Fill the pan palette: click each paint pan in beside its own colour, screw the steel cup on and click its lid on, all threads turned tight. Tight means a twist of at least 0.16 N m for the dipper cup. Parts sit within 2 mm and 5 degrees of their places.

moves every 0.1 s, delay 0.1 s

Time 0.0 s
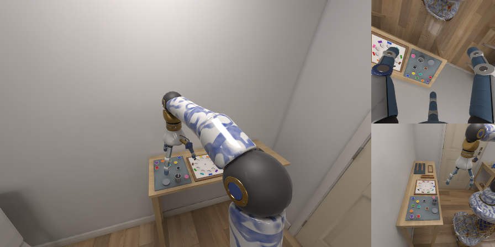C526 R488590352499600500402499483142t500418647i571541647m429541647e528540282 E490526

hold
B502500500
B509498500
B518497500
B527495500
B534494500
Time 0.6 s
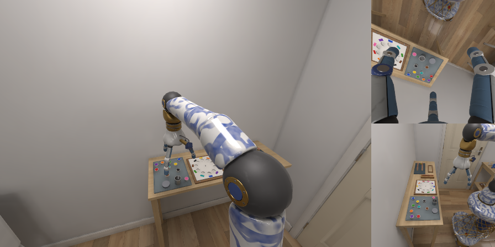C526 R488590352499600500402499483142t500418647i571541647m429541647e528540282 E490526

B539493500
B542492500
B543492500
B543492500
B539493499
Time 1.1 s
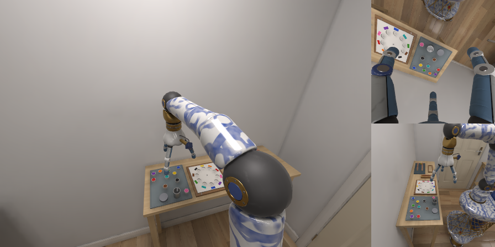C526 R488590352499600500402499483142t500418647i571541647m429541647e528540281 E490526

B535494500
B529495500
B521496500
B512498500
hold
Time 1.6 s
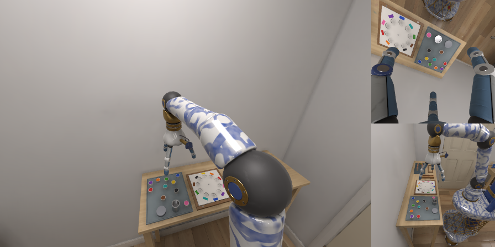C526 R488590352499600500402499483142t500418647i571541647m429541647e528540281 E490526

hold
hold
hold
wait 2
E501501
E506516
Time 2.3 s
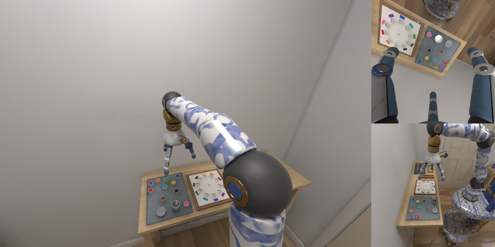C526 R488590352499600500401499483142t500418647i571541647m429541647e528540282 E490526

E517543
E527571
E533584
E529575
hold
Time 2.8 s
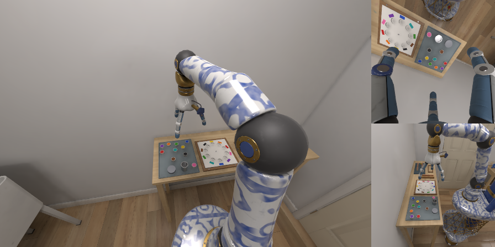C544 R504582356499600500400499495142t500418647i571541647m429541647e535532281 E497544

hold
hold
hold
hold
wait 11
R499504500t500504500i497498500m503498500
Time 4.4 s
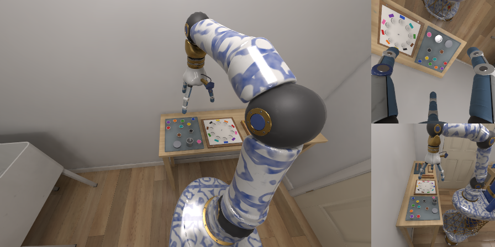C548 R508580357499600500400499498142t500418647i571541647m429541647e537530282 E499549

R498509500t500509500i492495500m508495500
R497514500500501499500t500512500i490494500m510494500
R497517501500502499500t500510500i491495500m509495500
R497521501500502500500t500508500i491495500m509495500
R496523501500502500500t500506500i491495500m509495500
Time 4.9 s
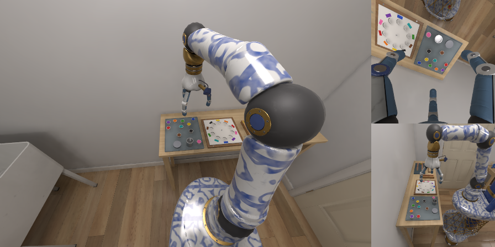C548 R507588358500600500400500500119t500432647i559534647m441534647e537530282 E499549

R495523500500502500500t500505500i491495500m509495500
R495524501500502500500t500506500i491495500m509495500
R496524501500502501500t500507500i491495500m509495500
R496524501500502501500t500507500i490495500m510495500
R496523500500502500500t500508500i490495500m510495500
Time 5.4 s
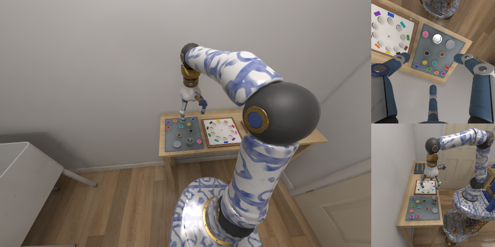C548 R504601358500600499400500504092t500442647i545526647m455526647e536530284 E499549

R496524500501502500500t500508500i490494496m510494496
R496523501501502500500t500508499i490494491m510494491
R496523501500502500500t500508500i490494488m510494488
R495524501500502500500t500510496i490494489m510494489
R495524501500502500500t500512492i496498494m504498494
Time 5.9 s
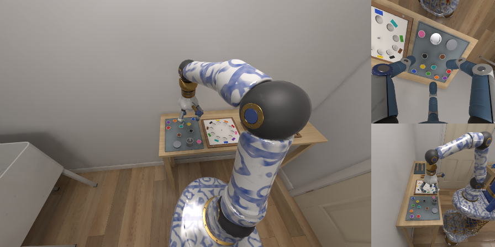C548 R502615359500600500400500508056t500457645i528516634m472516634e536532287 E499549

R496524501500502500500t500511489i497498497m503498497
R496524501500502500500t500512489i498499499m502499499
R495524500501502500500t500509496i497498498m503498498
R494523500501502500500t500510498i486492492m514492492
R492519502500502500500t500497501i499499500m501499500
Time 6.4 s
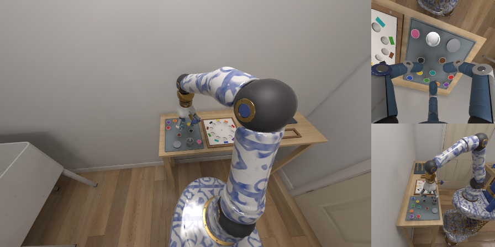C548 R499628359500600500401500512032t500473635i520512629m480512629e535534292 E499549

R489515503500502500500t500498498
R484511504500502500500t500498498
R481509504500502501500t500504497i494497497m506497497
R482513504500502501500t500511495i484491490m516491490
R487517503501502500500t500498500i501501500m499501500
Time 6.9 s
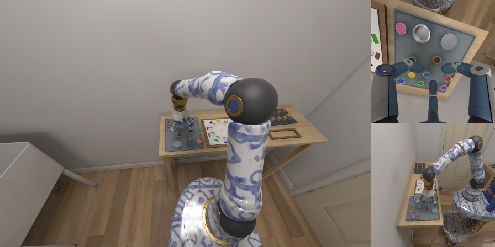C548 R491634361500600499401500516028t500474631i517510629m483510629e532537299 E499549

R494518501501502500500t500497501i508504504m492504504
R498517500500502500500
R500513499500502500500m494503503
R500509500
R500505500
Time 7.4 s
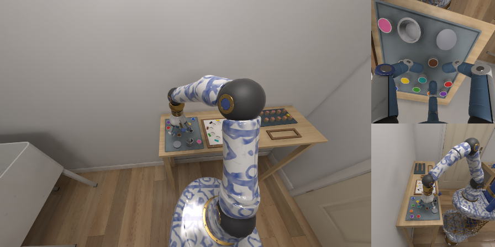C548 R489642361500600500402500519041t500471632i525514633m475514633e531539303 E499549

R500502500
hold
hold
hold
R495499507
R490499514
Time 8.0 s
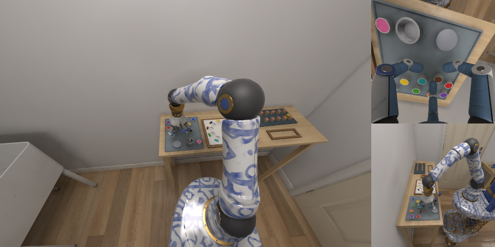C548 R489642361500600500402500519042t500471632i525514633m475514633e530540304 E499549

R485500521
R484501524
R486501521
R490501514
R494501507
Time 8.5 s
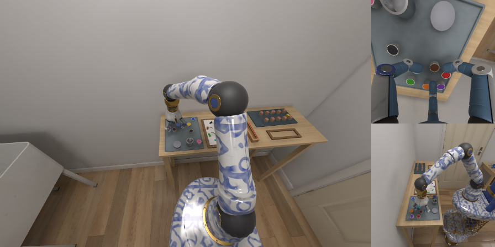C548 R482643372500600499402500519042t500471632i525514633m475514633e526547312 E499549

hold
hold
hold
R501511499t500504500i497499500m503499500
R501522499t500506500i495498500m505498500
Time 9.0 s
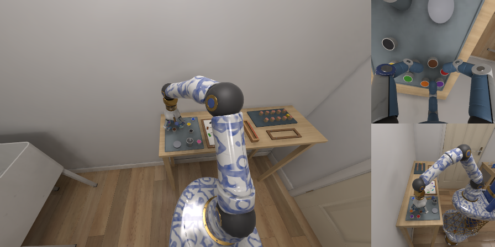C548 R481644373500600500402500519041t500472632i525514633m476514633e526548314 E499549

R501523500
R501516500t500504500i496497500m505497500
R501508499i496497500m504497500
Rt500502500i496497500m504497500
R500500500t500503500i495498500m505497500
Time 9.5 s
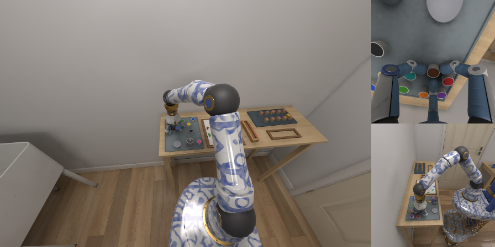C548 R481652373500600500402500519027t500478632i519511633m482511633e525550316 E499549

Rt500503500i495498500m505497500
Rt500504500i495497500m505497500
Rt500504500i500500499m500500499
Rt500504500m500501499
Rt500503498i493497496m507497496
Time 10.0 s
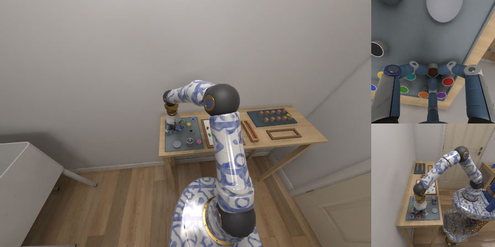C548 R481652373500600500402500519020t500482633i516509633m484508633e525550316 E499549

Rt500501498
Rt500501498i492495497
R500499500t500503498i492496496m508496496
R500490500t500504497i491497495m509497495
R503480500t500505497i491496495m510496495
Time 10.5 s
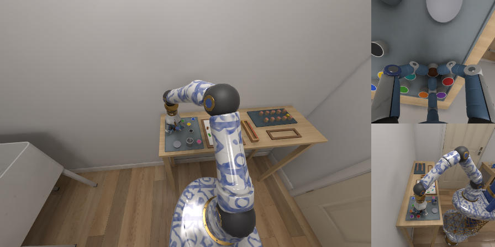C548 R481649373500600500402500519020t500481633i516508633m485507633e525549315 E499549

R513474500t500506496i490496494m511496494
R526475501i489495493m511495493
R540480502i488495493m512495493
R549487502t500507496i487495492m513495492
R554494502
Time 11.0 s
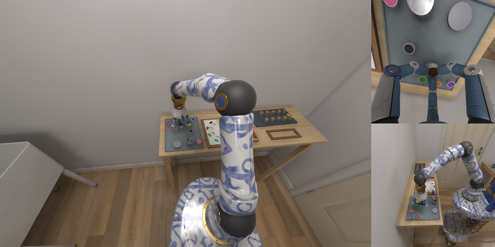C548 R500639374500600500402500519020t500482632i516508633m485508634e534543308 E499549

R555498502t500508495i486494491m514494491
R555499502i485493490m515493489
R555500502t500509494
R555502502i484493489m516493489
R553505502t500510493i483492488m517492488
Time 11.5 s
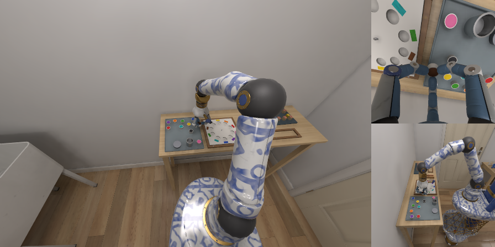C548 R526639375500600500402500519020t500482632i516508633m485508634e545540304 E499549

R545511501
R534517501
R519519501
R507517501
R501510500500500500500
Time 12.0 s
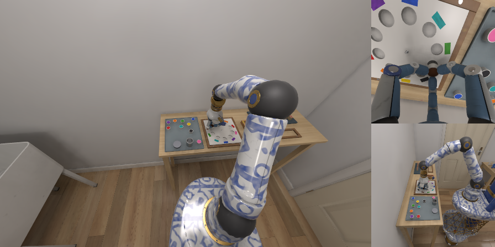C548 R542647376500600500402500519020t500482632i516508633m485508634e551542306 E499549

hold
hold
hold
R500503501t500514490i478490482m522489481
R500507502t500515490i477489482m523489481
R499508502t500515489i476489481m524489480
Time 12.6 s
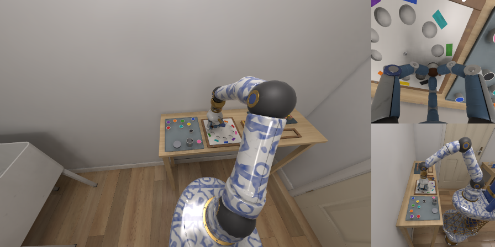C548 R542649376500600500402500519020t500482632i516508633m485508634e551543307 E499549

R499507501t500516488i476489480m524488479
R500508500i475488479m525488478
R500511500
R500515500
R500519500t500517488i474486478m526486477
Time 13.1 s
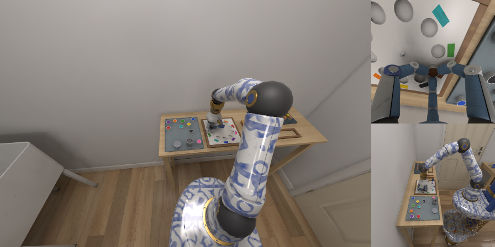C548 R541652377500600501402500519020t500482632i516509633m485508633e551544309 E499549

R501519500
R500517500t500519488i473486479
R501510500i473486478m527486477
R501502500
R501498500
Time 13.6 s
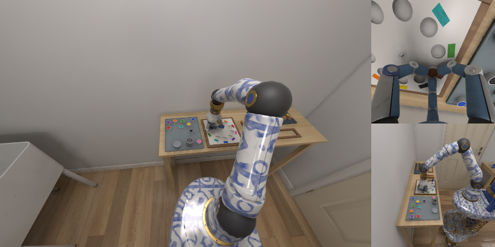C548 R541652377500600500402500519020t500481632i516508632m484507632e551544309 E499549

R500496500t500520486i473486476m527486475
R500496500
Ri473485474m528485474
hold
hold
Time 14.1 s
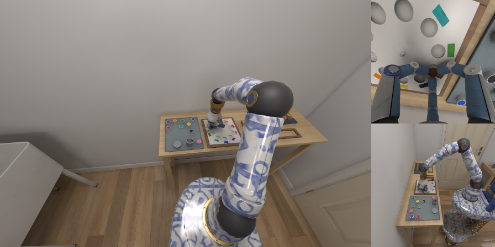C548 R541651376500600500402500519020t500481633i516508633m485507633e551544308 E499549

R500501500t500516488i478488481m522488481
R500503500t500506497i491496495m509496495
R501503500t500499500i500501500m499500500
R501500499t500498500i501501500m499501500
R500493499t500497500i502501500m498501500
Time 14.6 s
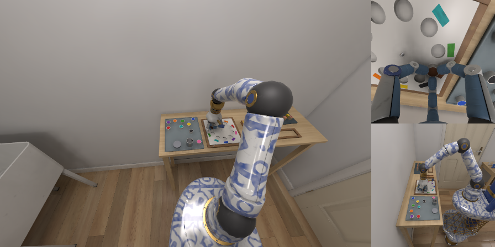C548 R541651376500600500402500519020t500481633i516508633m484508633e551544308 E499549

R498484499500502500500t500497500i503501500m497501500
R491476498500507500500t500495500i505503500m494504500
R482474497500513500500t500492500i508505500m491506500
R469479495500517500500m493505499
R459487492500518500500i504504499
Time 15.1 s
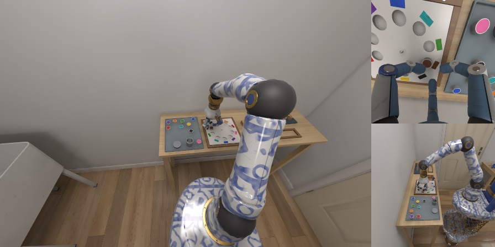C548 R534641375500600501406500535038t500472633i523512633m476513633e546540303 E499549

R454494490499517500500
R454498490499517500500m500501500
R459502492500517500500m500501500
R466505494500516500500
R477508495500513501500
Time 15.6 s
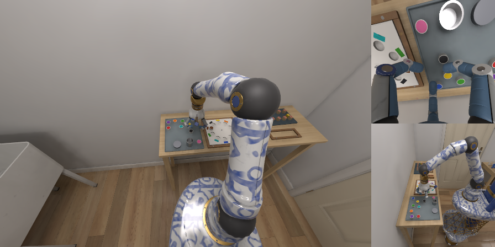C548 R512640370501600500421501562042t500471633i525515632m475514632e536539303 E499549

R486509497500509501500
R494506498
R498502500500501500500
hold
hold
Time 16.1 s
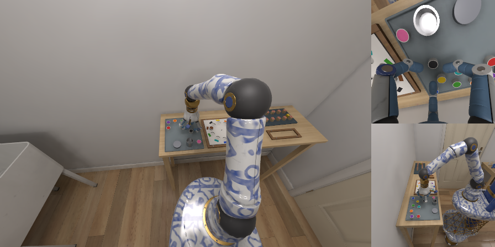C548 R508643369500600500427500568042t500471633i525515632m475514633e535540304 E499549

R500512501t500504499i498499500m502499500
R500523502t500506499i496498500m504498500
R500523502
R500516500t500504500i496497500m504498500
R500508499i496497500m504497500
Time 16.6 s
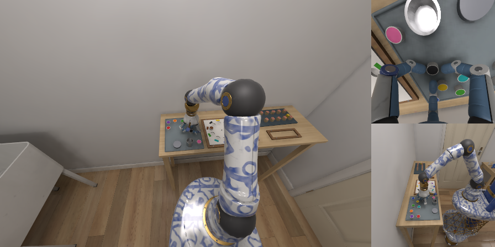C548 R508651370500600499427500568033t500476632i521513632m479512632e534542308 E499549

Rt500502500i496497500m504497500
Rt500503500i496498500m504497500
Rt500503500i496498500m504498500
Rt500503500i496498500m504498500
Rt500504500i496498500m504498500
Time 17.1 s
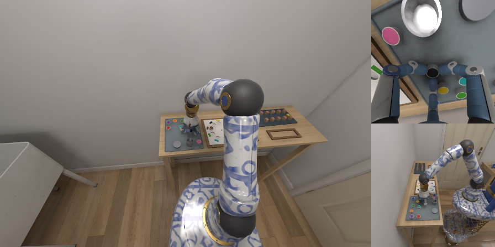C548 R508652370500600500427500568021t500480633i516509632m484509633e534543308 E499549

Rt500504500i496498500m504498500
Rt500501499i497498498m503498498
Rt500502497i495497496m505497496
hold
R500499500t500503497
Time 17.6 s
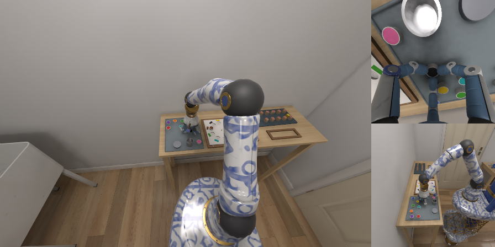C548 R508652370500600500427500568020t500480632i515508633m485508633e534543308 E499549

R501491500t500504497i494497496m506497496
R502482501
R509476503500501500500t500505497i493496495m507497495
R518474507
R530479512500502500500t500506497i491495494m509496494
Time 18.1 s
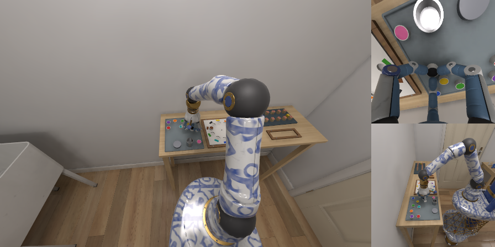C548 R512643371500600500427500569020t500480632i515508633m485508632e536540304 E499549

R540486515500502500500
R545493517500502500500t500507496i490495493m510495493
R546498518500502500500t500508496i489494492m510494493e520506508
R545503517
R544507517500502500500t500509495i487493491m512494492
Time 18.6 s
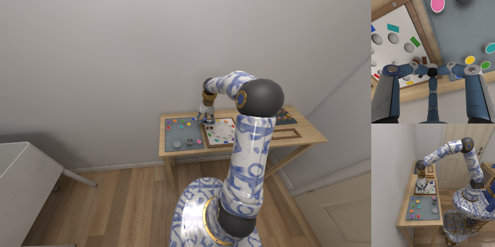C548 R534639380499600500430500571020t500480632i515508632m485508632e545542307 E499549

R537512514
R527517510500502499500t500510494i486492490m513493491
R515518505
R506516502
R501509500
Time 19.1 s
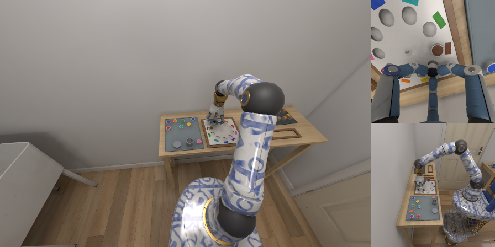C548 R547647385500600499432500573020t500480633i515508632m485508632e550547313 E499549

hold
hold
hold
R499503501t500514491i482490485m517490486
R499506502i481490485m518490486
R499508502t500514490i481489484m519490485
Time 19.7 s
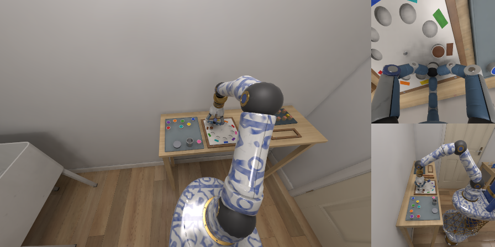C548 R546650385500600500432500573020t500481633i515508632m485508632e550548314 E499549

R500507500t500515490i480489483m519489484
R500508500t500515489i480488482m520489483
R500510500
R500515500t500516489i478488481m521488482
R500518500
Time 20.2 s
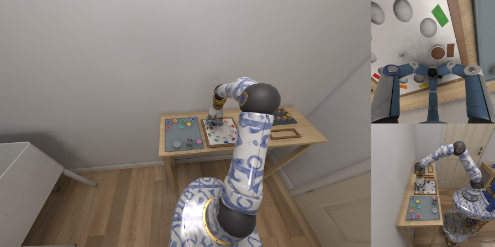C548 R546652386500600500432500573020t500480632i516508632m485508632e550549315 E499549

R500518500t500517490m522488482
R500516500
R500509500t500518490i476487482m523487482
R500501500
R500497500t500519489i475486480m524486480
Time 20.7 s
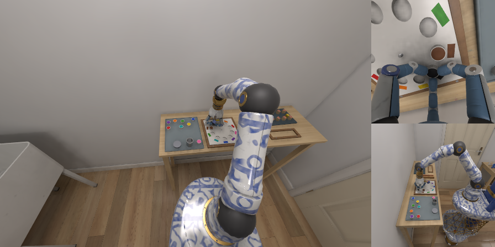C548 R546652386500600500432500573020t500481631i516509631m485508631e550549315 E499549

R500495500t500519487i475486478m525486478
Rt500520485i475486476m525486476
hold
R500498500
hold
Rt500516489i479488483m520488483
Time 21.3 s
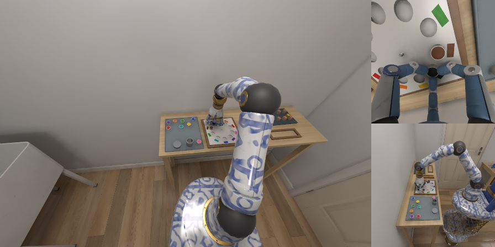C548 R546651385500600500432500573020t500481633i515508633m485508632e550549314 E499549

R500501500t500506497i492496495m508496495
R500503500t500499500i501500500m499500500
Rt500498500i501501500m499501500
Rt500497500i502501500m498501500
R500492500t500497500i503502500m497502500
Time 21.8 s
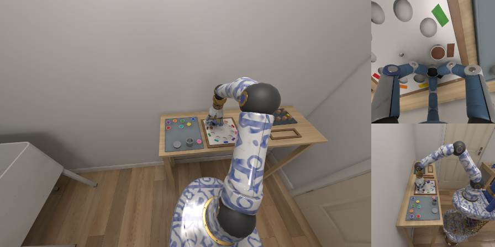C548 R546652386500600500432500573022t500479633i516509633m485509633e550549315 E499549

R498483500t500494500i507504500m493504500
R490476502t500493500i508505500m491505500
R481474505
R469480510
R459487513
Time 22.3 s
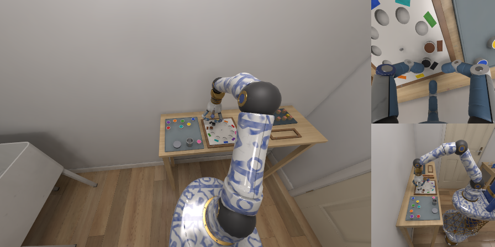C548 R539641388500600500432500573040t500471633i524514633m476514633e546547313 E499549

R454494514
R454499514
R459503512
R466505510
R477507507
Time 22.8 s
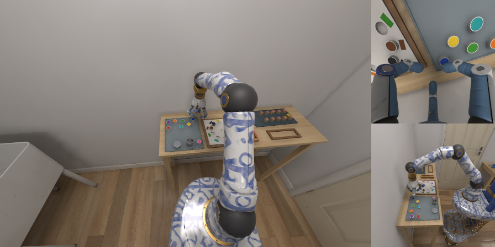C548 R516640394500600499432501573042t500471633i525514633m475514633e537552320 E499549

R486509504
R494507502
hold
hold
hold
R500512500t500506500i495497500m505498500
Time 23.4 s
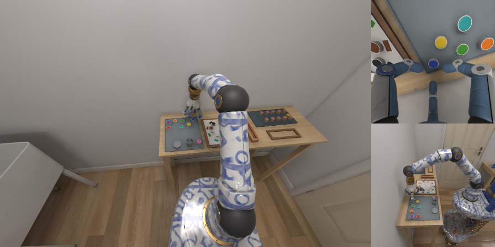C548 R513643395500600500432500573042t500471633i525514633m475514633e535554321 E499549

R499523501
R499523501t500506500m505498500
R500516500i495497500m504497500
R501508499t500503500i495497500m504497500
R500503500i495497500m504497500
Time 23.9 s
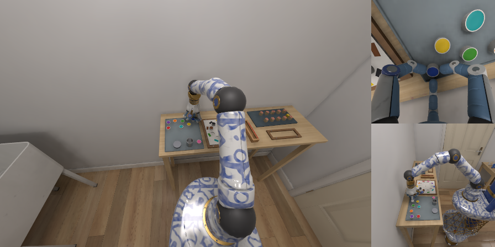C548 R513652396500600499432500573026t500479633i517510633m482510633e535557324 E499549

Rt500503500i495497500m505497500
Rt500504500i495497500m505497500
Rt500504500i499500500m501500500
Rt500503497i495497496m505497496
hold
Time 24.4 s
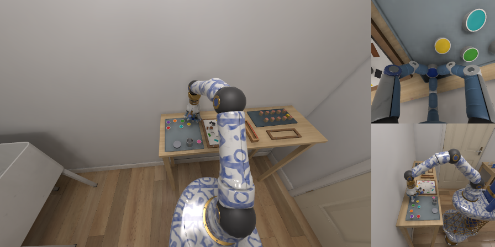C548 R512652396500600500432500573020t500481633i514509633m484509633e534557324 E499549

Rt500503497i493496496m507496496
Rt500505498
Ri493496496m507496497
R500499500t500506497i492495495m508496496
R500491500t500507497i491494495m509495495
R502480498t500507496i490494494
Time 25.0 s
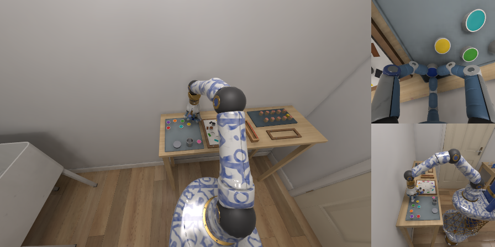C548 R512651395500600499432500573020t500480633i514508633m485509633e535557323 E499549

R510474491t500508495i490494493m510494493
R520474483i489493492
R531480474t500509494m511493492
R539487467i488492491m512493492
R542494464t500510494i487492490m513492491
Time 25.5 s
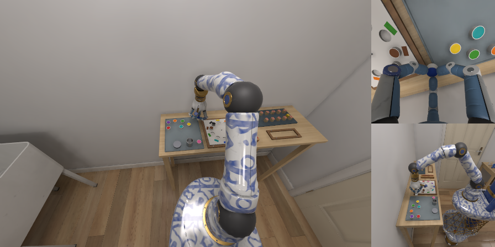C548 R524640385500600500432500573020t500480633i514508633m485509633e541545312 E499549

R543497463t500511493m513492490
R543499462i486491489m514491490
R542500462t500512492i485491488m515491489
R542502463i484490488
R541505465
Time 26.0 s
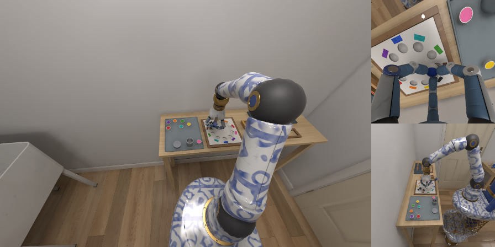C548 R547639366500600500432500573020t500480633i514508633m485508633e547535295 E499549

R534511470
R526516477
R515519487t500509494i489492491m511493492
R506518495
R501511499500500500500
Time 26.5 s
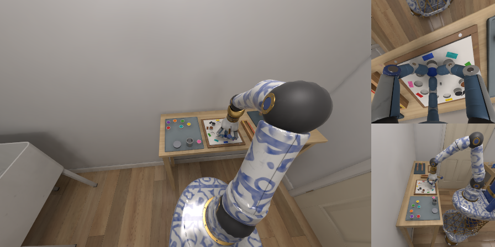C548 R559647356500600500432500573020t500480633i514508634m485508633e550535292 E499549

hold
Ri488493491m511494493
hold
R500500500t500511494i486492489m513493491
R500503501t500515490i480488483m519490485
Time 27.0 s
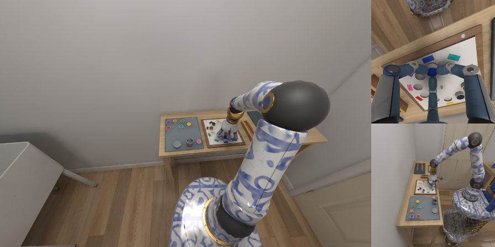C548 R559648356500600500432500573019t500481633i514508634m485508633e551535292 E499549

R500505503t500516489i480488481m520489483
R500506502
R501507501
R501509500
R500511500
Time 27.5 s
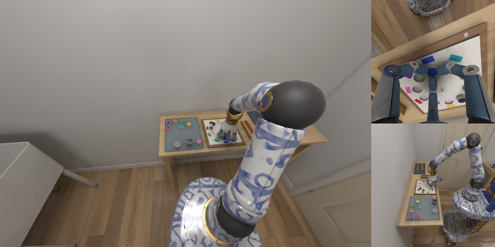C548 R559652357500600500432500573020t500481633i514509633m485509633e551536295 E499549

R500515500t500518488i478485479m522487481
R500518500t500520486i475485477m524486478
R500518500t500521486i474484476m526485477
R500516500i473484476
R500509500i473484477
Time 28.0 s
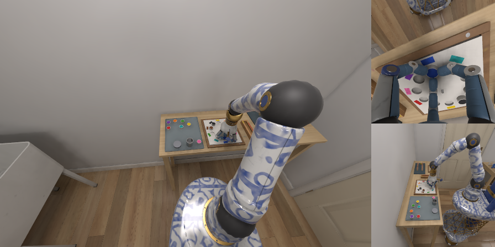C548 R559652357500600501432500573021t500480631i515509631m485509631e552536296 E499549

R500502500
R500498500
R500495500
Rt500522485i473484474m526485475
R500497500
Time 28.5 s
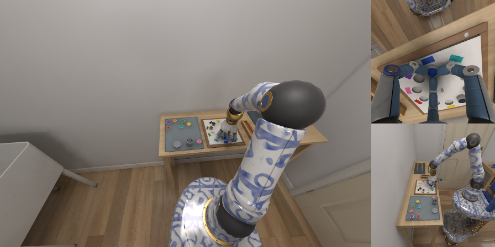C548 R559651356500600500432500573019t500481633i514509634m485509633e551536294 E499549

hold
Rt500521484i473483472m526484473
Rt500517488i478486480m521487481
R500501500t500506497i491495495m508495495
R500503500t500499500i500500501m499500500
R500503500i501501500m499501500
R500500500t500498500i502501500m498501500
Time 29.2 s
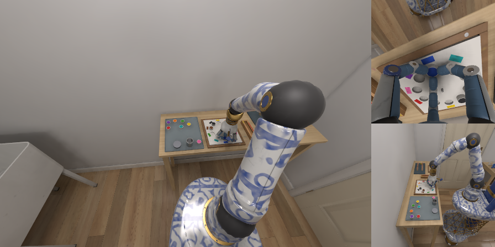C548 R559651357500600500432500573020t500480633i514509634m485509633e551536295 E499549

R499492500t500497500i503502500m497502500
R497482499500499500500t500494500i507504500m494503500
R487475497500493500500t500490499i510505499m491505499
R475474496500485500500t500494499
R461481494500482500500i505502499
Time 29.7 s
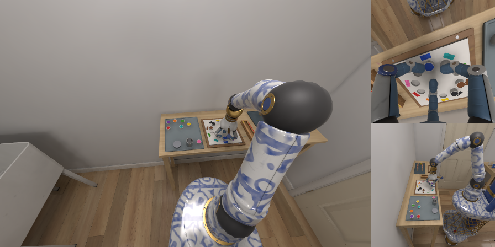C548 R554642356500600500424500565039t500471633i523514633m477513633e548533289 E499549

R452489492499481500500m498501500
R447495490499481500500
R447499491500481501500
R453502492500481501500
R461504493500481501500
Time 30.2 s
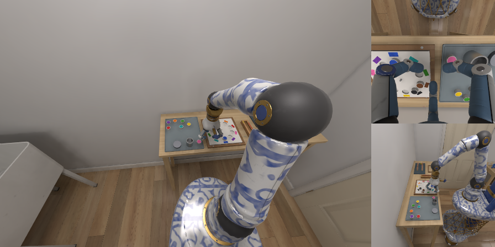C548 R527639351500600500406500535042t500471632i525514633m475514633e541531285 E499549

R473508495500481501500
R484510497499483500500
R493507499499489500500
hold
hold
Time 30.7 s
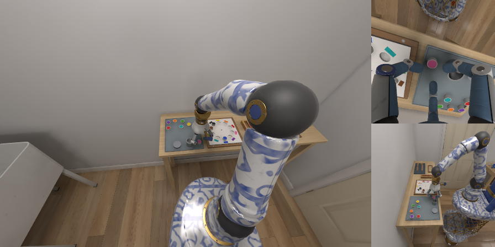C548 R519643349500600500401500512042t500471632i525514633m475514633e540532287 E499549

R500500500
R500502500t500504500i497498500m502498500
R501512500t500506500i496497500m504497500
R501522501i496497500m504497500
R501522501t500504500i495497500m505498500
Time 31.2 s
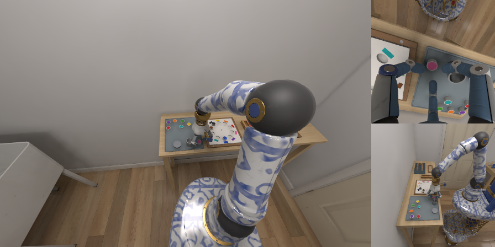C548 R519648349500600499401500512033t500476632i522512633m478512633e540533291 E499549

R501516500i495498500m505498500
R500508499t500502500i495498500m505498500
Rt500503500i495497500m504497500
R500500500t500503500i496497500m504497500
Rt500504500i496497500m504497500
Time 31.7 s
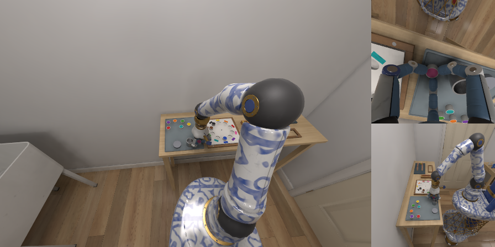C548 R519652350500600500401500512021t500480633i515509633m484509633e540534293 E499549

Rt500499500i499500500m501499500
Rt500503498i495497496m505497496
hold
Rt500504498i494497497m506497497
Rt500505498i494496497
Ri493496496m506497497
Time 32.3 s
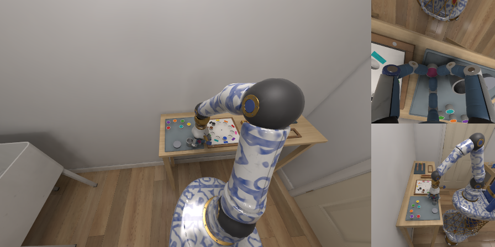C548 R519652350500600500401500512020t500480633i514508633m485508632e540534293 E499549

R500499500t500506497i492495495m507496496
R501491500
R503481501t500507496i491494494m508495495
R511475504i490494493m509495494
R522474508t500508496i490493493m510495494
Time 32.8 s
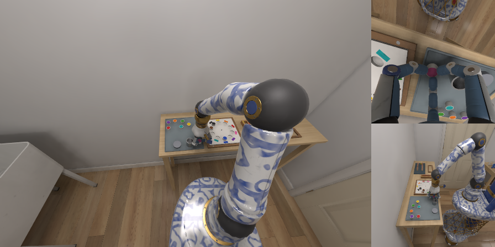C548 R520647350500600500401500512020t500480633i514508633m485508633e541532289 E499549

R535480512t500509495i489493492m511494493
R545487515
R549494517i488492492
R550498517t500509494
R550500517t500510493i487492490m512493491
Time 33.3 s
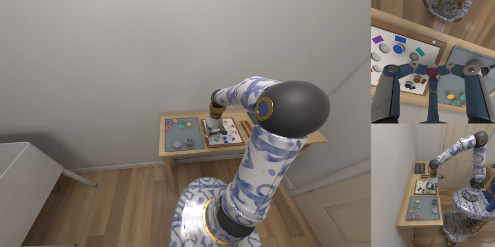C548 R541639357500600500401500512020t500480633i514508633m485508633e547533289 E499549

R550500517t500509494i488492491m511494492e522509512
R550502517i489493492m510494493
R548506516
R540512514t500510494i488492490m512493492
R531517511t500511493i486491489m513493491
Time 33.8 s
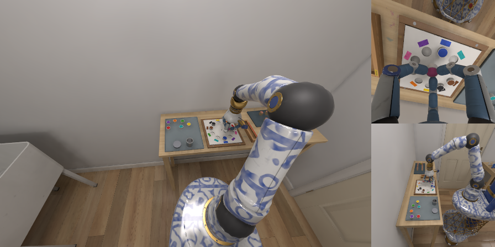C548 R569642367499600499401500512020t500480633i514508633m485508633e558539297 E499549

R517518506i485490488m514492490
R506517502t500512492
R501510500t500510494i487491490m512493492
Rt500509495i489492492m510494494
hold
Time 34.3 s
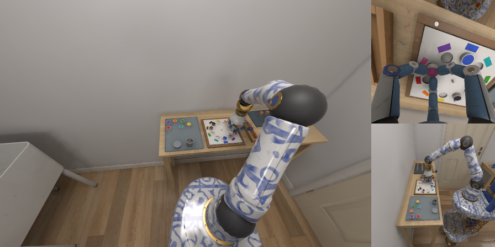C548 R574648368500600500401500512020t500480633i514508633m485508633e562542301 E499549

R499500500m510494493
Rt500510493i487491490m512493491
R500503501t500515490i481488484m518490486
R499506502t500516489i480487483m519489485
R499507502
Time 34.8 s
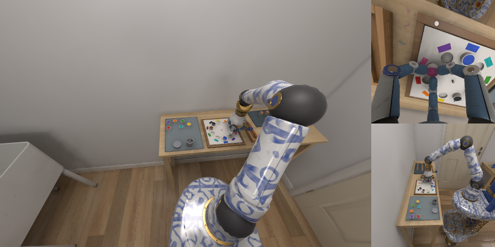C548 R574649369500600500401500512020t500480633i515508633m486508633e562542301 E499549

R500507501m519489484
R500509500t500517488i479487481m520488483
R500512500i480487482m519489484
R500516500t500518487i478486479m521488482
R500519500t500519487i475486478m524486479
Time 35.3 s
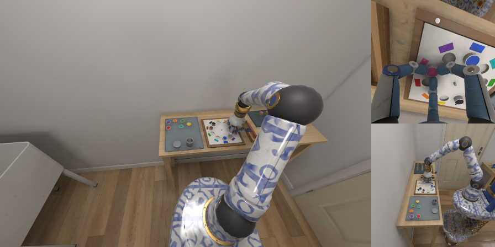C548 R574652370501600500401500512020t500480632i515508632m486509632e563543303 E499549

R499519499t500521486i474485476m525485477
R499516499i473485477
R499510499
R499502499
R500498499
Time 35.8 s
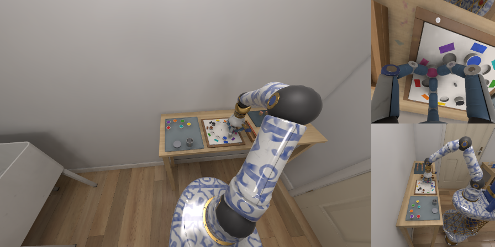C548 R574652370501600500401501512020t500480632i515508632m486509631e562543303 E499549

R500496499
R499496500t500521485i473485475m525485476
R499497500t500519486i475486477m524486478
Rt500521484i473485473m526485474
hold
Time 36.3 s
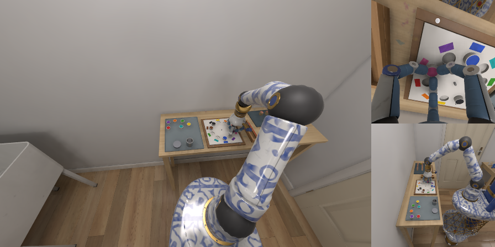C548 R573651369500600500401500512020t500480633i515508633m486509633e562543302 E499549

Rt500517489i478488481m521488482
R500501500t500506497i492495495m508495495
R500503500t500499500i501500500m499500500
Rt500498500i501501500m499501500
R500501500t500498500i502501500m498501500
R499492500t500497500i503502500m497502500
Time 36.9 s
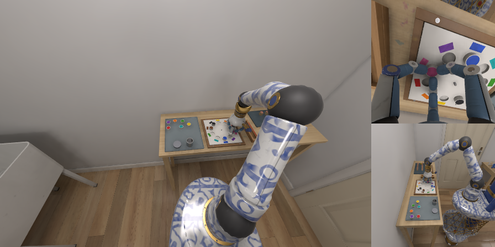C548 R573651369500600500401500512022t500478633i516508633m485509633e562543302 E499549

R497482500t500494500i507504500m494504500
R488476502t500491500i509506500m491505500
R477477505t500495500i508505500
R464482508
R456487510i502501499
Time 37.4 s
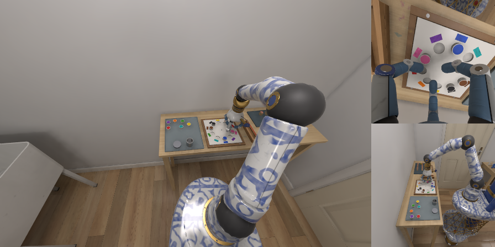C548 R564641371500600500401500512041t500471633i525514633m476514633e557540299 E499549

R452493511
R450497511
R450499511
R450500511
R450500511
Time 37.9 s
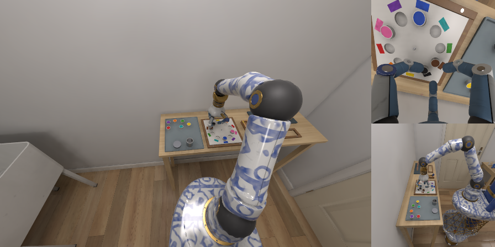C548 R538639377500600499401501512042t500471633i525514632m475514633e548541304 E499549

R451500511
R450500511
R452501511
R456502510
R464505508
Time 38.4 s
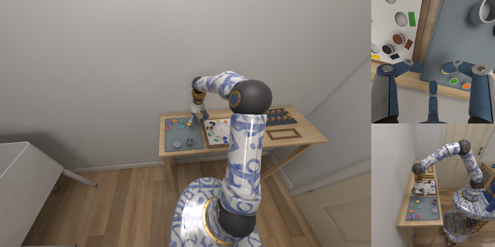C548 R512639382500600499401500512042t500471633i525514632m475514633e539546312 E499549

R476508505
R485509503
R493506501
hold
R500500500
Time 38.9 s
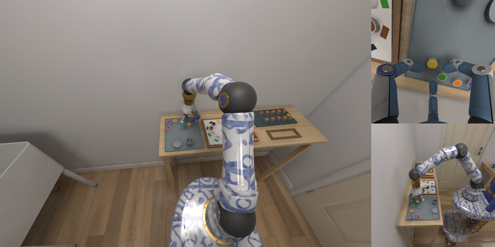C548 R504643384500600499401500512042t500471633i525514632m475514633e535548315 E499549

hold
R501502500t500504499i498499500m503498499
R501512500t500506499i496498500m505497499
R501521501i496498500
R500522501t500504500i496498500m504497500
R500516500i496498500m504498500
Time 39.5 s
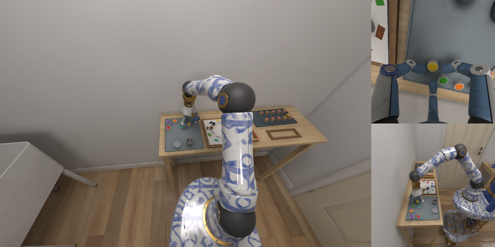C548 R505649384500600499401500512032t500477632i522513632m480512632e535551318 E499549

R500508499t500502500i496498500m504498500
Rt500503500i496498500m504498500
Rt500503500i496498500m504498500
Rt500504500i496498500m504498500
Rt500504500i496497500m504498500
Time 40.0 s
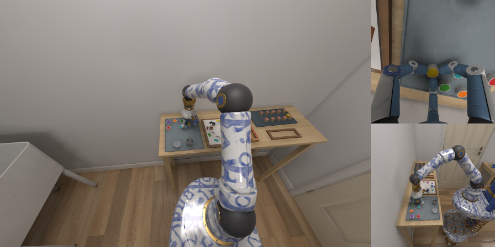C548 R505652384500600499401500512022t500480633i517510633m485509632e535551318 E499549

Rt500499500i496497500m499500500
R500501500t500503498i495497497m505497497
Rt500503497m505497496
Ri496498497
Ri495498496
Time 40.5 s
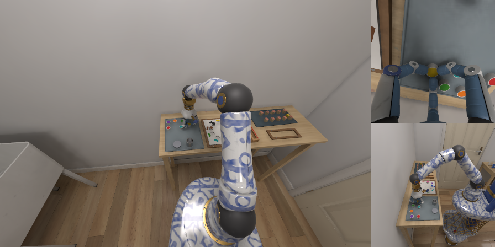C548 R505652384500600500401500512020t500481633i515509633m485509632e535551318 E499549

R500499500t500504497i495497496m506496496
R501492500t500505497i494497496m507496496
R502483501i493496495m508495495
R510476501500497500500
R519474502500495500500t500507496i492495494m509495494
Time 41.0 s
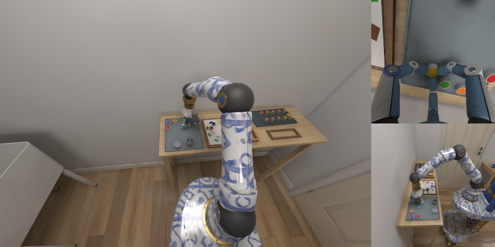C548 R506647384500600500401500512020t500481632i515509632m485508632e536549316 E499549

R532479503500494500500
R543486504500494500500t500508496i490495493m510494493
R548493504500494500500t500508495m511493492
R548496504500494500500m510494493
R548499504500494500500
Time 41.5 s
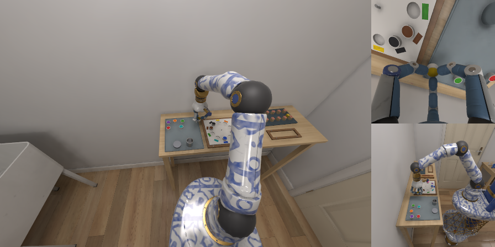C548 R528639386499600500400499500020t500481633i515509632m485508632e546546312 E499549

R548501504500495500500
R548503504500495499500t500507496
R546506504500494499500
R539512504500494500500
R530517503500494500500
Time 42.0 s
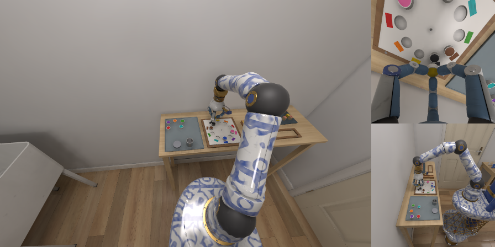C548 R552642389499600500401499489020t500481633i515509632m485508632e556549313 E499549

R516518501500496499500
R505516500500497499500
R500510500
hold
hold
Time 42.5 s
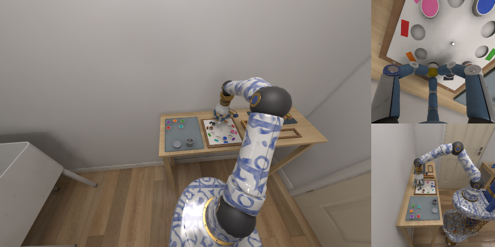C548 R556648389500600500401500484020t500481633i515509632m485508632e559551315 E499549

hold
hold
R500503500t500509494i488493491m513494491
R499506501t500514491i483490486m518490486
R499507501i482489485m519490484
R499507500t500515490i481489485
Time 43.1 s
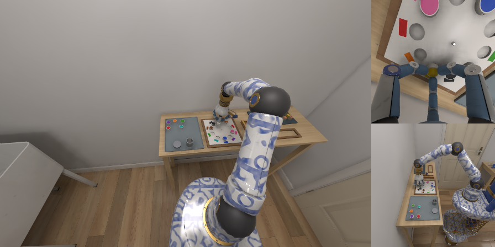C548 R556650389500600500401500484020t500481633i516509632m485508632e559552316 E499549

R500509500i480489483m521489483
R500511500i481489485m519490485
R500515500t500516488i479488482m521488482
R500519500t500518487i476487480m523486480
R500519499t500519487i475486479m524486479
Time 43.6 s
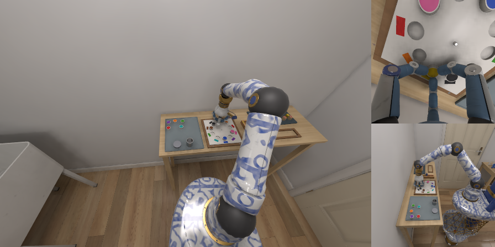C548 R556652390501600501401501484021t500481631i516509631m485509631e559553317 E499549

R500517499m525486479
R500510499i474486479m525485479
R500503499
R500499500
R500496500
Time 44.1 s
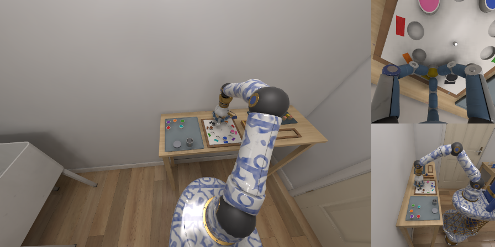C548 R556651389500600500401500484020t500481632i516509632m485508632e559552316 E499549

R500496500t500520485i474486476m525486476
Rt500518486i476487478m523487478
Rt500520484i474486475m525486475
hold
Rt500516489i479488483m520488483
R500501499t500506497i492496495m508496495
R500503499t500499500i501500500m499500500
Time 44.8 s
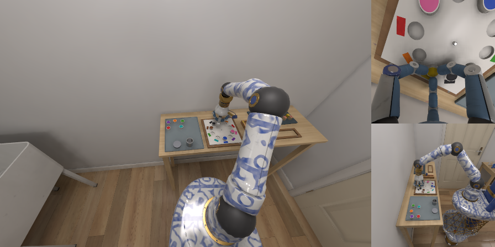C548 R556651389500600500401500484020t500481633i516508633m486508632e559552316 E499549

R500503500t500498500i501501500m499501500
R500501500t500497500i502501500m498501500
R499492500t500497500i503502500m497502500
R497482500500501500500t500495500i506504500m494503500
R487476500500504500500t500492500i508505500m491505500
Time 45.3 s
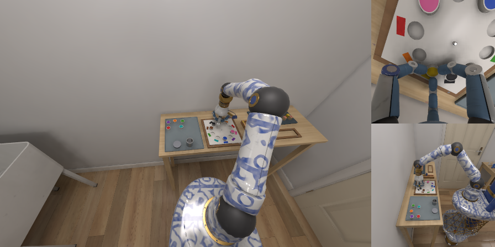C548 R555648389500600500401500485027t500477633i518510633m483510632e558551315 E499549

R475476501500507500500t500494500
R461481502500508500500
R453487502500509500500
R449494502500509500500
R447497502500509500500
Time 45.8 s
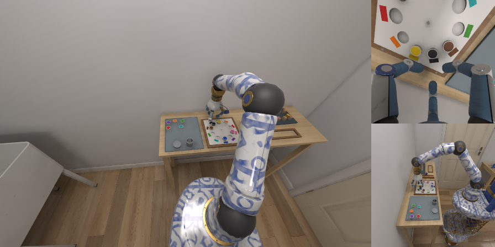C548 R538639390500600500400500498041t500471633i525514633m475514632e548548314 E499549

R447499502500509501500
R448500501500508501500
R448500501500508500500
R448501502500509500500
R453502502501509500500
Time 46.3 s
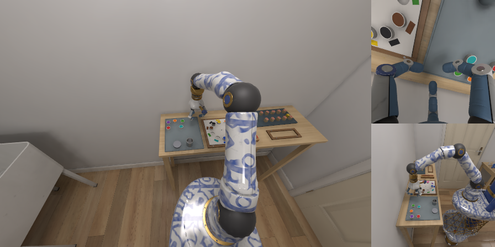C548 R510639390500600500401500514042t500471633i525514633m475514633e535551318 E499549

R462505501500508501500
R474507501500506501500
R484510501500505501500
R493506501
hold
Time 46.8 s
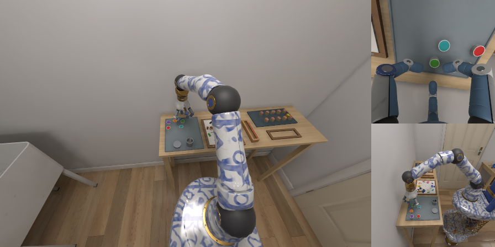C548 R494643391500600500403500526042t500471633i525514633m475514633e528555321 E499549

hold
R500512499t500504500i497499500m503499500
R500523499t500506500i495498500m504498500
R500523499t500506500m504498500
R500516499t500504500i496497500m504498500
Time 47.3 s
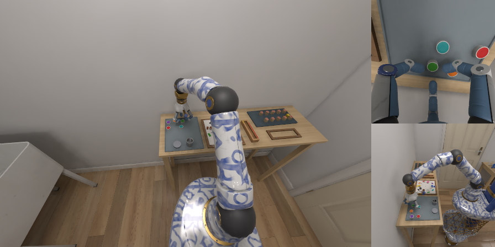C548 R494649391499600499403500526035t500475633i522513633m478513633e528557323 E499549

R500509499t500503500i496497500m504498500
Ri496497500m504498500
Rt500503500i495497500m504498500
Rt500503500i495497500m504497500
Rt500504500i495497500m504497500
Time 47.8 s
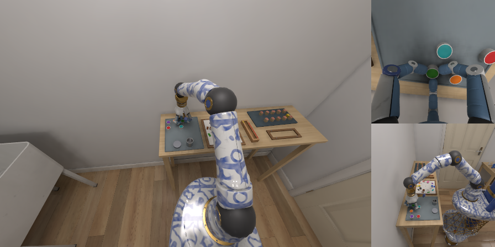C548 R494652391499600500403500526023t500480633i516509633m483510633e528558323 E499549

Rt500499500i495497500m500499500
Rt500503497i495497496m505497496
hold
Rm505498497
Rt500504498m505497497
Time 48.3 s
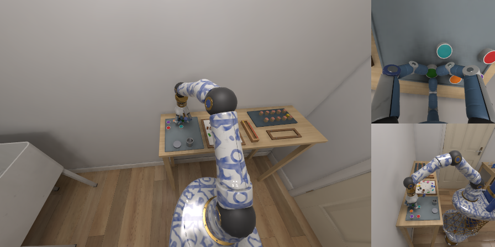C548 R494652391499600500403500526020t500480632i514508632m484509632e528558323 E499549

R500499500i496498497m506496497
R501491500t500505497i495497497m506496496
R502482500500499500500m507495496
R509475495500494500500t500506497i493496496m508495495
R519474490500490500500t500507496i493496495m508494494
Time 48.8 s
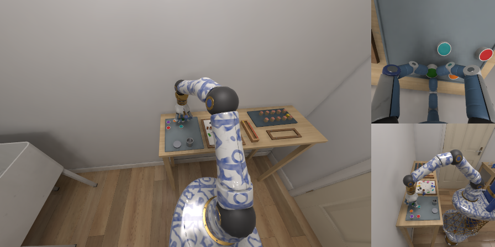C548 R496646390500600500403500523020t500480633i514508632m484509632e529555321 E499549

R532479483500487500500i492496495m509494494
R539487479500487500500t500508495i491495494m510493493
R544493476499487500500
R545496475499487500500t500509495i490494493m511492492
R546499475499486499500m512492491
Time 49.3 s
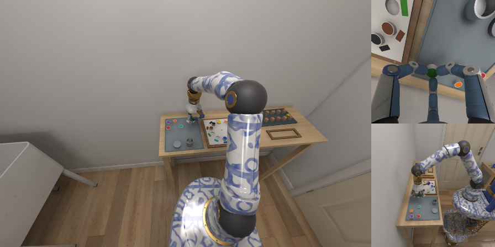C548 R516639379499600500400499499020t500480633i514508632m484509632e541543308 E499549

R545500476499487499500t500510494i489493492
R544503476499487500500i488493491m513491490
R543506477499487500500
R536511480500487500500
R527516485500487500500
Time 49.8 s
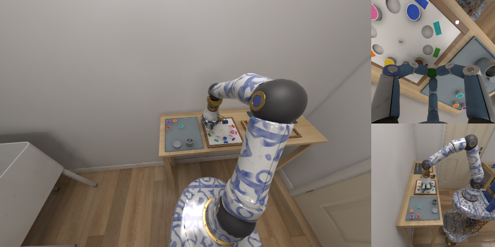C548 R540643367499600501404499472020t500480633i513507632m484509632e549537298 E499549

R515518492500490499500
R506517497499493499500
R500510500
hold
R500500500
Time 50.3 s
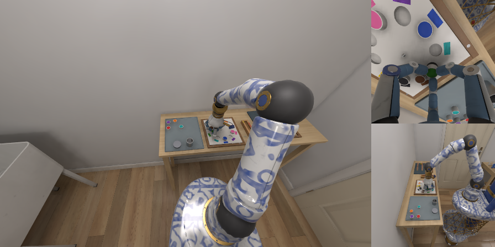C548 R542648365500600500407500464020t500480633i513507632m484509632e552538299 E499549

Rt500511493m514490489
Rt500513492i485491489m516489487
R500503499t500516489i482489485m520487483
R500506499t500517488i481489484m520487482
R500507500
R500506501i480488483m521486481
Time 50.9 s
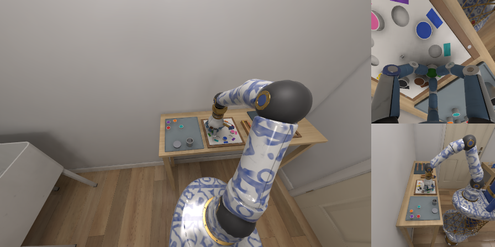C548 R542650365500600499407500464020t500480633i513507632m484509632e552539300 E499549

R500508500t500518487i480488482m522486480
R500511500
R500515500t500519487i479487481m523485479
R500518500t500519487i477487479m524486479
R500518499
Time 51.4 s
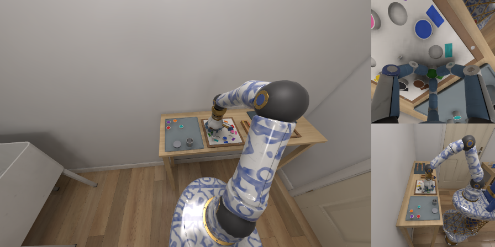C548 R542652366500600501407501464021t500480631i514508630m483510631e552540303 E499549

R500516499
R500501502500500500500t500520488i476486480m525485480
hold
Ri476486478m525485478
hold
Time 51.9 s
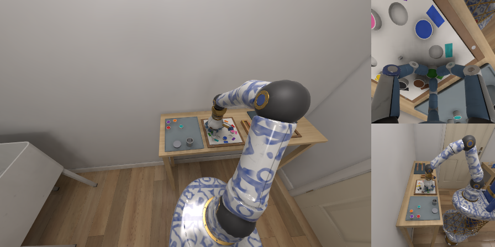C548 R542652366501600501407501464020t500481632i514508631m484510632e552539301 E499549

hold
R500502501
R500501500
R500500500
R500499500
R500497500499500501500
R500495500498500501500
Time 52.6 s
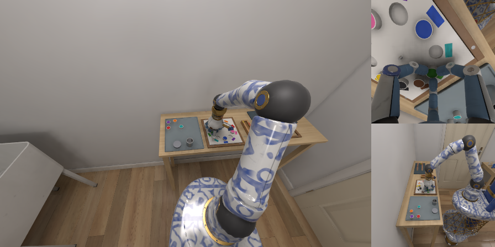C548 R542651365500600500407500464020t500481633i514508632m484510632e552539301 E499549

Rt500520485i476486476m525485476
hold
hold
R500501500t500515490i481489484m519489485
R500503500t500505497i494496496m506496496
R500503500t500499500i501500500m499500500
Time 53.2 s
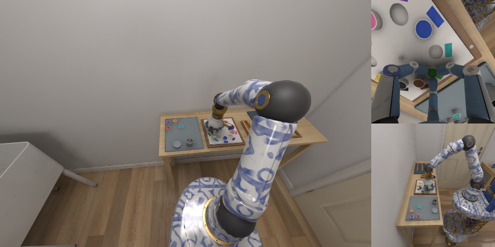C548 R542651365500600499407500464020t500481633i514508632m484510633e552540301 E499549

R500499500t500498500i501501500m499501500
R500491500t500497500i502501500m498501500
R497481501t500497500i503502500m497502500
R487476503t500493500i509505500m493504500
R474476507t500493500i510506500m493504500
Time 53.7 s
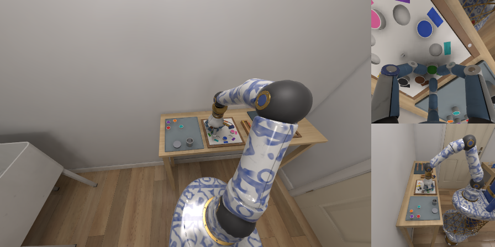C548 R541646366500600500407500464025t500478633i516509632m482511632e551538299 E499549

R461481511
R453488513
R449494514
R448498514
R447500513
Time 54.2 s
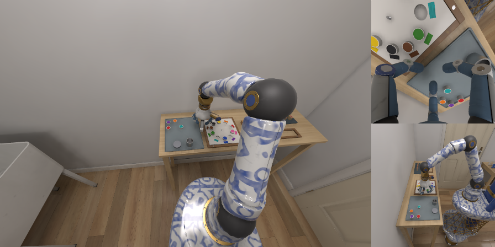C548 R516639372500600499407500464042t500471633i525514633m476514633e543540305 E499549

R448501513501500500500
R455502512
R463504510
R474508507
R484510504
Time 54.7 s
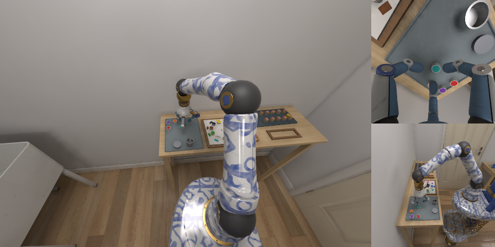C548 R494641378500600499407500464042t500471633i525515633m476514633e533547314 E499549

R493507502
hold
R500500500
hold
R500502500t500504500i498499500m502498500
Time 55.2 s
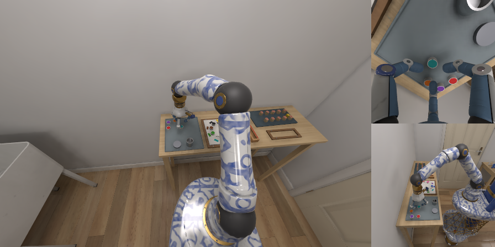C548 R492643378500600500407500464042t500471633i525515633m476514633e532548315 E499549

R501511499t500506500i496497500m504497500
R501521499
R500522499t500504500i496498500m504498500
R500516499t500503500i496498500m504498500
R500508500i496498500m504498500
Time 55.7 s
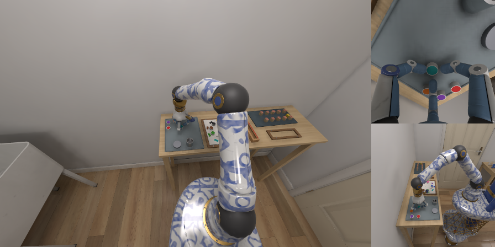C548 R492651378500600499407500464030t500478633i520512633m480511633e532551317 E499549

R500503500t500503500i496498500m504498500
Rt500503500i496498500m504498500
Rt500504500i496498500m504498500
Rt500504500i496497500m504497500
Rt500499500i496497500m500500499
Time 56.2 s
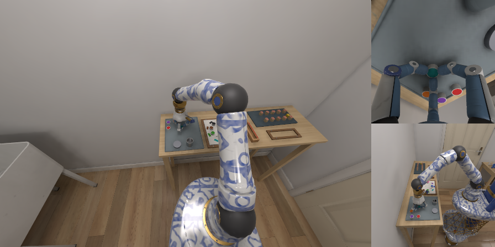C548 R492652378500600500407500464020t500481634i515509633m485509634e532551318 E499549

Rt500502498i498498498m503498498
Rt500504497i495497496m506496496
Ri496498497
Ri495498497
R500499500t500506497i494497496m507495496
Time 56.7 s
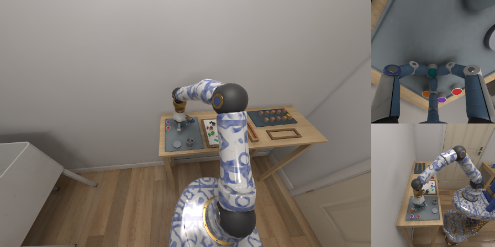C548 R492652378500600500407500464020t500481633i514508632m485510633e532551318 E499549

R501490500
R503480499500499500500t500507496i493496495m509494494
R512474495500495500500i492496495
R524474491500490500500i491495494m510493493
R538480487499487500500t500508496m511492493
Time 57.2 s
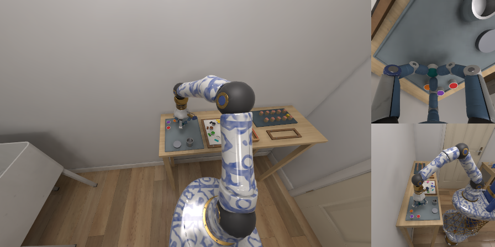C548 R499641376500600500411500455020t500481633i514508632m485510633e535546312 E499549

R547487483499486500500t500509495i490494493m511492492
R551494481499487500500m512492492
R552498480500487500500t500510494i489494492m513491491
R553500481500487500500i488493492m513491490
R553500481499487500500t500511493i487493491m514490489
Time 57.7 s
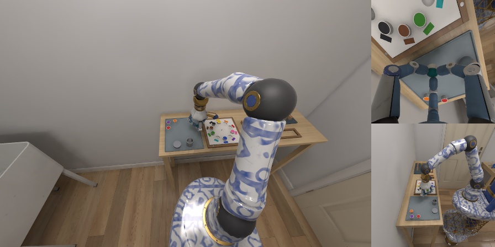C548 R526639366499600500424500435020t500481633i514508632m485509633e547537299 E499549

R551502481499487500500i487493490
R550505481499486499500t500512492i486493490m515490488
R543511484499486499500
R532516488500487500500
R518518493500490500500
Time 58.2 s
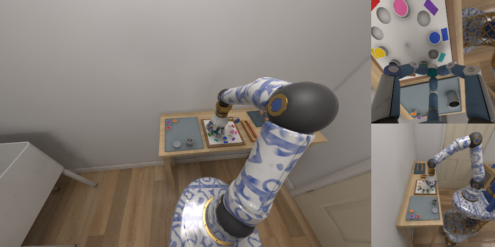C548 R547643358499600500441499420020t500481633i514508633m485509633e554535291 E499549

R508517497500494499500t500508495i490495494m511492492
R501511499500497499500
hold
R500500500500500500500i490495493
hold
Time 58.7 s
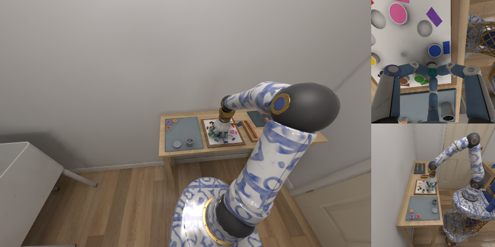C548 R549648358500600500446500416020t500481633i514508633m485509633e556536293 E499549

Rt500510493i488494491m513490489
R500502501t500515490i483490486m519487484
R500505502t500516489i482490484m520487482
R500507502
R500507501
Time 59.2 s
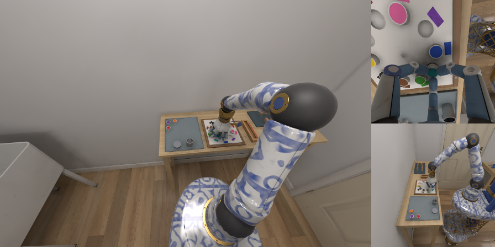C548 R549650358500600500445499416020t500481633i514508633m485509633e557537294 E499549

R500508500
R500510500
R499515500t500517488i479488482m522485480
R499518500t500519486i477486479m525485478
R500518500t500520487i476486479m526484478
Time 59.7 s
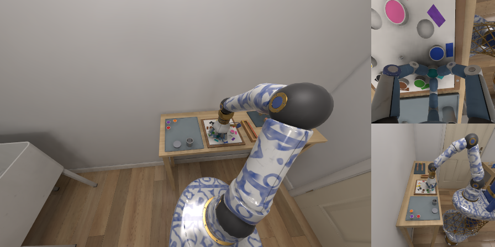C548 R549652359500600501445501416021t500481630i515509630m485511631e557538297 E499549

R500515500i475485479
R500508500m526483477
R500500500t500520488
R499497500
R499495500
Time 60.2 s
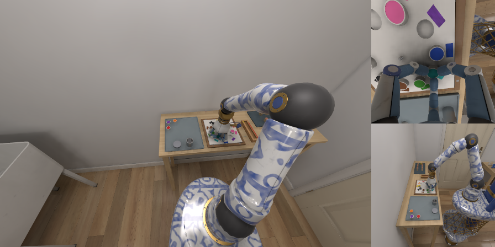C548 R549651358500600500445500416020t500482632i515509632m485511634e557537295 E499549

R500495500t500520485i474485475m526483473
R500496500
hold
hold
R500501500t500516489i479488483m521486481
R500503500t500506497i492495495m508495495
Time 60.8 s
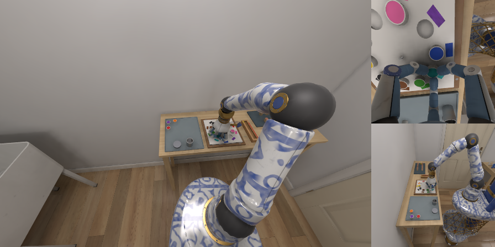C548 R549651358500600500445500416020t500482633i515508633m485510634e557537295 E499549

Rt500499500i501500500m499500500
R500499500t500498500m499501500
R499491500t500497500i502501500m498501500
R497481502500501500500t500497500i503502500m497502500
R487475506500507500500t500494500i506504500m493503500
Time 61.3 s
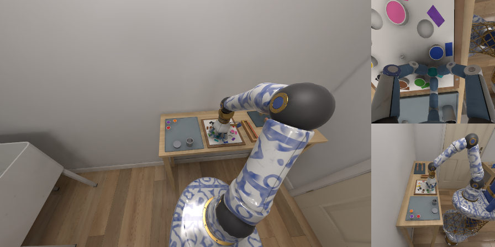C548 R549649358500600500445500416023t500479633i516509633m484511634e556536293 E499549

R476476512500514500500t500492500i509505500m491504499
R464482519500517500500m493503499
R456489522500518500500m496501499
R452495524500518500500
R451498525500518500500
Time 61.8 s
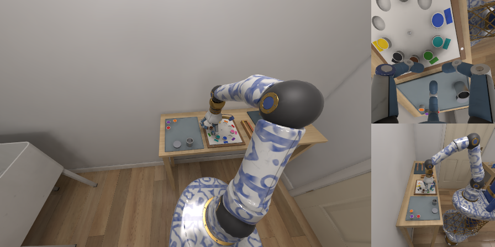C548 R529639368500600500423500436041t500471633i525514633m475514633e549538299 E499549

R451500525500518500500
R451500524500518500500
R451500524501518500500
R451500525501518501500
R451500525501517501500
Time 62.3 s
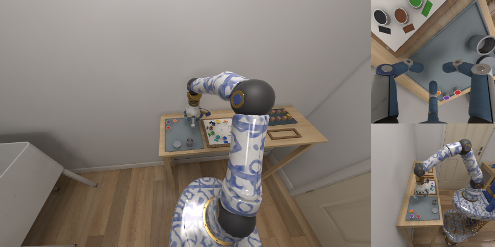C548 R503639381500600499406500465042t500471633i525514633m475514633e537547313 E499549

R452501524501517500500
R458503521501518500500
R465505517501517500500
R476507512501513500500
R485509507501509501500
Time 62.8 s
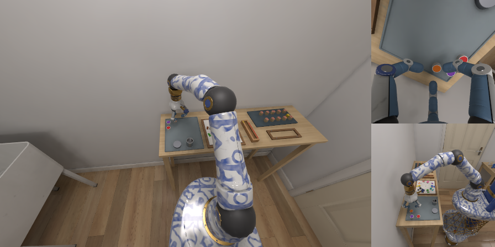C548 R484640390500600499400500492042t500471633i525514633m475514633e523559323 E499549

R493507504
hold
hold
hold
hold
R501511499t500504500i497499500m503498500
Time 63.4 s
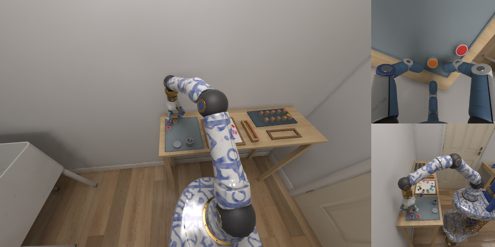C548 R481643392499600500400499498042t500471633i525514633m475514633e522560324 E499549

R501522498t500506500i495498500m504497500
R501523498t500506500m504497500
R500516499t500504500i495497500m505498500
R500508500t500503500i495497500m505498500
R500503500t500503500i495497500m505498500
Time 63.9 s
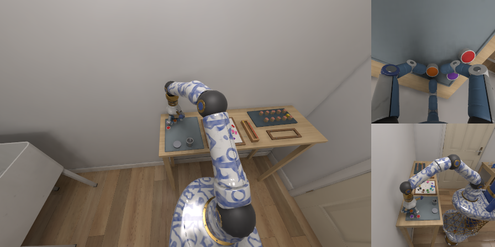C548 R481652391500600499400499498030t500477633i520512633m480511633e522562326 E499549

Rt500503500i495497500m504497500
Rt500504500i495497500m504497500
Rt500504500i495497500m504497500
Rt500500499i499499499m501499499
Rt500503497i495497496m505497496
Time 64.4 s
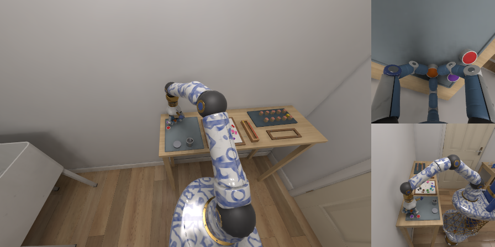C548 R481652391499600500400499498021t500480634i515509634m484509634e522562326 E499549

hold
Rt500505498i494497497m506496497
Rm507496496
R500499500t500506497i493496496m508496496
R501490500i492495495m509495495
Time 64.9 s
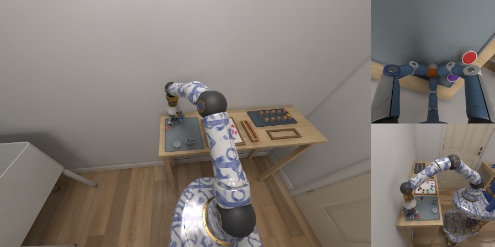C548 R481652391499600500400499498020t500480633i514508633m485509633e522562326 E499549

R503480500t500507496i491495494m509495494
R513474499i491494494m510494494
R526475499t500508495i490494493m511494493
R540480498i489493492m511493492
R550487497t500509495i488493492m512493492
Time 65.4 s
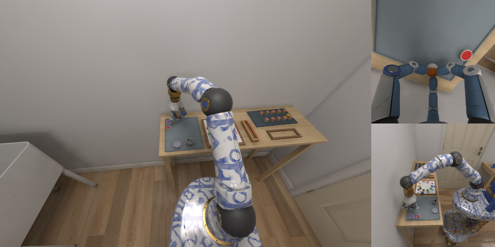C548 R489641391499600500400499498020t500480633i514508633m485509633e528555321 E499549

R555493496t500510494i488493491m512492491
R556497497i487492491m513492490
R556499497t500511493i486492490m514492489
R556500496m515491489
R555500496t500512493i485491489
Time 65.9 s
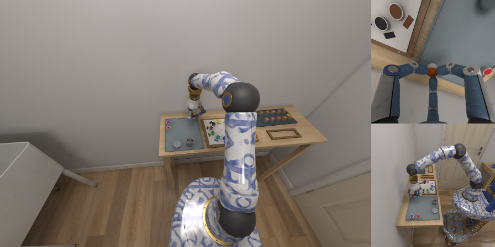C548 R521639389499600500400499498020t500480633i514508633m485509633e542548315 E499549

R556500497
R555500497
R556501496499501499500
R556502496
R553505497
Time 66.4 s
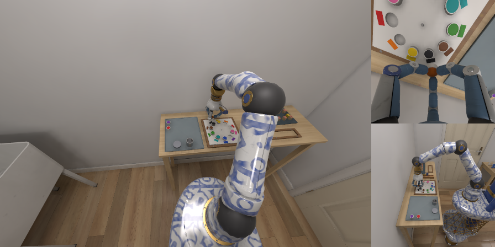C548 R551639388500600499400500499019t500480634i514508633m485509633e554547312 E499549

R545511497
R534516497
R520519498
R508518500
R502511500
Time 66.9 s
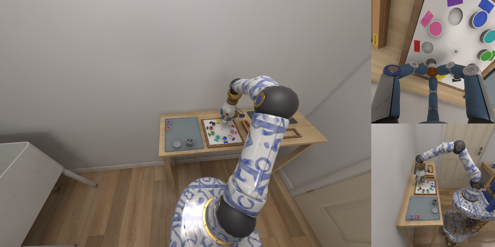C548 R566646386500600499400500499019t500480634i514508633m485509633e561550313 E499549

R500503500
hold
hold
R499503501t500514490i482489485m518489485
R498506502t500519486i477486478m524486478
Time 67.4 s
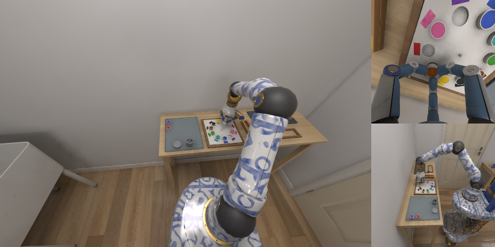C548 R566648387500600499400500499019t500480634i514508633m485509633e561551313 E499549

R499508502t500520485i476486477m524486477
R500508501m525485477
R500509500t500521484i475485476m525485476
R500512500
R500516500t500521484i474485475m526484475
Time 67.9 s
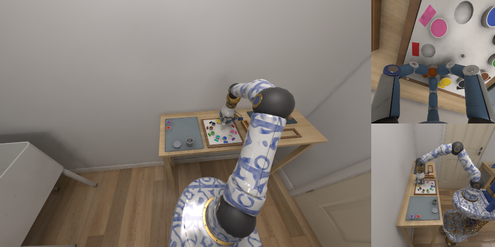C548 R566651388500600500400500499020t500481633i514508633m485509633e561552315 E499549

R499519500
R499520500
R500518500
R500511500
R500504500
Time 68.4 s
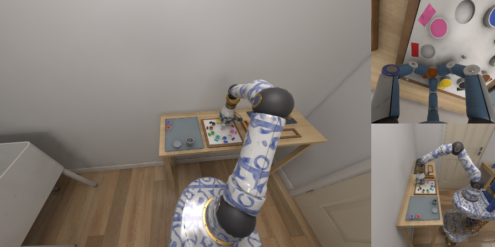C548 R566652388501600500400501499020t500480632i515508632m485509632e561552315 E499549

R500500500
R500497500
R500497500
Ri473485474m527485474
hold
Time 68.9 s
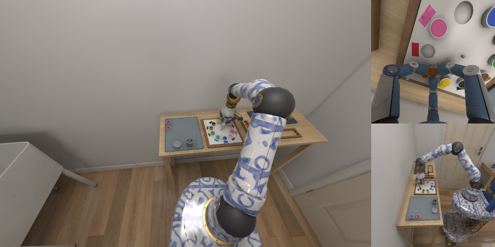C548 R566651387500600499400500499019t500481633i514508633m485509633e561552314 E499549

R500498500
hold
R500497500
R500496500
hold
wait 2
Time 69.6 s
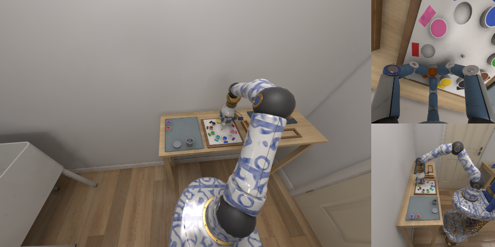C548 R566650387500600499400500499019t500481633i514508634m485509633e561552314 E499549

R500502500t500512493i484491488m515491489
R500505500t500499500i499500500m501500500
R500505500i501500500m499500500
R500501500t500498500i502501500m498501500
R500493500t500497500i503502500
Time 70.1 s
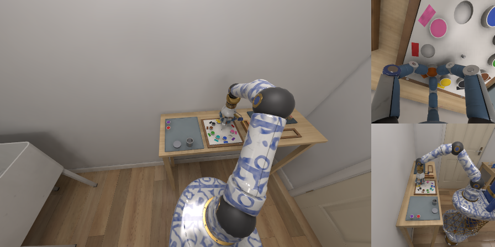C548 R566651387500600500400500499020t500480633i514508633m485509633e561552315 E499549

R497483500t500496500i503502500m497502500
R487476500t500493500i508505500m493504500
R474476500t500493499i509505499m492505499
R461481501t500495499
R453488500
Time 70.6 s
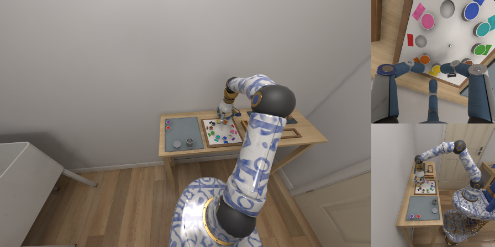C548 R556641387500600500400500499039t500471633i524513633m477514633e556548312 E499549

R449494501i501501500
R447497501
R447498501t500501500
R447499501
R448500501
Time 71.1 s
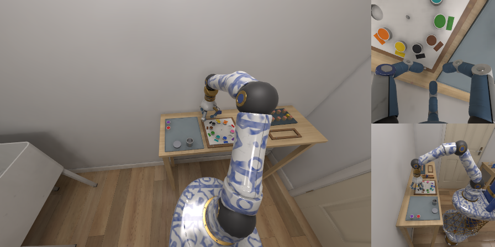C548 R525639388500600499400500499041t500471632i525514633m475515633e544547314 E499549

R448500501
R447500501
R447500501
R447500501
R447500501
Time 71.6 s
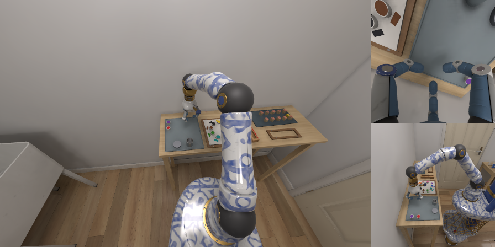C548 R497639388500600499400500499041t500472632i525514633m475515633e532551318 E499549

R447500501
R449500501
R454502501
R462505501
R473508500501499501500
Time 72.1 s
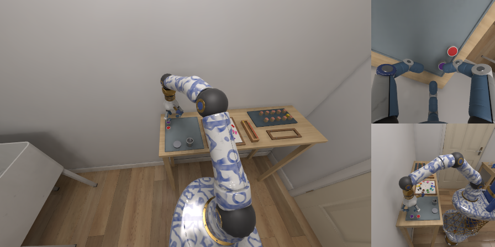C548 R473640388500600499400500499041t500472632i525514633m475515633e519559323 E499549

R485509500
R494506500
hold
R500500500
hold
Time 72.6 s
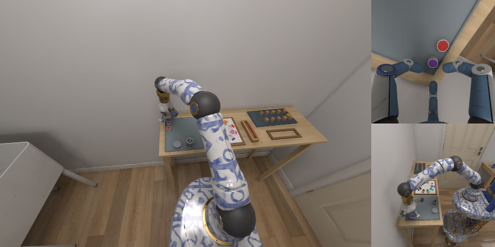C548 R470643388500600499400500498041t500472632i525514633m475515633e516561324 E499549

R500502500t500503500i498498500m502498500
R500512499t500505500i496497500m504497500
R501522498i496497500m504497500
R501522498t500504500i495498500m504498500
R501515499i495498500m505498500
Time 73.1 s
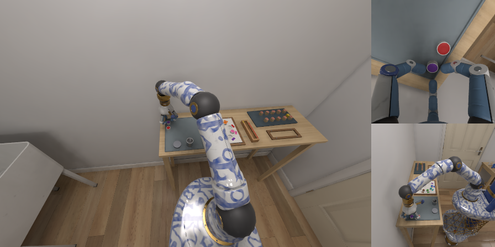C548 R470650388500600499400500498032t500477632i521512633m479512633e516563325 E499549

R500508500t500503500i495498500m504498500
R500503500t500503500i496497500m504497500
Rt500503500i496497500m504497500
Rt500504500i496497500m504497500
Rt500501500i495498500m502499500
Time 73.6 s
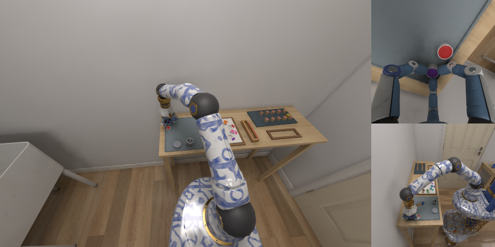C548 R470652388500600500400500498020t500481633i515508633m484509633e516563325 E499549

Rt500501499i497498498m503498498
Rt500502497i495498496m505497496
Ri496498496
Rt500504498
Rm506497497
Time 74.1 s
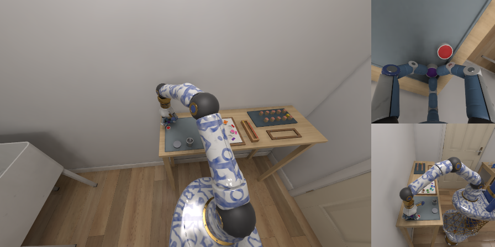C548 R470652388500600500400500498020t500480632i514508632m485508632e516563325 E499549

R500498500t500505498i495497497m506497496
R500490500t500505497i494496496m507496496
R502481500t500506497i493496496m507495495
R512475497t500506496i492495495m508495494
R523474493500499500500t500507496m509494494
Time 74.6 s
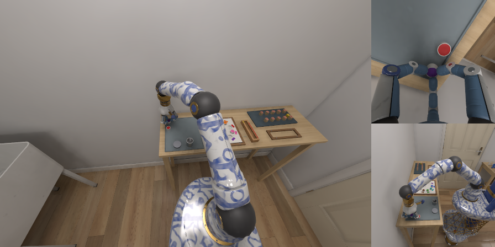C548 R474644387499600500400499498020t500480633i514508632m485509632e518560323 E499549

R536479489500498500500i491494493m509494493
R545487487t500508495i490494493m510493493
R550493486499498500500m511493492
R551497485499498499500t500509494i489494492
R551499485499498499500t500510494i488493491m512493491
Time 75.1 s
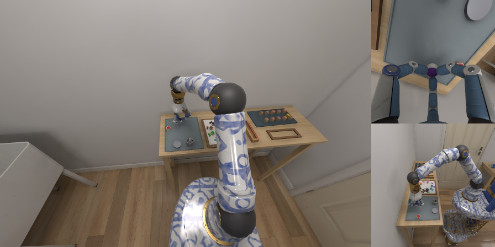C548 R498639380500600500400500494020t500480632i514508632m485508632e531547313 E499549

R551500484i487493491m513492491
R551500485499498500500
R550499485
R551499485500498500500
R551500485500498499500
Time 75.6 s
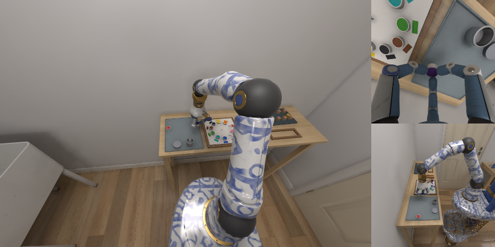C548 R522639373499600500400499491020t500480633i514508632m485508633e543539303 E499549

R551500485499498499500t500511493i487492490m513492490
R550500485
R550500485500498500500
R550500485
R550502485499498500500
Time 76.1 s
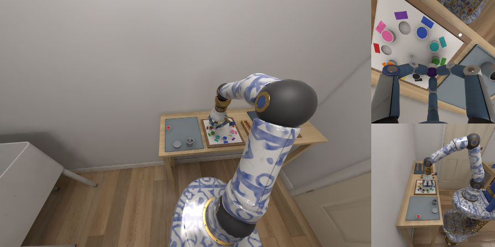C548 R552639365499600500401499488020t500480633i514508632m485508633e550535294 E499549

R549506486499498499500
R542512488
R531516491500498500500
R517518495
R507517498
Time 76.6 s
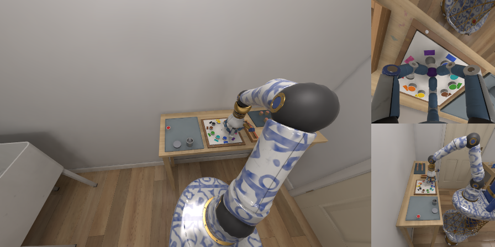C548 R568646360499600500401499485020t500480633i514508632m485508633e557537294 E499549

R501510499500500499500
hold
hold
hold
R499503502t500513491i485490488m516490487
R499506503t500519485i478486479m523486478
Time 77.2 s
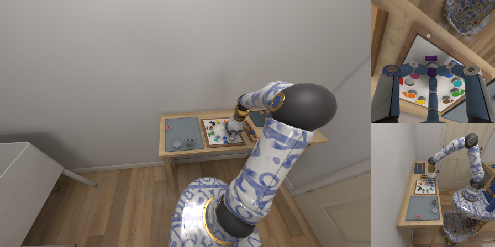C548 R569649360500600500401500485020t500480633i514508632m485508633e558538295 E499549

R500507502t500520485i477485478m524485477
R500507501t500520484i476485477m524485476e506502503
R499509500
R500511500
R500515500
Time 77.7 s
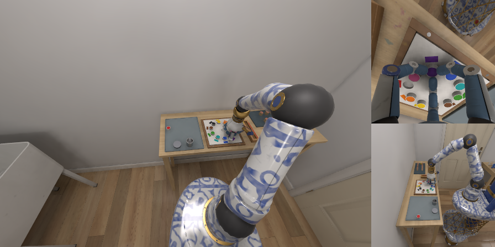C548 R568652361500600500401500485020t500480632i515508632m485508632e560539297 E499549

R500518500t500520486i475486477m525486477
R500518500
R500516500
R500509500
R500501500
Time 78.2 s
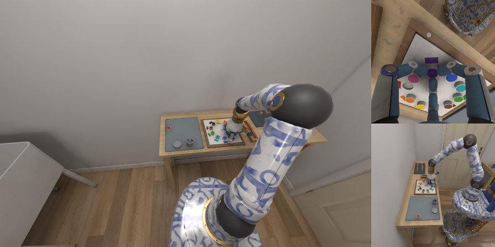C548 R569652361500600500401500485021t500480631i515508630m485509631e560539298 E499549

R500497500
R500495500
R499495500
hold
hold
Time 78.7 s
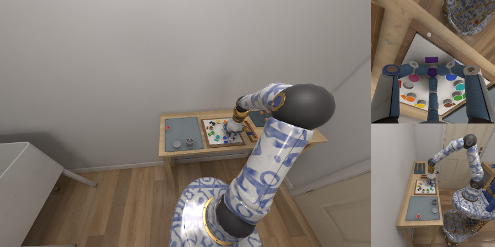C548 R568651360500600500401500485020t500480632i515508632m485509633e559538296 E499549

R500498500t500520485i475486475m525486475
Rt500516489i480489482m520488482
R500501500t500506497i492496495m508495495
R500504500t500499500i500500501m499500500
R500503500t500498500i501501500m499501500
R500500500t500497500i502501500m498501500
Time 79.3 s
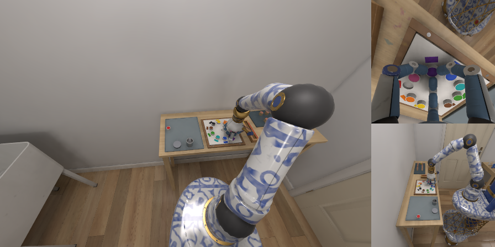C548 R568652360500600500401500485020t500480633i515508633m485508633e560539297 E499549

R499491501t500497500i503502500m497502500
R497481501t500495500i506504500m494503500
R486476502500504500500t500493500i509505500m491505500
R474476504500509500500m493504500
R461482506500511500500t500497500i505503500
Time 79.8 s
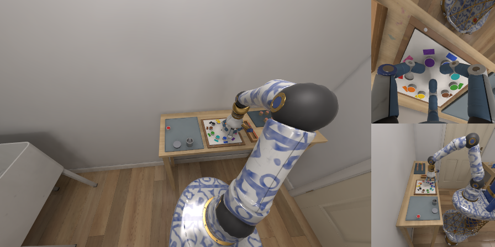C548 R561641362500600500400500493040t500471633i524513633m476513633e555536293 E499549

R453488508500511500500
R448494509500511500500
R447498509500511500500
R446499509500511500500
R447500509500511501500
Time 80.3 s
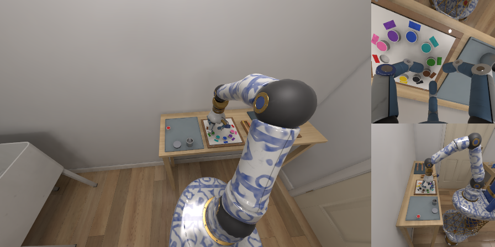C548 R536639366501600500401501511041t500471633i525514633m475514633e546536296 E499549

R446500509500511501500
R447500509500511501500
R447500509500511500500
R447500509501511500500
R447500509501511501500
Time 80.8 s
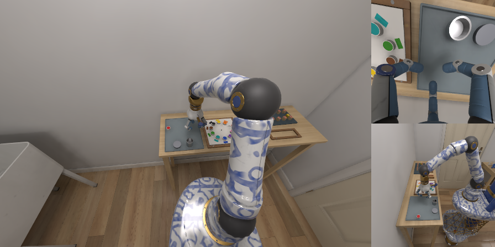C548 R507639370501600499405501531041t500471633i525514633m475514633e536540304 E499549

R447500509500511501500
R447500509500511500500
R448500509501511500500
R453502507501511501500
R461504506501510501500
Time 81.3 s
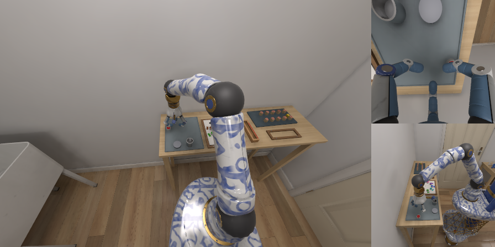C548 R477640375500600499414501552041t500471633i525514633m475514633e522547312 E499549

R474508505501508501500
R484510503500505501500
R493507501500503500500
hold
hold
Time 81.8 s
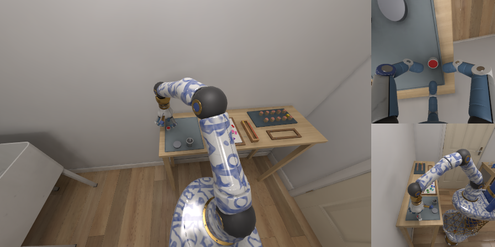C548 R471643376500600499418501558041t500471633i525514633m475514633e517552315 E499549

hold
hold
hold
R500511500t500506500i496498500m505498500
R499522500
R499523500t500506500i496498500m505497500
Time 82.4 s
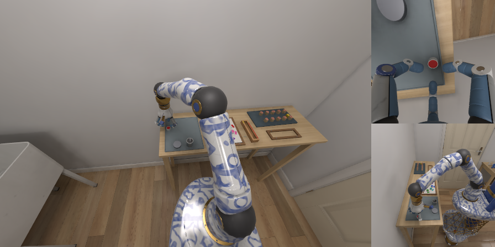C548 R471647376500600499418501558035t500475633i523513633m478513633e516553316 E499549

R500517499t500503500i496497500m505497500
R501508499t500503500i496497500m504497500
R501502500i496497500m505497500
Rt500503500i495498500m505497500
Rt500503500i495498500m505497500
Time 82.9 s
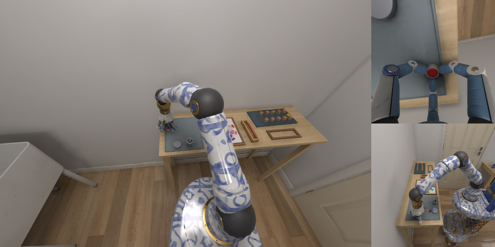C548 R471652376500600499418501558023t500480633i517509633m485509633e516554317 E499549

Rt500504500i495498500m505497500
Rt500501499i497498498m503498498
Rt500502497i495497496m505497495
Rm505497495
Rt500503498
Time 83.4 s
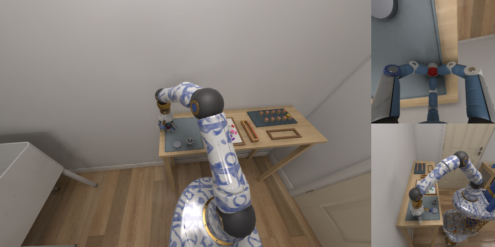C548 R471652376500600499418501558020t500480632i515508633m486508633e516554317 E499549

R500500500t500504498m506497496
R500498500t500505498i494497496m507497496
R500490500
R502481500t500506497i493496495m508496495
R512475500t500506496i492495494m509495494
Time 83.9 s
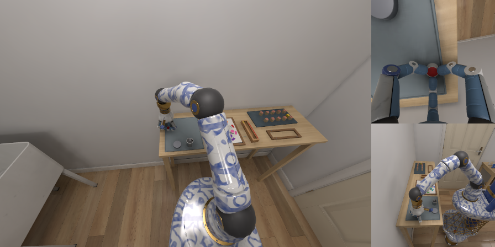C548 R471648376500600500418500558020t500480633i515509632m486508633e517553316 E499549

R523475501
R537480501t500507496i490494494m510494493
R547487501
R552493502t500509495i489494493m512494492
R552497502t500509494i488493491m512493491
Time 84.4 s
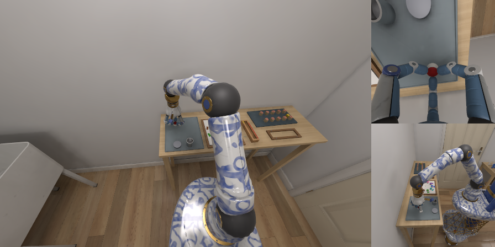C548 R488639376500600500418500558020t500480633i515508633m486508633e527545310 E499549

R553499501
R552500501t500510494i487492490m514492490
R553500501
R553500502
R552499502
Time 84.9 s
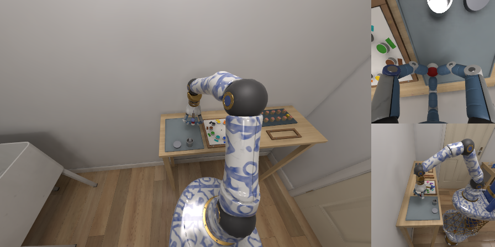C548 R517639377500600500418500558020t500480633i515508633m486508633e539541306 E499549

R552500501
R552500501
R552500501500500500500
R553500502
R552501502
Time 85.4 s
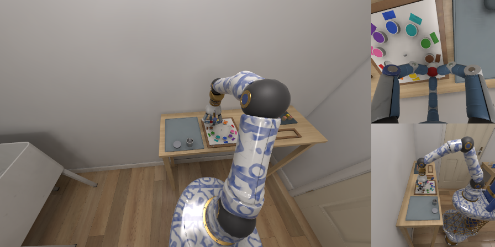C548 R544639378499600500418500558020t500480633i515508633m486508633e549541305 E499549

R552503502
R551505501
R543511501
R532516501
R518519501
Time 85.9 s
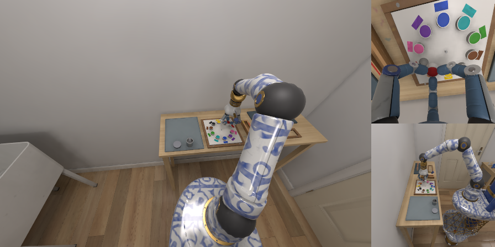C548 R571644379499600500418500558020t500480633i515508633m486508633e558545307 E499549

R507517500
R501510499
hold
R499500500
hold
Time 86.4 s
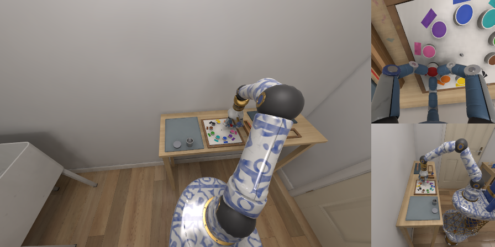C548 R573648379500600500418500558020t500480633i515508633m486508633e559547309 E499549

hold
hold
R500503501t500516489i480488483m520488483
R500506502t500520485i476486477m524486477
R500507501i476485476m525486476
R500507500
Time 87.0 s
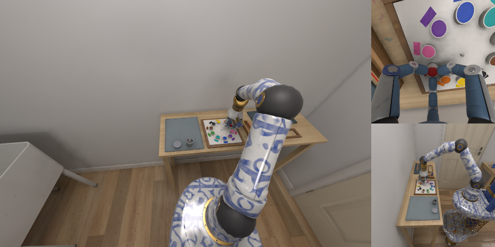C548 R573650380500600500418500558020t500480633i515508633m486508633e560548310 E499549

R500509500t500520484
R500511500i475485476
R499515500
R499519499
R500519499
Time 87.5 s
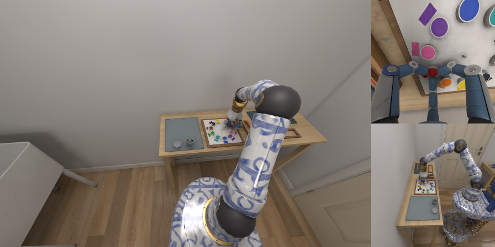C548 R573652381500600501418500558021t500480631i516509631m485508631e560548312 E499549

R500517499t500520488i475486479
R500510499498500501500
R500502500
R500498500
R500495500
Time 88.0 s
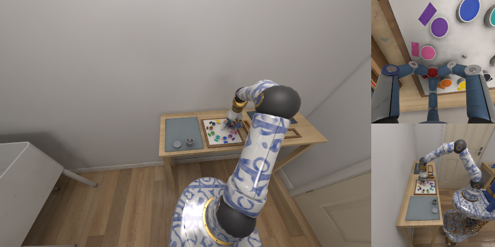C548 R573652380500600499418500558020t500481632i515509632m486508632e560548311 E499549

R500495500t500520486i475485476m526485475
hold
hold
hold
R500501500t500511493i485491489m515491489
R500504500t500500499i499500500m501500500
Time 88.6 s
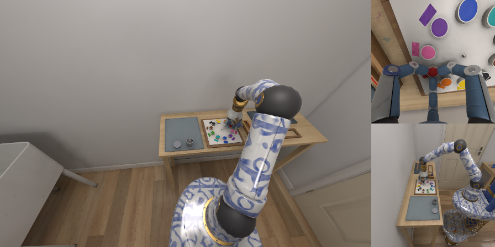C548 R573651380500600499418500558020t500481633i515509633m486508633e560548311 E499549

Rt500499500i501500500m499500500
R499500499t500498500i502501500m498501500
R499492499t500497500i503502500m498502500
R497482498500499500500t500497500i503502500m497502500
R489475495500495500500t500492500i507504500m492505500
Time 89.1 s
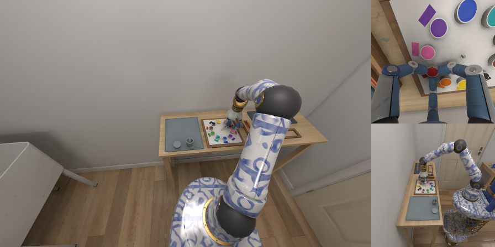C548 R572648380500600500418500557025t500478633i517510633m484509633e559547309 E499549

R478473490500490500500t500489502i511506501m488507501
R466478483500487500500t500487506i515508507m485509507
R457484479500487500500t500490507i512507508m488507508
R453491477499487500500
R451495477499487500500
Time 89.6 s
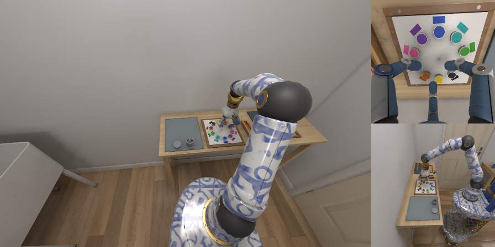C548 R556638372500600500409500541058t500463639i532519640m468519640e551538298 E499549

R451498477499488501500
R451499476499488501500
R452500477500487501500
R452500477500487501500
R452500477499487500500t500499501
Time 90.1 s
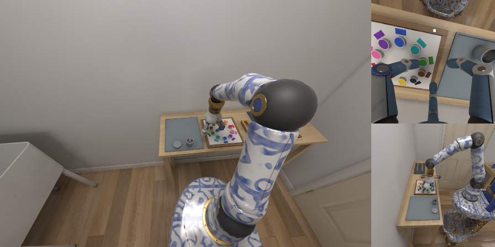C548 R528638358500600500401500516062t500462640i534520641m466520641e542533290 E499549

R453500477499487500500
R457500480500487501500
R465501483500488501500
R474504488499491501500
R483506492499494501500
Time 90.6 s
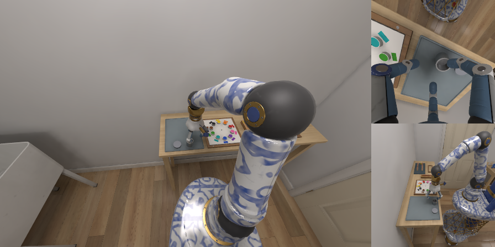C548 R508638349500600500400500495062t500461641i534520641m466520641e537531286 E499549

R492505496
R497502499500499500500
hold
hold
R501512499t500502498i497498497m502499497
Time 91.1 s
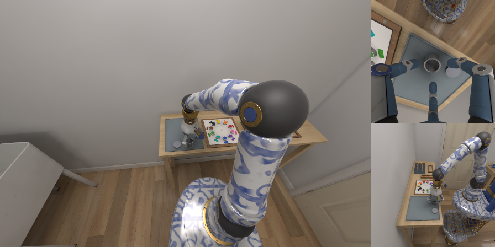C548 R505640347500600500400500491062t500461641i534520641m466520641e536532287 E499549

R501523499t500505494i495497494m504498494
R501524500m504498494
R501517500i496498494m504498494
R501509499t500501498i497498496m504497496
Ri496498498m504497498
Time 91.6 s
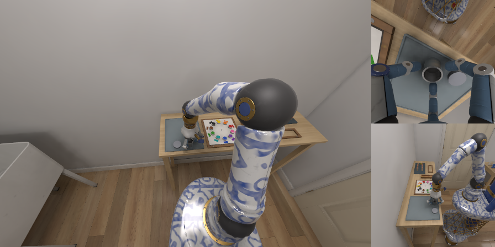C548 R506649347500600499400500492049t500466635i527516633m472516633e536534293 E499549

Rt500501498i496498499m504498499
Rt500503498i496497500m504498500
Rt500504498i496497500m504498500
Rt500504499i496497500m504498500
Rt500503500i496498500m504497500
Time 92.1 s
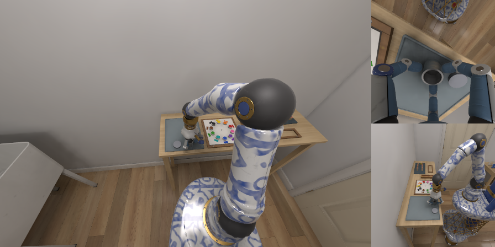C548 R506649347500600499400500492039t500470632i522513633m477513633e536534293 E499549

Ri500501500m500500499
Ri499500499m501500499
Rt500506498i493496496m507496496
R500498500t500510495i486492492m514492492
R500490500t500513493i483490489m517490489
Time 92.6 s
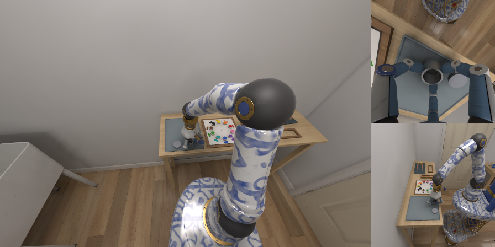C548 R506649347500600499400500492035t500472632i521512632m478513632e536534293 E499549

R502482501500498500500t500512494i484491490m516491490
R512479506500492500500
R523479512500485500500
R534485517500482500500
R542492520500481500500
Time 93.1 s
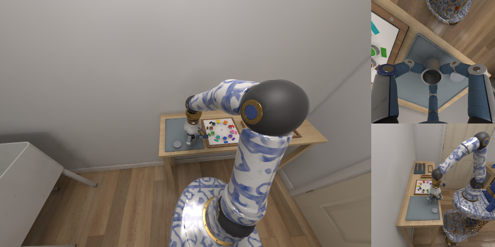C548 R512640350500600500403500477034t500473632i520511632m479512632e540532288 E499549

R546498521499481500500
R546500522500481500500
R546500522500481500500
R546500521500480500500e523509512
R546500522500480499500e524510513
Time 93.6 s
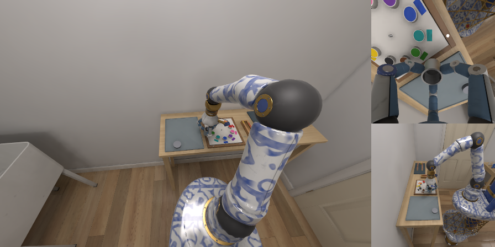C548 R536639362499600499417499445034t500473632i520511632m479512632e550535294 E499549

R545500521501481499500
R539502519501481500500
R532505515500482500500
R520510510500486499500
R508513504501490499500
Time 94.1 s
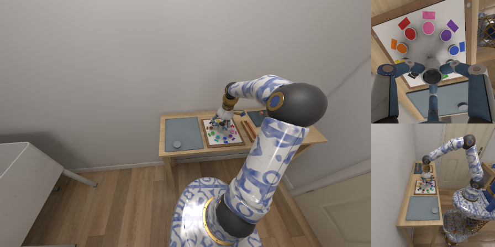C548 R557641372499600499440499420034t500473632i520511632m479512632e560541300 E499549

R502509501501495500500
hold
hold
hold
R498502499
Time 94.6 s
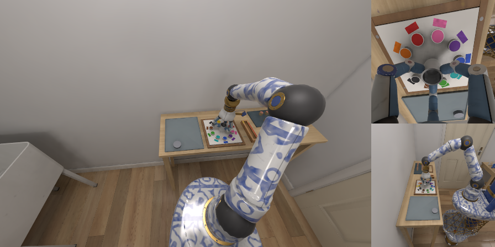C548 R558644372499600500445499416034t500473632i520511632m479512632e561542301 E499549

R498505500
R499506500t500512493i485492491
R500506500
R500507500
R500509500
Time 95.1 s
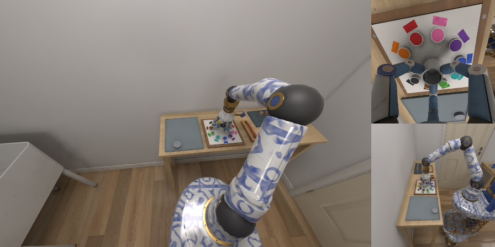C548 R557646373500600500445500416034t500474631i521512632m479513632e561542302 E499549

hold
Rt500511496i484491491
hold
hold
hold
hold
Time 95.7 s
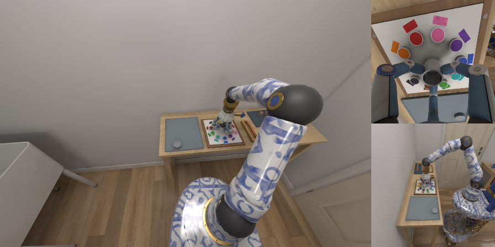C548 R557646373500600500445500416034t500474630i521512631m479513632e561542302 E499549

hold
R500499500
R500492500
R500492500
R500495499
hold
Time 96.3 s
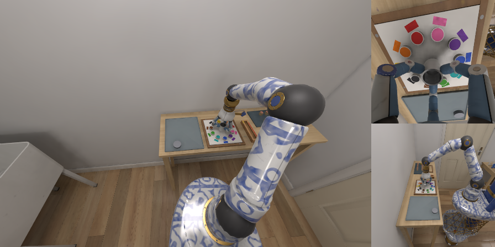C548 R557644372500600500445500416034t500473632i520512632m479513632e561542301 E499549

hold
R501502500
R501505500
R501507500
R500506500
R500506500
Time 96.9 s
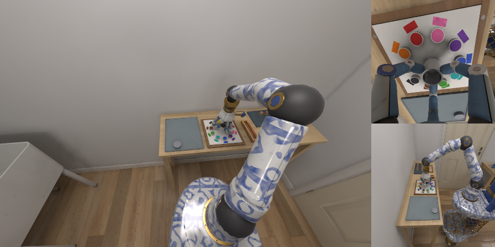C548 R558646372499600500445499416034t500473632i520512632m479513632e562542302 E499549

R500506500
hold
hold
R499503500500511500500
R499503500500525500500
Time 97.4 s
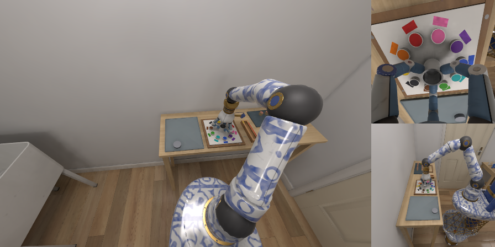C548 R558647373499600500444500417034t500473632i520512632m479513632e561543302 E499549

R499503500499539499500
R499503500499549500500
R499503500500555500500
R499502500500556500500
R499502501499555499500
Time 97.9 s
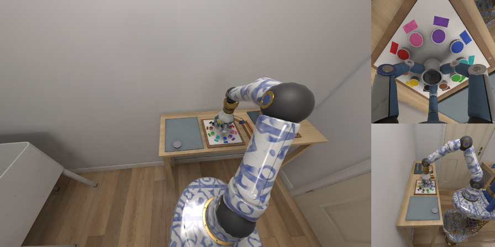C548 R557647373500600500401500483034t500473632i520512632m479513632e555541303 E499549

R499502501499555499500
R499502501500555500500
R499502501500556500500
R499502501500556500500
R499502501500556500500t500512493m515491491
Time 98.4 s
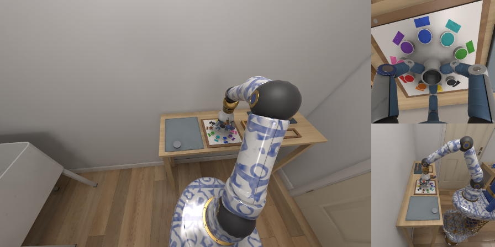C548 R557647373500600500440500580034t500473632i520511632m479513632e549541305 E499549

R500502501500556500500
R500502501500555499500
R500502501500555499500
R500502501500555500500
R500502501500555500500
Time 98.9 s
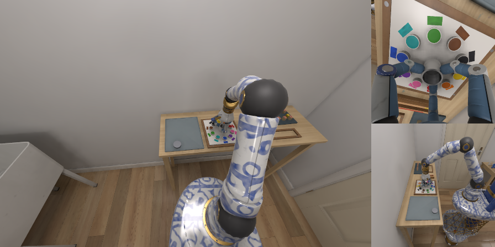C548 R558647374500600500525500597034t500473632i520511631m479512632e543541306 E499549

R501502501500556500500
R501502500500556499500
R501502500500555499500
R501501500500555500500
R501501500500556500500
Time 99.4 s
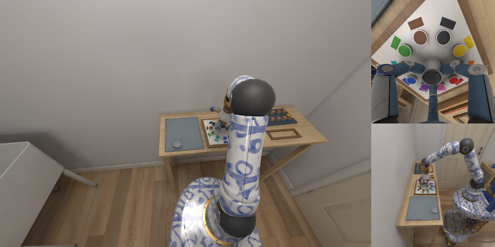C548 R558647373500600499595500531034t500473631i520511631m479512632e537542308 E499549

R501501500500556499500
R500501500500556499500
R500501499500555499500
R500501499500555499500
R500501499500556500500
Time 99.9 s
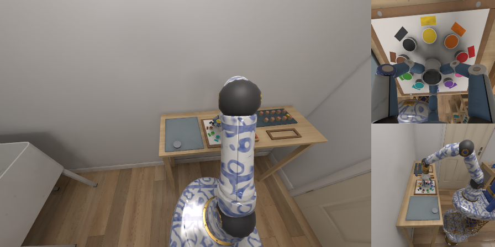C548 R558647373500600499577500436034t500473631i520512632m479513632e531543309 E499549

R500501499500556500500
R500501499500556499500
R500501499500556499500
R500501499500556499500m515491492
R500501499500553500500e472515509
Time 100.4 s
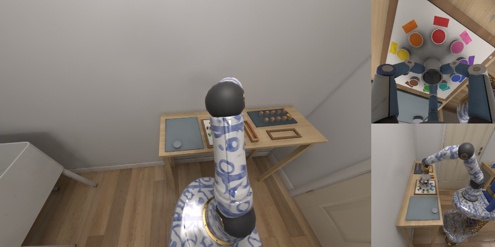C548 R558648373500600500486500401034t500473631i520512632m479513632e523546310 E499549

R500501499500540500500e464522512
R499501500499527499500e460529515
R500501500499521499500e457539518
R500501500500519500500e454552521
R500501500500519500500e455571525
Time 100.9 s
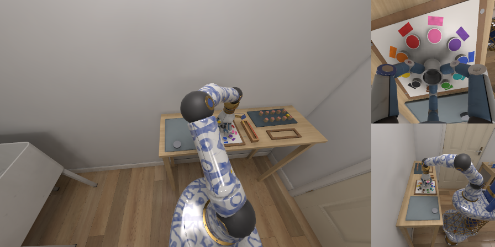C548 R558648372500600499433499426034t500473631i520512632m479513632e502563318 E499549

R499500501500517499500e462585526
R498499502501509499500e478562517
hold
hold
hold
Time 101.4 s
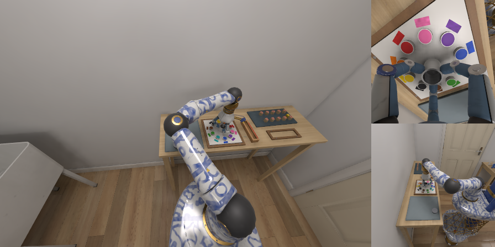C548 R557648373500600500420500440034t500473632i520512632m479513632e492587325 E499549

R500500500499499500500t500509495i489494493m510493494
R500500500500498500500t500503499i496498499m503498499
R500500500500498500500t500499500i501500500m500501500
R500500500500497500500t500498500i501500500m499501500
R501500500500488500500t500498500i501501500m499501500
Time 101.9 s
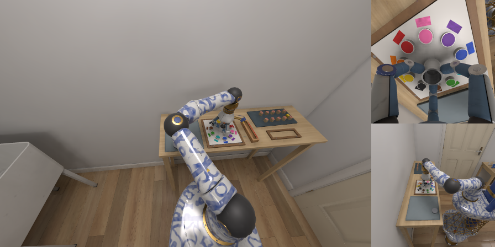C548 R557648372500600500422499437037t500472632i522513633m478513633e492586325 E499549

R501500500500476500500t500498500i502501500m498501500e501496499
R501500500500461500500t500495502i507503501m494503501
R501500500500450500500i508504502m493504502e503489497
R501500500500445500500t500497502i506503502
R501500500500443500500i502502501m498501501e504487497
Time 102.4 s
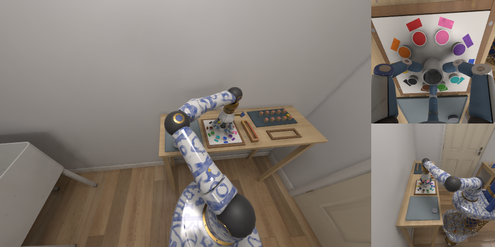C548 R558648372500600499474499403049t500467634i528516634m472517634e493581324 E499549

R501499500500444500500
R501499501500444500500e505486496
R501500501500443500500
R500500501500443500500e506486496
R500500501500443500500
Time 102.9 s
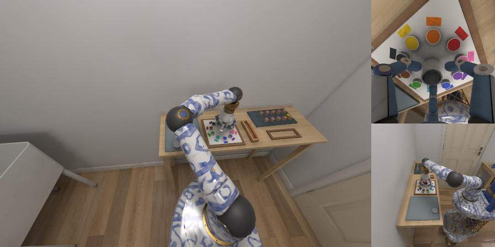C548 R558648373500600499570500429051t500467634i529517634m471517635e496573322 E499549

R500500501500443500500e508485495
R500500501500443501500
R500500500500443501500e510484495
R499499500500444500500
R499500500500443500500e510484494
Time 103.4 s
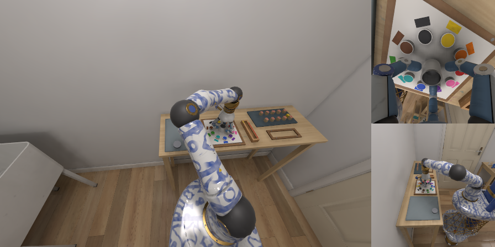C548 R558648373500600500594500535051t500467634i529517634m471517635e501565319 E499549

R499500500500444500500
R499500501500444500500e512485494
R499499500500444500500
R499499500500443501500e514485494
R499500499499443501500
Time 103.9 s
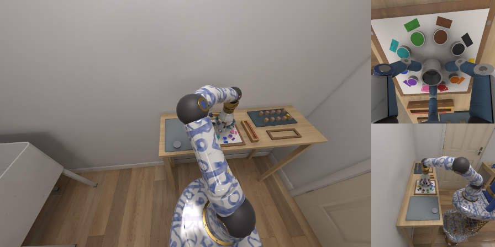C548 R557648374500600500518500598051t500467634i529517634m471517635e508556316 E499549

R499500499500443500500
R499500499500444500500e515487493
R500499499500444500500
R500500499500444500500e515490495
R500500498500443501500
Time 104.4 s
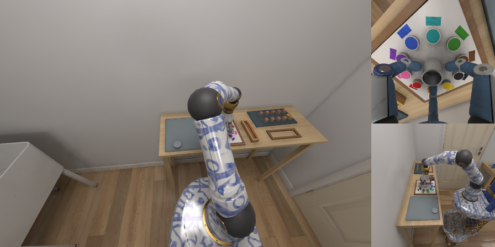C548 R557648373500600500424500565051t500467634i529517634m471517635e517549312 E499549

R500500498500443500500
R501499499500444500500e516492495
R501499499500444500500
R500500500500443500500
R501500500500444500500e514495497
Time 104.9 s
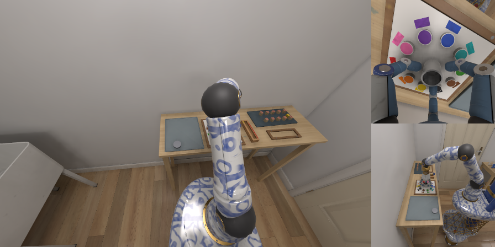C548 R557648372500600500405500468051t500467634i529517634m471517635e526544309 E499549

R501500500500447501500
R500500499500467501500
R501499499500488500500
hold
hold
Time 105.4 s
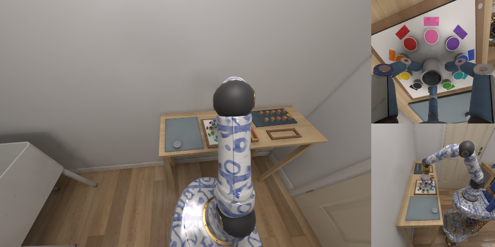C548 R558648372500600500433500426051t500467634i529517634m471517635e530543308 E499549

R500500500500499500500t500503498i498498498m502498498e505499499
R500500500500497500500t500506498i496497498m504497498e507498499
hold
Rt500502499i497498499m504498499
Rt500501500i495498500m505498500
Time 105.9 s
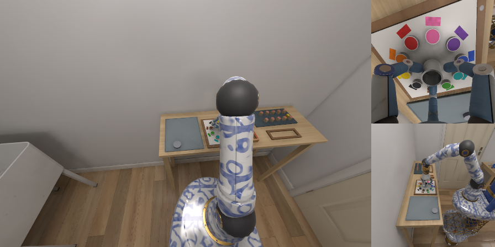C548 R558648372500600500435500424043t500472632i526515633m474515633e531543308 E499549

Rt500495502i496498500m505498500
Ri496498500m504498500
R500500500500502500500t500496501i496497500m500500499
R500500500500512500500t500500499i499499500m501499499
R500500500500524500500t500506497i494496496m507496496
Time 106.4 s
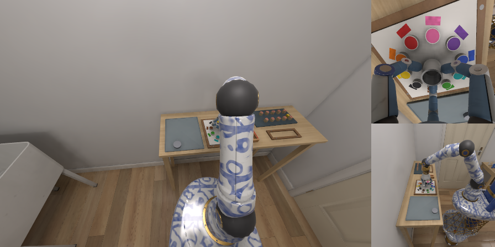C548 R557648372500600500430500429040t500467634i521512633m477514633e531543308 E499549

R500500500500537500500t500511495i488494492m514492492
R499500501500547500500t500513494i484492489m517489489
R499500501500553499500t500510496
R499499501500554499500m515490490
R500499501500553500500i486494491
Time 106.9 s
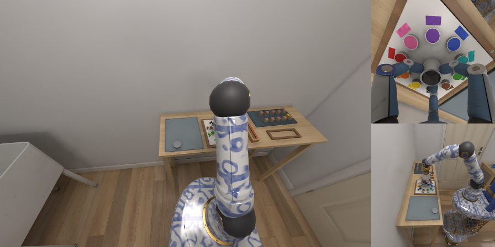C548 R557648373500600500400500505034t500472632i520510631m479513632e525545309 E499549

R500499501500553500500e485508506
R500499501500553500500t500509495
R500499501500553500500
R501499501500554500500e485510506
R501499500500554500500
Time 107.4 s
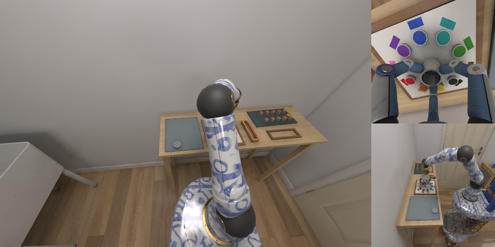C548 R557648373500600500448500585034t500472632i520510631m479513632e518549312 E499549

R500499500500553500500
R501499500500553500500e484512507
R501499501500553500500
R501498500500553500500
R501498500500553500500e485514506
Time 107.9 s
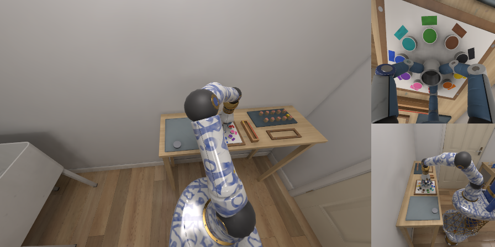C548 R557648374500600500532500595034t500472632i520510631m479513632e510555315 E499549

R501498500500554499500
R501499500500553499500
R501498499500554500500e488515506
R500498499500553500500
R500498499500553500500
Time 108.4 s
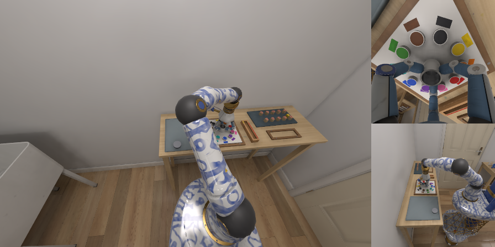C548 R558648373500600499599500516034t500472632i520510631m479513632e503563319 E499549

R500499499500553500500e489515505
R500499499500554499500
R500498499500553499500
R500498499500553500500e490516504
R500498500500553500500
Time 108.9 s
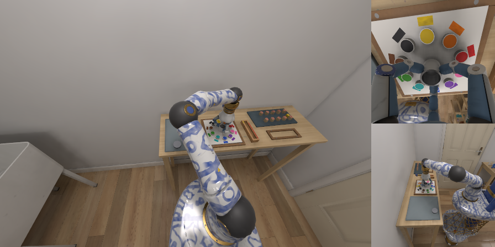C548 R558648373500600499575500434034t500472632i520510631m479513632e497571322 E499549

R499498500500553499500
R499498500500554499500e492515503
R499499500500553499500
R499499500500553500500
R500498501501553500500e494519506
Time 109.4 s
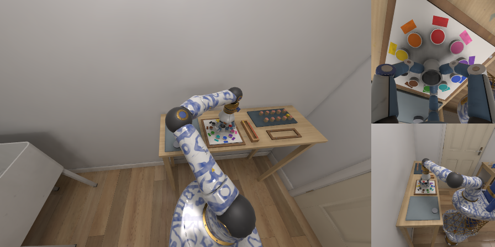C548 R558648372500600499488499401034t500472632i520510631m479513632e494578323 E499549

R500498501500554499500i485495492m515489489e493523506
R499499501500550499500
R500499501500532500500
hold
hold
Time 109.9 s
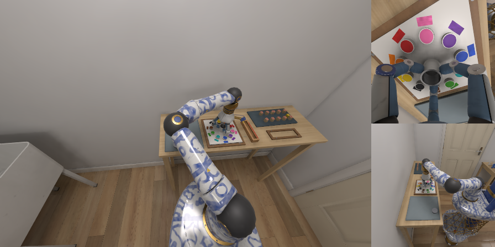C548 R557648372500600499422500438034t500472632i520510632m480513632e492585325 E499549

R501498501500500500500
hold
hold
R501499501500498500500t500507497i489496494m512491492
R501499501500497500500t500502499i496498498m504497498
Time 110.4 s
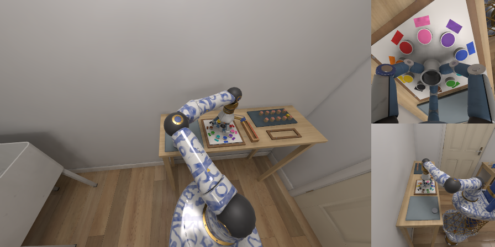C548 R557648372500600499422499438034t500472632i520511632m480513632e492585325 E499549

R501498501500497500500t500499500i501500500m500501500
R501498500500496500500t500498500i501500500m499501500
R501498500500487500500i501500499m498501499e500499500
R501499500500476500500t500497500i501500499
R501500500500463500500t500496501i505503499m494503500
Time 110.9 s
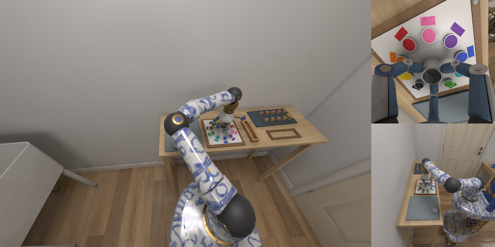C548 R558648372500600499441499420040t500469632i523512632m477515632e492585325 E499549

R501500500500452500500t500496502i508505502m494503502e503489497
R501500500500447500500t500498502m495502502
R501500500500447500500i504503502e505487497
R501500500500447501500i501501501
R501500501500446500500e506487497
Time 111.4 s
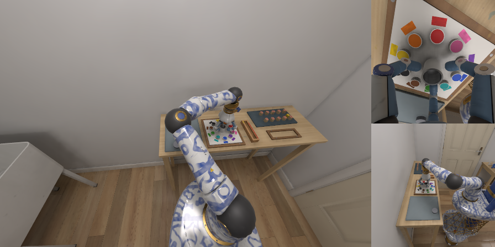C548 R558648373500600499522500403051t500466634i530517634m472517634e495577323 E499549

R501500501500447500500i499500500
R500500501500447500500e506486496
R500499501500447500500
R500499500500447500500e507486496
R500500500500447500500
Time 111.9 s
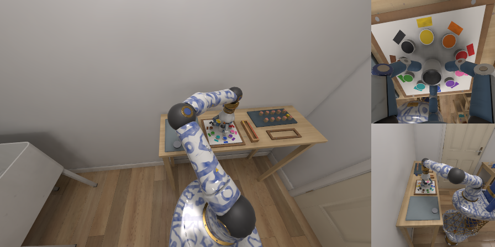C548 R558648373500600500596500473051t500466634i529517634m472517634e498570321 E499549

R500500501500447501500
R500500501500446501500e511485495
R499500500500447500500
R499500500500446500500
R499499500500446500500e511486495
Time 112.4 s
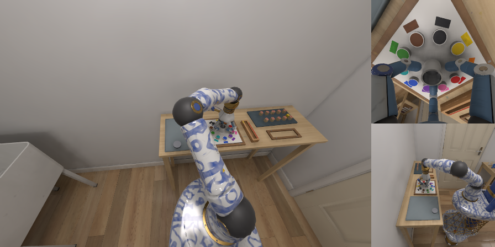C548 R558648374500600500575500566051t500466634i529517634m472517634e504561318 E499549

R500499500500447500500
R498500500500447500500
R499500500500447500500e514487494
R500500499500447500500
R499500499499447500500e514488495
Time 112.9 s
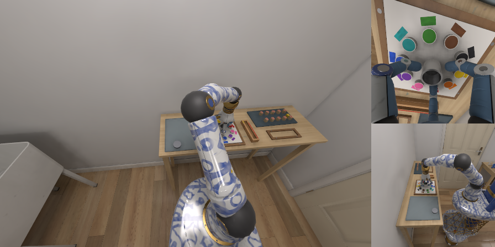C548 R557648373500600500497500600051t500466634i529517634m472517634e511554314 E499549

R500499499499446500500
R499499499500446501500e515489495
R499500499500447501500m499500500
R500500499500447500500
R500500499500447500500e515491495
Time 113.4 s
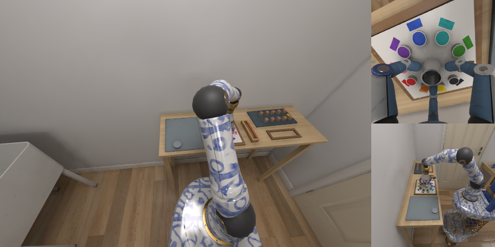C548 R557648373500600500411500545051t500466634i529517634m471517634e519548312 E499549

R501499499500447501500
R500500499500446501500
R501500499500447500500e513494495
R501499499500447500500
R500499500500447500500
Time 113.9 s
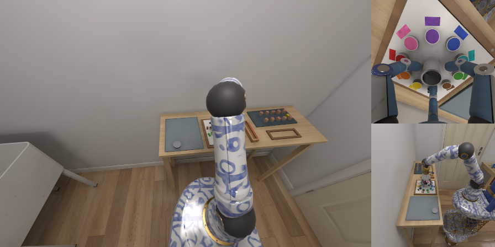C548 R557648372500600499413500451051t500466634i529517634m471517634e527544309 E499549

R501500500500450501500
R501500499500468500500
hold
hold
hold
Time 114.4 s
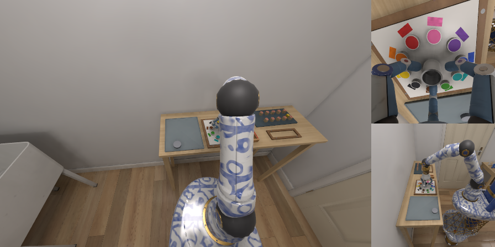C548 R558648372500600500438500422051t500466634i529517634m471517634e531543308 E499549

R500500500500499501500t500503498i498498498m503498498
R499500500500497501500t500505498i496497498m505497498
R500500500500498500500t500505499i496497499
Ri496498500m504497500
Ri495498500m504497500
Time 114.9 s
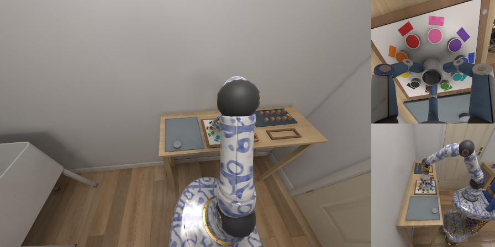C548 R558648372500600500440500420042t500471633i525514633m476514632e532543308 E499549

Rt500496501i495498500m504498500
Ri495497500m501500500
R500500500500502500500i496497500e504499499
R500500500500511500500t500503498i499499498m502499498e504499499
R500500501500524500500t500509496i493496495m508495495
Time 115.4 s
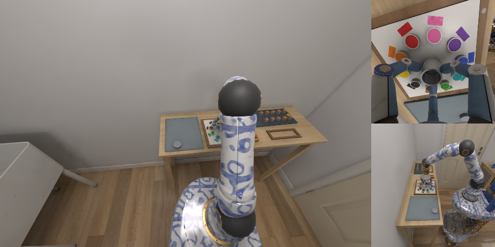C548 R557648372500600500434499424039t500468633i521512633m477514633e533542308 E499549

R499500501500538500500t500514494i487493491m514491491
R499499501500548499500t500512494i486493490m515490490
R499499501500552499500t500510495m513491491
R499499501500553500500e485505504
R500499501500554500500
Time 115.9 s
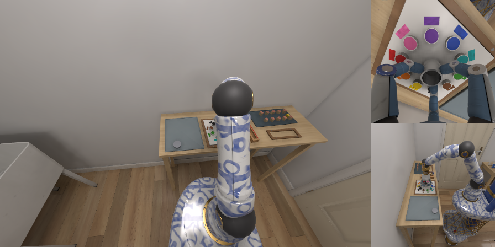C548 R557648373500600500400500508034t500472632i520511631m479514631e527544309 E499549

R500498501500554500500
R500498501500554500500e484507505
R500498501500554500500
R500499501500553499500
R501498501500554499500
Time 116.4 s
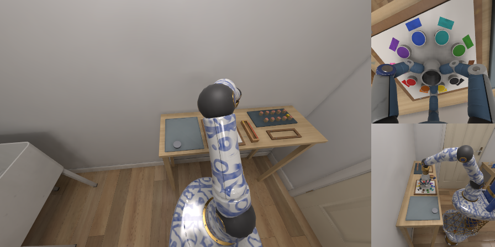C548 R557648373500600500452500588034t500472632i520511631m479514631e519548312 E499549

R501498500500554500500e484511506
R501498500500554500500
R501498500500554500500
R501498500500553500500e485512506
R501499500500553499500
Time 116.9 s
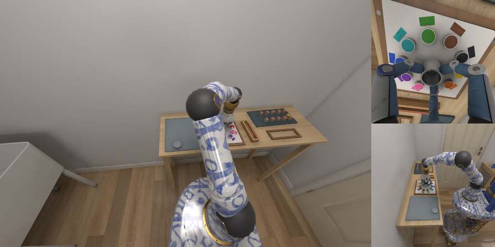C548 R558648373499600499547501588034t500472632i520510631m479514631e511554315 E499549

R501498500500554499500
R501498500500554500500e486514506
R501498499500554500500
R501498499500553499500i486495492
R501498499500554499500e487515505
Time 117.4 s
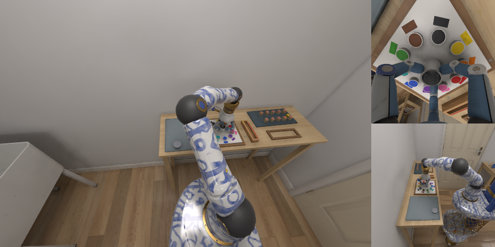C548 R558648373500600499598500519034t500472632i520510631m479514631e504562318 E499549

R500498499500554499500
R500499499500554500500
R500498499500553500500e490516505
R500498499500553500500
R500498499500553499500
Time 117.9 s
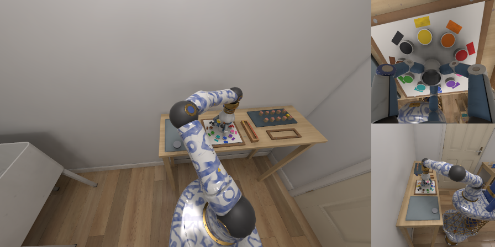C548 R558648373499600499570500429034t500473632i520511631m479514631e498570321 E499549

R500498499500554499500e491516504
R499498499500554499500
R499498499500554500500e492516504
R499498500500553500500
R499499500500552500500e493519505
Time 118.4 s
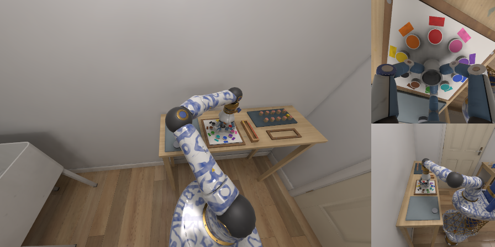C548 R558648372500600499470499405034t500473632i520510631m480515631e494578323 E499549

R499498500500543500500
R500498500500532500500i485496491m512488491e496513503
R500498500500518500500
Ri484498491m510486491
R500499500500502500500
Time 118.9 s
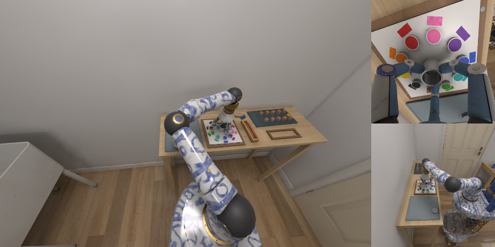C548 R557648372500600499436499423034t500473632i521509631m481516632e492584325 E499549

hold
Ri483499491m510485491
R500498500500501500500
R500498501500506500500
R500498501500511500500i482500491m509484491
R500499501500509500500
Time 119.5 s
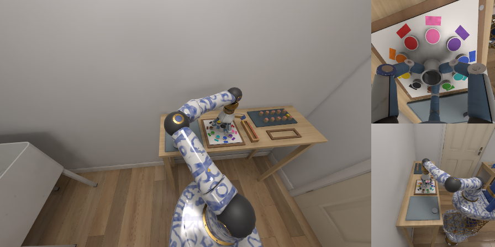C548 R557648372500600499432499427034t500473632i521509632m482517632e492584325 E499549

hold
Ri482501491m508481491
hold
Rt500507496i487498493m508487493
R500499501500498500500t500503499i495500498m502495498
R500499501500496500500t500499500i501500500m499500500
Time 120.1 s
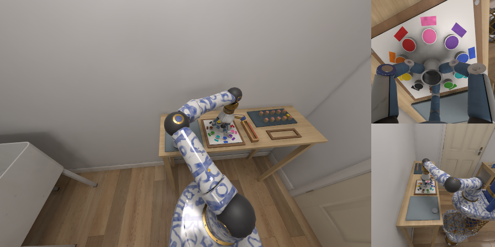C548 R557648372499600499430499429034t500473632i521509632m482517632e492584325 E499549

R500499500500497500500m499501500
R500498500t500498500i501501500m498501500
R500492500500503500500t500497499i501501499m498501499
R500484500500505500500t500495501i505504500m494502501
R500476500500504500500t500492506i511509507m489503507
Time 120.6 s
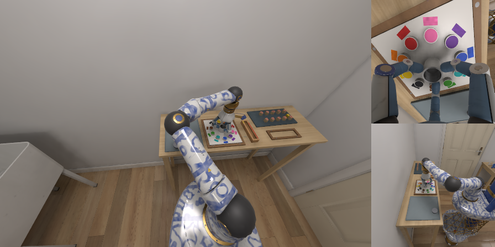C548 R557645372500600499429499430042t500469632i525511632m479519632e493582324 E499549

R498473499500499500500t500493507i509508507m490501507e500489495
R485480494500481500500i505505505m492500505e490489487
R471489489500463500500t500499502m496499502e480486477
R463496486500454500500m498499501e476485471
R462499486500453500500i499501500e477485469
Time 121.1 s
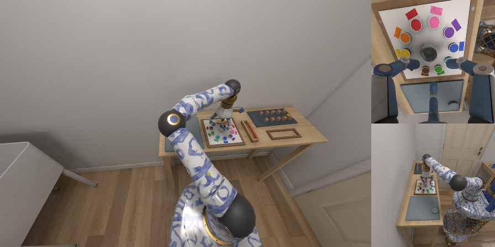C548 R547636369500600500465500406059t500463639i533518639m468520639e486575316 E499549

R462500486499452500500e479485468
R462500485499452500500e483484467
R462500486499453501500e485484467
R462500486500453501500e488484466
R462499486500453500500e490484466
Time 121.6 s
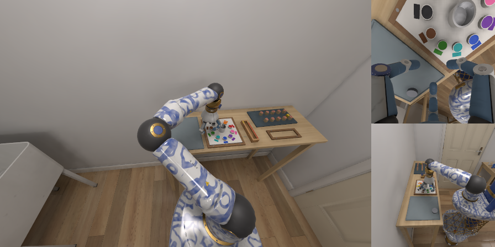C548 R527636361500600500550500413059t500463639i532519639m467519639e477567298 E499549

R462499485500453500500e493485466
R462500486499452500500e496484467
R463500486499453501500e499484470
R462500486499453501500e501484471
R462501486500453501500e503485472
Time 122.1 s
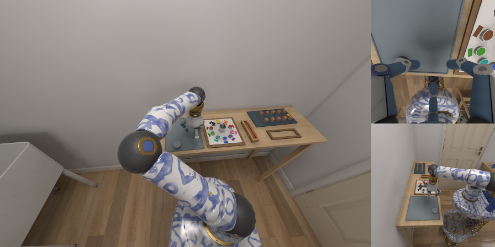C548 R507636353500600499598500482059t500463639i532519639m467519639e475559280 E499549

R462503487500453501500
R464506487500453500500
R470510489500453500500
R476513491500454501500e508490492
R485514494499453501500e509491499
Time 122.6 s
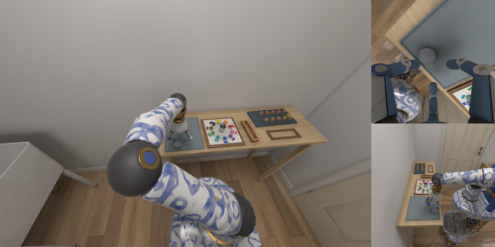C548 R489641347500600500577500564059t500463639i532519639m467519639e478553271 E499549

R493512497499456501500e511490504
R498507499500472500500
hold
R500500500500499500500
hold
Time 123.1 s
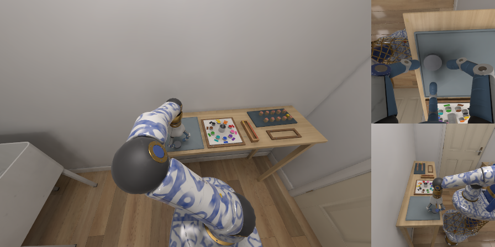C548 R487644346500600499544500590059t500463639i532519639m467519639e481550271 E499549

R501502500t500502499i497498497m502498497
R500511500t500505494i496497494m504497494
R500521500i496497494m504497494
R500522500i496497497m504498496
R500517499i496498499m504498499
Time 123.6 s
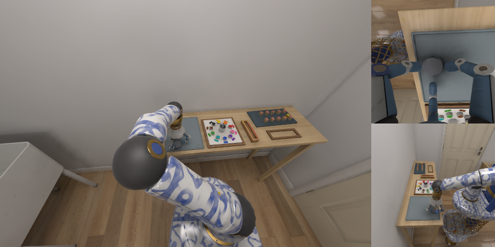C548 R487651346500600499544501590048t500468633i528516633m472516633e479552274 E499549

R500509499t500501500i496498500m504498500
Rt500502500i495497500m505497500
Rt500503500i495497500m505497500
Rt500503500i495497500m505497500
Rt500499500i499500499m501499499
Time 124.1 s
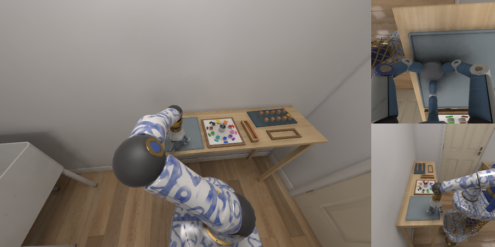C548 R487653346500600499544501590040t500469633i523513633m477513634e479553275 E499549

Rt500502499i494497497m506497497
Rm506497496
Rt500504498i494497497
Ri493496496m507497496
Rt500505497m508496496
R500498501t500506497i492495495
R500489501i491495495m509495495
R502479501
R511472503t500507496i489494494m511494494e510490495
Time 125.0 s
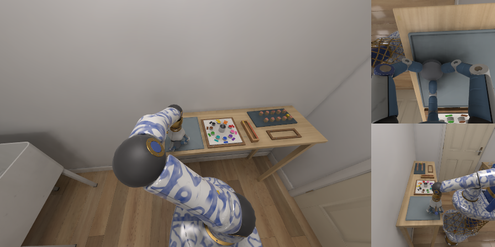C548 R487650346500600499544500590040t500469633i523513633m477513633e481551273 E499549

R522470508e512490501
R535474514t500509496i488493493m512493493e515489510
R545481517e517491519
R551488519t500510496i487492492m514492492e517494525
R553493520500500500500t500510495i486492491m514492491e516497528
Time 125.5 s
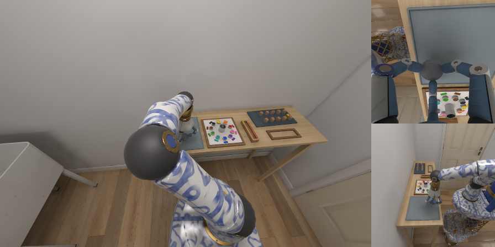C548 R507637353500600499544501590040t500469633i523513633m477513633e489546280 E499549

R552497520e516500531
R552499520t500512494i484491490m515491490e517502532
R554500520e518504533
R553500520e520506534
R553500520e522507534
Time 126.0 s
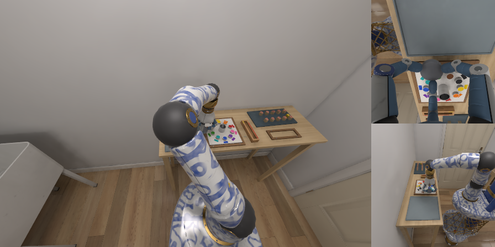C548 R535636364499600499544501590040t500469633i523513633m477513633e499547297 E499549

R552500520e523509533
R547501518e522510529
R538502515
R526506510
R515509505
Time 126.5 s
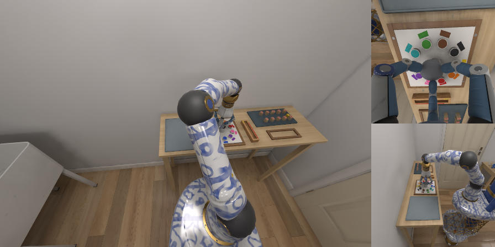C548 R556637373499600499544501590040t500469633i523513633m477513633e510552312 E499549

R506507502
hold
hold
R500499500
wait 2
R499503500t500517491i478487484m522487484
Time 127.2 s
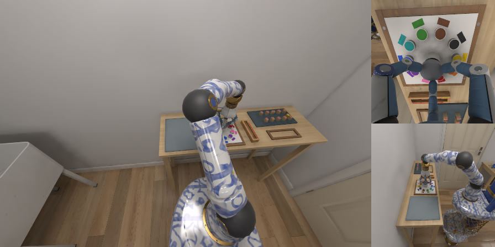C548 R559639374500600500544501590040t500469633i523513633m477513633e510553313 E499549

R499507500t500520489i475485480m525485480
R499509500i474485479m526485479
R499510500t500521488
R500511500500502500500i473485478m527484478
R500516500500503500500
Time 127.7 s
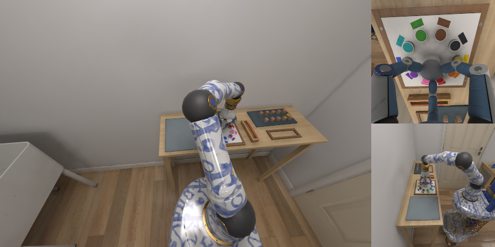C548 R558642374499600500544500590040t500469632i523513632m477513633e510553315 E499549

R500520500499503499500t500521488m529484475
R500520499
R500520500t500522490i474484482
R501500502500500501500i474485484m528483476
hold
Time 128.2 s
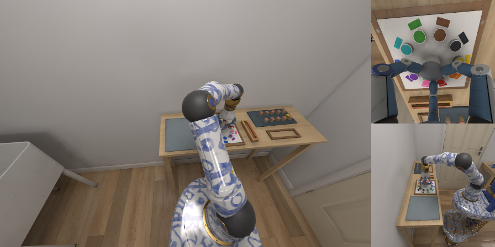C548 R558643375500600500547500588041t500468630i522513629m476515633e511554315 E499549

R501502501
Rt500523487i474486479
hold
R501500500500500499500
R500498499
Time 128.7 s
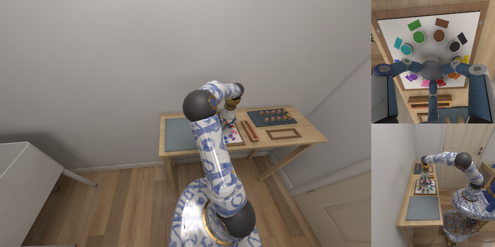C548 R558643374499600500547500588040t500468633i521512632m476514633e510554314 E499549

R500498498
hold
Ri474485478m528483477
hold
hold
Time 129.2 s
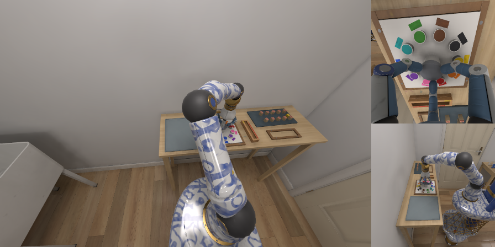C548 R558642374500600500547500588040t500469633i521512632m476514634e510553314 E499549

R500494500t500520487i476486480m526485480
R501490500t500519489i478487483m525486483
Rt500518490i479488484m523487484
R500498500t500517490m522487485
Ri480489485m522488486
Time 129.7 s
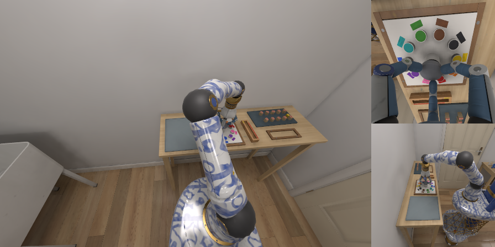C548 R558640374500600500547500588040t500469633i521513632m476514634e510552313 E499549

Rt500516491i481489485m521488486
R500500500500500499500i481489486
R499501501498500495500i482489486m521489486
R498502501496500493500t500515492m521489487
R499501501496500494500
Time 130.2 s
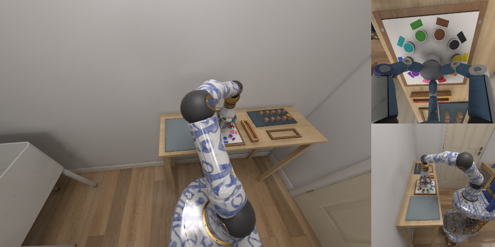C548 R558640374506600497547500588040t500469633i521513632m476514634e508554313 E499549

R500500500m520489487
hold
hold
R500503500t500521487i476485478m528485479
R500505500t500524485i473483474m531483475
R500506500i472483473m531483474
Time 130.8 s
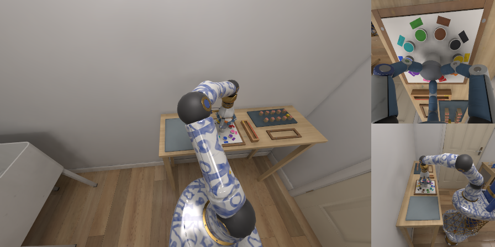C548 R558641374508600495547500588040t500469633i521513632m476514634e507555314 E499549

R500507499t500524484
R500508499e497504503
R500508499e497504503
R501509499e499504503
R501511499e500504503
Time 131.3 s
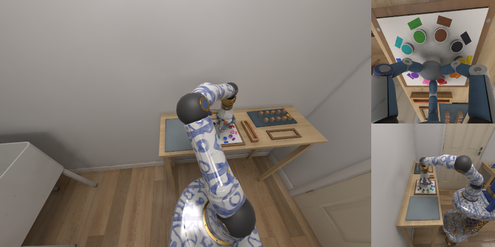C548 R558644374509600495547500588040t500469632i521513632m476514634e506557315 E499549

R501511499t500523487i472482476m531481472
hold
hold
R501513499
R501515499
R501514499
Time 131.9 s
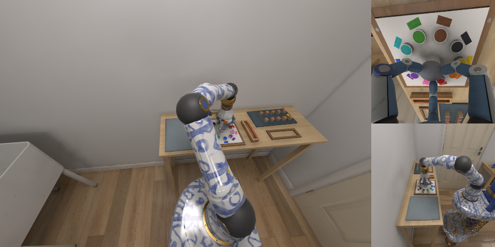C548 R558644374509600496547500588040t500469631i521513631m476515633e506557316 E499549

R501501502500500500500
hold
hold
R501502500
hold
hold
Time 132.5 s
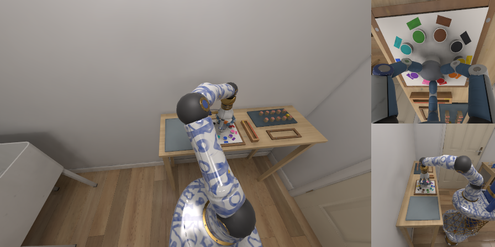C548 R558644374509600495547500588040t500468632i521513632m476514634e506557315 E499549

R501499500
R501496499
R501495499
Rt500525485i472484474m531482471
hold
hold
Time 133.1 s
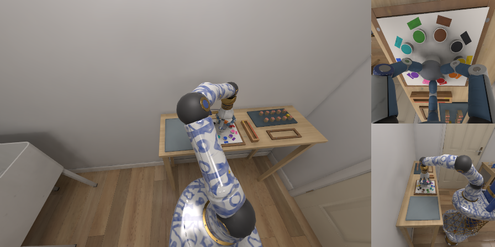C548 R558643374508600496547500588040t500468633i521512632m476514634e506556314 E499549

R500501500t500517491i480488485m523487483
R500503500t500504498i494497497m506496497
R501502500t500499501i501500500m499500500
Rm498501500
R500494500t500498503i502501500
R500485500t500497505i502502500m497502500
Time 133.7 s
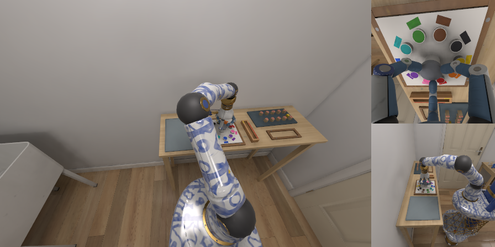C548 R558643374509600496547500588042t500467634i522513632m475514634e506556314 E499549

R500476499500500501500t500492509i508505503m492505503
R500470499501500503500t500489511i514508513m488507511e505489492
R500463500502500503500t500488508i515508514m487507512
R500460500501500503500t500494504m492504509
R500462500501500503500
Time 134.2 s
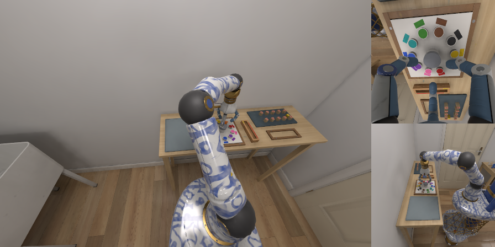C548 R558628374506600498547499588072t500454646i537521645m462522645e509550309 E499549

R501469500501500503500t500502500m500500501
R501477500502500503500
R501483500501500503500t500501500
hold
R500497500
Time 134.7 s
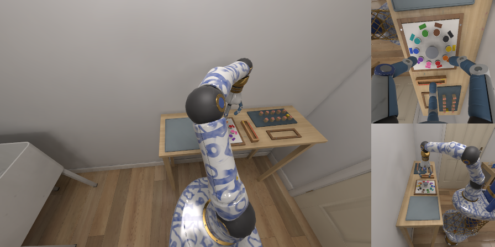C548 R558614374500600500547500588074t500455647i539522647m460522647e513546306 E499549

hold
hold
hold
hold
hold
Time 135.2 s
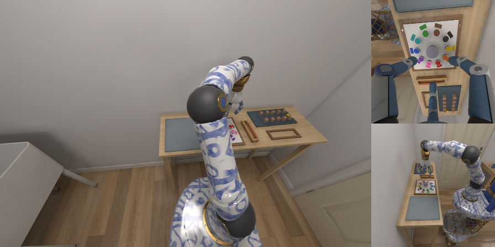C548 R558614374500600499547500588074t500455647i539522647m460522647e513546306 E499549

hold
hold
hold
hold
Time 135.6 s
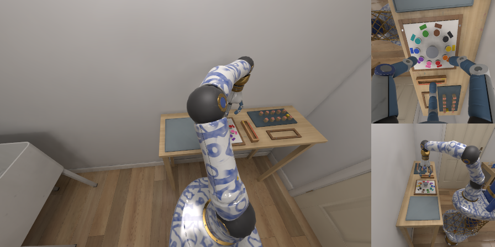C548 R558614374500600499547500588074t500455647i539522647m460522647e513546306 E499549

hold
hold
hold
hold
hold
hold
hold
hold
hold
hold
hold
hold
hold
hold
hold
hold
hold
hold
hold
hold
hold
hold
hold
hold
hold
hold
hold
hold
hold
hold
hold
hold
hold
hold
hold
hold
hold
hold
hold
hold
hold
hold
hold
hold
hold
hold
hold
hold
hold
hold
hold
hold
hold
hold
hold
hold
hold
hold
hold
hold
R500500500
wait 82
done
